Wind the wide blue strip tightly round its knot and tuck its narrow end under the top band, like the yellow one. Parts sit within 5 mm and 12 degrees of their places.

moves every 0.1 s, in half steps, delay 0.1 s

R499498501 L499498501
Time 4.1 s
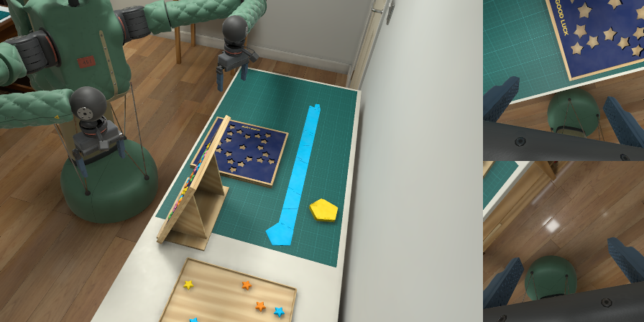C543 R409699453500600500429500430110e283659453 L500694563500600500429500429110e518658687

R499494501 L499494501
R499486501e511492497 L499486501e502492490
R499474501e511480497 L499474501e502480490
R497462503e511468497 L497464503e502468490
R497454503e511462497 L497456503e502464490
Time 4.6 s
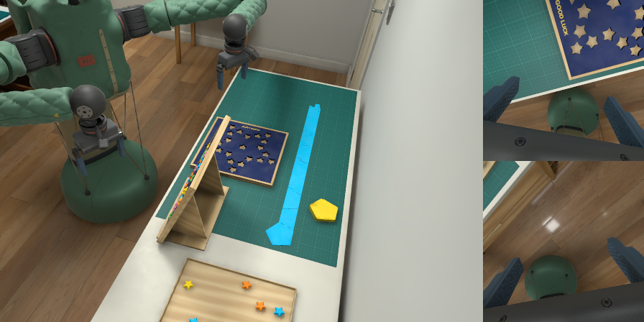C543 R409696453500600500429500430110e283657453 L500691563500600500429500430110e518655687

R500446503e514458497 L500446503e503460489
R500442503e514456497 L500442503e502456487
R499450501e513458499 L499450501e503458489
R499456501e511460497 L499456501e503460489
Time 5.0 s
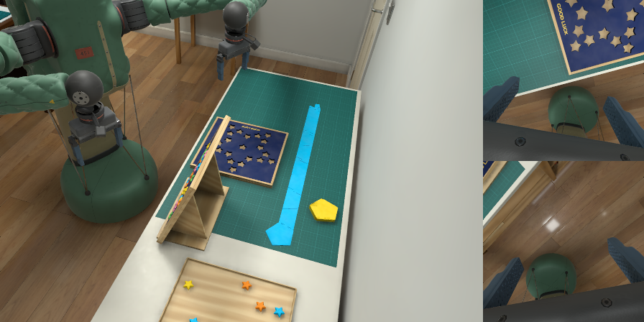C543 R409686453500600500429500430110e283648453 L500681564500600500429500430110e518646687

R499450501e513458499 L499452501e503458489
R499448501e513458499 L499450501e503456489
R499452501e513458499 L499452501e502458487
R499456501e513462499 L499456501e503462489
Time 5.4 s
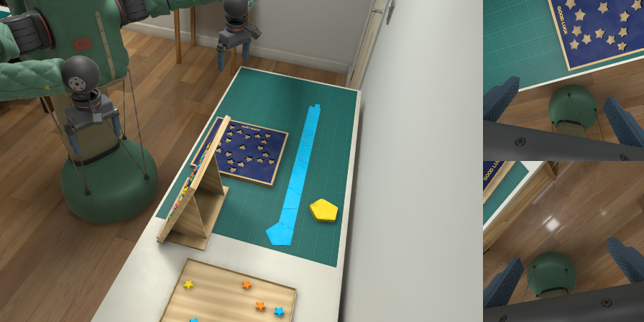C543 R409675453500600500429500430110e283636453 L500670563500600500429500430110e518634687

R499460501e514464497 L499460501e503466489
R499458501e514464497 L499458501e503464489
R500454503e514460497 L499454501e503460489
R500452503e514458497 L497452503e503458489
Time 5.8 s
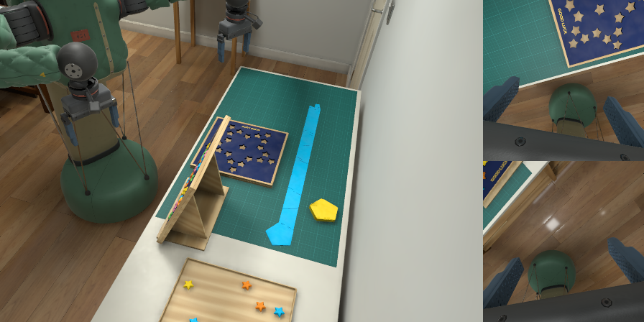C543 R409666453500600500429500430110e283627453 L500661563500600500429500430110e518626687

R497452503e513456499 L497452503e503456489
R497452503e511458497 L499452501e503458489
R499452501e514458497 L499452501e502458487
R499454501e514460497 L499454501e502460487
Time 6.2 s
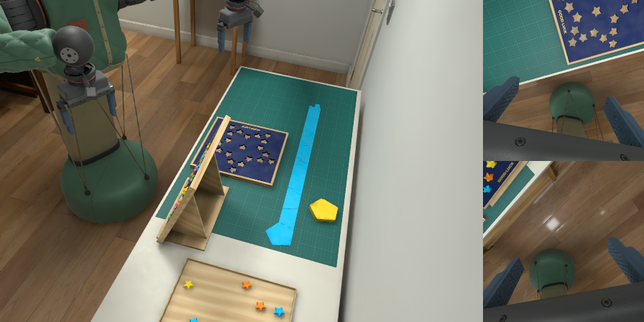C543 R409657453500600500429500430110e283618453 L500652563500600500429500430110e518616687

R499456501e514462497 L499458501e503462489
R499466501e513464496 L497466503e503464489
R499476501e513474496 L497476503e502474487
L500486503
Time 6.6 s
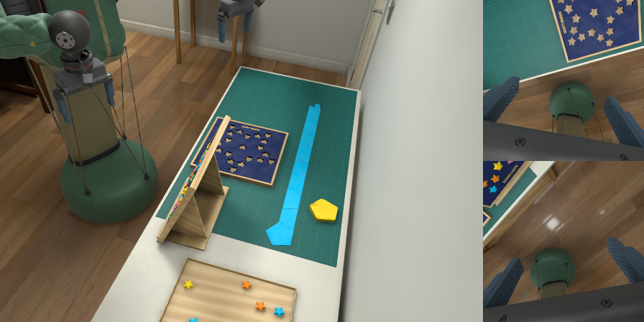C543 R409649453500600500429500430110e283610453 L500644563500600500429500430110e518608687

R497496503 L500496503
hold
hold
hold
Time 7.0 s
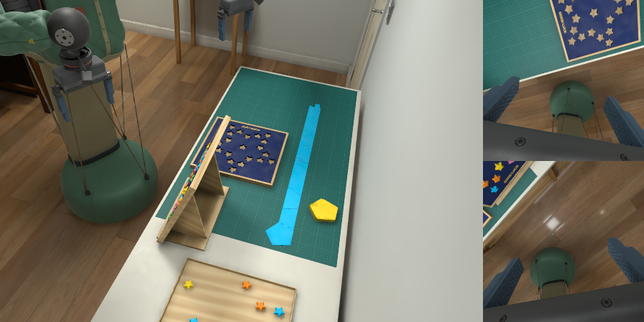C543 R409649453500600500429500430110e283610453 L500644563500600500429500430110e518608687

hold
B501499500
L499496501 B503498500
B506497501
B508495501
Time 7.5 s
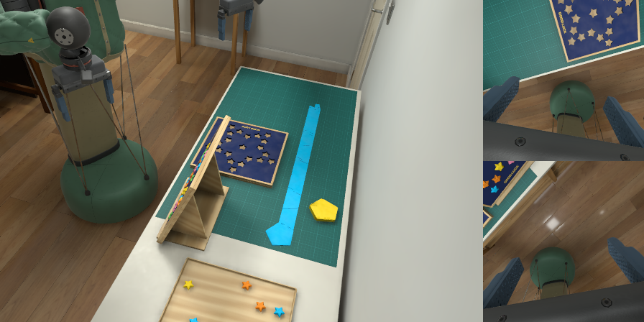C543 R409649452500600500429500430110e283610452 L500643563500600500429500429110e518608686

R500498500 B511493501
B513492501
B516490502
B518489502
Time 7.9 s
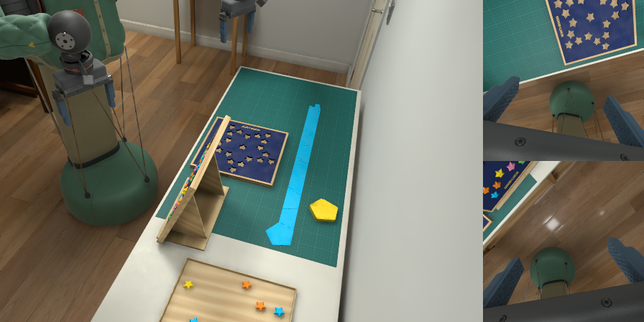C543 R411649448500600500429500430110e285610448 L502644558500600500429500429110e519608682

B521487502
B523486502
B524485503
B526484503
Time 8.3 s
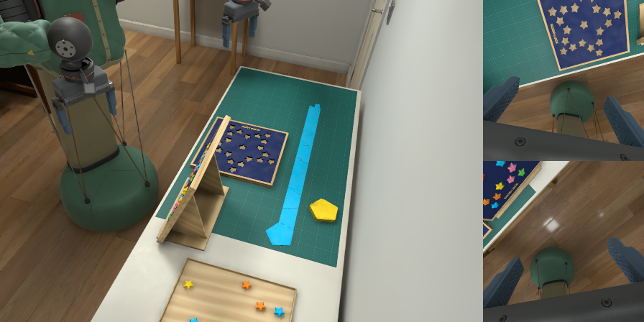C543 R414649439500600500429500429110e288610438 L504644550500600500430500429110e521608674

B528483503
B530482503
B531481503
B532480503
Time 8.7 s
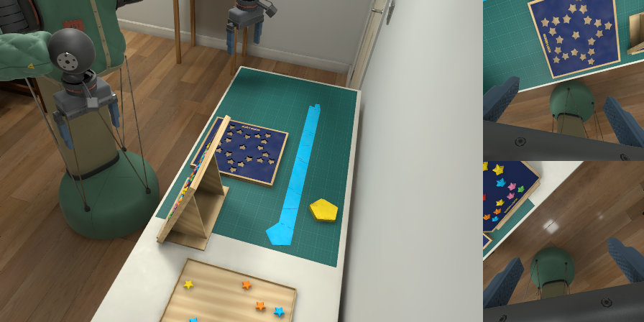C543 R419649427500600500430500428110e293610424 L508643539500600500430500428110e524608662

B533479504
B534479504
B535479504
B535478503
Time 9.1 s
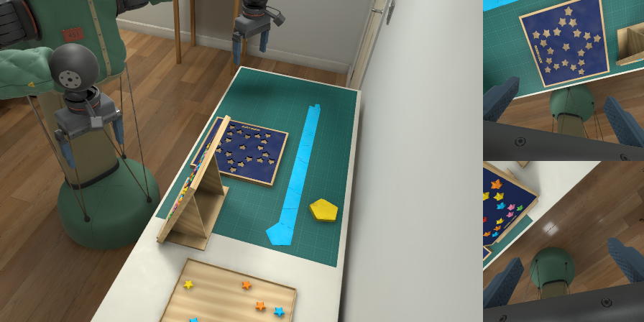C543 R426649409500600500431500428110e301610404 L514644522500600500431500427110e528608645

B535478504
B535478504
B536478504
B535478503
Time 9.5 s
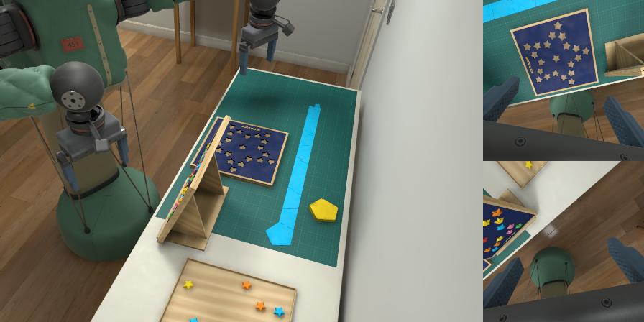C543 R432649394500600500432500427110e307610386 L519643507500600500432500427110e532608630

B535479503
B535479504
B534479504
B533479504
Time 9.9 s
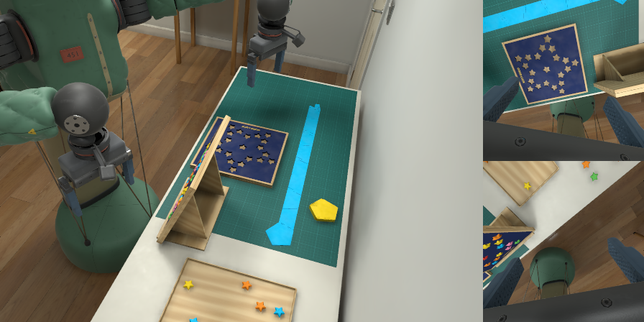C543 R439649378500600500433500426110e314610369 L524644493500600500433500426110e536608616

B532480503
B530481503
B529482503
B527484503
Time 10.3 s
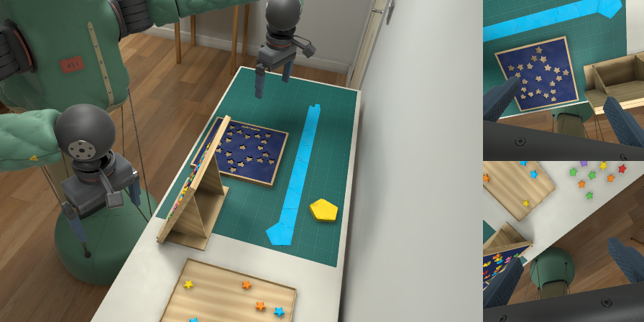C543 R445649364500600500433500426110e320610355 L529644479500600500434500425110e540608603

B526485503
B523486502
B521486502
B519488502
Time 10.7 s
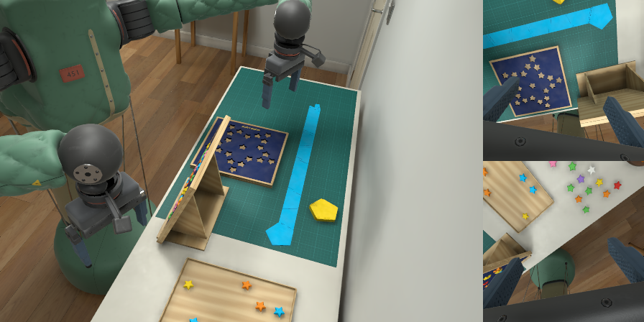C543 R450649353500600500434500425110e324610343 L533644469500600500434500425110e543608593

B517489502
B515491501
B512493502
B510494501
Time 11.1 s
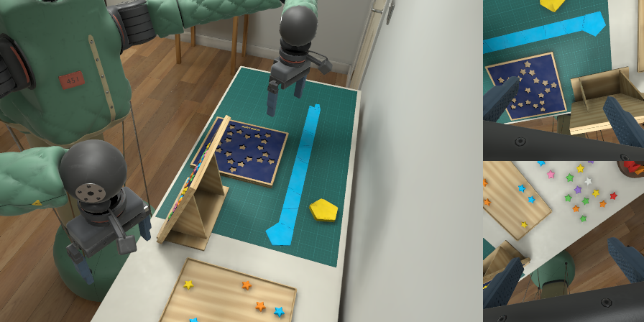C543 R452649346500600500434500425110e327610337 L535644463500600500434500425110e544608588

B507495501
B505497501
hold
hold
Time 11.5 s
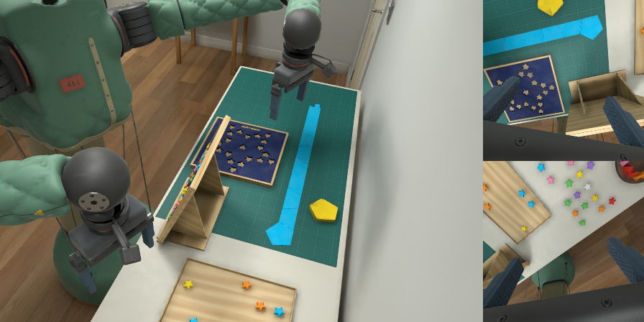C543 R454649343500600500434500424110e329610333 L537643460500600500435500424110e545608585

hold
hold
hold
hold
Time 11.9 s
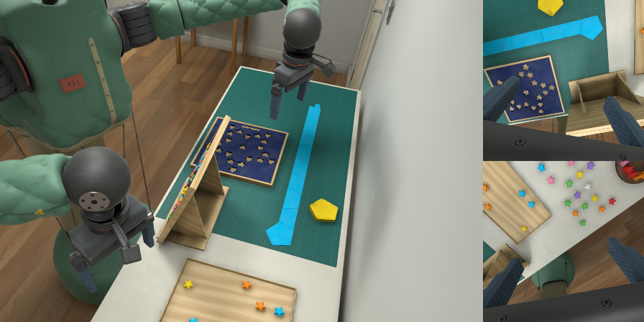C543 R454649343500600500434500424110e329610333 L537643460500600500435500424110e545608585

L499516493500488500500
L499536483500474500500
L498562473500460500500
L498576463500450500500
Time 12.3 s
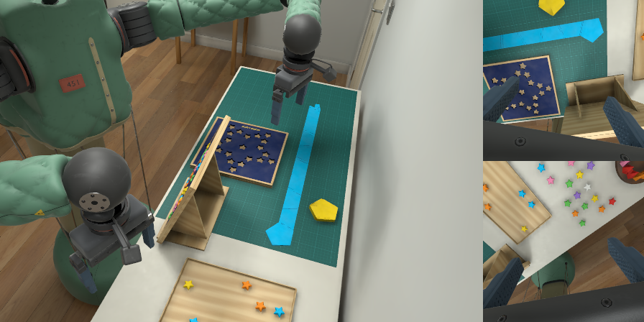C543 R454649343500600500434500424110e329610333 L537649457500600500444500417110e546610582

L500590459500442500500e513526450
L499586459499442498500e512524451
L500586459499442498500e511524447
L500586459499442498500e511530444
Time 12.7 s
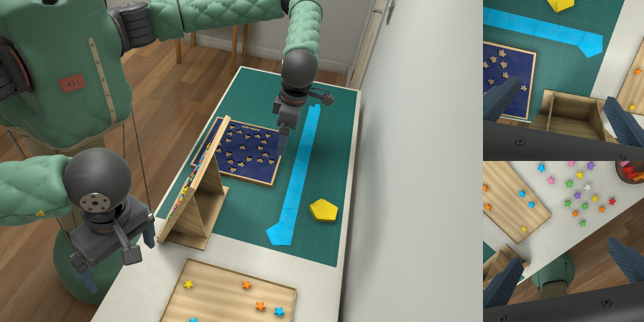C543 R454649343500600500434500424110e329610333 L537665450500600501477501403110e548614576

L500588459500442500500e511534444
L498586460498444501500e509536445
L498588460499442498500e508536444
L501584460499442498500e507540442
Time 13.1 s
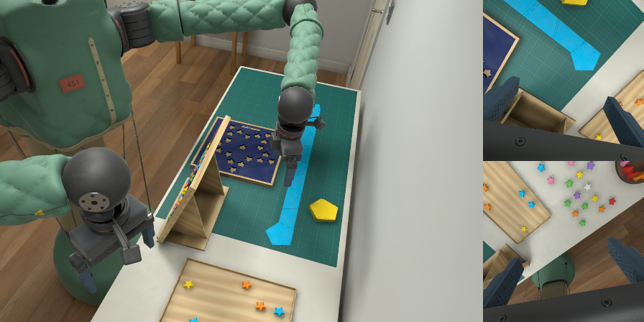C543 R454649343500600500434500424110e329609333 L537685440499600501520501402110e550619566

L501586460500442500500e505542441
L501586460500444500500e504542442
L500586459499444498500e502542436
L499582462499444498500e500542440
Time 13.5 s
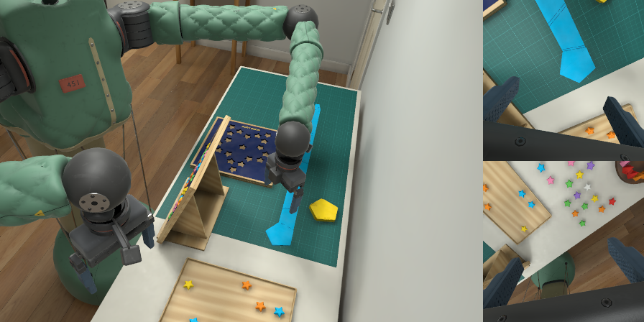C543 R454649343500600500434500424110e329609333 L538706430499600501562501422110e551628553

L500570469499454498500
L501548479499466498500
L499522490497482500500
L499506498
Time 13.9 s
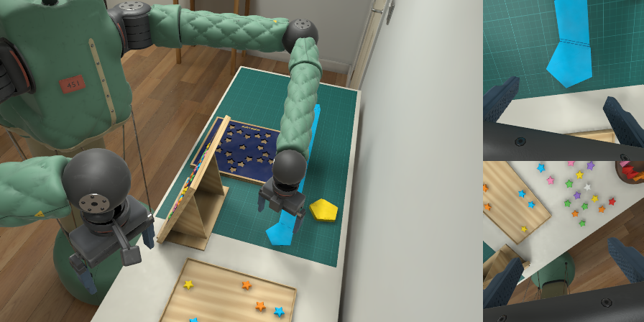C543 R454649343500600500434500424110e329610333 L538718424500600501582500443110e551633547

hold
hold
hold
hold
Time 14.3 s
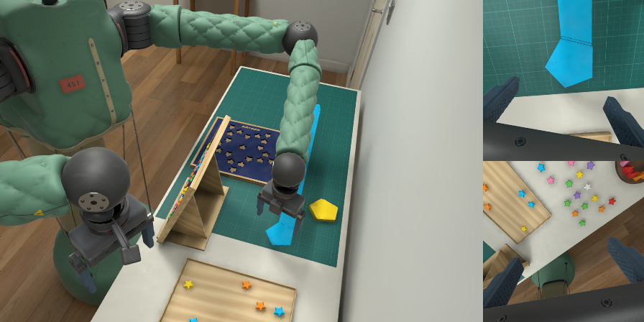C543 R454649343500600500434500424110e328610333 L538720424500600500583500445110e551634547

L500496503
L499494506
hold
hold
hold
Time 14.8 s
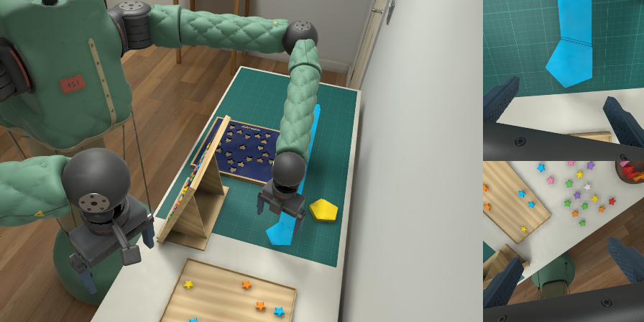C543 R454649343500600500434500424110e328610333 L538719424500600500583500445110e551634547

L504526502
L508554501
L511572504e498536476
L511564501500498500500e497534474
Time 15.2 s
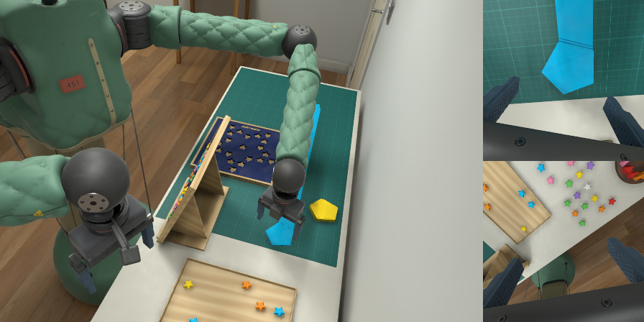C543 R454649343500600500434500425110e329610333 L539727424500600500583500445110e551637546

L507552502e497532474
L500538503500500500500
L498526504
L500512503
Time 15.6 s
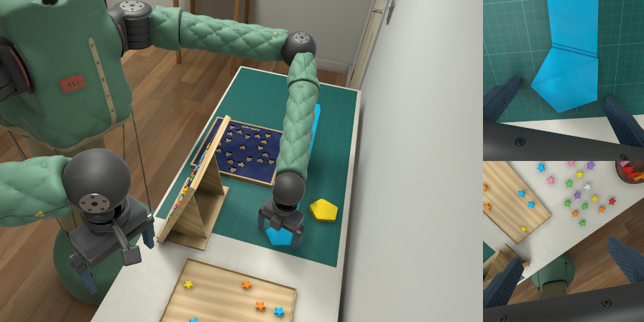C543 R454649343500600500434500424110e328610333 L540737424500600501584500445110e550642544

L500508503
L500508503
hold
hold
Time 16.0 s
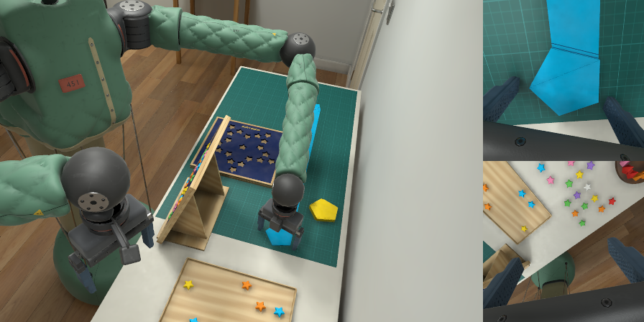C543 R454649343500600500434500424110e329609333 L540738424500600500584500445110e550643544

L500504503
L500502503500500500473
L500500503
hold
hold
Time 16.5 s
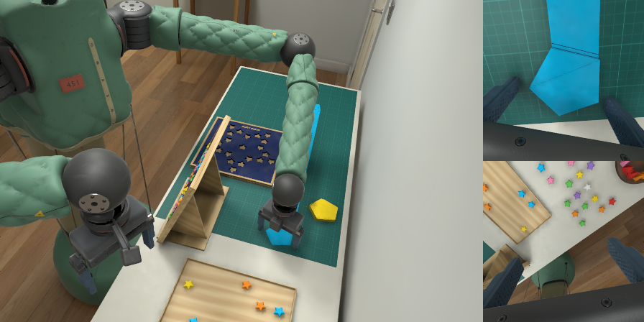C543 R454649343500600500434500424110e329610333 L540738424500600500584500445094e550643544

hold
hold
L500498503498500501494
L496492501491500508500
L494482499480500514500
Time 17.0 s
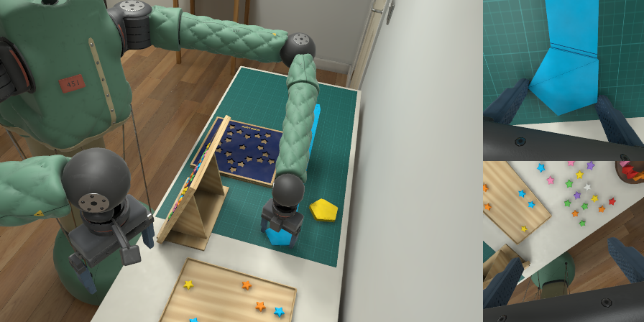C543 R454649343500600500434500424110e329610333 L540738424499600499583500445088e550644546

L492474499467500523500
L489468496456500529500e500538578
L487470497453500531500e496546576
L486470496449500532500e492556577
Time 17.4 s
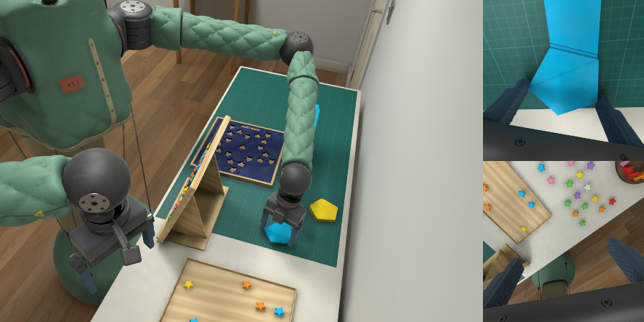C543 R454649343500600500434500424110e328610333 L538734423483595475583500445088e550649562

L489474496449500532500
L490476498450500534500
L491478502452500533500
L494482505452498533500
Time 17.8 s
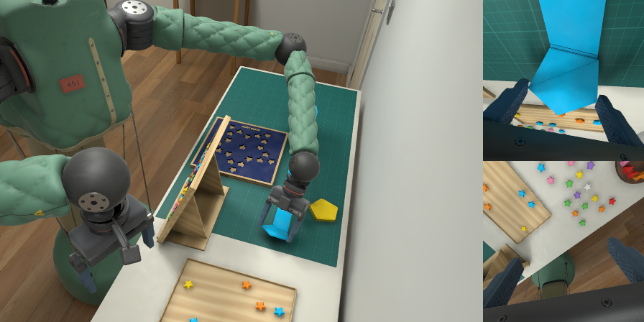C543 R454649343500600500434500425110e329610333 L536728422463575445583500444088e547663578

L498488507459498526500
L499494506471500519521
L498496501483500511500
hold
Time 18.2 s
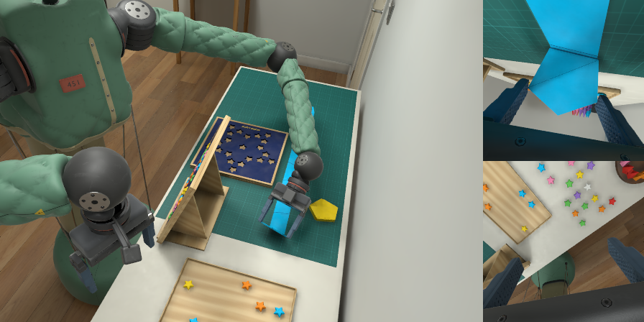C543 R454649343500600500434500424110e329610333 L536727423453552429583500445106e543675586

hold
L497496500500502497500
L497496503505510493500
L497496500510520487500e514480457
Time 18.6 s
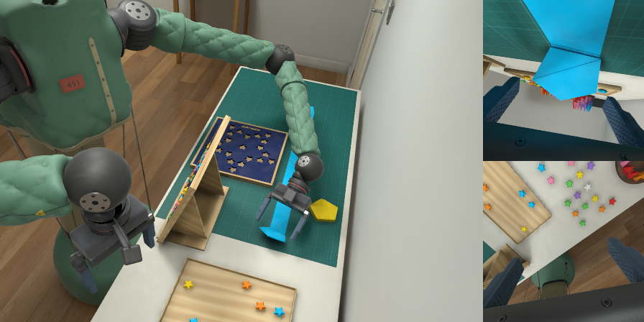C543 R454649343500600500434500424110e329610333 L536727423452551429583499444109e543674585

L496494498516530476500
L497492497521540469500
L496492498524546467500
L496494498524546467500
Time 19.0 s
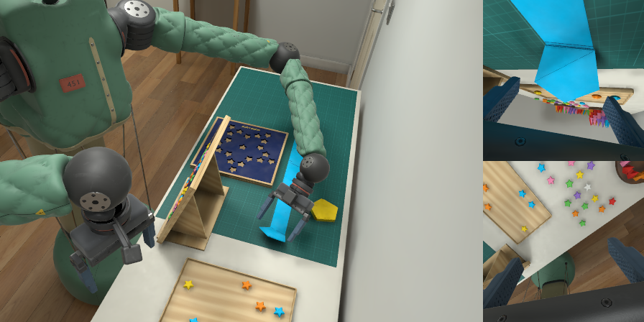C543 R454649343500600500434500424110e329610333 L535726422448565445569495428109e546668576

L495494497524546467500
L496494498524544467500
L494494499524544467500e509456407
L496496498524546467500
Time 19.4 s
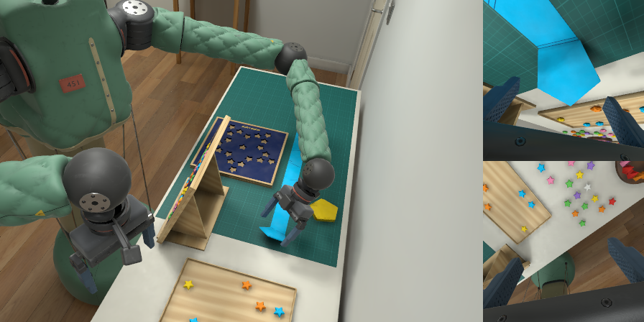C543 R454649343500600500434500424110e329610333 L535726422454586479537497407109e549657557

L497498500524546467500
L497498500524546467500
L496498498524546467500
L495500497524546467500e490464410
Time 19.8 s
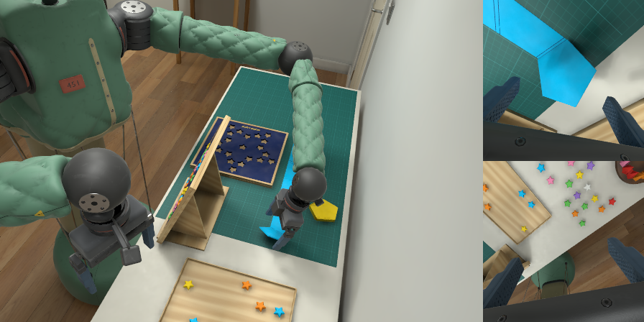C543 R454649343500600500434500424110e328610333 L534726421474596507505509400109e549648540

L494502499523546468500
L497502500523546468481
L497504500524546467500
L497502500523546465460
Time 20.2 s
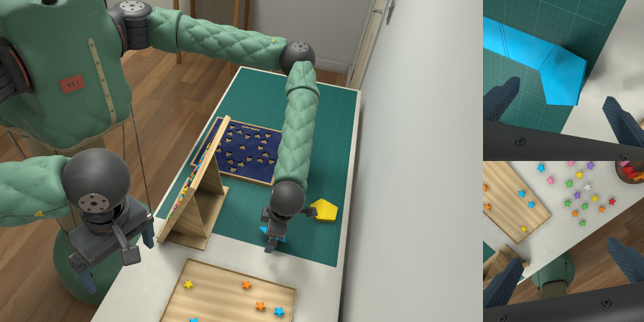C543 R454649343500600500434500424110e329610333 L534727420498597526479525405109e548643529

L496504498524546467500e479470421
L496502498523544468473
L497502500518536475500
L498502501513528481500
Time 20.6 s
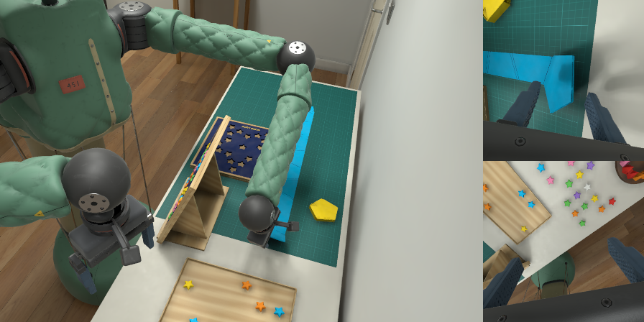C543 R454649343500600500434500424110e329610333 L533728419535586537458550424050e543634513

L500500503507514489500
hold
hold
hold
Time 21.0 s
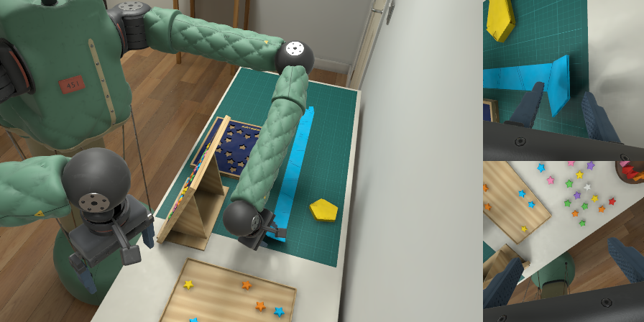C543 R454649343500600500434500424110e329610333 L533728419544582538455556431050e543633511

L506490508502500499460
L512484514503498500460
L514480517503498500460
L511482517500500500475
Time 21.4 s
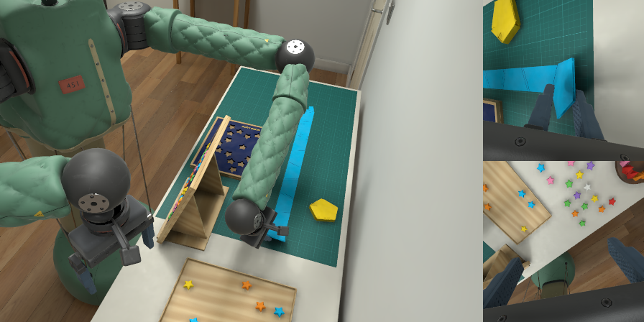C543 R454649343500600500434500424110e329610333 L535726421544581539455557431006e543632512

L508484516491500505500
L506488516479500512500e517504551
L509486521467500523500e525510586
L514484523456500529500e528516615
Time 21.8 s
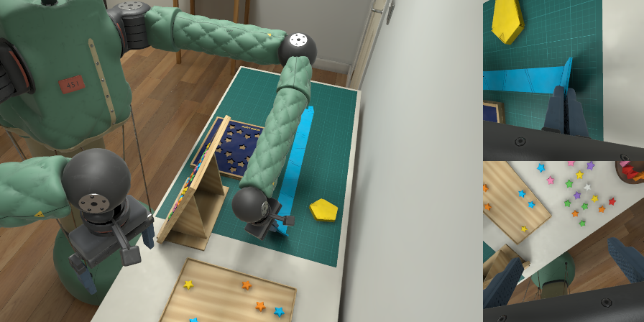C543 R454649343500600500434500424110e329609333 L537723424537589528451544425003e547631525

L516488528452500532500
L515490527452500532500
L515496527452500533500
L515498527452500533500e503544625
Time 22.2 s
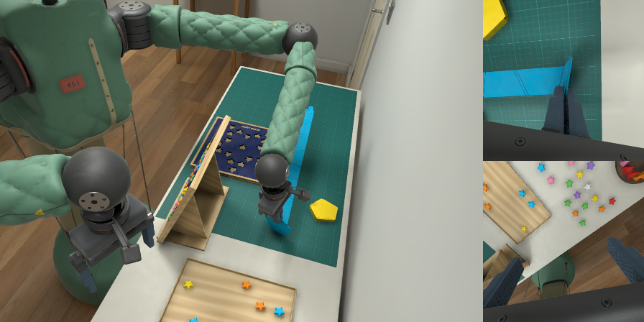C543 R454649343500600500434500424110e329610333 L540722429515599495445504416003e551637554

L513502525452500533500
L513502525450500531500
L515508527450500531500
L515510524452500533500
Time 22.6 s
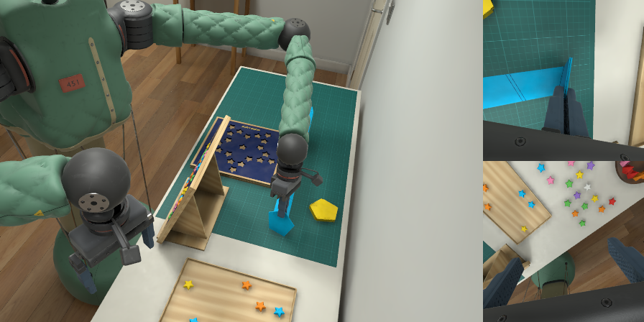C543 R454649343500600500434500424110e328609333 L543723434493592462449464422003e549647580

L514514523452500533500
L512514521452500533500
L511518519452500530500e473566559
L510520518453500528500e475566545
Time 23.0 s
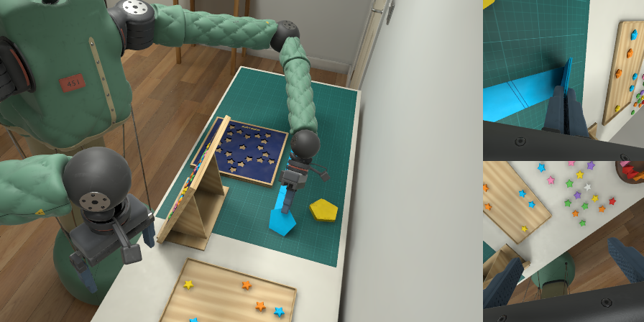C543 R454649343500600500434500424110e329609333 L546726439474570433461429441003e543658598

L507518515461500525500e477564529
L505516509470498520515
L501508504483498511500
hold
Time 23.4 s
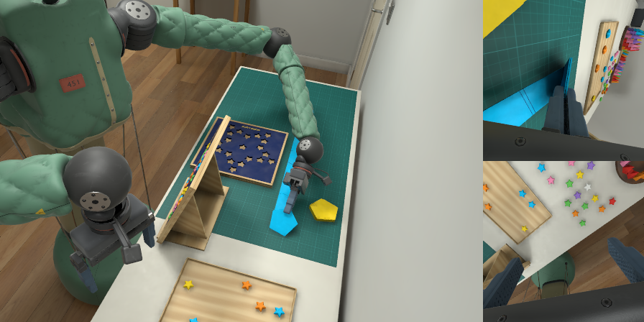C543 R455649343500600500434500424110e329610333 L547730441466550420473414458008e539669604

hold
hold
L496500501509502495500
L498500504521504488505
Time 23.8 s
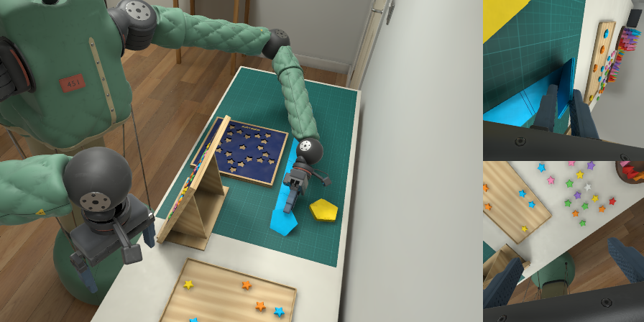C543 R454649343500600500434500424110e329610333 L547730441466550420473414458018e539669604

L501498504537506479500e524462457
L502500506549506475506
L505502509557506471500
L507500512557506471511
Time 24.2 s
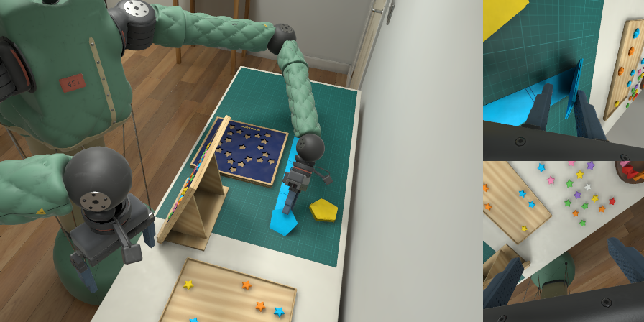C543 R454649343500600500434500424110e329610333 L548731442474578443457438434029e544657595

L508506516558504470500
L511512522558504470524
L516518528558502473500e521466407
L520518533556502474516e517472405
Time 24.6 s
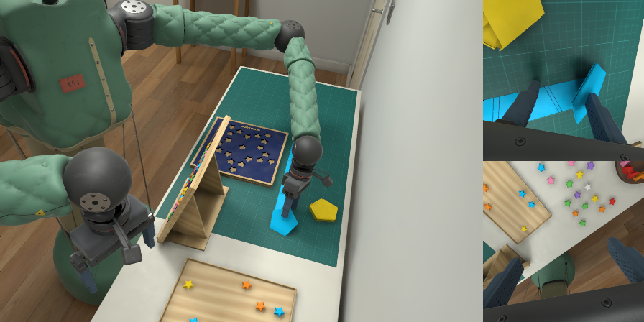C543 R454649343500600500434500424110e329610333 L551733446490596475447474419064e548651584

L516514528549500478500e514476413
L509510521537500482500
L503504513521500491500
L499498506
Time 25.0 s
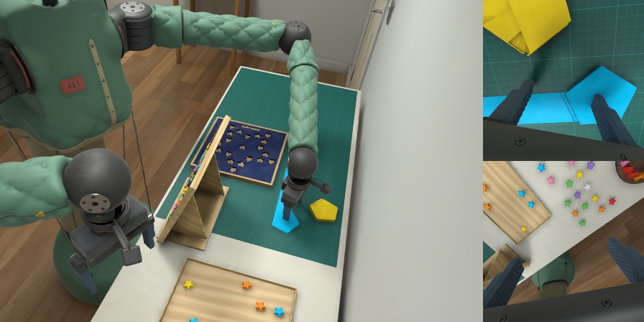C543 R454649343500600500434500424110e329610333 L554736450504600507446508416076e550644569

hold
hold
hold
hold
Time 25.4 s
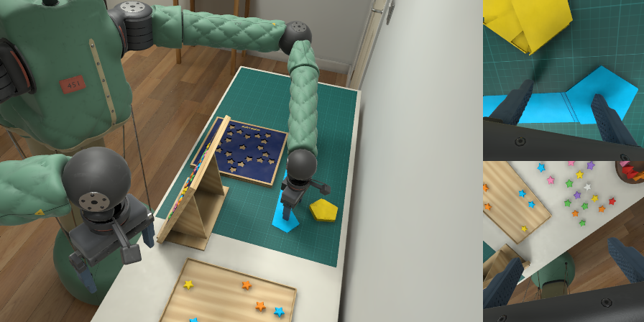C543 R454649343500600500434500424110e329610333 L554736451504600507446508417076e550644568

hold
hold
L497498500
hold
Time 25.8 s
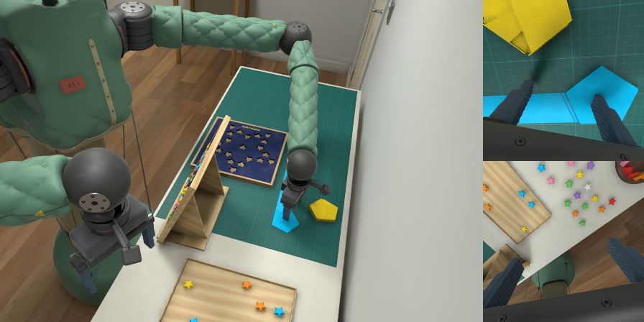C543 R454649343500600500434500424110e329610333 L554736451504600507446508417076e550644568

L497498503
hold
hold
hold
L496484495501512502500
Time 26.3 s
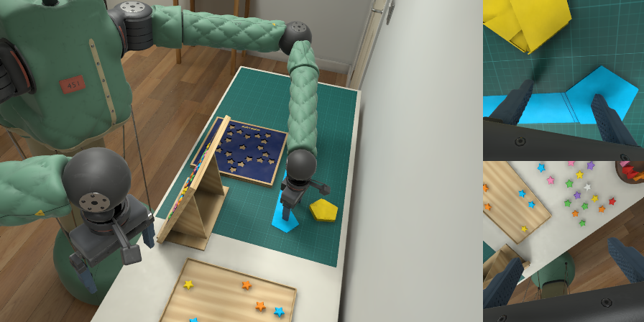C543 R454649343500600500434500424110e329610333 L553736451504600507446508417076e550644568

L493472488501524502532
L489470481501536504500
L484480477501546504500
L483492473501550507500
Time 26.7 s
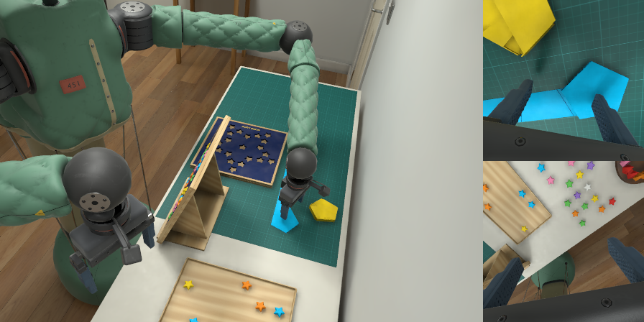C543 R454649343500600500434500424110e329610333 L552733448504600507433508426088e551643567

L484498472501550507500e501502455
L485502473499552506500
L483500473499552506500
L482504476502550506500
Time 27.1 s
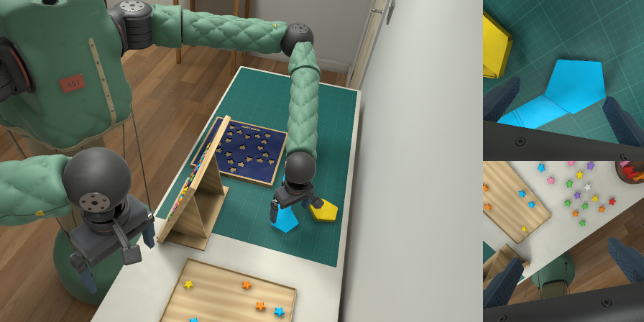C543 R454649343500600500434500424110e329609333 L549732441502600506409504460108e551643560

L484500474502550506500
L488500479499540506500e499504462
L490498485498530504500
L494498492498516501500
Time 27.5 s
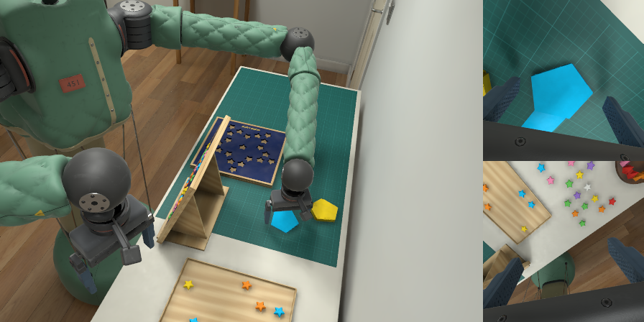C543 R454649343500600500434500424110e329609333 L546733437500600507401500488108e551643555

L497498500500506500500
hold
hold
hold
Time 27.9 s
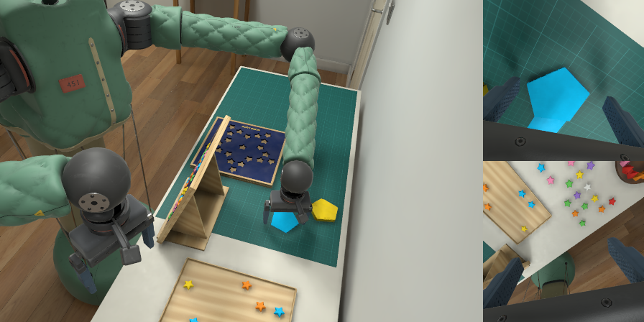C543 R454649343500600500434500424110e328609333 L546733435500600507400500495108e551643554

hold
L501496504
L504496507500498500500
L505496509
L505500509
L502516506
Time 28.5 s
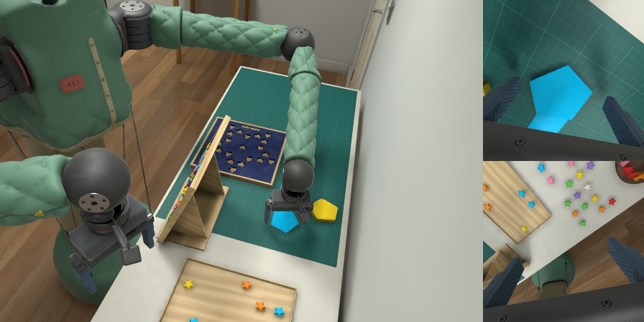C543 R454649343500600500434500424110e329609333 L546733437499600507400500495108e551643555

L501530504
L500528503
L500514503
hold
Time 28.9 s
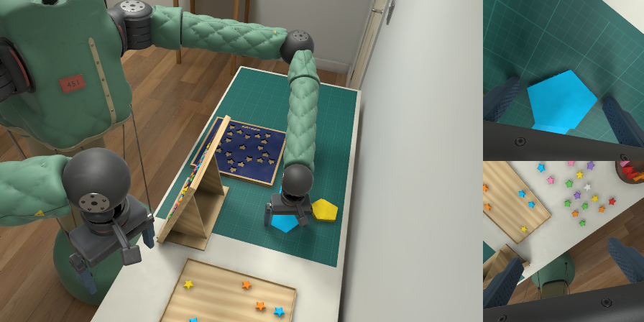C543 R454649343500600500434500424110e329609333 L547738437499600507400500495108e551646555

L498498501500500500475
hold
hold
hold
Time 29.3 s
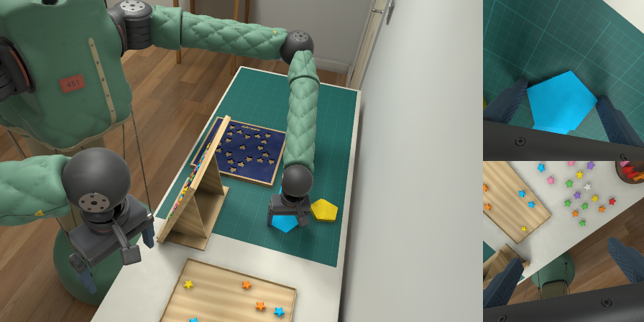C543 R454649343500600500434500424110e329610333 L547738437500600507400500495088e551646554

L498498501497500500500
L497492500487500500500
L497484497473500499494
L496474493456500500500
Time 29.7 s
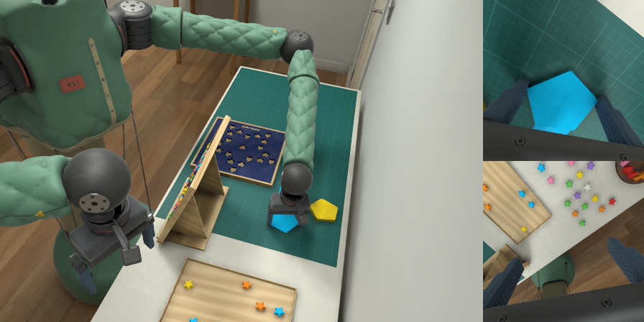C543 R454649343500600500434500424110e329610333 L546737436500600498400500495088e551646560

L495468488443500500500e494520583
L495470488438500500500
L493472488436502498500
L491476486435502500500
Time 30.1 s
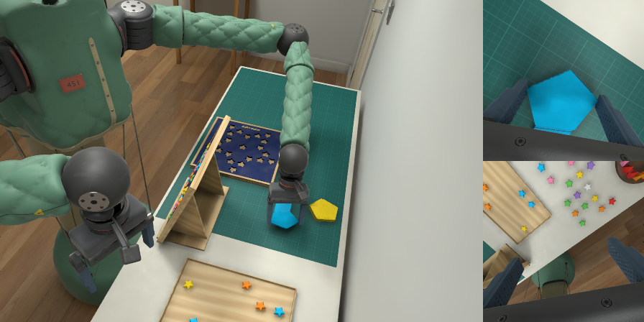C543 R454649343500600500434500424110e328610333 L545731433500591458400498496088e548651580

L493476488436502498500
L494480492436502498500
L492482496436502498500
L493488501448502499500
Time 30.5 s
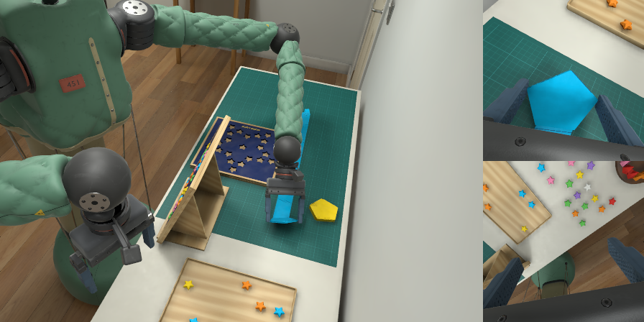C543 R454649343500600500434500425110e329610333 L544728431500564423400498498088e543660596

L493492504462502501521
L497496503479500499500e495514507
hold
hold
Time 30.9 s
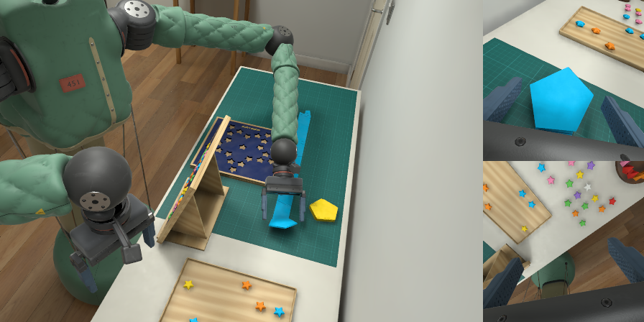C543 R454649343500600500434500424110e329610333 L544727432500549413400498499109e541664601

L494498499
L494496499507492502500
L496496498515480506500
L496496498525468508500
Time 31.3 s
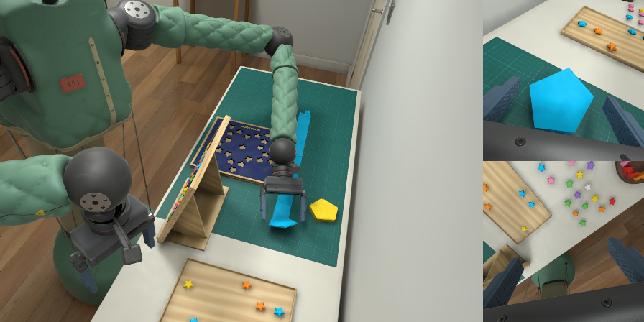C543 R454649343500600500434500424110e329610333 L543727431504553416400496492109e540667601

L497492497532458510500
L499492496535454510500
L500492497535452510500
L499494496536452512500
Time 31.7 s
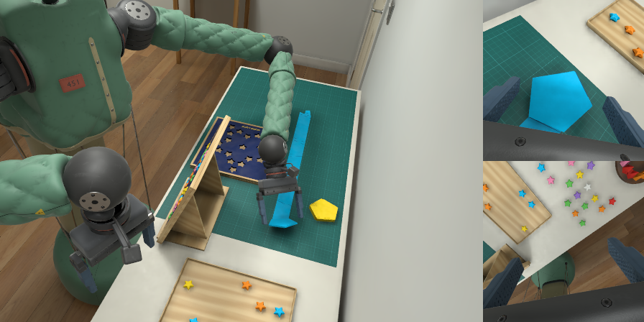C543 R454649343500600500434500424110e329610333 L544726431523572435408494461109e542672592

L499494496536452512500e522500404
L499496496537454511500
L499496498537454511500
L497498497536454512500
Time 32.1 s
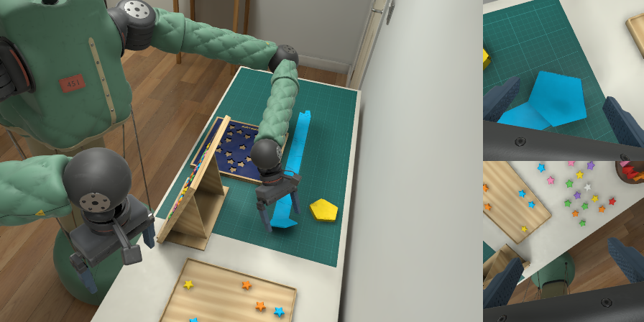C543 R454649343500600500434500424110e329610333 L544726430533586461424500435109e545672578

L497498497536454512500
L499498498536454512500e504496392
L499500498537452513500
L500500497536452512500
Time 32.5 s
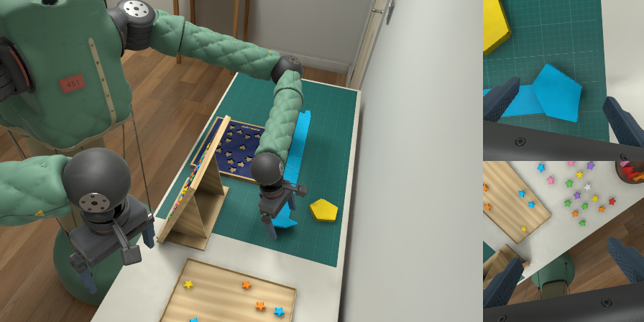C543 R454649343500600500434500424110e329610333 L544726429533594496450514415109e547671558

L497504497536454512482e495488397
L499504498536456512500e500452403
L502500499536454512460e499434399
L502502499536454512500e495432403
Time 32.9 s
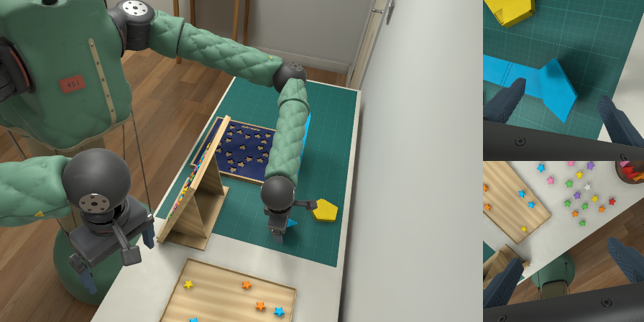C543 R454649343500600500434500424110e329610333 L544727428520593530478534409084e547666539

L499504498533454512477e490432404
L500502500528462508500e487448419
L500498500519474507500e487470441
L500498503509486505500
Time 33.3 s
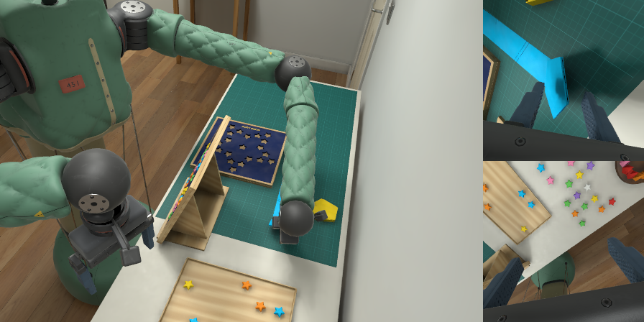C543 R454649342500600500434500424110e329609333 L544728427499584555503555416050e545651521

hold
hold
hold
L498492510499500498460e498490488
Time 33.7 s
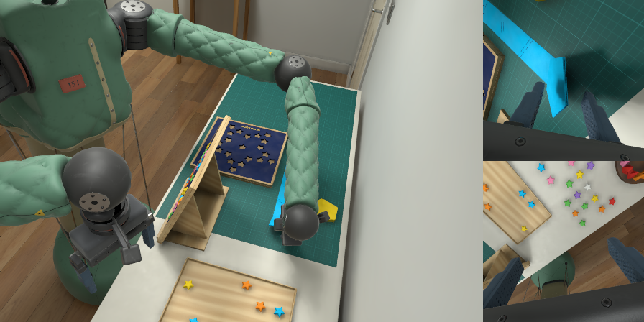C543 R454649343500600500434500424110e329609333 L544728427497583556504556417050e545650520

L496484517499498498460e502478499
L497480521499498498460e502484506
L497480521497498500460
L498484520487500500475
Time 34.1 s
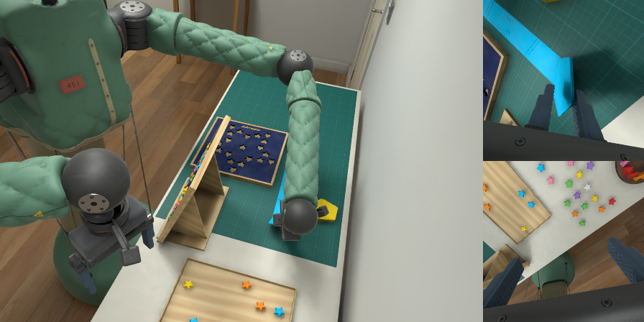C543 R454649343500600500434500424110e328609333 L543725430497584555506555417009e546645524

L498486517473500499500
L498486520456500497500
L496486524442500496500
L496488527435500497500
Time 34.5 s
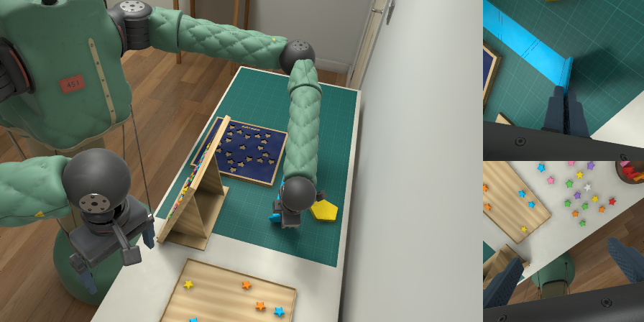C543 R454649343500600500434500424110e329609333 L543722434499596529506529405004e550645543

L495492525435500497500e504522637
L495498522435502497500e495528629
L494502521435502497500e488532630
L494506521435502497500e481536630
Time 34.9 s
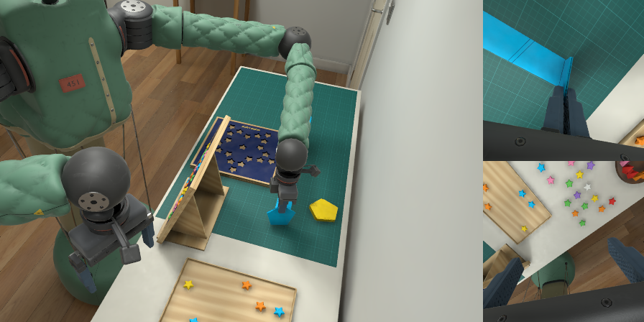C543 R454649343500600500434500425110e328609333 L542722439502599483506483402004e550649573

L494510518433500498500
L496512517435500497500
L495516519435502497500
L497520518435502497500
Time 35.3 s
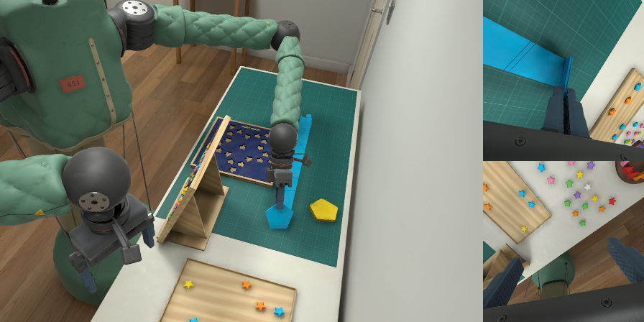C543 R454649343500600500434500424110e329610333 L541724442503581441504441420004e543657599

L496524517435500497500
L495520512446500498500
L496518511460500499515
L498512504479500499500
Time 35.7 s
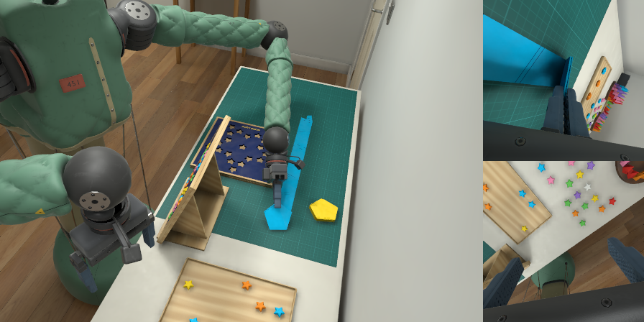C543 R454649343500600500434500425110e329610333 L540729445504553415503415448004e535666614

hold
L497498500499500498500
L497498500502500499500
L497500503513500500500
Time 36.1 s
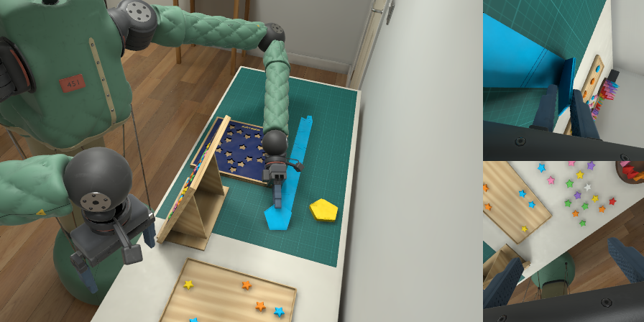C543 R455649343500600500434500424110e329610333 L540730445504550413502413450019e534668615

L497502503527500501505e525466464
L498500504543500501500
L496500508557500502507
L495500512562500503500
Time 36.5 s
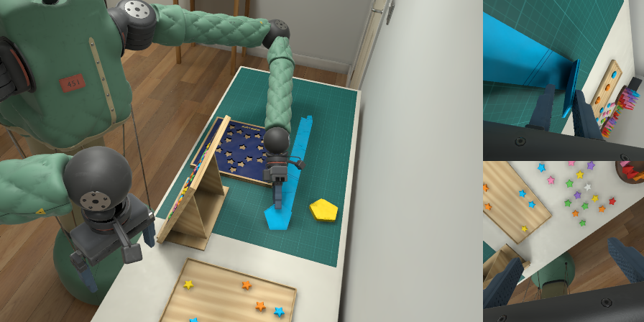C543 R454649343500600500434500424110e329610333 L540731446504572430503430428031e539660607

L496500517565500503510
L497506521564500504500
L497512528562500503524e530474405
L497518534564500502500
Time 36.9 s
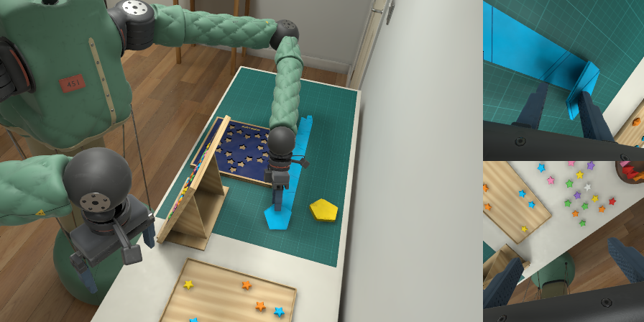C543 R454649343500600500434500424110e329610333 L540733450502595469504469405061e546654591

L497518537561500501515
L496514532551500502500
L498506523538500502500
L499502511521500501500
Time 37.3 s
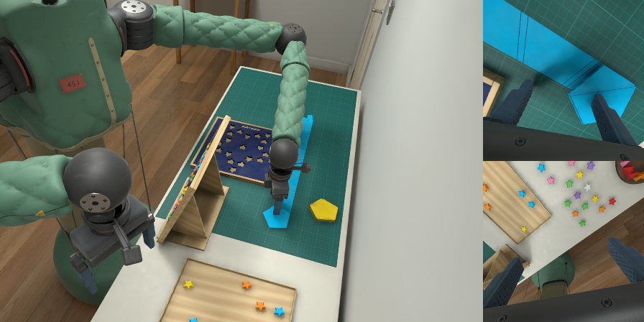C543 R454649343500600500434500424110e329610333 L540736456500600502504502400076e548651580

L498498504507498499500
L500486497502488499500
L499472490500478497532
L498472478499464493500
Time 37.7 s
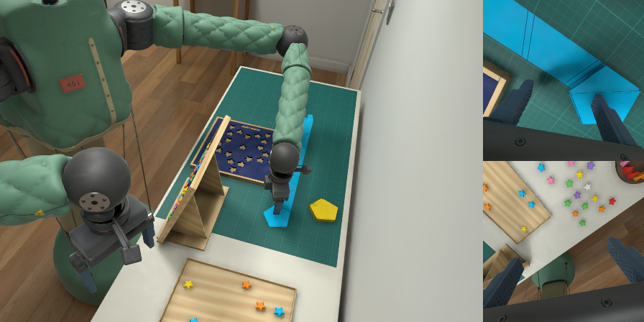C543 R454649343500600500434500425110e329610333 L540733456500600509512509401076e549650574

L497482471498454491500e504500458
L498494470498450491500e504504458
L498498470499450493500e503508453
L498502470499448493500
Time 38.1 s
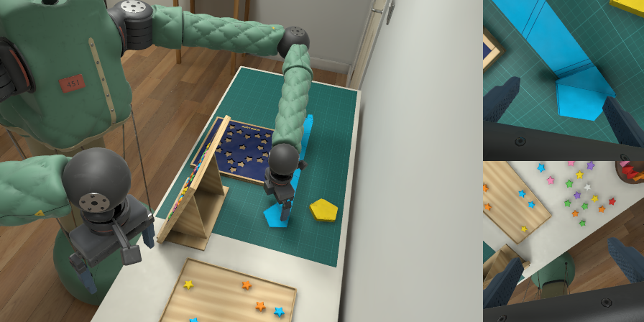C543 R454649343500600500434500424110e329610333 L539732449503600509546506411108e550650568

L498500470499448490500
L500502472499450490500
L498500470498450491500
L498500476498460494500
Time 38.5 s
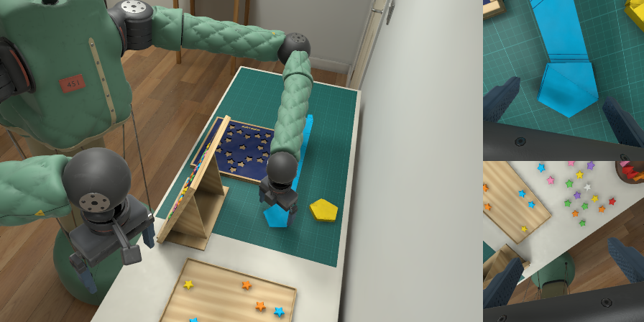C543 R454649343500600500434500424110e329610333 L539732443506599510575502434108e550652561

L498500486499472496500e500506472
L498500494500486497500
L499498498
L498498501499498498500
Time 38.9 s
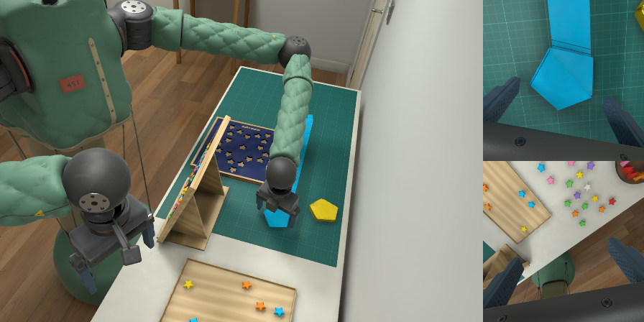C543 R454649343500600500434500424110e329610333 L539733440507599511583500445108e550653558

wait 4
L500496503
hold
hold
hold
L501516504500502500500
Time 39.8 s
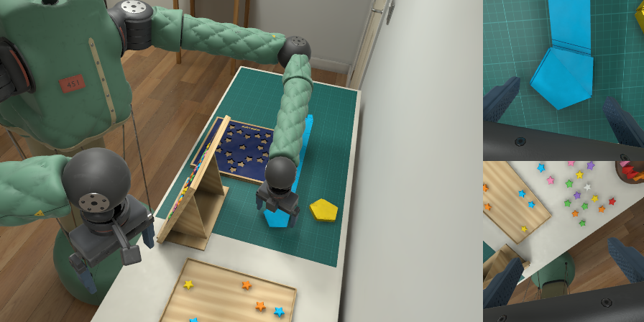C543 R454649343500600500434500424110e329610333 L539733440507599510584500445108e550653558

L499532506500502503500
L499530506
L500512503
L500502503
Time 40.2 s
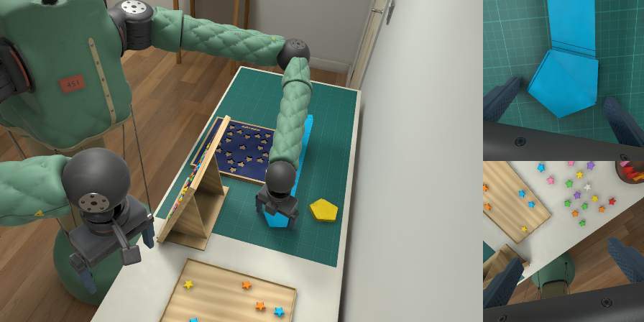C543 R454649343500600500434500424110e329610333 L539738441506599511583501445108e550655558

L500500503500500500475
hold
hold
hold
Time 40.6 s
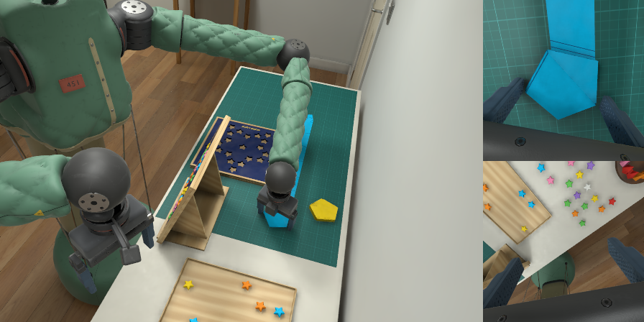C543 R454649343500600500434500424110e329610333 L540738441507599510583500445088e550655558

L497498503498500501500
L497492500489500506494
L496484495477500514500
L495476491461500522500e495516559
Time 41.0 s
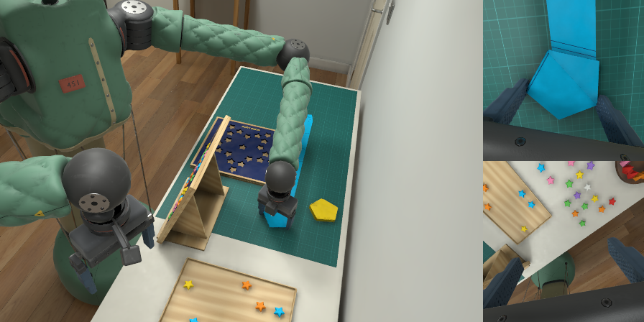C543 R454649343500600500434500424110e329610333 L539738441505600507583500445088e550656560

L495472488449500529500e490524579
L494470484443498532500e485532582
L495474481442498533500e482542578
L495476481442498533500e478550570
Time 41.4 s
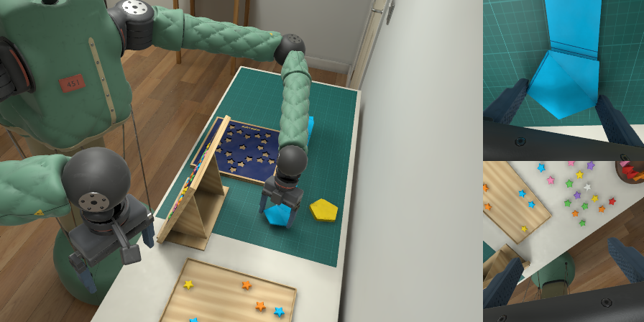C543 R454649343500600500434500424110e328609333 L538732437484594470584497446088e547661581

L497478484442498533500e476554562
L500478487442496533500
L501480492444496533500
L502488496453496528500
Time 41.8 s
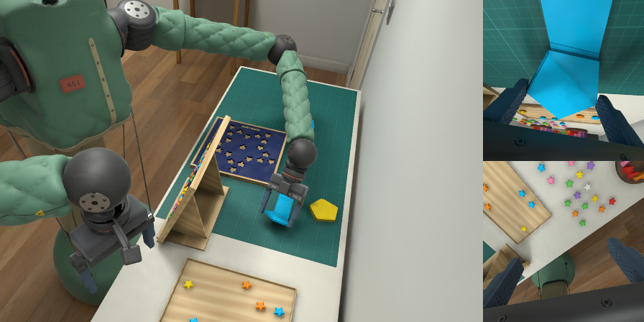C543 R454649343500600500434500425110e329610333 L538728434465569436586496449088e541672595

L502494499467498520520
L500496500482498510500
hold
hold
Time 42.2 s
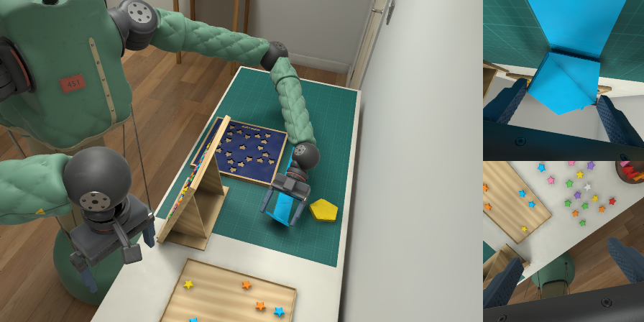C543 R454649343500600500434500424110e329610333 L538727433459550424587496451108e538679599

L497496500500502500500
L497496500505510493500
L497496500510520487500
L496492498518532477500
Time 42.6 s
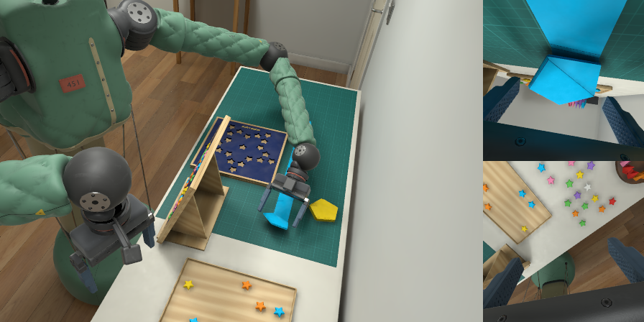C543 R454649343500600500434500424110e329610333 L538727433457553427584494447108e539678596

L495494497523542471500
L496492495526544468500e530466418
L496494498527546467500e529460413
L497492500527546467500
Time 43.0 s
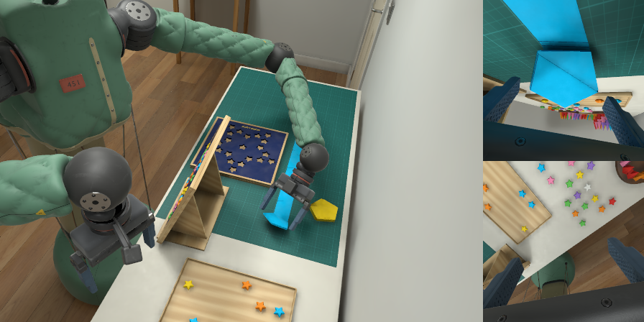C543 R454649343500600500434500424110e329610333 L538727433451569447567490426108e543673586

L494492499527548467500
L496494498527546467500
L496496498527546467500
L496498498527546467500
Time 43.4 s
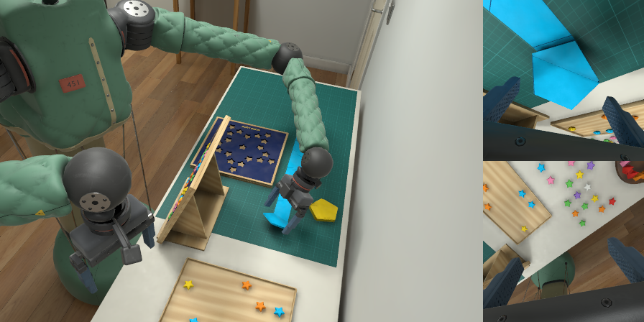C543 R454649343500600500434500424110e329610333 L537726432459590482532495405108e548664566

L496498498526546465500
L496498498524546467500
L496498498526548468500e502464412
L496500498526546468500
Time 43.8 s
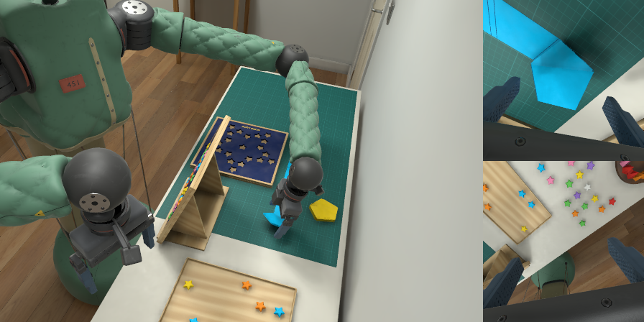C543 R454649343500600500434500424110e329610333 L537726431478597507503507400108e549658554

L496500498527546467482
L496502501527546467500
L497502500526546468460
L497504500524548467500
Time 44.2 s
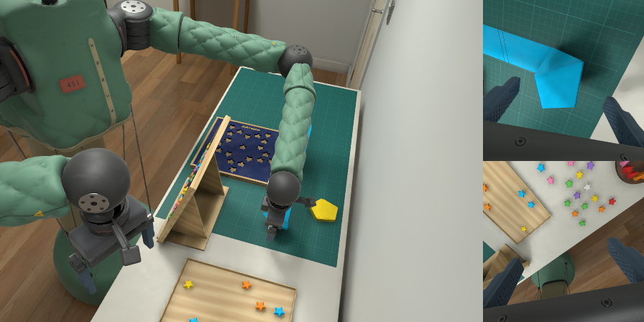C543 R454649343500600500434500424110e329610333 L536727431511595530471532410090e549650536

L497504500524546467471e488476429
L497502500521538472500
L497500500516526482500e489470446
L500500503508514491500
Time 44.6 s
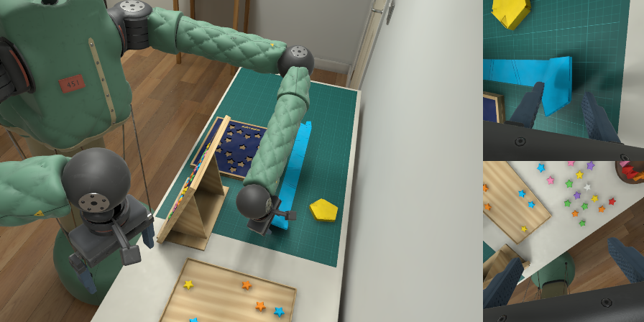C543 R454649343500600500434500424110e329609333 L536728430540584537455554428050e547643525

hold
hold
hold
L503490510498500501460
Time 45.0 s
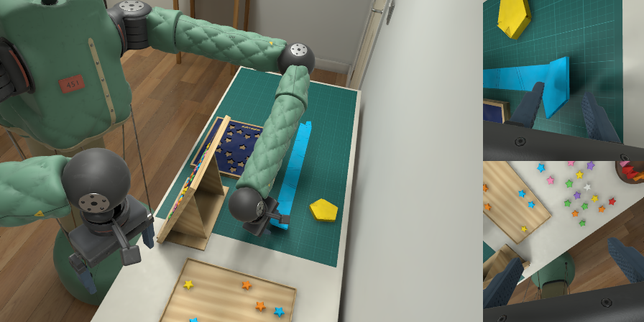C543 R454649343500600500434500424110e329609333 L536728430544582538454556431050e547642524

L510482518496500501460
L512480521497500500460
L511482519497500503500
L507484515489500509479e505498525
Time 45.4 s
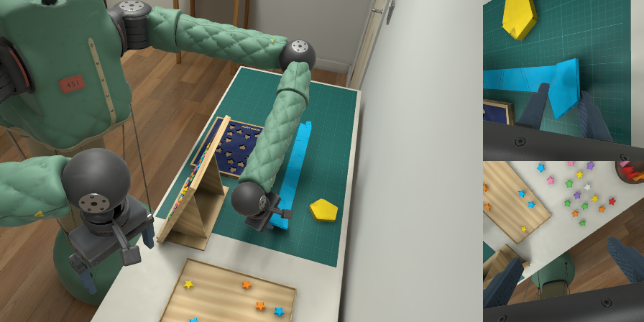C543 R454649343500600500434500425110e329609333 L538725433543583536454555431016e548640530

L507484512479500515500e509502552
L510484515462500524500e513512591
L513488518453500531500e512526618
L515490521447498536500e507534630
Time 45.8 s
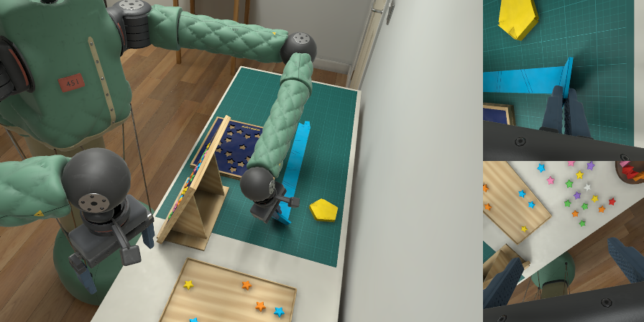C543 R454649343500600500435500424110e329609333 L540723435532593519448534422005e551641549

L514494517445498538500e499540631
L514498514444500536500e492546624
L510502512444500536500e485546617
L510506512445500538500e480548610
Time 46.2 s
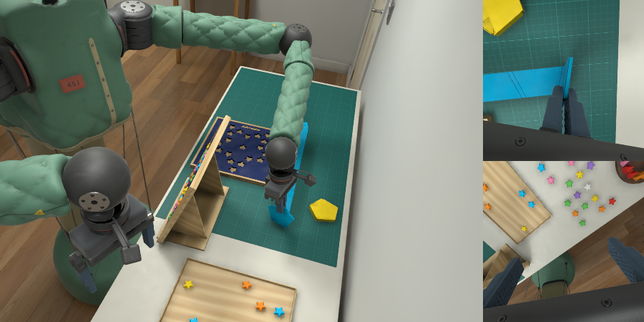C543 R454649343500600500434500425110e328610333 L542722438510599487445495417005e550646569

L510508512445500538500e475554599
L510512512444500536500e472556588
L510516512444498536500e472554576
L510518509447498534500
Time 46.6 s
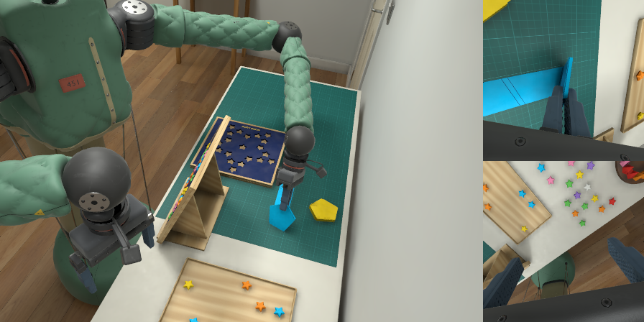C543 R454649343500600500434500424110e329610333 L545724441483583447454445430005e544658597

L508518509452500533500
L506518508458500527500
L505518506465498521515
L501514504477498514500
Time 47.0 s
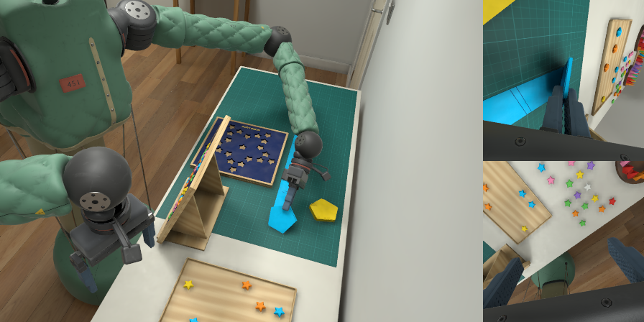C543 R454649343500600500434500424110e329610333 L547728442468556424469418453005e537671606

hold
L497498500
hold
L497498500507502496500
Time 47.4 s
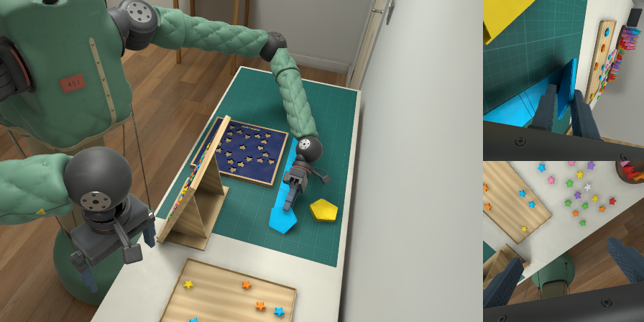C543 R454649343500600500434500424110e329610333 L547730443466549420473413458020e536673607

L498500501516502492505
L498500504530504483500e522470464
L501500507545506476506e526468453
L505498509555506472500
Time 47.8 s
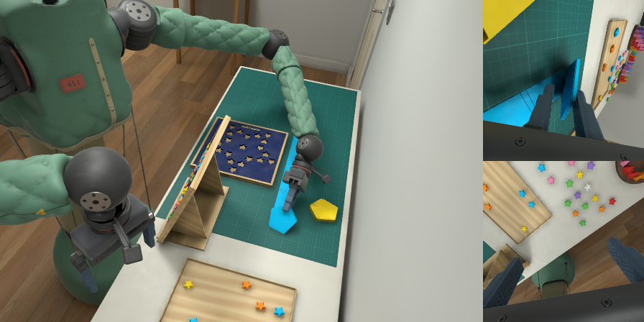C543 R455649343500600500434500424110e329610333 L547730443469564430465424446031e540667602

L507498512557506471511
L508502516558504470500
L512510521558504470523e529462413
L515516527558502473500
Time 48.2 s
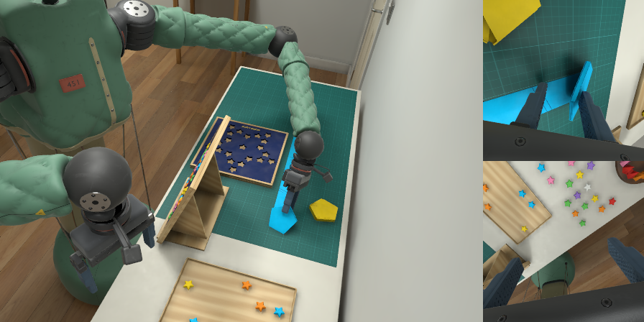C543 R454649343500600500434500424110e329610333 L549731446484591462450459423052e546658589

L518518532558502473513
L516516531550502476500
L512510524541502481500
L507504515527500488500
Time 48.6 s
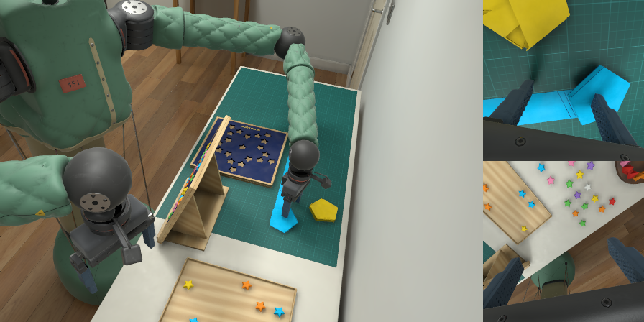C543 R454649343500600500434500424110e329610333 L553735452501600499445500416076e549653575

hold
L496490501503506500500
L492478494503518503532
L488472486502530506500e504488468
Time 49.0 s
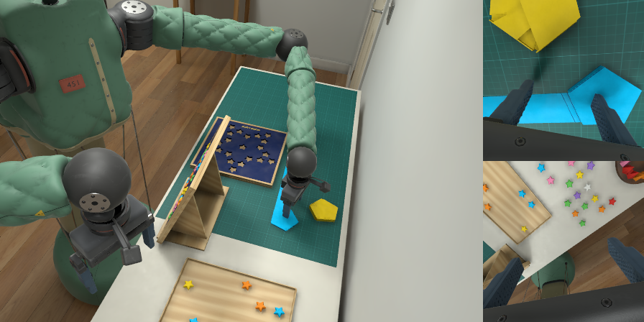C543 R454649343500600500434500424110e329610333 L553735452504600507443508418076e549652572

L485478479504542507500
L482490476504548507500
L484498474504550507500
L484500474504552507500
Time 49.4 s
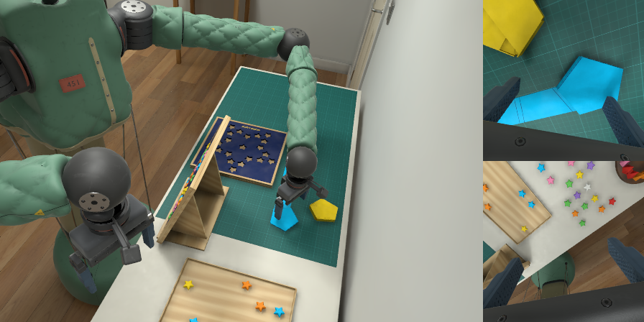C543 R454649343500600500434500424110e329610333 L551732448502600509420507440108e550651566

L484500474504550507500
L482502476505552509500e502502452
L482502476505552509500e501500448
L486500477504544507500
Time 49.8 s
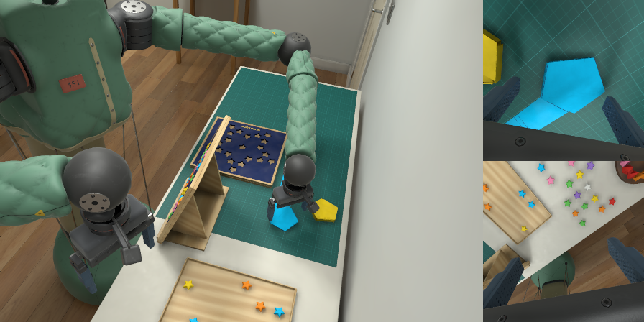C543 R454649343500600500434500424110e329610333 L547732442499599512403503474108e550650559

L489500483504534505500
L494502492501520502500
L496498498500508500500
hold
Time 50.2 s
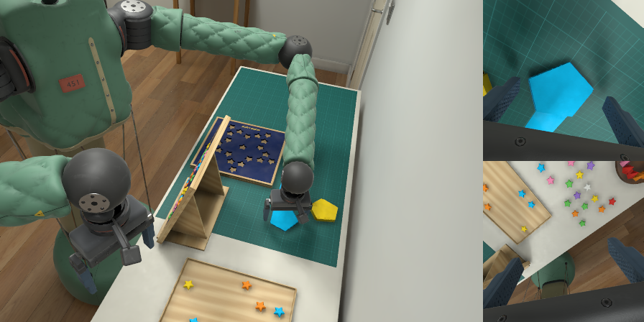C543 R454649343500600500434500424110e329609333 L546733439499599514400500495108e550651555

hold
L501502502
L504516505
L507528505498500501500
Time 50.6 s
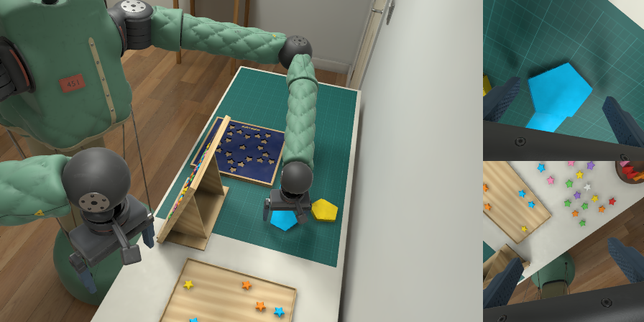C543 R454649343500600500434500424110e328609333 L546733438499599514400500495108e550651555

L504524505
L503512503
hold
L497498503500500500474
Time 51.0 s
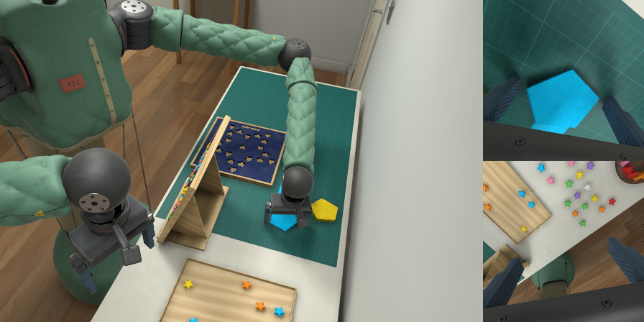C543 R454649343500600500434500424110e328609333 L546738439499599514400500495108e550653555

L497498503
hold
hold
L500498500497500500500
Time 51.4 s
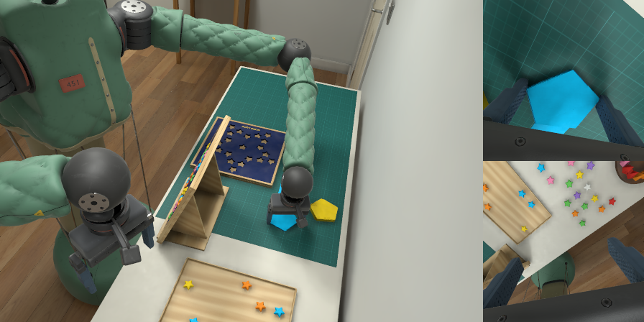C543 R454649343500600500434500424110e328609333 L546738439499599514400500495089e550653555

L499492498487500500492
L498484494476500499500
L496476493459500500500
L495472488446500501500e494514578
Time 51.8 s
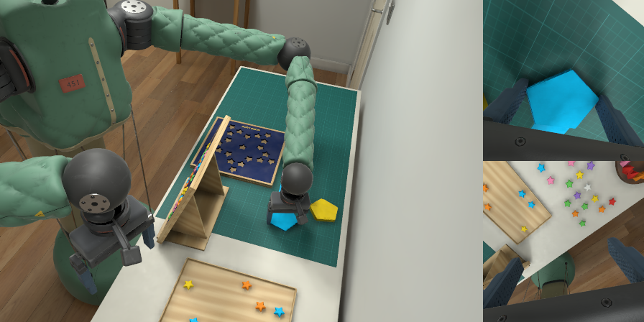C543 R454649343500600500434500424110e329609333 L546736438499600502400499495088e550654563

L496472485440500500500
L495474481440502500500
L492478481440502500500
L493480482439502502500
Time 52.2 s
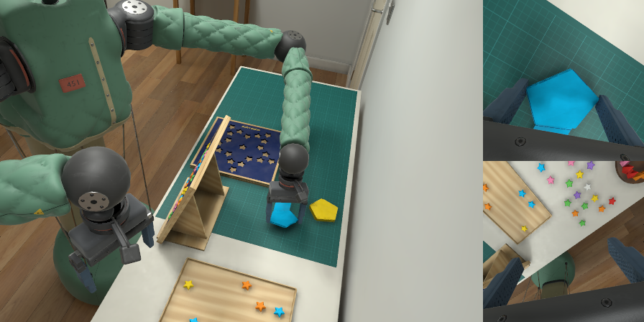C543 R454648343500600500434500425110e329610333 L545731434499592462400497497088e547658582

L494482487439502502500
L494482492440502500500
L493488498450502500500
L496492501463502499520
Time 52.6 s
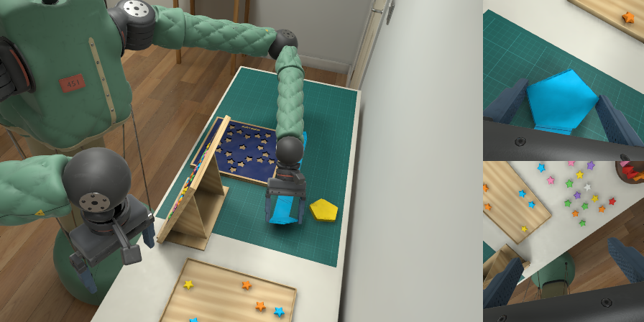C543 R454649343500600500434500424110e329610333 L544728431497569428400496500088e542665596

L497496500479502499500
L497498500492500499500e502500496
L497498500
L497496500500498500500
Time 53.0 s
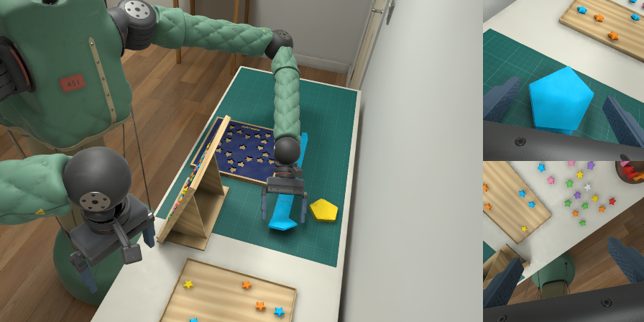C543 R454649343500600500434500424110e329610333 L543728431497559420400497501108e541666599

L497496500507490502500
L497496500517478504500
L497492497526464507500
L499492496533454509500
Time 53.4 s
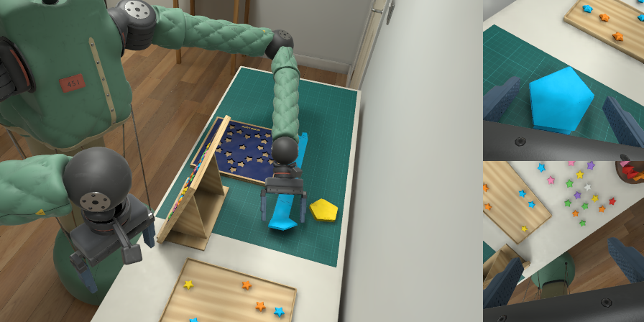C543 R454649343500600500434500424110e329610333 L543728431502564423400495494108e541667598

L499490496535450507500
L500492497538446508500
L500492497538446508500
L497494497539448509500e519494395
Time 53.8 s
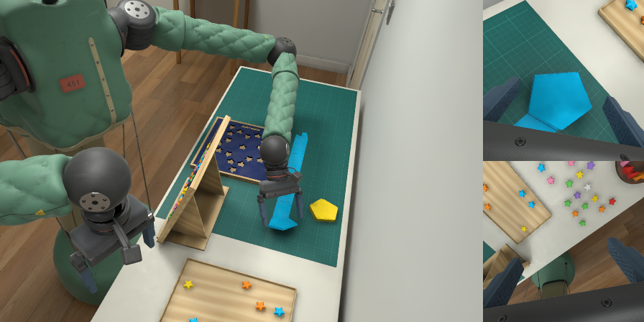C543 R454649343500600500434500424110e329610333 L544726430523583449412496454108e545669582

L497496497539448509500
L499494498538448508500
L499496498539448509500
L499498498539448509500
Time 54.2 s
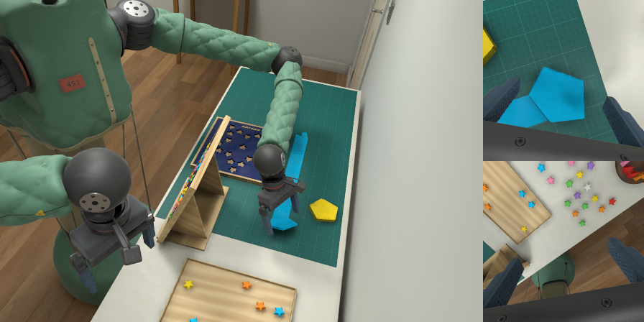C543 R454649343500600500434500424110e329610333 L544726430530593479432505427108e547668566

L497500497539448509500e498500388
L499500498538448508482
L499502498539448509500e491490393
L499502498537448511460e495456397
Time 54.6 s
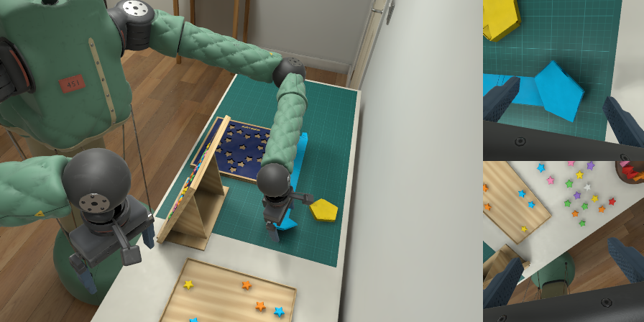C543 R454649343500600500434500424110e329610333 L544727429524595520466527410108e547667541

L499502498536448509500e495434397
L500500500536450509465e491434401
L500500500529460507500e487452419
L501498502519470505500e489468439
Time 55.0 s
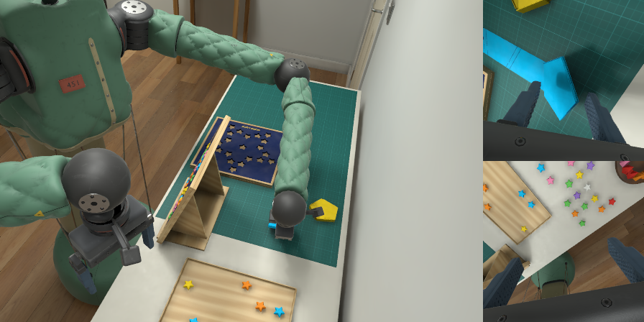C543 R454649343500600500434500424110e329609333 L544728428504587550496550413051e546653524

L500500503510484502500
L500498503504494502500
hold
hold
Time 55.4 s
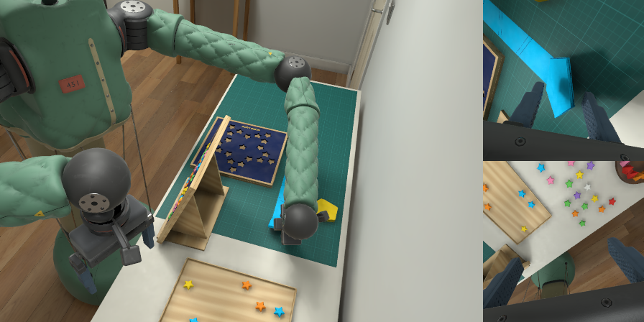C543 R454649343500600500434500424110e329609333 L544728428497583556504556417051e545651521

L497494505508500501460e492484468
L495490509517502502460e488468448
L496482514514502501460e491466461
L497482518503500500473e498478488
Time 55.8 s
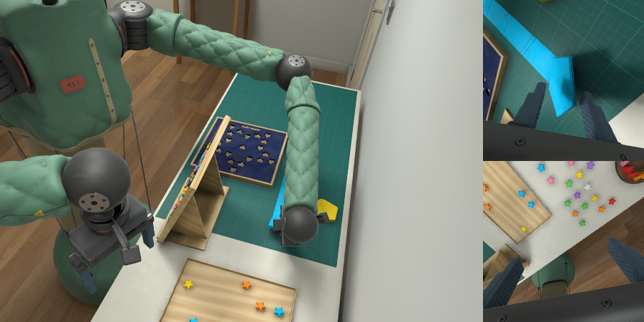C543 R454649343500600500434500425110e328610333 L543727428497578562503562422024e544645516

L500482518489500499500e506482516
L498484517476500499500
L498484520459500498500
L498486523446500498500
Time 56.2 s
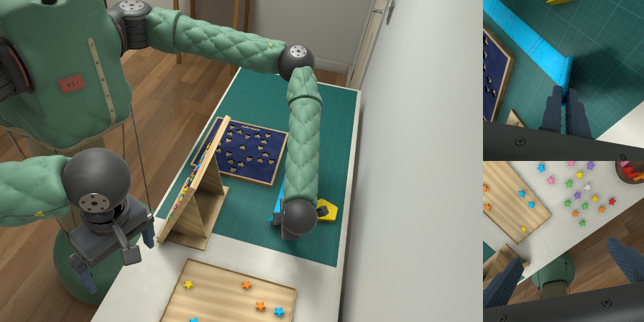C543 R454649343500600500435500424110e329609333 L543724432498585553504553415007e548641528

L498486523441500497500
L495490522439500499497
L494494521439500499500
L495498519441498497500e500526625
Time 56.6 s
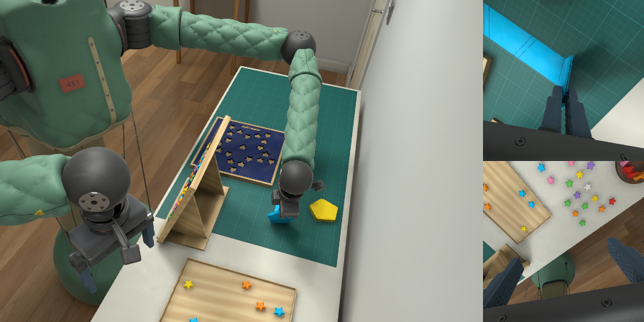C543 R454649343500600500434500425110e328609333 L542722436500599514504514401007e551643556

L495502519439498499500e493530626
L496504517441500497500
L497506518439500499500
L494508518441500497500
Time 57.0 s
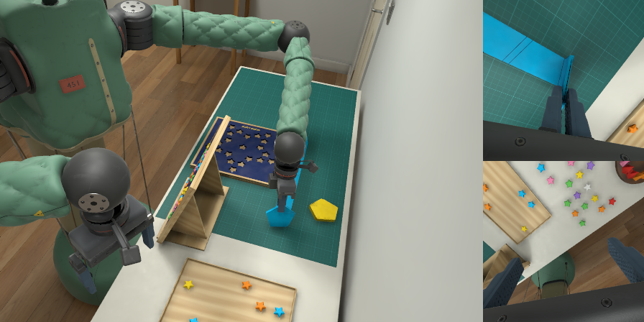C543 R454649343500600500434500424110e329610333 L541722439502596471504471404006e548649583

L496512517441500497500
L494516515441500497500
L496520517438500497500
L497520515441500497500
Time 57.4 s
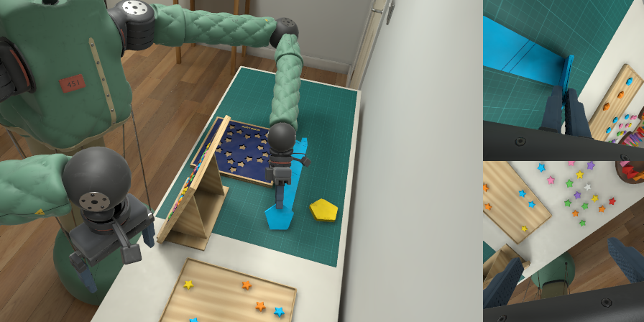C543 R454649343500600500434500424110e329610333 L540725442503575434504434425006e541658605

L497520513452500498500
L498518510465500498515
L497510505480500498500
hold
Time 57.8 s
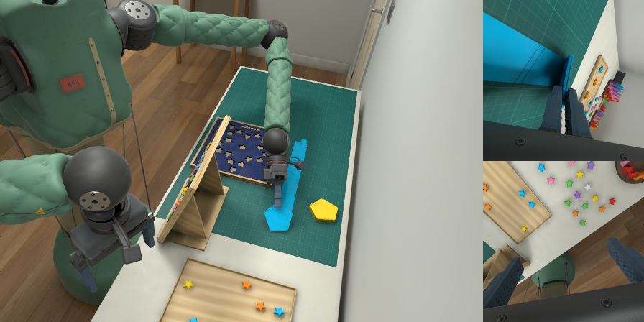C543 R454649343500600500434500425110e329610333 L540729445504552415502415448006e536665613

hold
Le508492485
L498500501511500501500
L500500503527500501505
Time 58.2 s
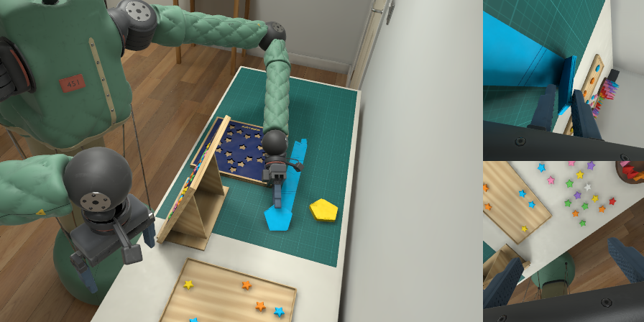C543 R454649343500600500434500424110e329610333 L540729445504550414502414450021e536664613

L497502505544500503500
L495500509557500502506
L495500512562500503500
L496500517564500502511
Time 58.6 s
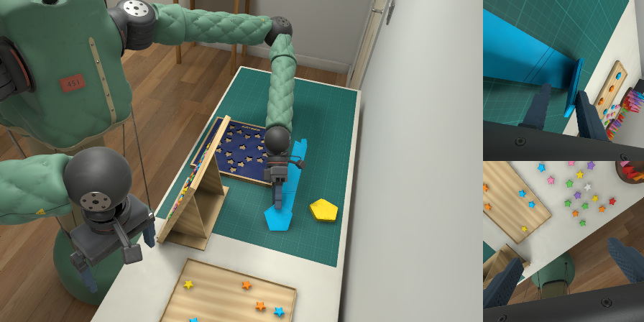C543 R454649343500600500434500424110e329610333 L540730446503575434504434425032e542655603

L495506522564500502500
L497512528565500503522
L497516534564500504500
L495516538562500503512e522482401
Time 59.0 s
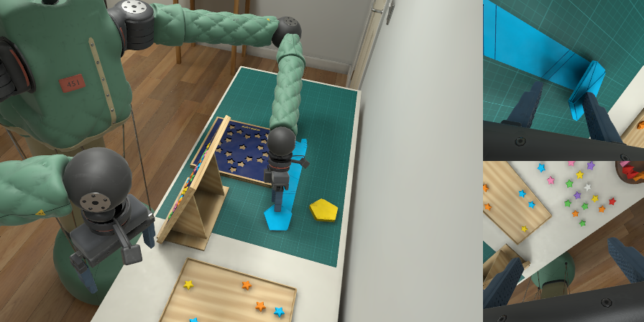C543 R454649343500600500434500424110e329610333 L540733451501597474504474403066e547650586

L496512532551500502500e516486413
L499506521537500501500e511494429
L500504513521500501500e506500451
hold
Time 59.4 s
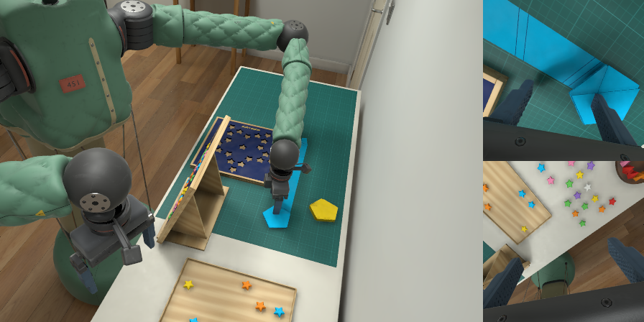C543 R454649343500600500434500424110e329609333 L540735457500600507504507400076e549647575

L498498504
hold
hold
hold
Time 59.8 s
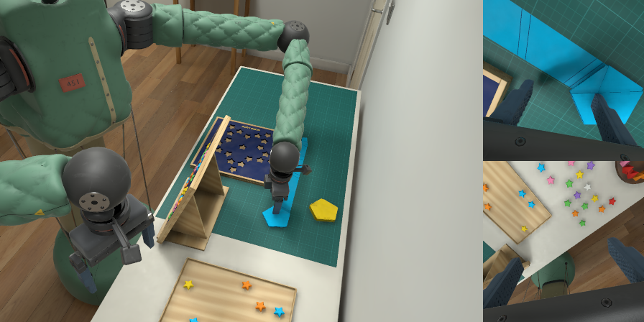C543 R454649343500600500434500424110e329609333 L539735457500600508504508400076e550647575

hold
hold
L498484494500490497500
L498472488502478496532
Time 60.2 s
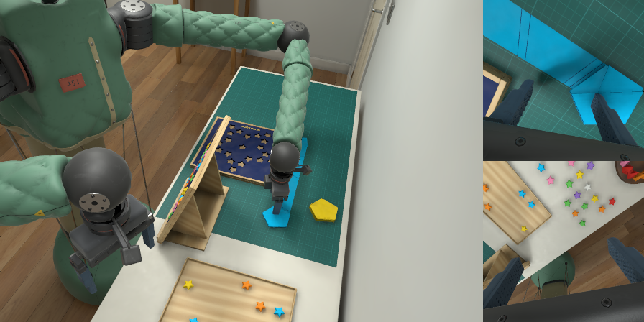C543 R454649343500600500434500424110e329609333 L540735457500600508504508400076e550647575

L499472480501464492500
L499482474499454490500
L498492470501450489500
L498498470501450489500e503508448
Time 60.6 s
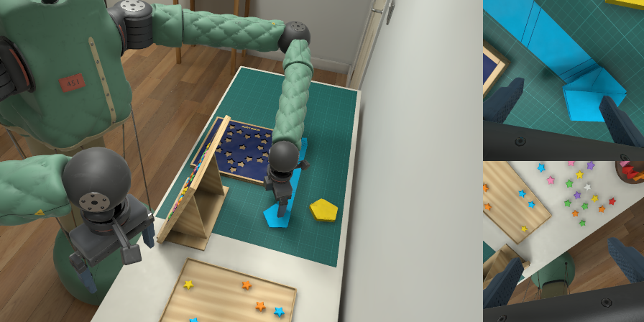C543 R454649343500600500434500424110e329609333 L540731452503600509533507406108e550646569

L498502470501448489500e503504448
L498502470501448489500
L500502472501448489500
L498500473498452488500
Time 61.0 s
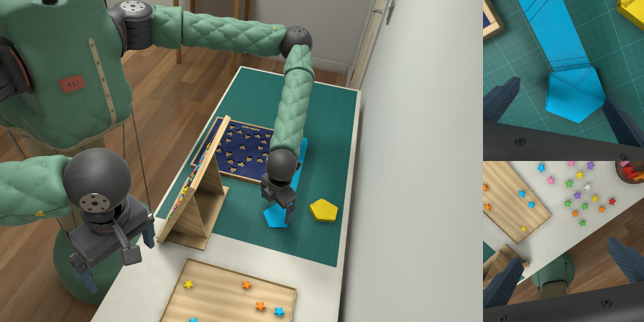C543 R454649343500600500434500424110e329610333 L540732445507599512565504424108e551647560

L498500478499460490500
L498500486499470493500
L499500493499484496500
hold
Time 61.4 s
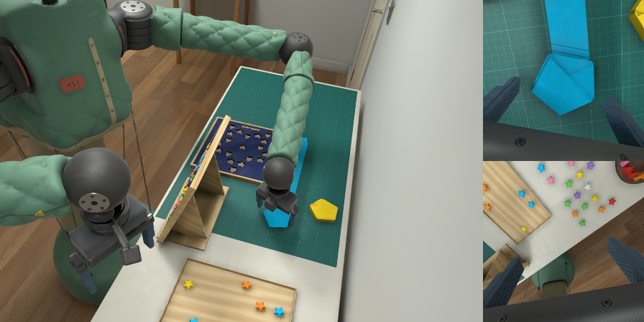C543 R454649343500600500434500424110e329610333 L539732441510598514583500444108e550649555

L500496503500500500500
L500496503e500498487
hold
hold
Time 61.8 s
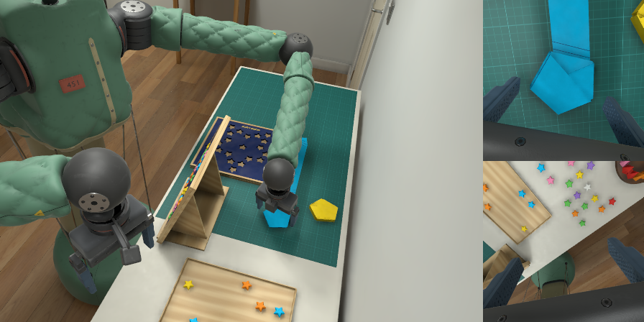C543 R454649343500600500434500424110e329609333 L539732441510598514583499445108e551647555

L498520501
L498536501500502503500
L497530503
L500510503500500500500
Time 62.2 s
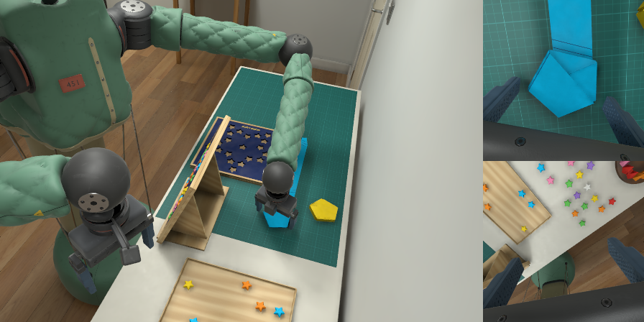C543 R454649343500600500434500424110e329610333 L539736440509598514583500444108e550650554

L500502503
L500500503500500500475
hold
hold
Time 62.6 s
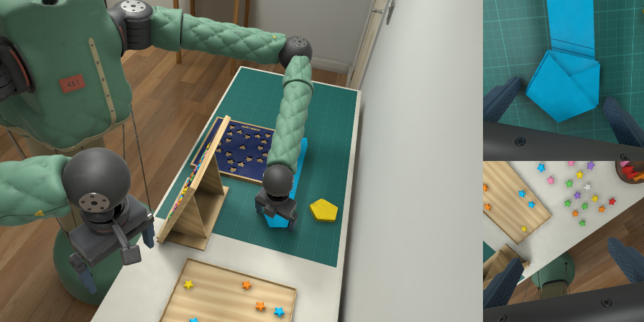C543 R454649343500600500434500424110e329609333 L539738440509598514583500444096e550651554

hold
L497498503498500501500
L497492500489500506500
L497484497475500513493
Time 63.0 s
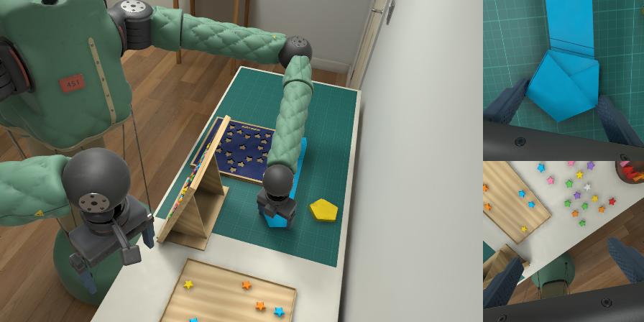C543 R454649343500600500434500424110e329610333 L539738440509599513583500444089e550651556

L498474491461498522504e497518565
L497470490451498528500e494520583
L496470485444500533500
L497474484440498534500
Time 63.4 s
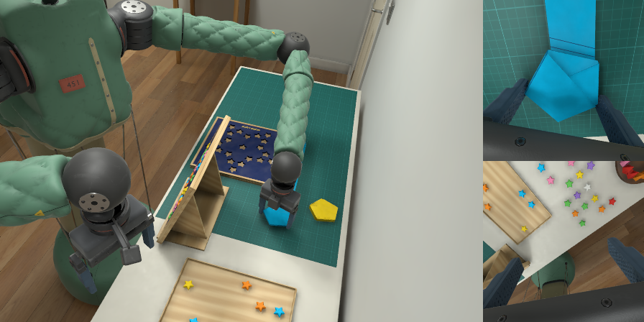C543 R454649343500600500434500424110e329610333 L538734438495599490584498445089e550653568

L497476481442498533500
L498478486442498533500
L500480487443498535500
L502484493444496533500
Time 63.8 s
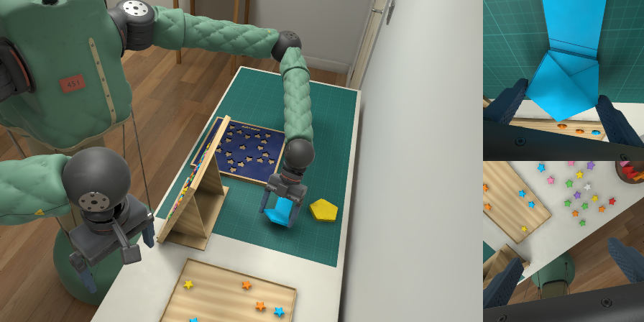C543 R454649343500600500434500425110e329610333 L538729435473583451585496447089e545662586

L503488497453496528500e474560537
L503492500467496520519
L503496500482498510500
hold
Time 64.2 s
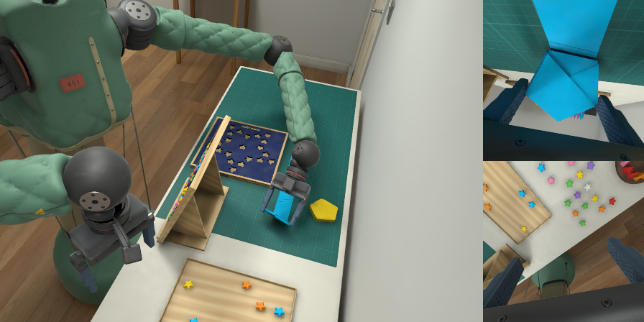C543 R454649343500600500434500424110e329609333 L539727434460555427587497450089e540674597

L497498500498500501500
L496496501500502500500
L497496500505510493500
L497494500510518487500
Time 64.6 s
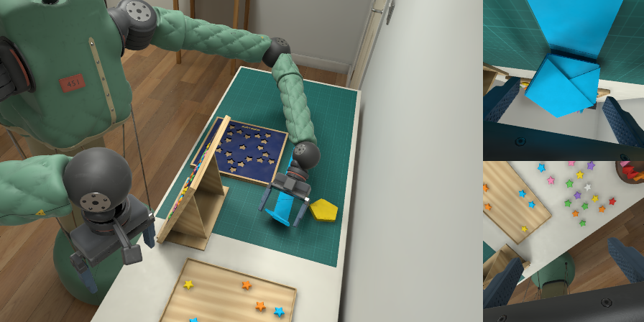C543 R454649343500600500434500424110e329609333 L539727434459554427586496449108e540674597

L495492497518532477500
L495492497524542472500
L496492495527546470500
L496492498526546468500e526466413
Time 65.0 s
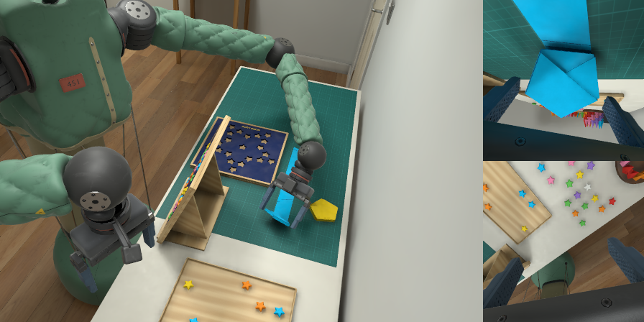C543 R454649343500600500434500424110e329609333 L538727433454570446570492429108e544669585

L496492498526546468500
L496492498526546468500
L496494498527546470500
L496496498527546470500
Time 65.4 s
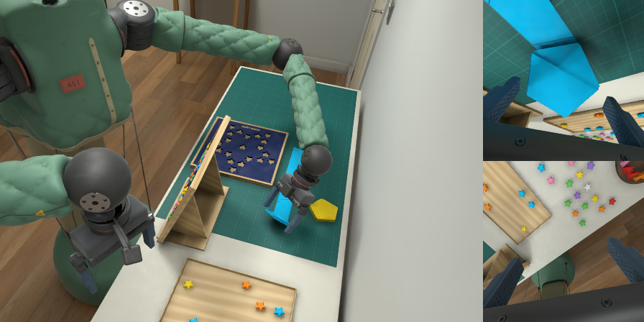C543 R454649343500600500434500424110e329610333 L538726433457586472544493411108e548663574

L496496498526548468500
L496498498526548468500
L496498498526548468500e504464408
L496500498526546468500
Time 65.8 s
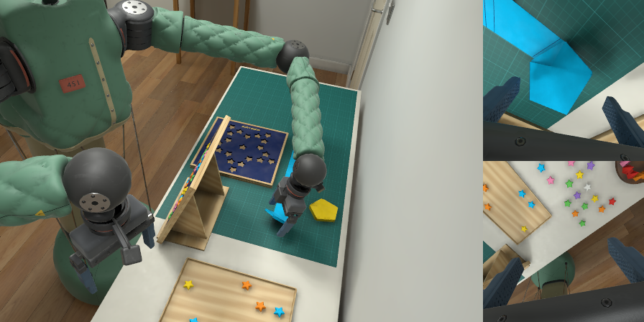C543 R454649343500600500434500424110e329610333 L537726432476597505507507400108e550654553

L496498498526546468500
L496500498526546468482
L497502500526548468500
L497502500526546468463
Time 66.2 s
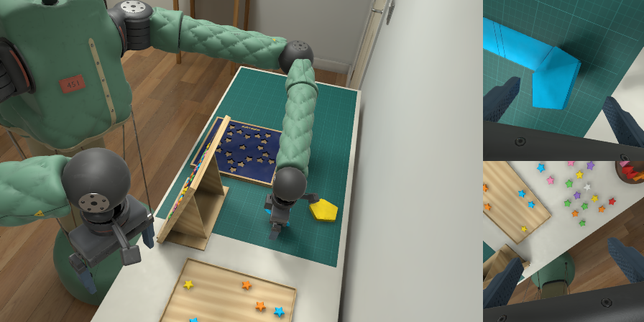C543 R454649343500600500434500424110e329610333 L537726431500597524481524405105e550649542

L496504498526546468500e489472424
L496502498525544471481
L497502500519536476500
L498500501514526483500
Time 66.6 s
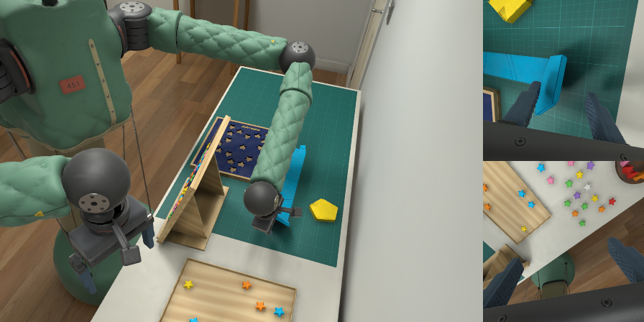C543 R454649343500600500434500424110e329610333 L536728430535586537458550425050e547641526

L500498503508514491500
hold
hold
hold
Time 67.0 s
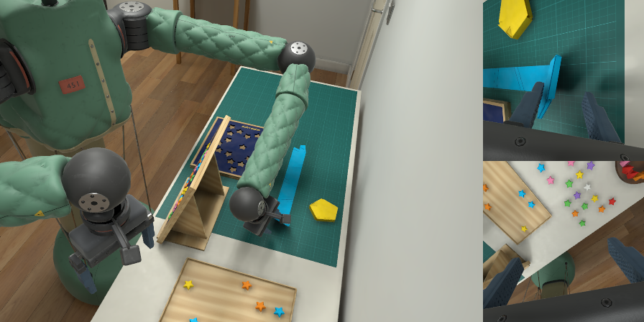C543 R454649343500600500434500424110e329610333 L536728430543582538454556431050e547640524

L503490513488502507525
L509480524477506514460
L515480527482504510460
L509484521493502504460
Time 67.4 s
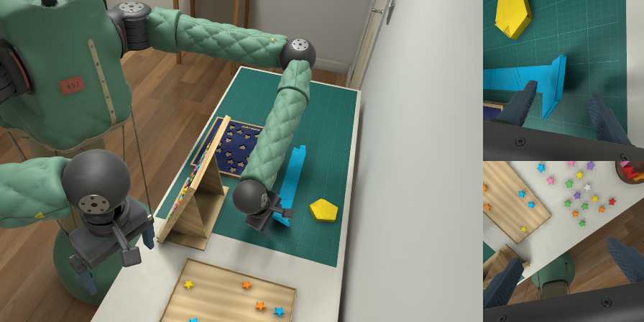C543 R454649342500600500434500424110e329610333 L537726432540586531450549428076e549640532

L506490513498500501460
L506490510498500501461
L509490511490500506500e503502526
L509490514479500515500e505508550
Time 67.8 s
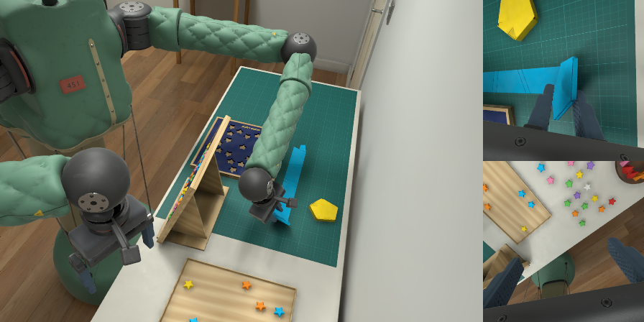C543 R454649343500600500434500425110e329610333 L539724435538588527449545427015e550639538

L513490518465498524500e508516587
L514490520456498531500e505528606
L514492517452498532500e499538615
L514494514450500534500e493538610
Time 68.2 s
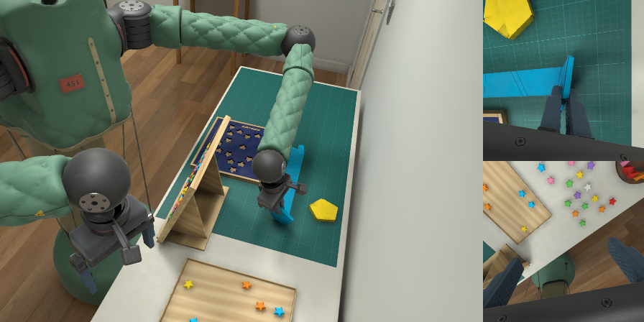C543 R454649343500600500434500424110e329610333 L542722438521598503444514418008e551643563

L515500511450500534500
L513502510450498534500
L510506509450498534500
L511508509449500535500
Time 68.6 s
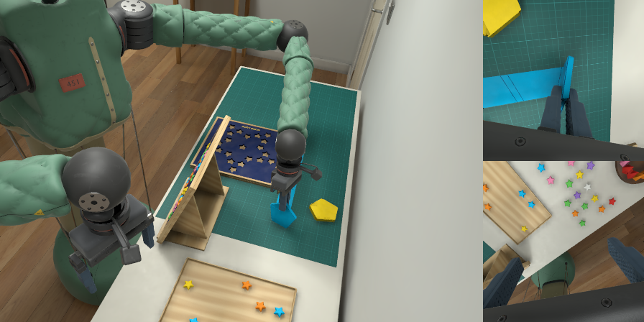C543 R454649343500600500434500425110e328609333 L544722440498595468446472420008e547651586

L510510509449500535500
L510514509449498535500e474552563
L508516509450498531500e474556550
L508516506453498528500e474566537
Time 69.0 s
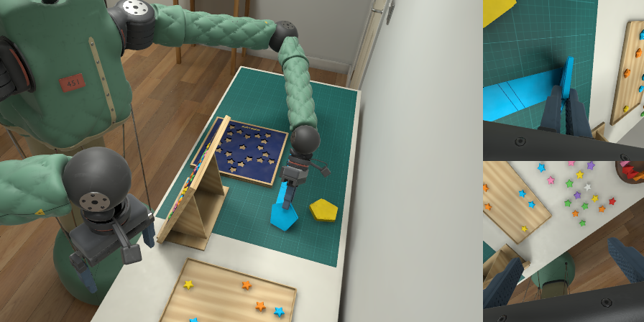C543 R454649343500600500434500424110e329609333 L546725442478578441457438435008e543658598

L506518508459498526500e475570526
L504516505470500520515
L501510504479500512500
hold
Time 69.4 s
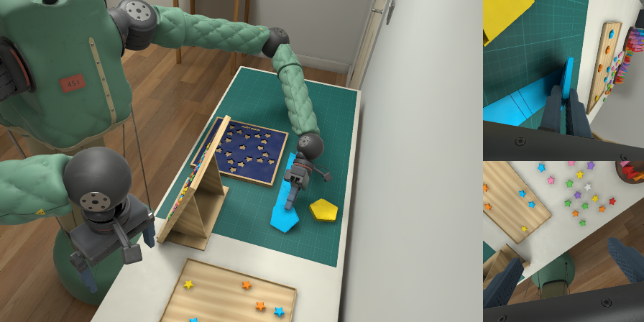C543 R454649343500600500434500424110e329610333 L548729444467551421472414457021e537672607

hold
hold
L497498500509502495500
L498500501519502489505
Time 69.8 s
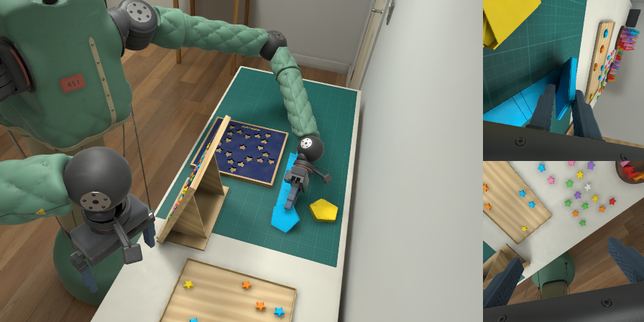C543 R454649343500600500434500424110e329610333 L548730444466549420472413458023e537671607

L500498503534504482500e522470464
L501500507548506476511
L505500509554506474500
L507498512557506471511
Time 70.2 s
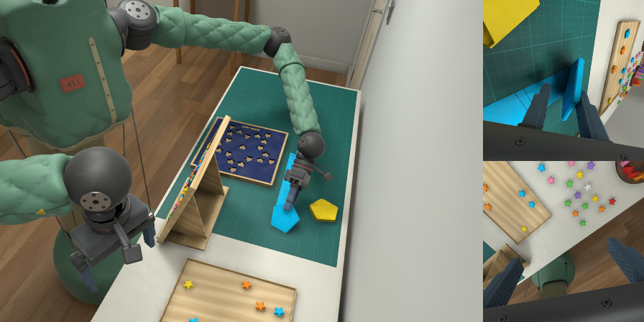C543 R454649343500600500434500424110e329610333 L549730444471569434462428442034e540665602

L510504518558504470500
L514510523558504470521
L516514528558502470500
L518516532558502473511
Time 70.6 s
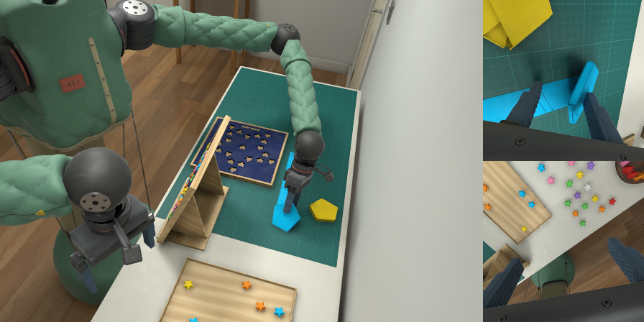C543 R454649343500600500434500424110e329610333 L551732448487594468448466421065e546656589

L516514528550502476500
L511510522540500482500e512488427
L504506515524500491500e507492450
hold
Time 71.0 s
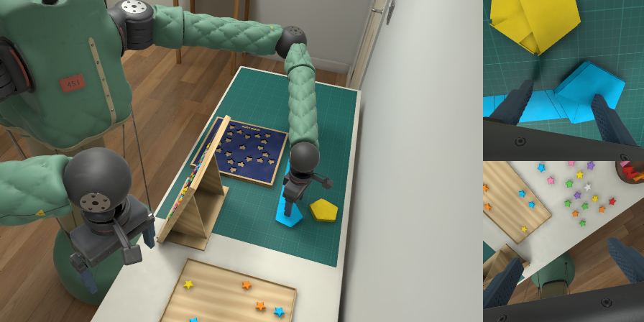C543 R454649343500600500434500424110e329609333 L555735453504600505446506416076e549651574

L498498504502500499500
hold
hold
hold
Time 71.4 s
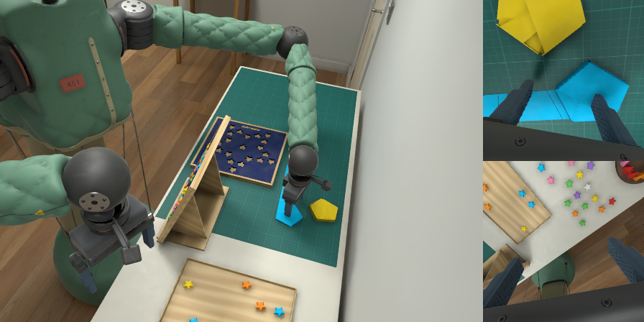C543 R454649343500600500434500424110e329609333 L555735454505600507445508417076e549651574

hold
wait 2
L498500501
hold
hold
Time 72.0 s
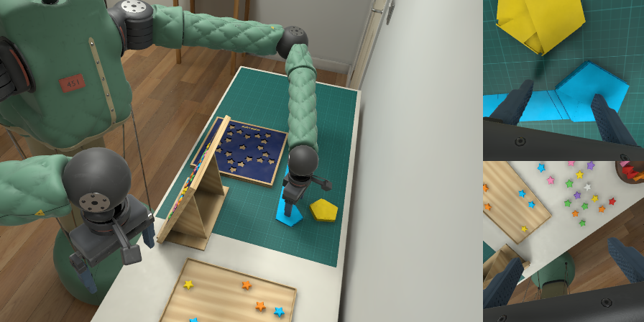C543 R454649343500600500434500424110e329609333 L555735454505600507445508417076e549651574

L495486497503510503500
L490472491504522505532
L487470482505536506500
L484480477506546508500
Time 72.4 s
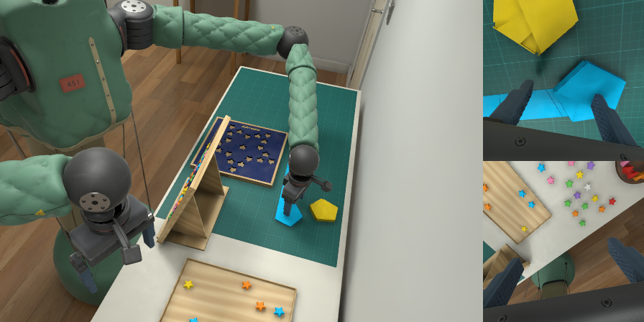C543 R454649343500600500434500424110e329609333 L554733453503600508439508421076e549650572

L484490474508550509500
L484498474509552511500e504500442
L482502476509552511500e503502441
L484502477508550509500e501504445
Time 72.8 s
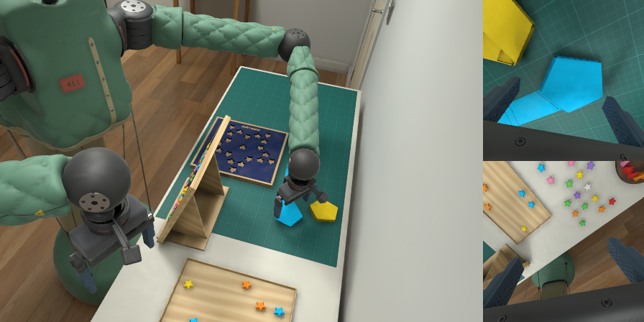C543 R454649343500600500434500424110e329610333 L551731447500599512415507447108e550649565

L482500476508550509500e501504448
L484502477508548509500e500504443
L486500480506540508500
L493498488504528505500
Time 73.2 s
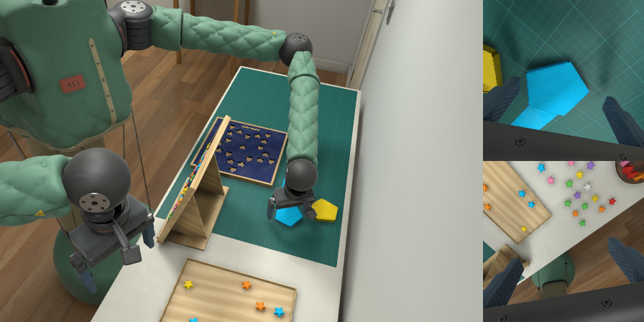C543 R454649343500600500434500424110e329609333 L548732441499598519401502485108e550649554

L493500495503516503500
hold
hold
hold
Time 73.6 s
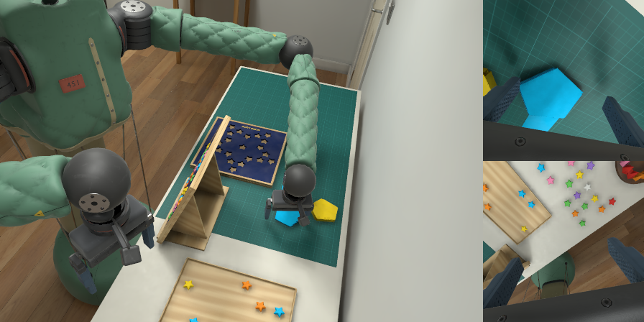C543 R454649343500600500434500424110e328609333 L547732440499598521400500495108e550649552

hold
hold
L501496504
hold
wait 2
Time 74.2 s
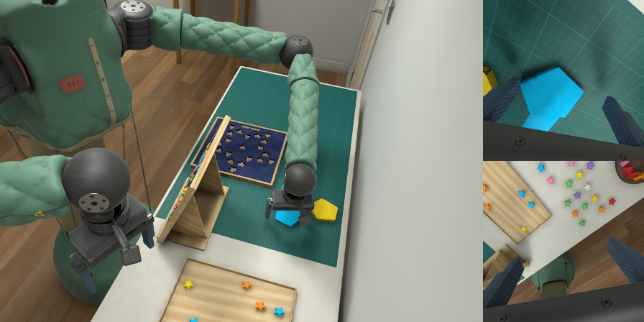C543 R454649343500600500434500424110e328610333 L547732440499598521400500495108e550649553

L506496508
L512496514500498500500
L515496518500496500500
L514500517
L509518511
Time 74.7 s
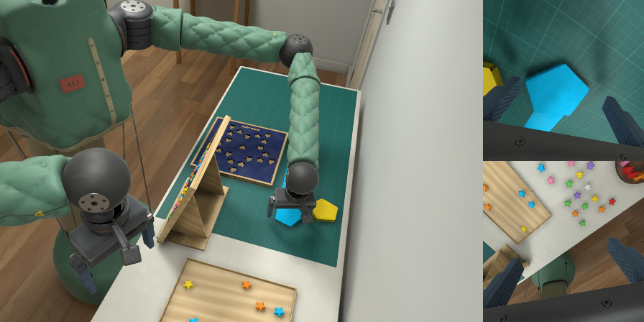C543 R454649343500600500434500424110e329610333 L549732443498598521400500493108e550649555

L502534506
L500530503
L498514501
hold
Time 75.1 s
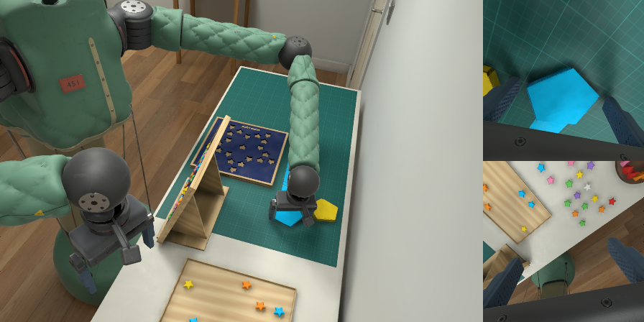C543 R454649343500600500434500424110e329610333 L550737443498598521400500493108e550651555

L498498501499498498476
hold
L500496503500500500500
hold
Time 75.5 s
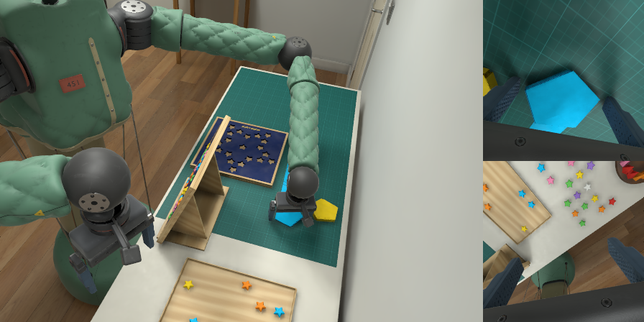C543 R454649343500600500434500424110e328609333 L550738443499598521400500492094e550652555

hold
L498498501
L498496501497500500494
L496490498486500502500
L495484494472500500500e500502534
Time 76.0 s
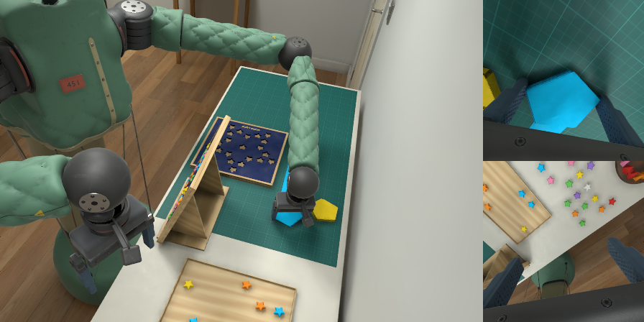C543 R454649343500600500434500424110e329610333 L550738443499598519400500493089e550652557

L494476489455500499500
L492470484442502499500
L490472482438502500500
L489476478435502500500
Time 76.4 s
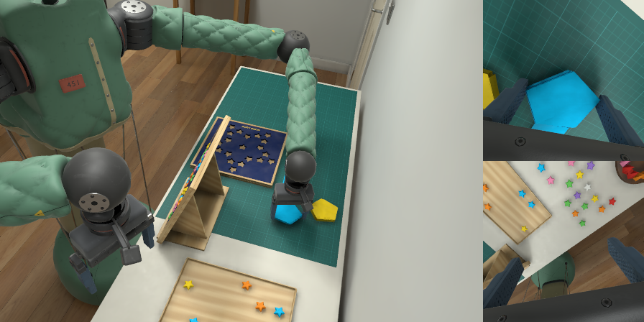C543 R454649343500600500434500424110e328609333 L549733440499599486400498494089e549654575

L488478476432504499500
L488478479432504499500
L487480485435504500500e476536572
L488484492435504500500e474538566
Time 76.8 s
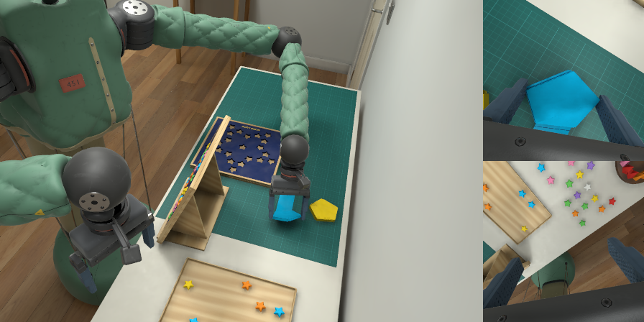C543 R454649343500600500434500425110e329610333 L546729435499582443400497498089e544660593

L490490498445502499500e478532549
L494494499460502499519e485528528
L494498499479502499500
L497500500492500499500
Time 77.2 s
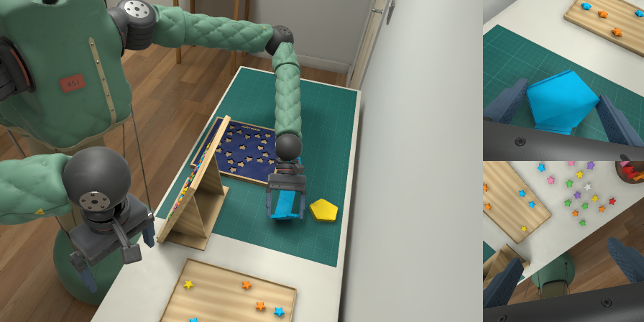C543 R454648343500600500434500425110e329610333 L545727434498560420400497501089e541664601

L497498500
L497496500500498500500
L497496500507490502500
L497496500515480506500
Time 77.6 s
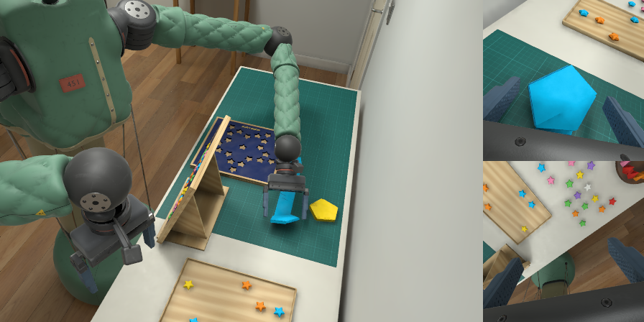C543 R454649343500600500434500424110e329610333 L545727434498557418400497500108e540665603

L496492498523466509500
L497490497530454511500
L499488496534448513500e519508432
L500490497537448513500
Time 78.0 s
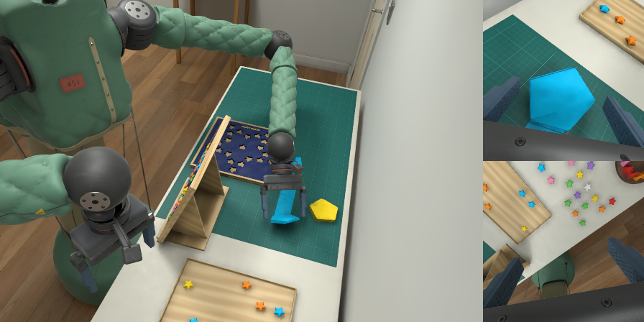C543 R454649343500600500434500424110e329610333 L545726434511569428403492478108e541668598

L497490497536450512500
L497492497536448512500
L499494498536448512500
L499494498536450512500
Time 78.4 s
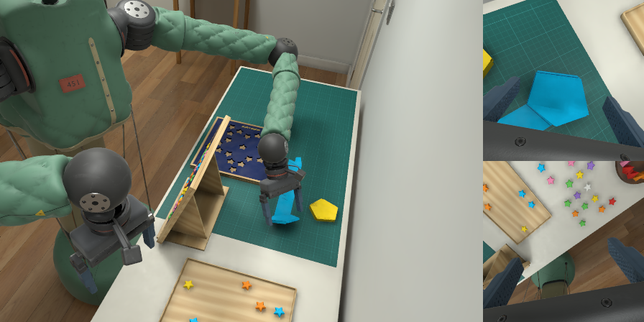C543 R454649343500600500434500424110e329610333 L545725433526586456419494441108e545668583

L499494498537450513500e513494393
L497496497536450515500
L499498498534450513500
L497500500536448512482
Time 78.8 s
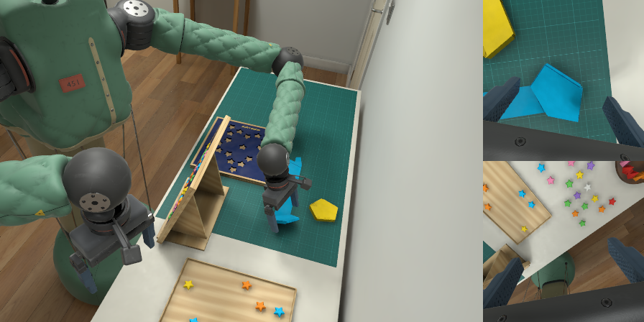C543 R454649343500600500434500424110e329609333 L545725432527596493450508414108e547668559

L499500498536448512500
L497502500536448515460e498486403
L498502501534450513500e501454411
L500498500533452512481e501434408
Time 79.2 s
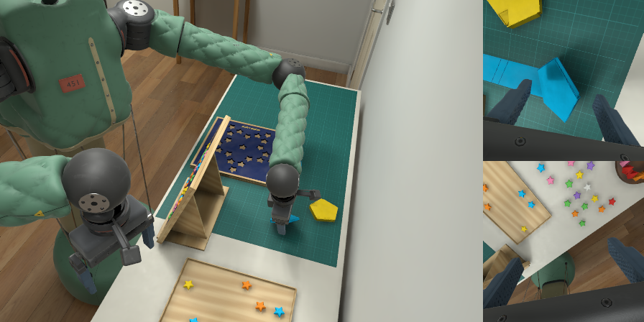C543 R454649343500600500434500424110e329610333 L545726432514595526482529406068e547664542

L499498498527460511500e497444419
L500500500520470509500e495460441
L500498503511484504500
L500498503
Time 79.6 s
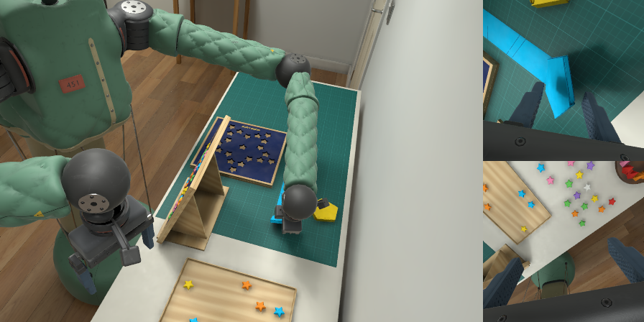C543 R454649343500600500434500424110e329609333 L545726431498589545504545411051e547654532

hold
hold
L498494510506500501460e496496480
L497492518511500501460e496488477
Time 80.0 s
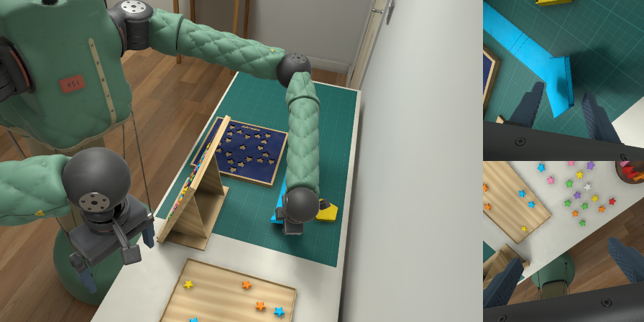C543 R454649343500600500434500424110e328609333 L545726431498589546505546411051e547653531

L498488520508500501463e498488486
L497488521500500500500e501494502
L498486520487500500500
L498488517473500499500
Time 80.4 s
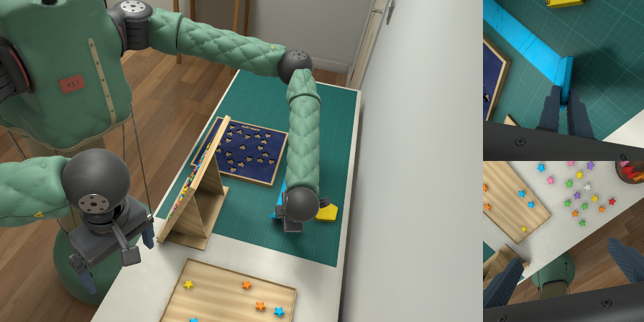C543 R454649343500600500434500424110e329609333 L544724435498587549505549413010e548650534

L497488518456500497500
L494488521443500498497
L494490521438500497500
L493496519438500497500
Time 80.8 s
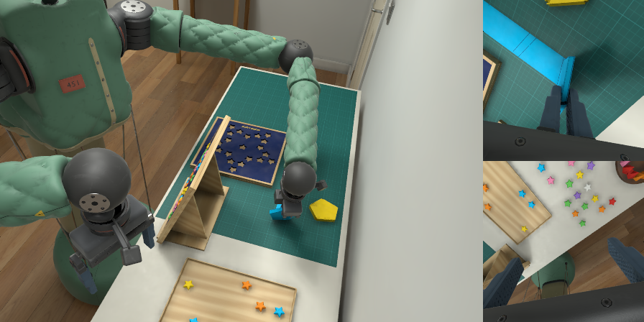C543 R454649343500600500434500424110e328609333 L544722439499598519505519402009e550652558

L493500516436500498500
L492502512438500497500e484526618
L492506512438500497500
L492506512438500497500
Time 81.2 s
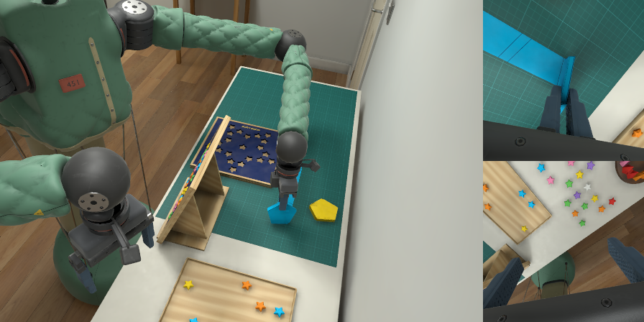C543 R454649343500600500434500425110e329610333 L542722441502596474505474404009e547657585

L492510512436500498500
L493514511436500498500
L493520511438500497500
L495520512438500497500
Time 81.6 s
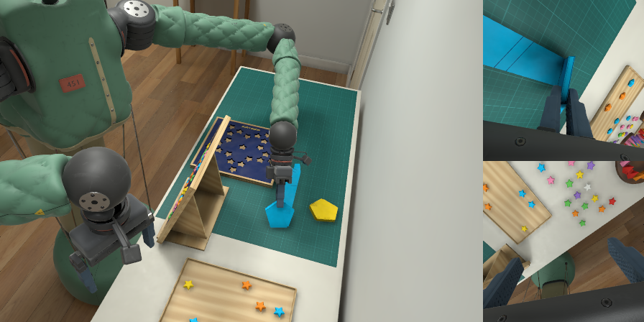C543 R454649343500600500434500424110e329610333 L541724443503579439504439421009e541662602

L493518511449500498500
L496516508462500498516
L497510503479500499500
L497504503492500499500
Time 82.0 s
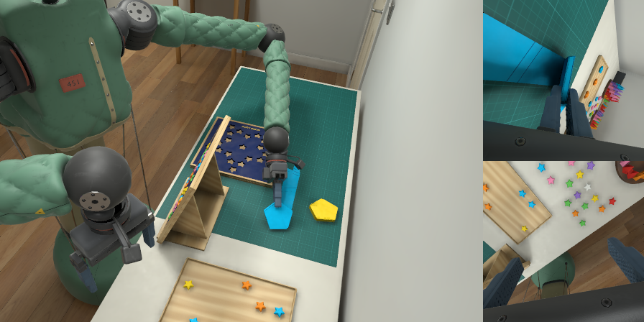C543 R454649343500600500434500425110e329610333 L540728445504553415503415448009e534669615

hold
L497498500502500499500
L497500500513500500500
L497502503527500501504e523474465
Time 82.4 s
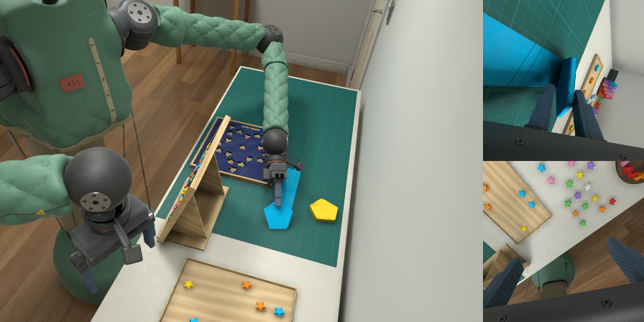C543 R454649343500600500434500424110e329610333 L540729446504550414503414450025e534670615

L497500505544500503500
L496500511557500502507
L496500514562500503500
L497500515562500503511
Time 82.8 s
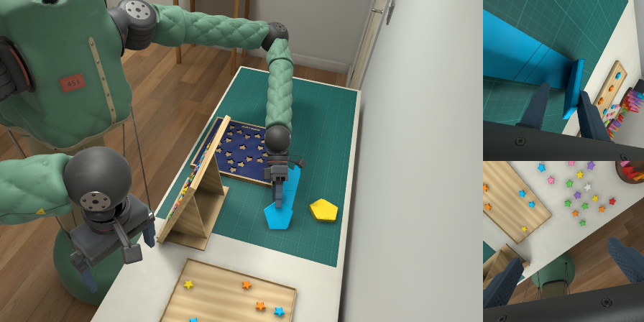C543 R454649343500600500434500424110e329610333 L540730447503572431504430428036e538664609

L495504522565500503500
L496510529565500503519e533478408
L497514537565500503500
L497514537562500503510
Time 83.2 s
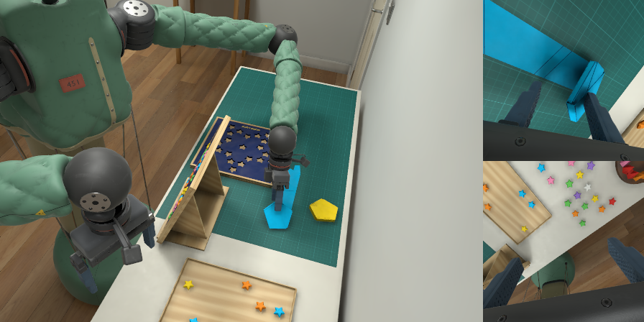C543 R454649343500600500434500424110e329610333 L540732452501597474505474403066e546658589

L497512531551500502500
L498508523537500501500
L497502513520500502500
L498496504507498499500
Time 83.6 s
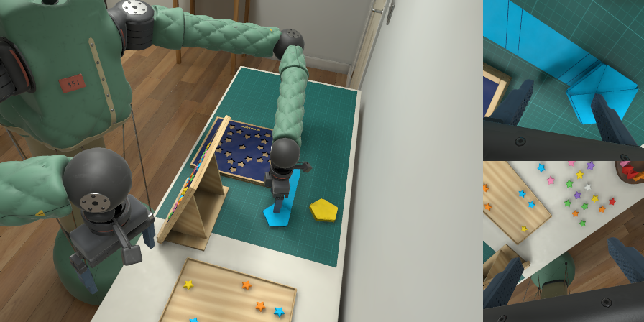C543 R454649343500600500434500424110e329610333 L540735457500600506505506400076e548657578

L500484497505490493500
L499474490505480488532
L499472480509468480500
L501482476511458473500e508496431
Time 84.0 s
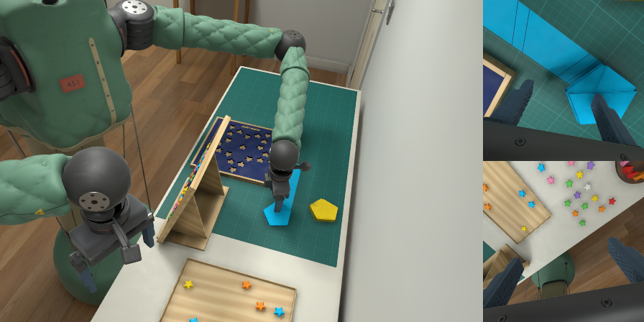C543 R454649343500600500434500425110e329610333 L540731456504599511515510402076e549655573

L500490472511452470500e507496421
L501496473511450470500e504502421
L499500474511450470500e501508413
L501498473510450468500
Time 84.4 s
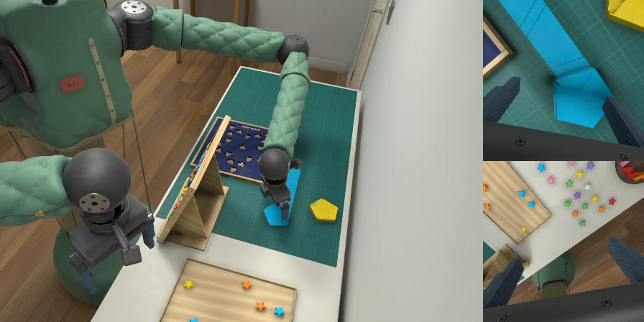C543 R454649343500600500434500424110e329610333 L540730450519595523550511414108e550655558

L501498473510452468500
L501500476511454470500
L499500480511460475500e492510421
L500500487506472482500e494494440
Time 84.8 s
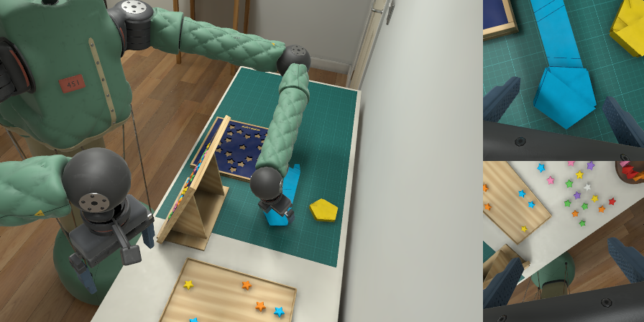C543 R454649343500600500434500424110e329610333 L540730444528588539577503437108e549657543

L501496494502484490500e496490461
hold
L500498503500500500500
hold
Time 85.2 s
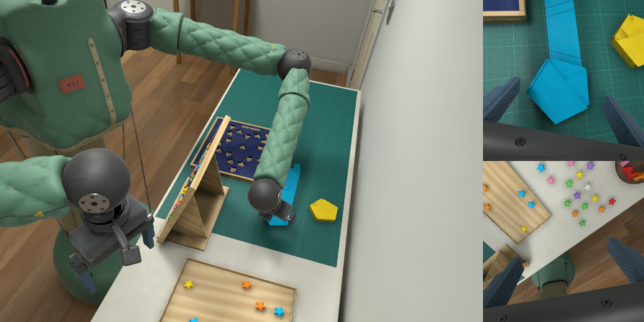C543 R454649343500600500434500424110e329609333 L540730443529585544584499445108e549655540

hold
hold
L498520507
L498540510501500502500
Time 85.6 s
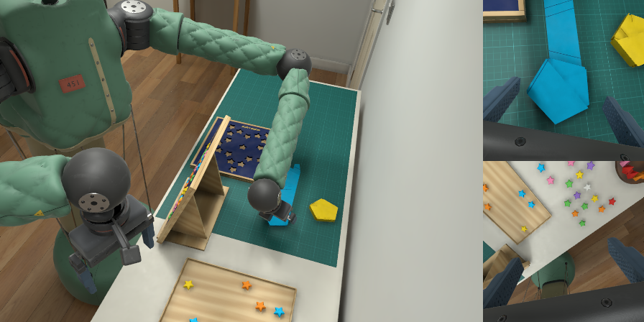C543 R454649343500600500434500424110e329609333 L540731443530585544583499445108e549655540

L498538510
L500516503500502500476
hold
hold
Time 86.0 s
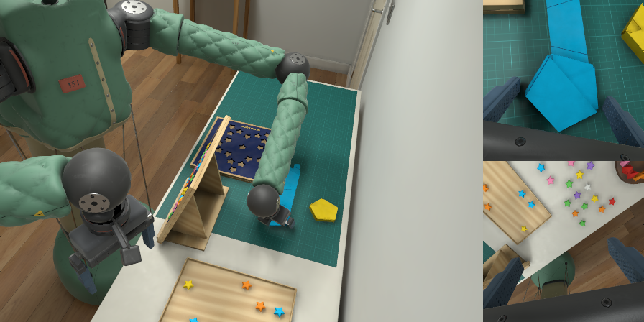C543 R454649343500600500434500424110e329609333 L540737444529585544583500444105e548658540

hold
L500498503498498501500
L500492503488498507494
L500484500477500514500e504502536
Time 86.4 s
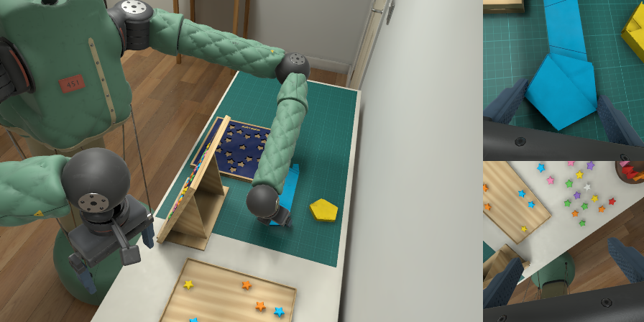C543 R454649343500600500434500424110e329610333 L540737443529585543583500445089e548658541

L500476497462500524500e505502566
L499474496452500530500e504508586
L501474494446498532500e499518599
L501476492446498532500e494524593
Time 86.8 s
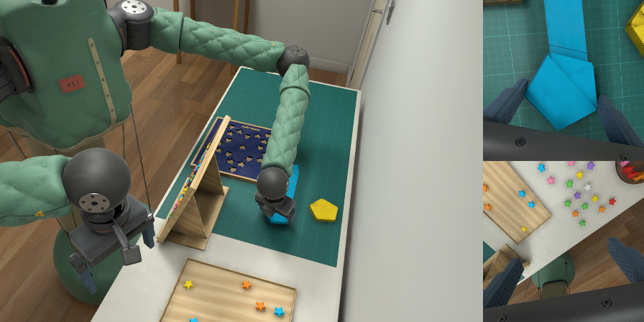C543 R454649343500600500434500424110e329610333 L540733443513598518583499445089e549659560

L499478490444498533500e489530593
L502482490444498533500e485532588
L502484490444498533500e481536583
L502484493447498534500e479536575
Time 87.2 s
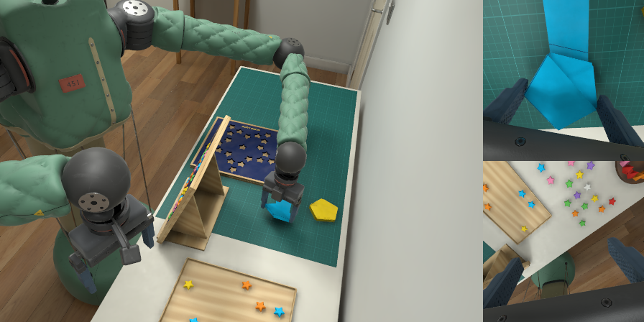C543 R454649343500600500434500425110e329610333 L540729440490597479585497447089e546664580

L502486496447498534500e476538572
L505488496444498533500
L504492499446496535500
L507496502447496534500
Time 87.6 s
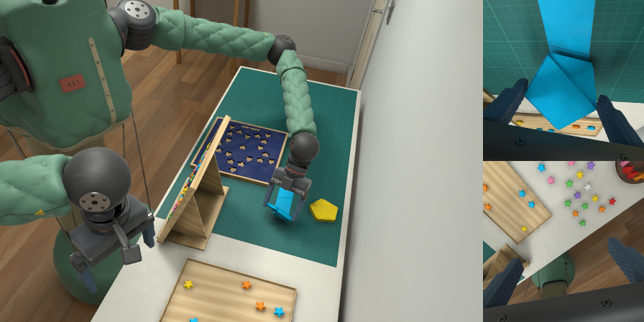C543 R454649343500600500434500424110e329610333 L541727439469578445586498449089e541672596

L507498505458496527500
L504500505467498520500
L501500502482498513500
L499500498494500505519
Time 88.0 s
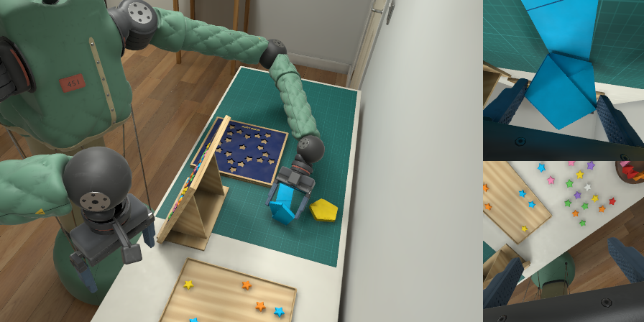C543 R454649343500600500434500424110e329610333 L543727440459553426587499451089e535681603

L496500498500500500500
hold
hold
L498496501502502499500
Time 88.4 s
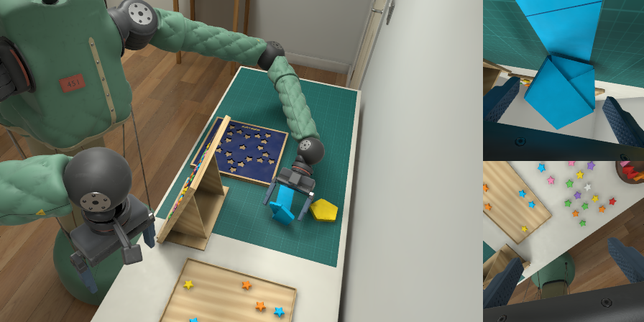C543 R454649343500600500434500424110e329610333 L543727440459552425587499451108e535681603

L498494501504508492500
L497492500507518484500
L496490498512530474500
L496490498516538466500
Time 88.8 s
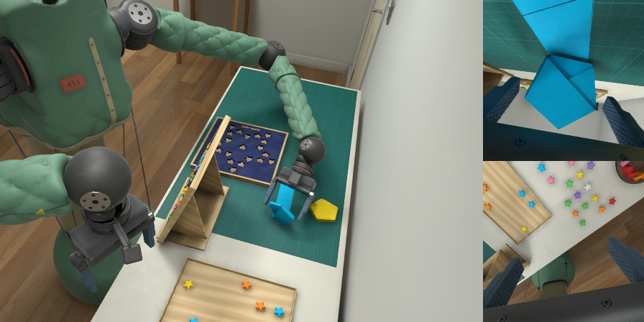C543 R454649343500600500434500424110e329610333 L543726439456558431582495444108e538679599

L499488498518542462500
L497486500519542461500e527470433
L496486498519544461500e528468430
L497488500519544461500
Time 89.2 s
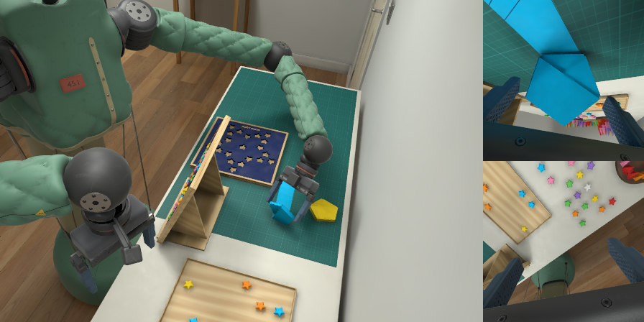C543 R454649343500600500434500424110e329610333 L542725439457577453558484420108e543672588

L496492501519542463500
L497490500519542461500
L497492500519544461500
L497492500518542462500
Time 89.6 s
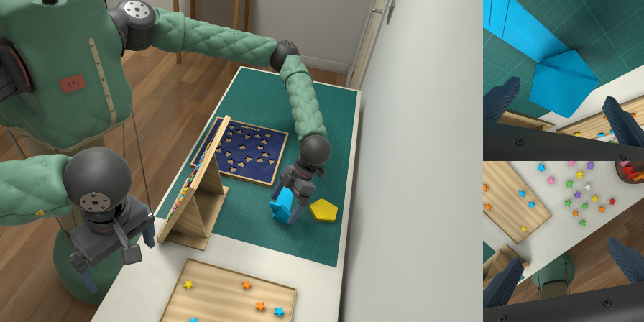C543 R454649343500600500434500424110e329610333 L542723439468591473530483406108e546668580

L497494500518542462500
L497496500519544461500e511472439
L497494500519544461500
L497494500518542462482
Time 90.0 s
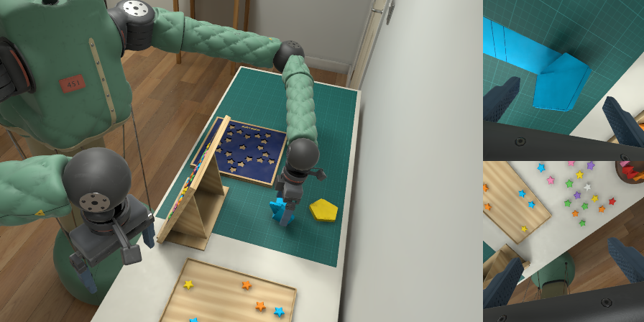C543 R454649343500600500434500424110e329609333 L542723438493600495491495401108e549660567

L497498500518540462500
L497498500518542462460
L498498501518542462500
L498500501516542463467e503480456
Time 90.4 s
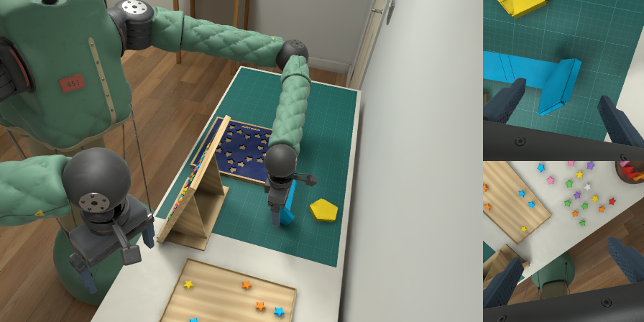C543 R454649343500600500434500424110e329609333 L542723438521598506463513408073e550656559

L497498500514534470500
L498498501511524478500
L498498501505514488500
hold
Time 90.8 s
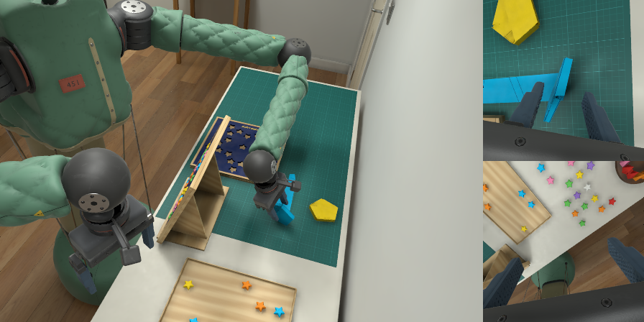C543 R454649343500600500434500424110e329610333 L541723438541591508448531421050e550653554

hold
hold
L501498504493498504525
L502496509485496510500
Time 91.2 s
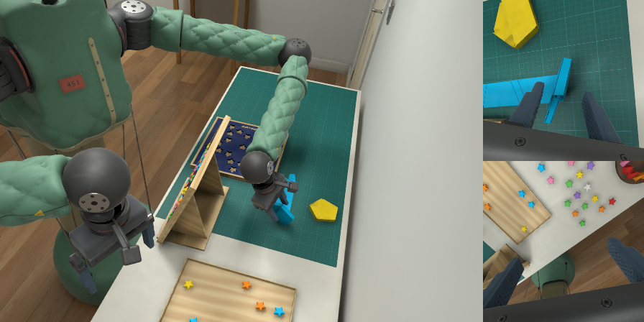C543 R454649343500600500434500424110e329610333 L541723438541591506447529420050e550653555

L503496510482496513500
L503494510483496511460
L499496506488498507460
L500496503494500502460
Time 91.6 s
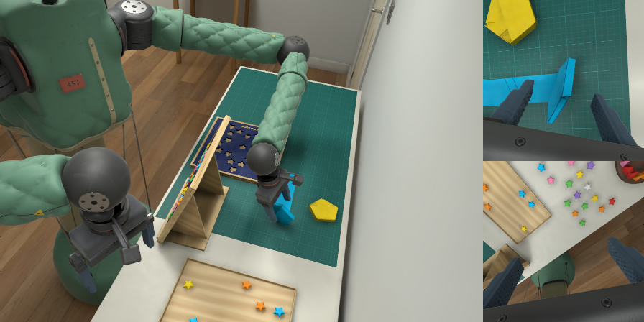C543 R454649343500600500434500424110e328610333 L542722439534594497448516416061e550655563

L498498501500500500460
L498498501500500500469
hold
hold
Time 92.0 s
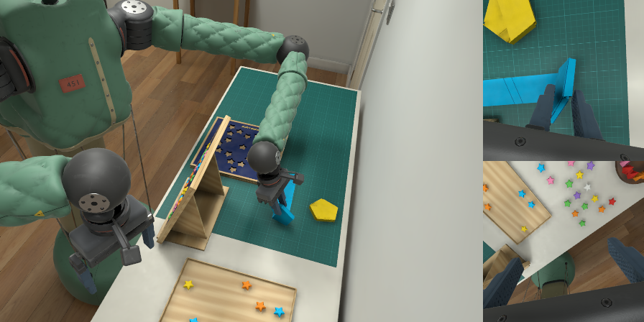C543 R454649343500600500434500424110e329610333 L542723439534594496447516416013e550655564

hold
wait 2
L501498502498500501500
L504496505491500505500
L505494509481500511500e496508539
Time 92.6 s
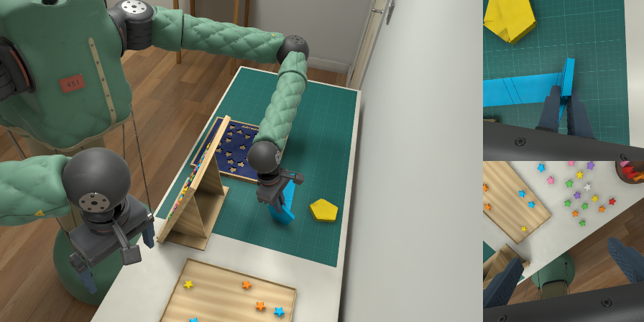C543 R454649343500600500434500424110e329610333 L542723439534594496447515416011e550655564

L509496514468500521500e492512572
L512498514458500527500e486518590
L513500515453502531500
L512500511452502530500
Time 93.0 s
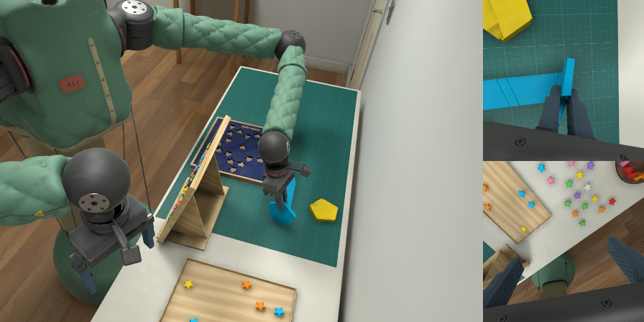C543 R454649343500600500434500424110e329610333 L544722441518594472447486416011e547658584

L512504508452500530500
L512506505452500530500
L512510505450502531500
L511512507452502533500
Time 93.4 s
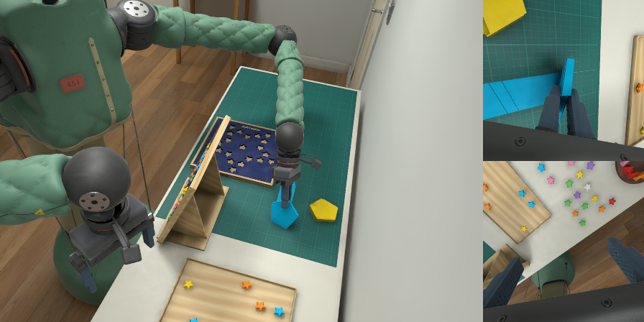C543 R454649343500600500434500425110e329610333 L546723442501584446453453425011e543662598

L509514508453502531500
L508514506453500528500
L509518505461498525500e478550521
L505514503473498517515
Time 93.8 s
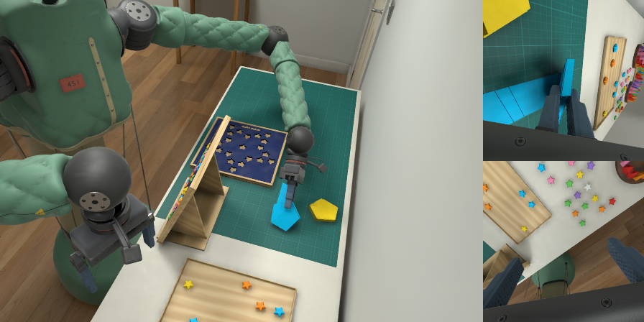C543 R454649343500600500434500424110e329610333 L549727444483556419468419450011e535671611

L500504500484500508500
hold
hold
L497496500502502499500
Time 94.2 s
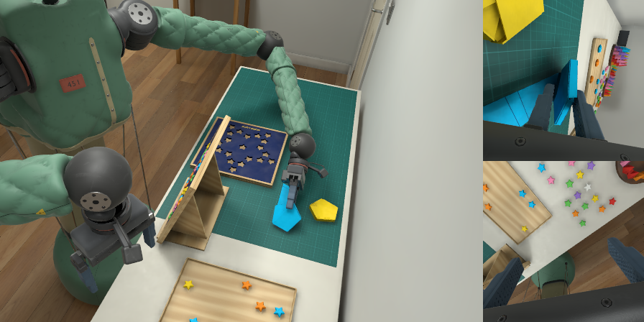C543 R455649343500600500434500424110e329610333 L550729444480547414473413458026e534675612

L498498501511504494500
L497498503521506491503
L498498504533508486500
L501500507544510481507
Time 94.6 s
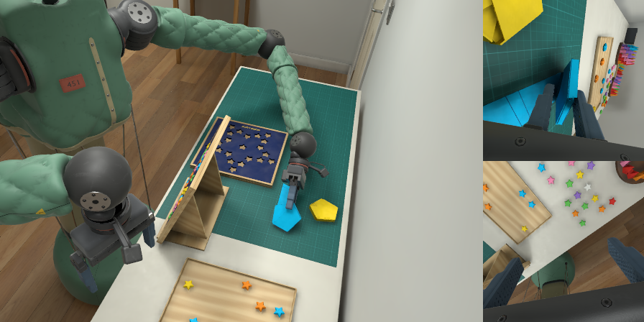C543 R454649343500600500434500424110e329610333 L550729444480556420468419451026e537670609

L505498509549508480500
L506498511551508481508e532466432
L507500512551508481500e531468428
L508502516551508481511e528474424
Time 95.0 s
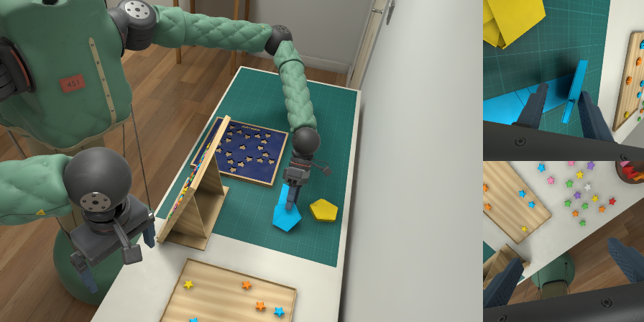C543 R454649343500600500434500424110e329610333 L551730446484580442456441432041e541663602

L511508522551506483500e525478424
L513512525551504483516
L515514527551504483500
L513514525551502483508
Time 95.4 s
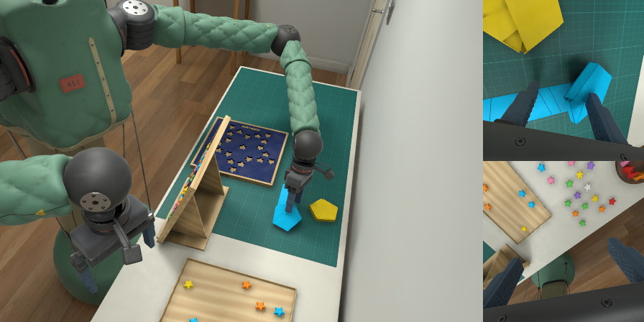C543 R454649343500600500434500424110e329610333 L554732450496598479447480418068e547656585

L509508521543500485500
L506504516531500490500
L502502512517500496500
hold
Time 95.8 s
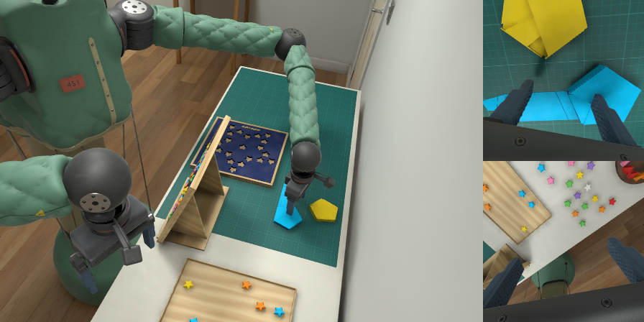C543 R454649343500600500434500424110e329609333 L557734454504600506446508416076e549654575

hold
hold
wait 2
L497498500
L497500500
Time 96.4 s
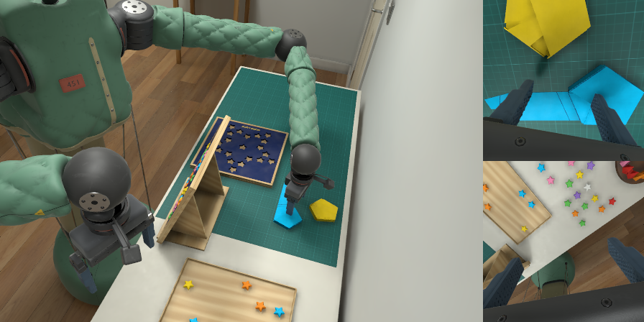C543 R454649343500600500434500424110e329610333 L556734454504600507446509416076e549655575

hold
hold
L495484497507510505500
L492470491516522510532e507486450
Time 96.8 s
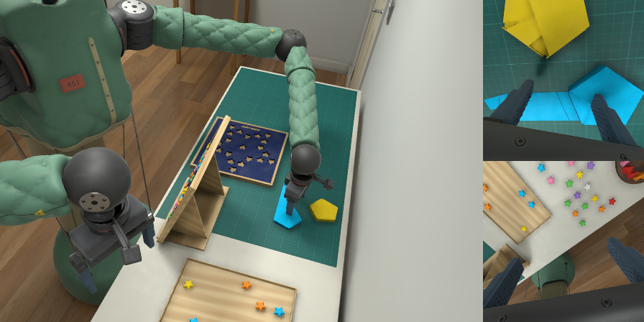C543 R454649343500600500434500424110e329610333 L556734454504600508445509417076e549654574

L489470483524534516500e508486423
L483480480531542521500e506494404
L482490478533546524500e503500394
L482494478536548525500
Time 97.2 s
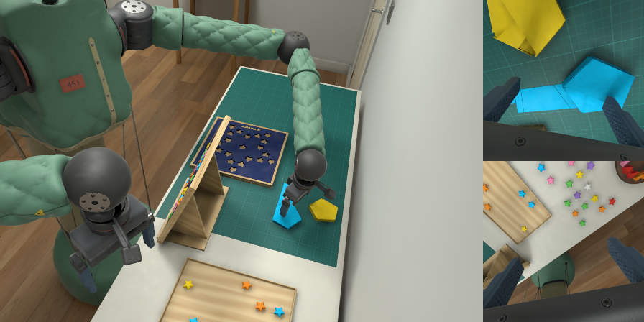C543 R454649343500600500434500424110e329609333 L554730451497597523428513432108e550652563

L482498478536548525500e495500385
L481498477536548525500e492474374
L483498480535546526500e488444372
L485496479533544524500e480432366
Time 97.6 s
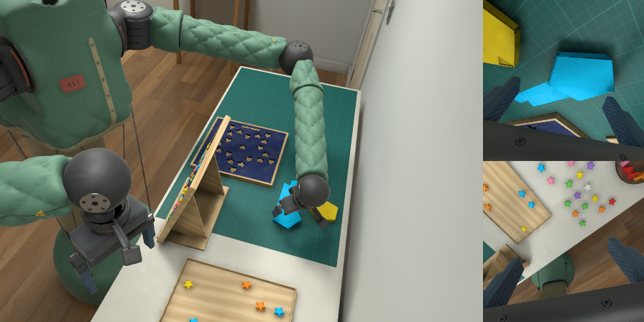C543 R454649343500600500434500424110e329610333 L550730446492585552405510469108e549645536

L487496485528538518500e477446384
Re517500499 L491496489519528513500e478466411
L496500498509514508500e485492445
hold
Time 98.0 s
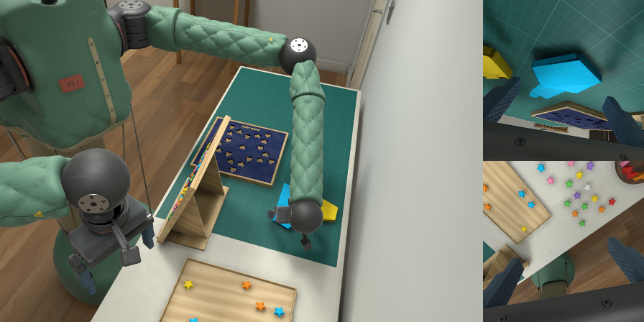C543 R454649343500600500434500424110e329609333 L548730442496573568400500494108e546635520

L501498504500500500500
hold
L498502501
L498520501500504500500
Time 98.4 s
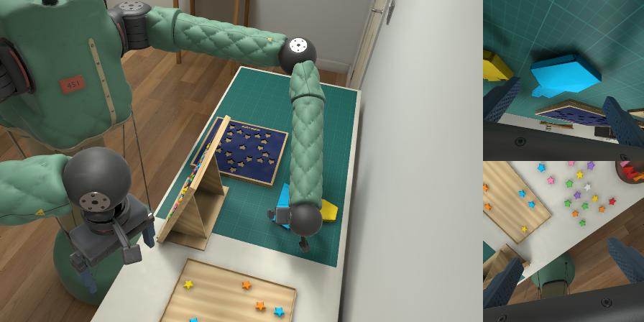C543 R454649343500600500434500424110e329609333 L548730442496573568400500495108e546635520

L500538503499508498500
L501534504
L501518504500502500478
hold
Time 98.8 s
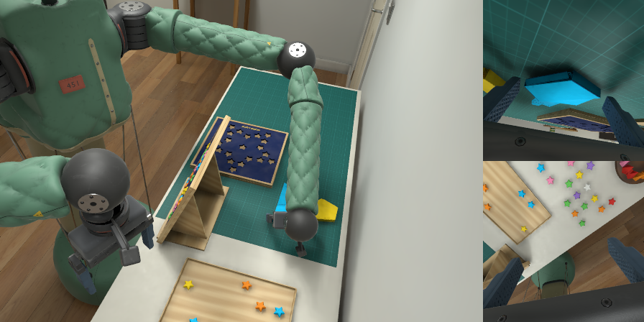C543 R454649342500600500434500425110e328609333 L548736442499573568400500498108e545638519

L500498503
hold
hold
hold
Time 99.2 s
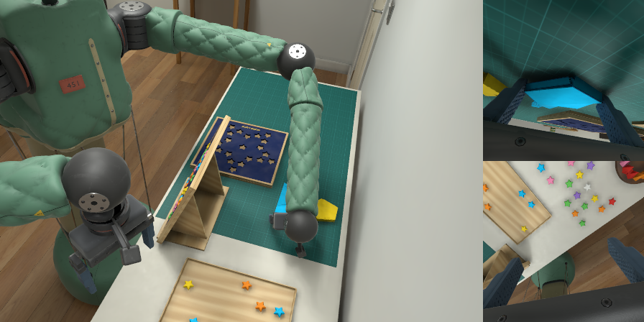C543 R454649343500600500434500424110e328609333 L548736442499573569400500498091e545638519

L500496503497500500495
L498490501486500499500
L498484501473500499500e510490534
L498476501459500500500e516484570
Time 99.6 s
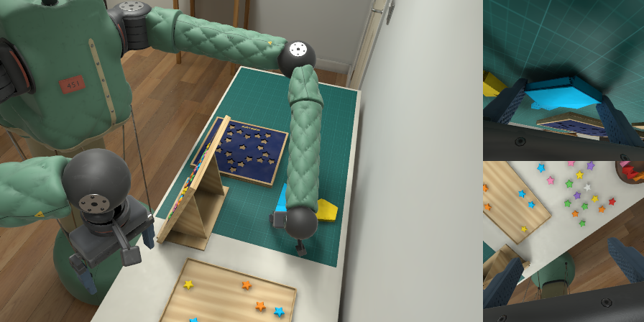C543 R454649343500600500434500424110e329609333 L548736442500577564400501498090e546638521

L496472501444500502500e520488593
L496474501439500501500
L496476498438498500500
L495480497438498500500
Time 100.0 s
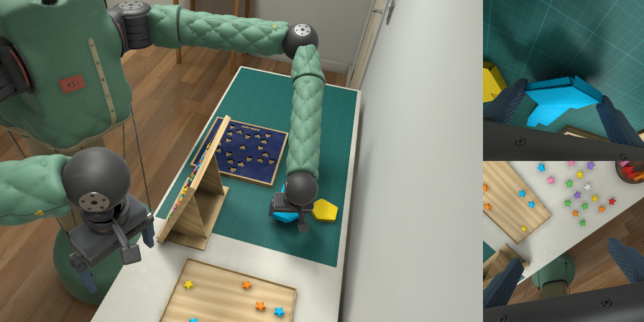C543 R454649343500600500434500424110e328609333 L548731442500595530400500499090e550633541

L493482498438500500500
L492484499438500500500
L493484501436500498500e491532611
L494488502436500498500e486532608
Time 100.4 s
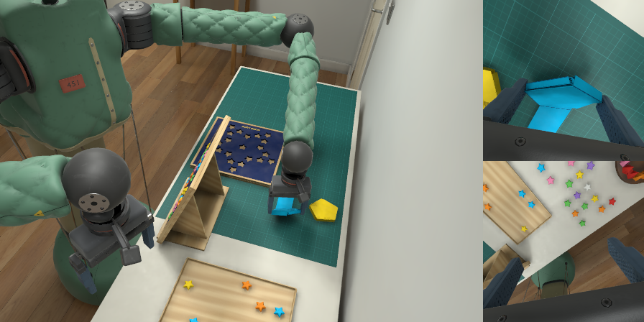C543 R454649343500600500434500425110e328609333 L546727441500599486400500498090e551637568

L493490504438500500500
L492494506438500500500
L492498506436500498500
L494502508436500498500
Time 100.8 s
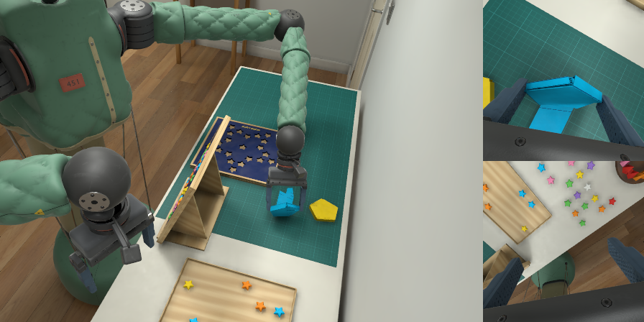C543 R454649343500600500434500424110e329609333 L545725441501580440400500498090e545646596

L493506511439500499500
L495506512449500498500
L495506509463500499500
L495506507479500499500
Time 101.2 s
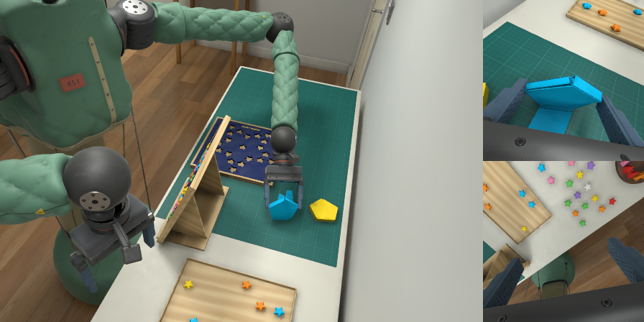C543 R454649343500600500434500425110e329609333 L544727443502554416400501498090e539656610

L497502503493500501518
hold
hold
hold
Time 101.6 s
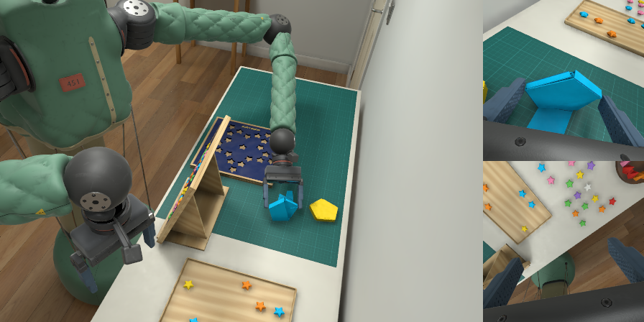C543 R455649343500600500434500424110e329609333 L544727444502551414400500498106e538657611

L496498498500498500500
L496496498505490506500
L496494501512480511500
L497486500520466517500
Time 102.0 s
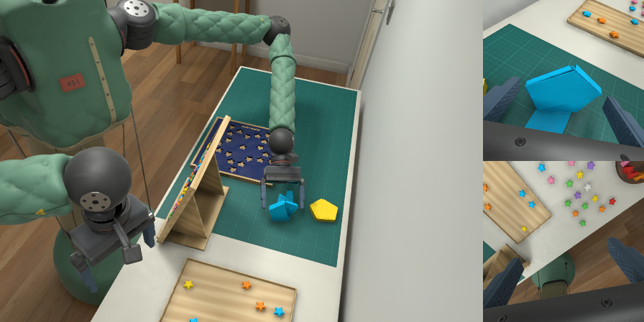C543 R454649343500600500434500424110e329609333 L544727444506555417401496491108e538660611

L497486500525456524500e509524467
L497484497527450527500e517512455
L499486498527450527500e521506444
L497486497527452527500
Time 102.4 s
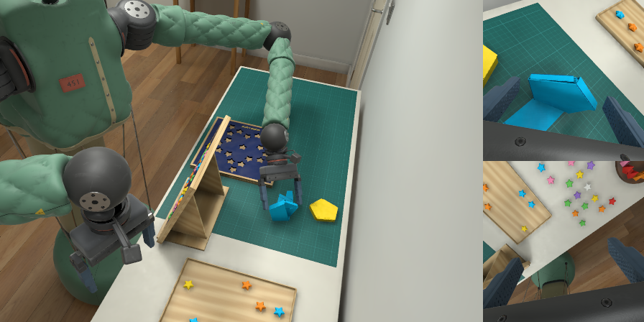C543 R454649343500600500434500424110e329609333 L544724443520572433412483456108e540663604

L497490500529450528500
L497488500529450528500
L497490500529450528500
L497492500529450525500
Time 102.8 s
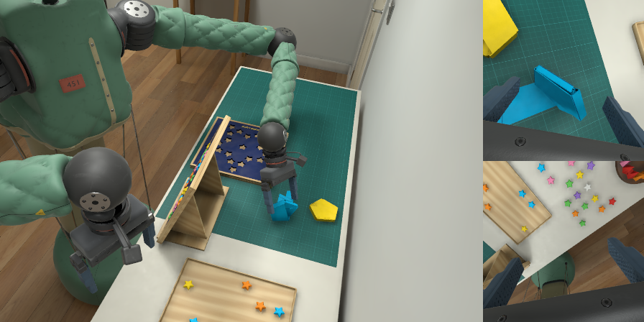C543 R454649343500600500434500424110e329609333 L544723443523587457438480425108e544663592

L499494498529452525482e519496419
L499494498529452528500
L500496500529450528460
L497498500527450527500
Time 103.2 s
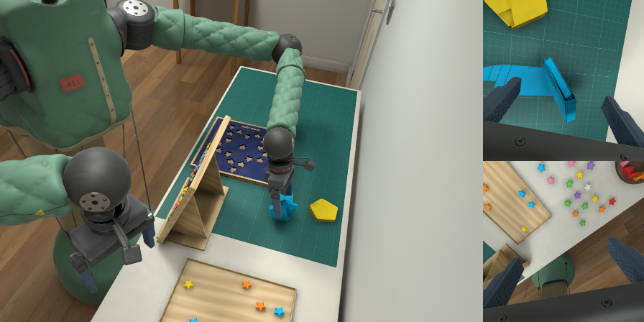C543 R454649343500600500434500424110e329609333 L544722442517597481467487406094e547662581

L497498500527452527467
L498498501524462522500
L498498501516472516500
L498496501506484508500e503498472
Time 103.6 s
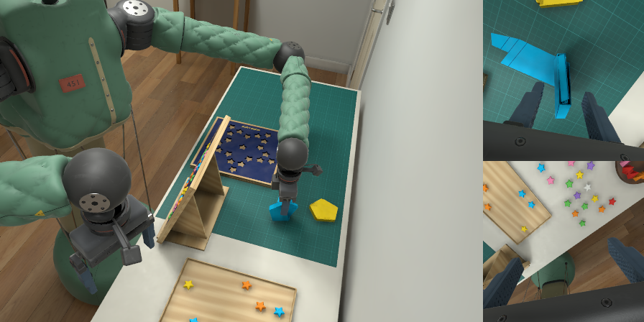C543 R454649343500600500434500424110e329609333 L544722442502600502499502400050e548663569

hold
L500496503500500500500
hold
L498500501500500500460
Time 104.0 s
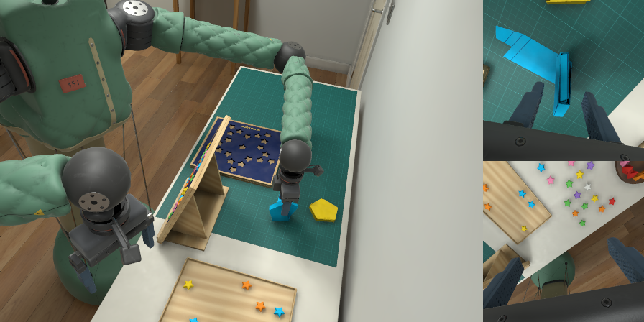C543 R454649343500600500434500424110e328609333 L544722442500600504504504400050e548662567

L497500503500498500500
L495500504497496500500
hold
hold
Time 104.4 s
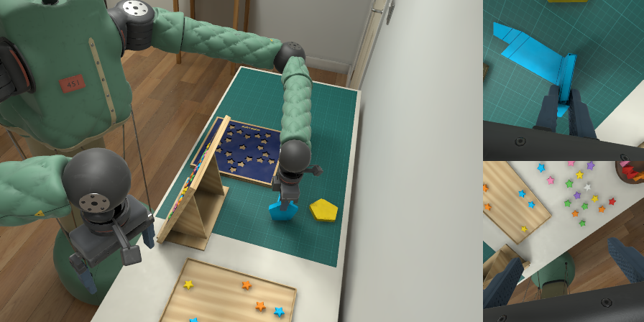C543 R454649343500600500434500424110e329609333 L543723442500600503506503400014e548663567

L499496506489500499500
L498496510475500498500
L496498514459500498500
L494498515446500498500
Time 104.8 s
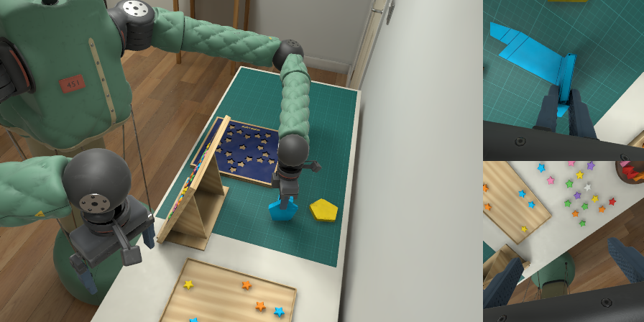C543 R454649343500600500434500424110e329609333 L543722444501599487506486401014e547664578

L493502514441500497500
L492504512439502496500
L492508506439502496500
L493512504441502497500
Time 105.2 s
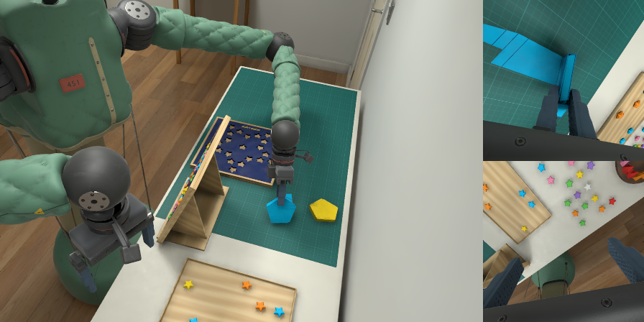C543 R454648343500600500434500425110e328609333 L542723445503588452504452413014e542668596

L493518504439502499500
L492518506441500497500e464526564
L495518507451500497500
L494514505465500498515
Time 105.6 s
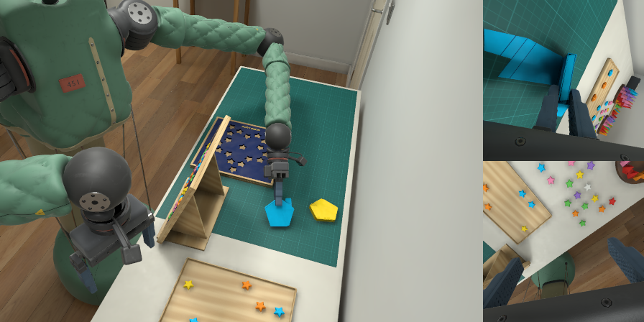C543 R454649343500600500434500425110e329609333 L540727446504561420503420440014e534672613

L497508503482500500500
L497502500
hold
hold
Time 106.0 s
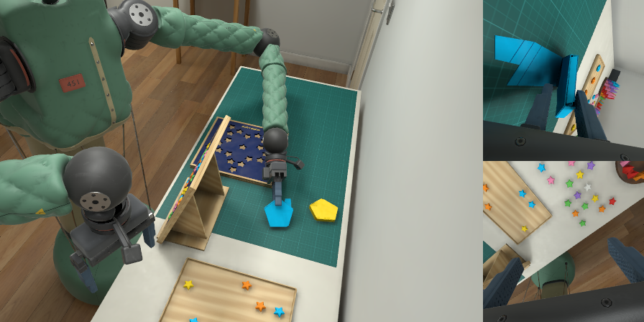C543 R454649343500600500434500424110e329609333 L540729447504551414502414449029e531675618

L497498503513500500500
L497500505527500501504
L497500505543500501500
L498500510554500502507
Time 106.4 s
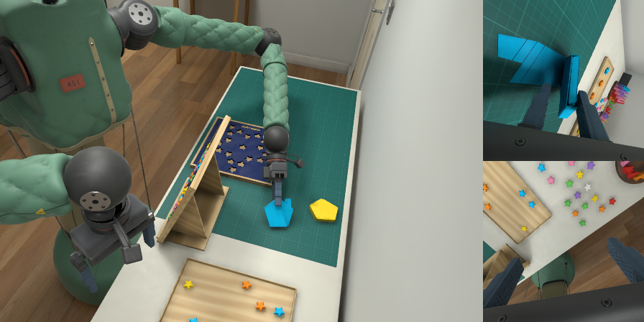C543 R454649343500600500434500424110e329609333 L540730448504565424503424435033e533673614

L496498514562500503500
L497498518565500503511e541478411
L496502524564500502500e538480411
L497506531564500502517
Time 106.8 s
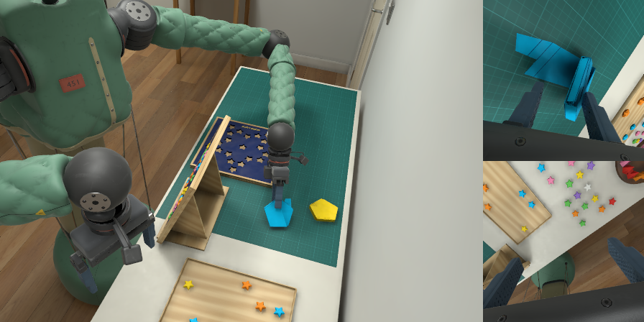C543 R454649343500600500434500424110e329609333 L540730451502591459504459409051e540668600

L497512537565500503500
L497512537561500504508
L497510531552500503500
L497508521538500502500
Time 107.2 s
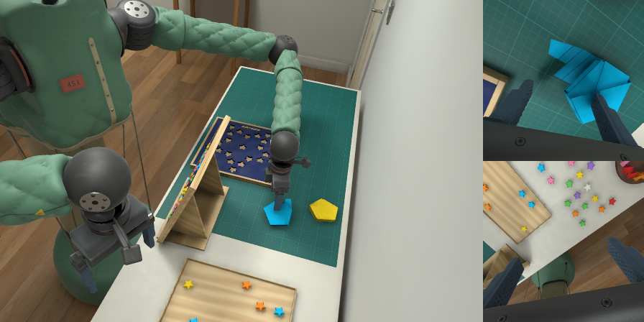C543 R454649343500600500434500424110e329609333 L540733458500600500504500400076e545667584

L497502513521500501500
L498496504509498498500
L500484497504490492500
L499472490506480485532
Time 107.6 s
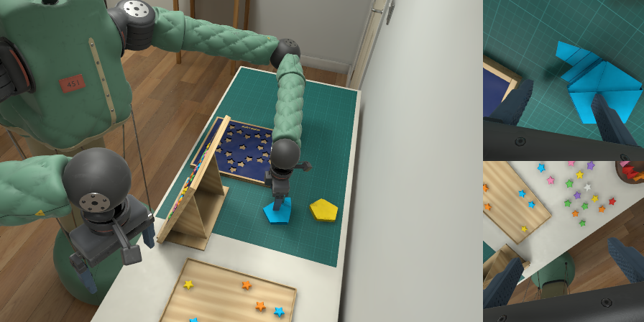C543 R454649343500600500434500424110e329609333 L540732459501599510507510401076e546666579

L500472482509468477500
L499480474513456469500
L501492473513452466500e507502418
L501496473513452466500
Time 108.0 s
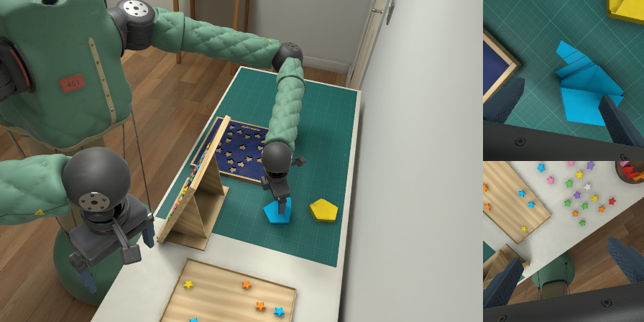C543 R454649343500600500434500424110e329609333 L540729454517596521537513408108e548665568

L499498474513452466500e504492405
L500500474515452464500e508460397
L499498474515452464500e507432387
L501498476513454469500e503426391
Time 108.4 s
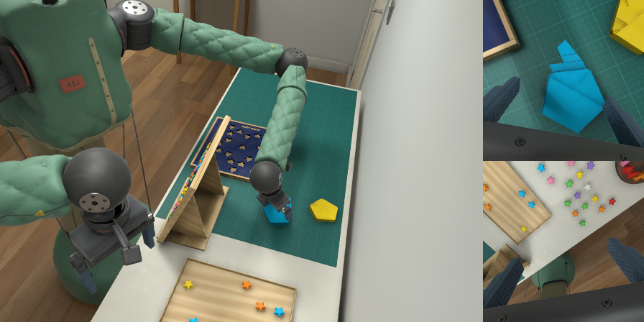C543 R454649343500600500434500424110e329609333 L540729448530587539569508429108e549657549

L502498480509462474500e497440406
L503498487507474481500e494462427
L499498496504486489500e494482453
hold
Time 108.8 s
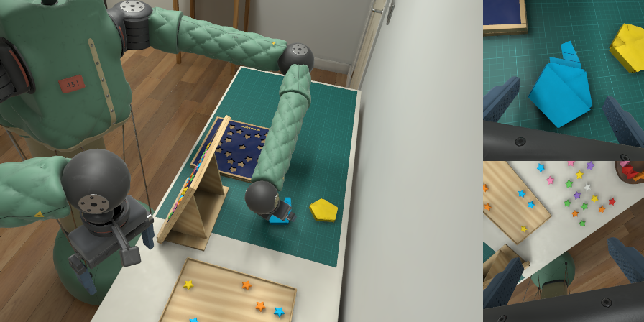C543 R454649343500600500434500424110e329609333 L540729445533580551583501445108e549647535

hold
hold
L500524503e496494477
L501546504498498501500e495494473
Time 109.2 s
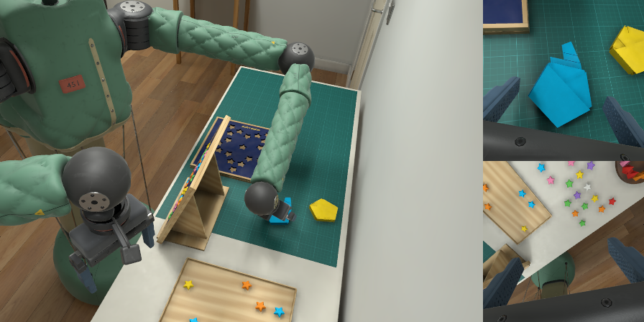C543 R454649343500600500434500424110e329609333 L540731445533580550583500445108e549646534

L501540504
L501516502500498500478
L500504503
hold
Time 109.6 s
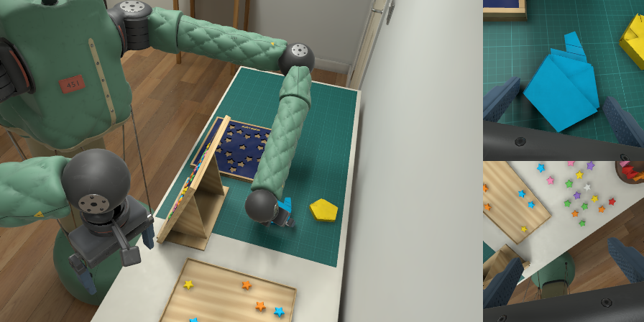C543 R454649343500600500434500424110e329609333 L541737445532580551584501446106e548646532

hold
hold
hold
L500498503497500500494
L499490498489500506500
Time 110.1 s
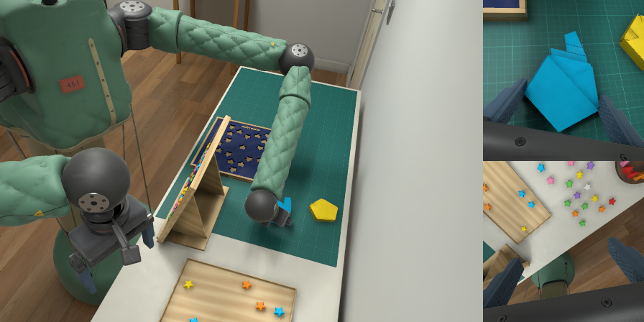C543 R454649343500600500434500424110e329609333 L541737445532580550584500446092e548646533

L499480496477500514500
L498474491465500521500
L498472488455500527500e508510579
L496472483450500531500e505514581
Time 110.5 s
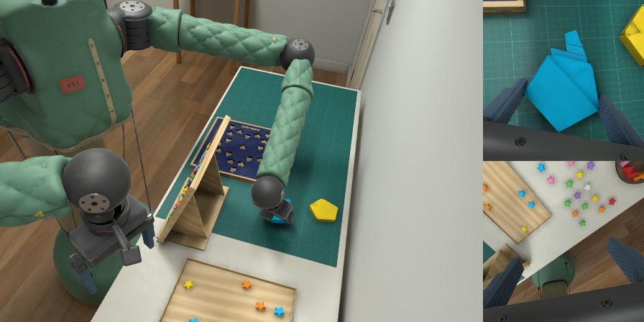C543 R454649343500600500434500424110e329609333 L540733443520593531584500446091e550646546

L498472478447500531500e502518584
L498474476447500531500e498526579
L499476474450500531500e496532576
L499478474449498532500e492538572
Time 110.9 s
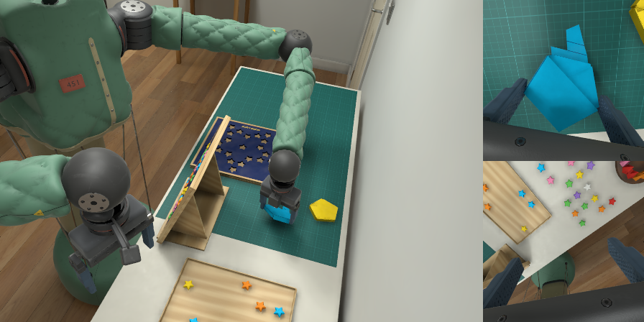C543 R454649343500600500434500425110e328609333 L540728438502600500584498446091e551648560

L499480477449498532500e489542569
L502482480447500531500e487544568
L503486485449500532500
L505488491447498534500
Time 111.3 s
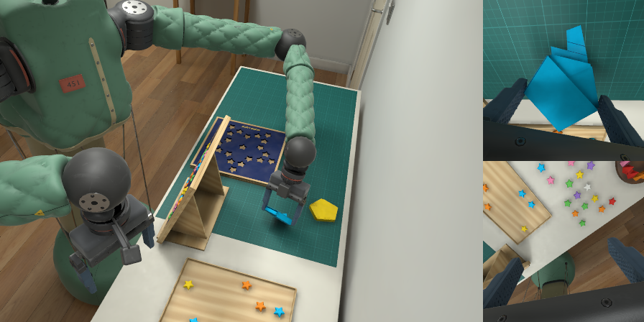C543 R454649343500600500434500424110e329609333 L540724433477589460585499447091e547657581

L506492495450498531500
L504494499459498526500
L503496500473500517500
L499500496494500502500
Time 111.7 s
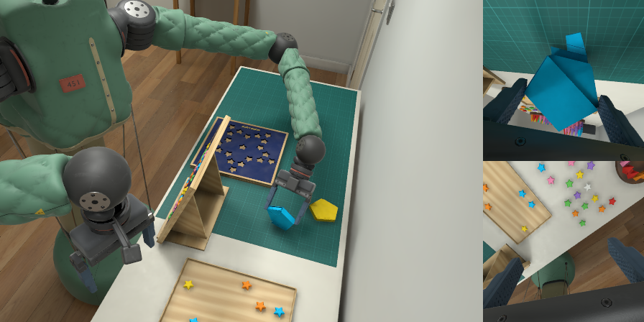C543 R454649343500600500434500425110e329609333 L541723432464570439586499449091e544665590

L490504488517500489500
L482508478538500476500e526460421
L478514474550500469500e530450389
L477520470557500463500e529446366
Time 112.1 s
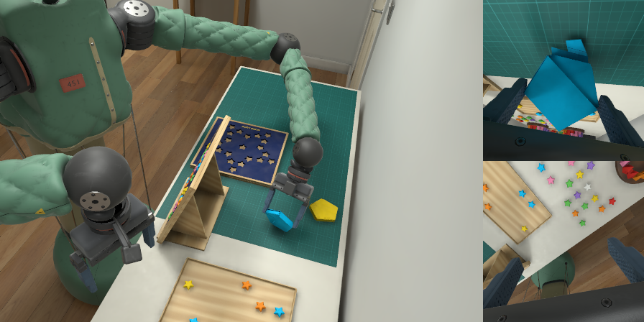C543 R454649343500600500434500425110e329609333 L539725429473585454585499448091e547660579

L480522473560500460500
L485520479553500464500
L490516488543500470500
L492514494536500478500
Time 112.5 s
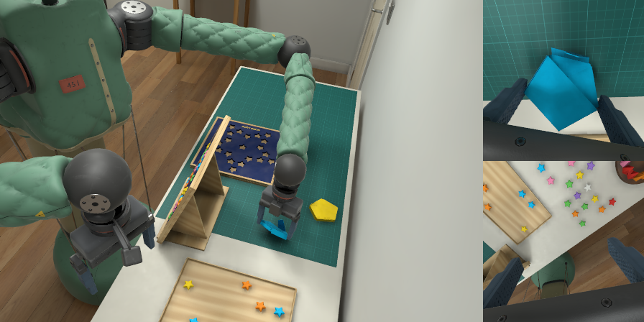C543 R454649343500600500435500424110e329609333 L536730424497599489585496448091e550651555

L493510495533502480500
L495512494539502478500e489482387
L494514492548502473500e481476365
L492518491554502468500
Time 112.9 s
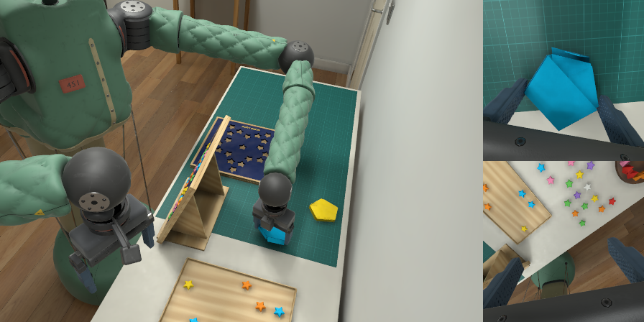C543 R454649343500600500434500425110e328610333 L535733422514597518584498446091e549646533

L494518492554500468500
L495516497545500473500
L497510500534500482517
L498504504519500489500
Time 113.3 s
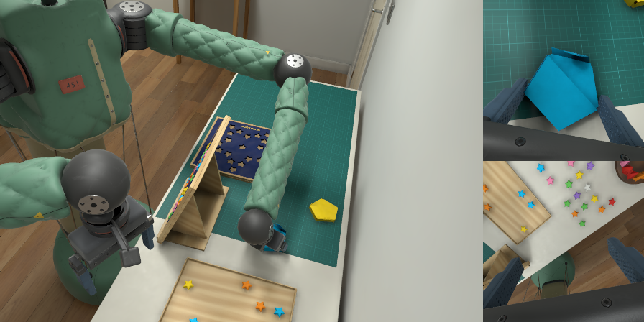C543 R454649342500600500434500424110e329609333 L534736420532582548584500445091e542645511

L498502504
hold
hold
hold
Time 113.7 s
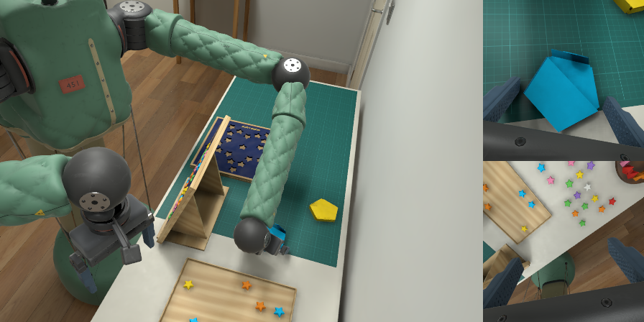C543 R454649343500600500434500424110e329609333 L534737421533580550584500445108e542645508

L501482502499512508497e500492500
L504466505500524516500e505480509
L508458506498536523500e510480525
L508468509497546528500e513486534
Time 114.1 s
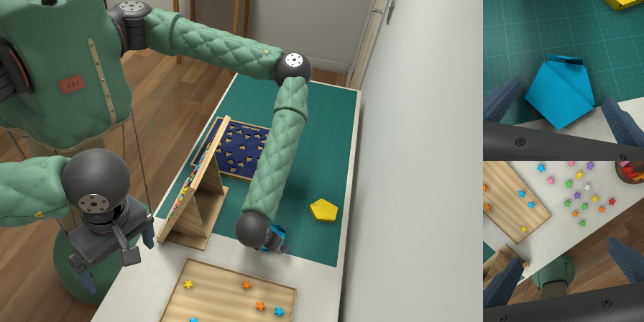C543 R454649343500600500434500424110e329610333 L535732421532583545574508433105e543641513

L510474509497550531500e512488537
L512482508498552533500e511496535
L509490508498552533500e510504534
L509492508498552533500e509508536
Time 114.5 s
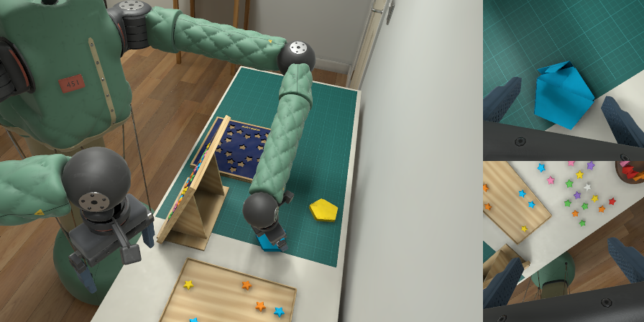C543 R454649343500600500434500424110e329609333 L537728422528590534546519413105e546638520

L509492508497552534500e508508535
L510496509497552534500e506512526
L512500508498552533500
L509502508498550533500
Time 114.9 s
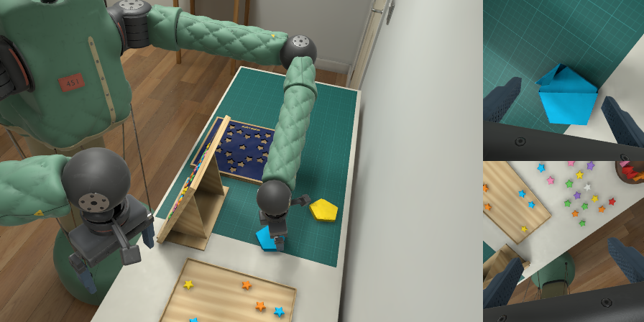C543 R454649343500600500434500424110e328609333 L539728423515596523499524403105e548639531

L508498506499540527500
L507498505498530520500
hold
L501498504500506503500
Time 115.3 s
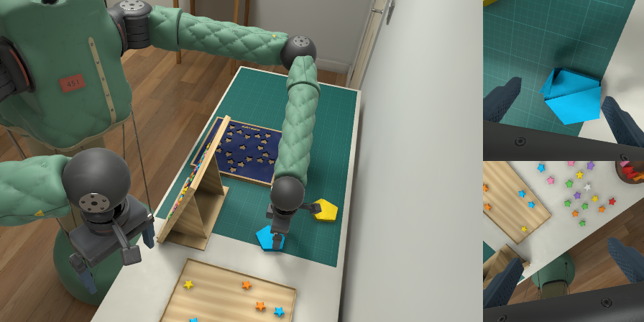C543 R454649343500600500434500424110e328609333 L541728424505598520474521406105e549641535

hold
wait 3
L501498504
hold
hold
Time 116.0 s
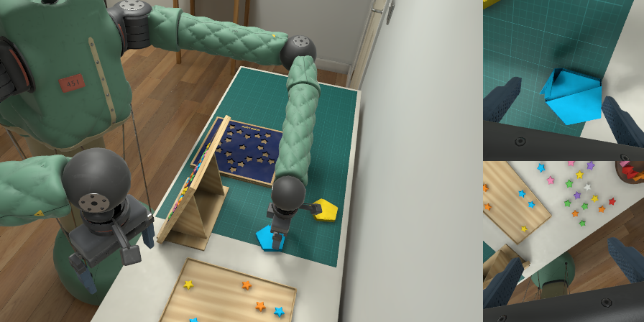C543 R454649343500600500434500424110e328609333 L541728424505598520474521406105e549641536

L500496503
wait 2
L496508495494500502500
L494520489491498502497
L495526491499498498500
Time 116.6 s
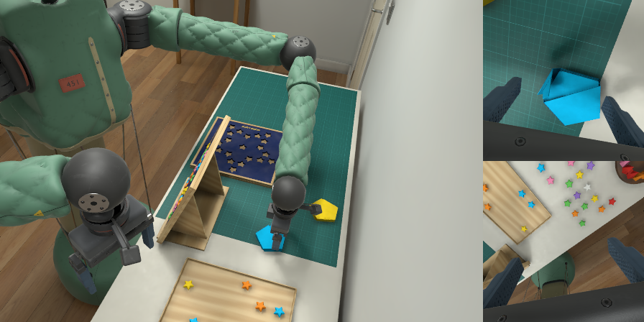C543 R454649343500600500434500424110e328609333 L540730423504598518474519405105e549642536

L496522493510500497500e490512451
L496514493513500497496e489504446
L495508491509500498485
L496504493503500497500
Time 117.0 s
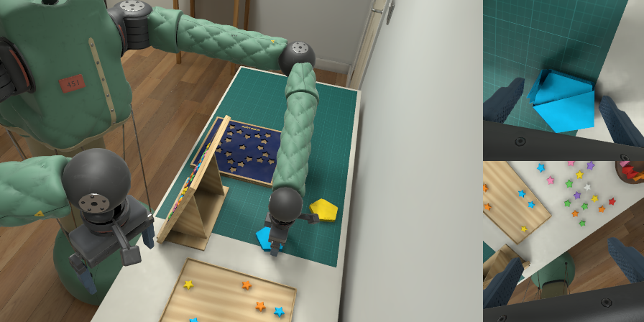C543 R454649342500600500434500424110e328609333 L540734421506597524475524406089e548643530

L498502494502500499489
L498500494
L498500494498500501490
L497502497491500502492
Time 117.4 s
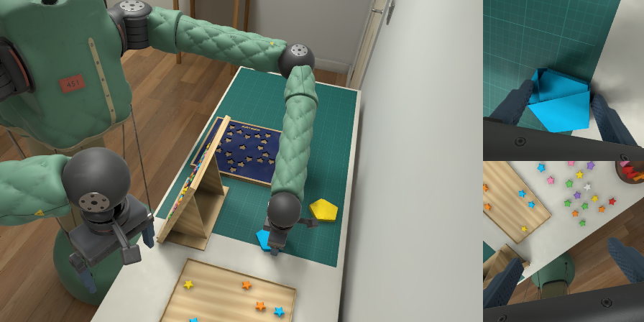C543 R454649343500600500434500424110e329609333 L539735419506597525475526407067e547644527

L499502498487500503500
L500502503483500504500
L500502503483500504500
L500502503
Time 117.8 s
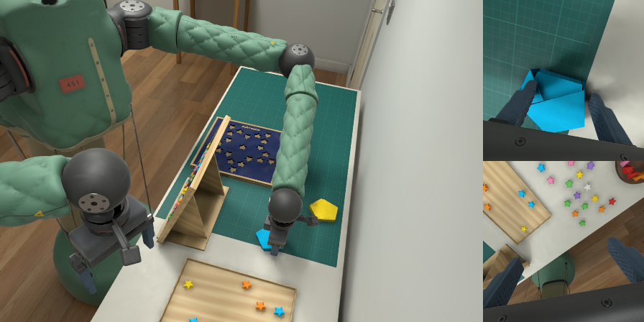C543 R454649343500600500434500424110e328609333 L539736419504599514474515404068e548646533

L500498500
L498490501510500497500
L500482503522500495534
L500484503517500496500
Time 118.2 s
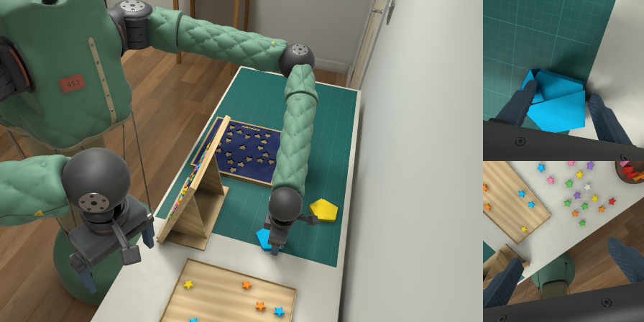C543 R454649343500600500434500425110e328609333 L539735418505598520475521406074e548645529

hold
L501496507502500499500
L501498507497500500500
L500504518487500503500
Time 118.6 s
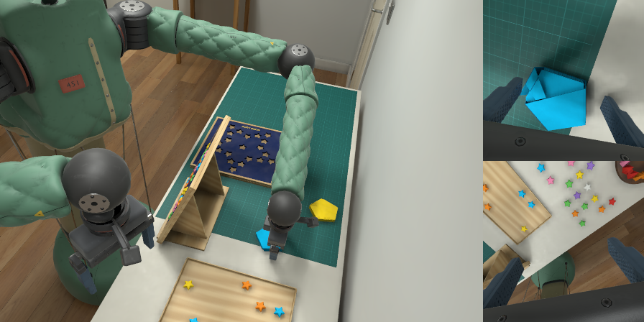C543 R454649343500600500434500424110e329609333 L539734419506597523475524406102e548644528

L499512530474500506500e511520564
L496514527468500508500e510524572
L495512512471500509500
L495506504481500505500
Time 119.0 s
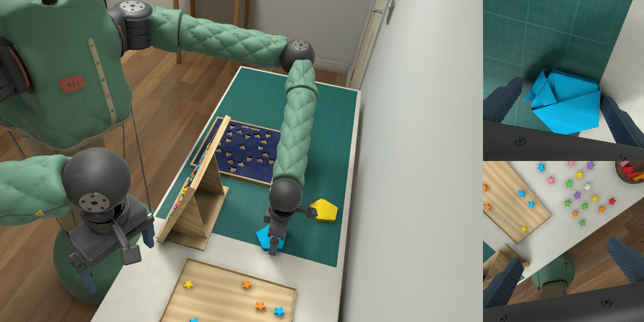C543 R454648343500600500434500425110e328609333 L539737423501600504474504403102e550647543

L497502500
hold
hold
L500498503500504500497
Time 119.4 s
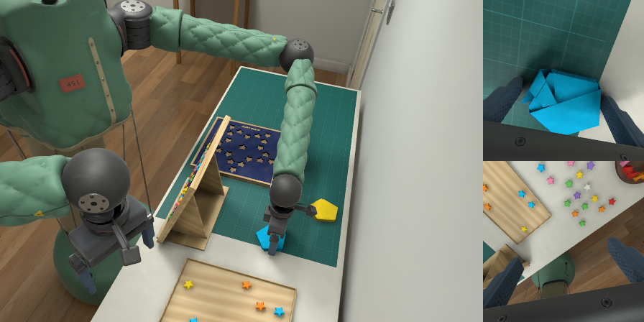C543 R454649342500600500434500424110e328609333 L538738423500600500474500403102e550648545

L501498504500506500496
hold
L500498503500500500497
hold
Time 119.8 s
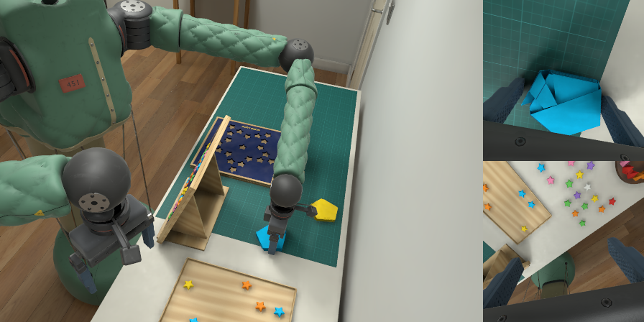C543 R454649343500600500434500424110e328609333 L539738423500600500472501404095e550648545

L498496501501500502497
L500496503503500500500
L501496502502500499497
L500496500503500497500
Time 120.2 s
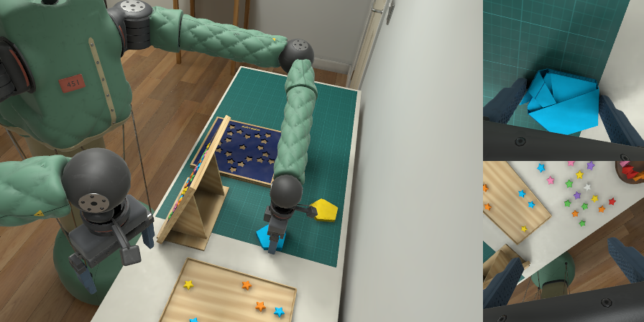C543 R454649343500600500434500424110e328609333 L539738423500600502472502404090e550648544

L498496501504500499497
L497496500
L499496498503500500497
hold
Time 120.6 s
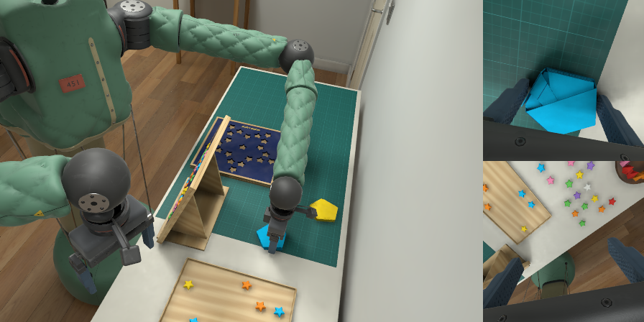C543 R454649343500600500434500424110e328609333 L538738422501600504472504404084e550648542

L499496498502500499497
hold
hold
L500498503500500500496
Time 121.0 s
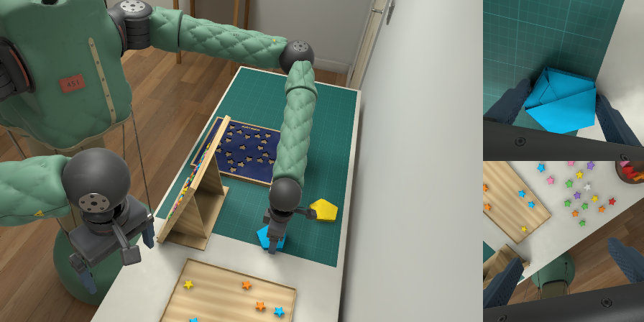C543 R454649343500600500434500424110e328609333 L538737422501600505472505404084e550648541

L498498501500500500509
hold
hold
hold
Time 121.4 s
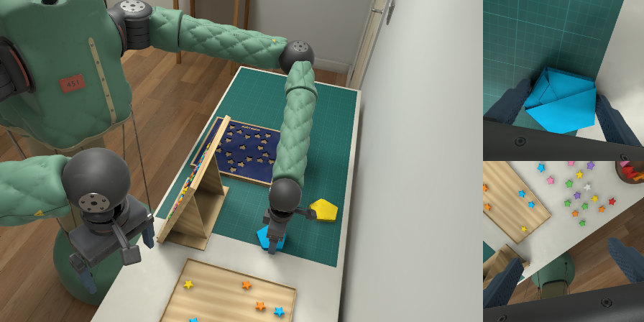C543 R454649343500600500434500424110e328609333 L538737422501600505472506404084e549648540

hold
L500496503500500500513
L500492503
L500482503
L500468503497500500507
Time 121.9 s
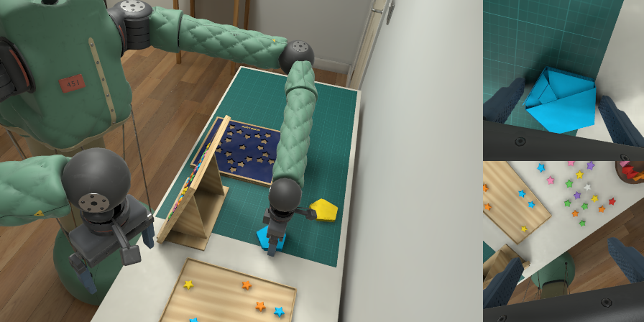C543 R454649343500600500434500424110e328609333 L538737422501600506472506404097e550647541

L494446505496500501500e501484502
L485430507496500501500e502474506
L475422508e502470506
L471426512e501472502
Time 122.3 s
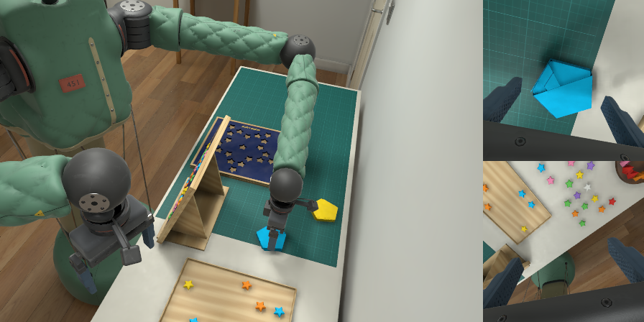C543 R454649343500600500434500424110e328609333 L536726422501600503472503404104e550641544

L472438510
L478456508
L489480506
L497490503
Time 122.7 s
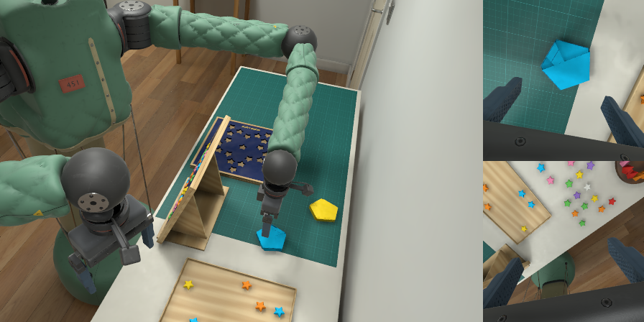C543 R454649343500600500434500424110e329609333 L531715424501600503472503404104e550637546

hold
hold
hold
hold
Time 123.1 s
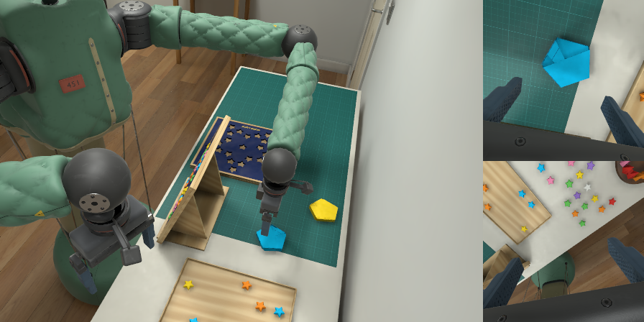C543 R454649343500600500434500424110e328609333 L531714424501600503472503404104e550637545

hold
hold
hold
hold
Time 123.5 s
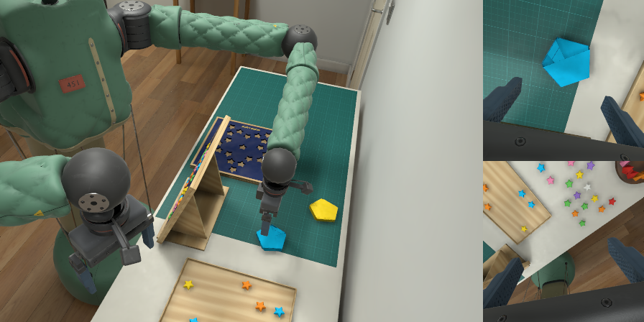C543 R454649343500600500434500424110e328609333 L531714424501600503472503404104e550637545

hold
hold
hold
hold
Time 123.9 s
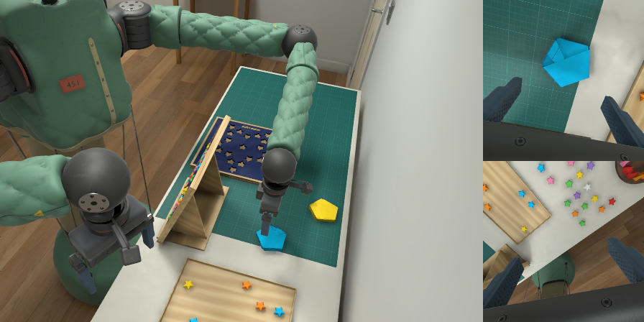C543 R454649343500600500434500424110e328609333 L531714424501600503472503404104e550637545

done
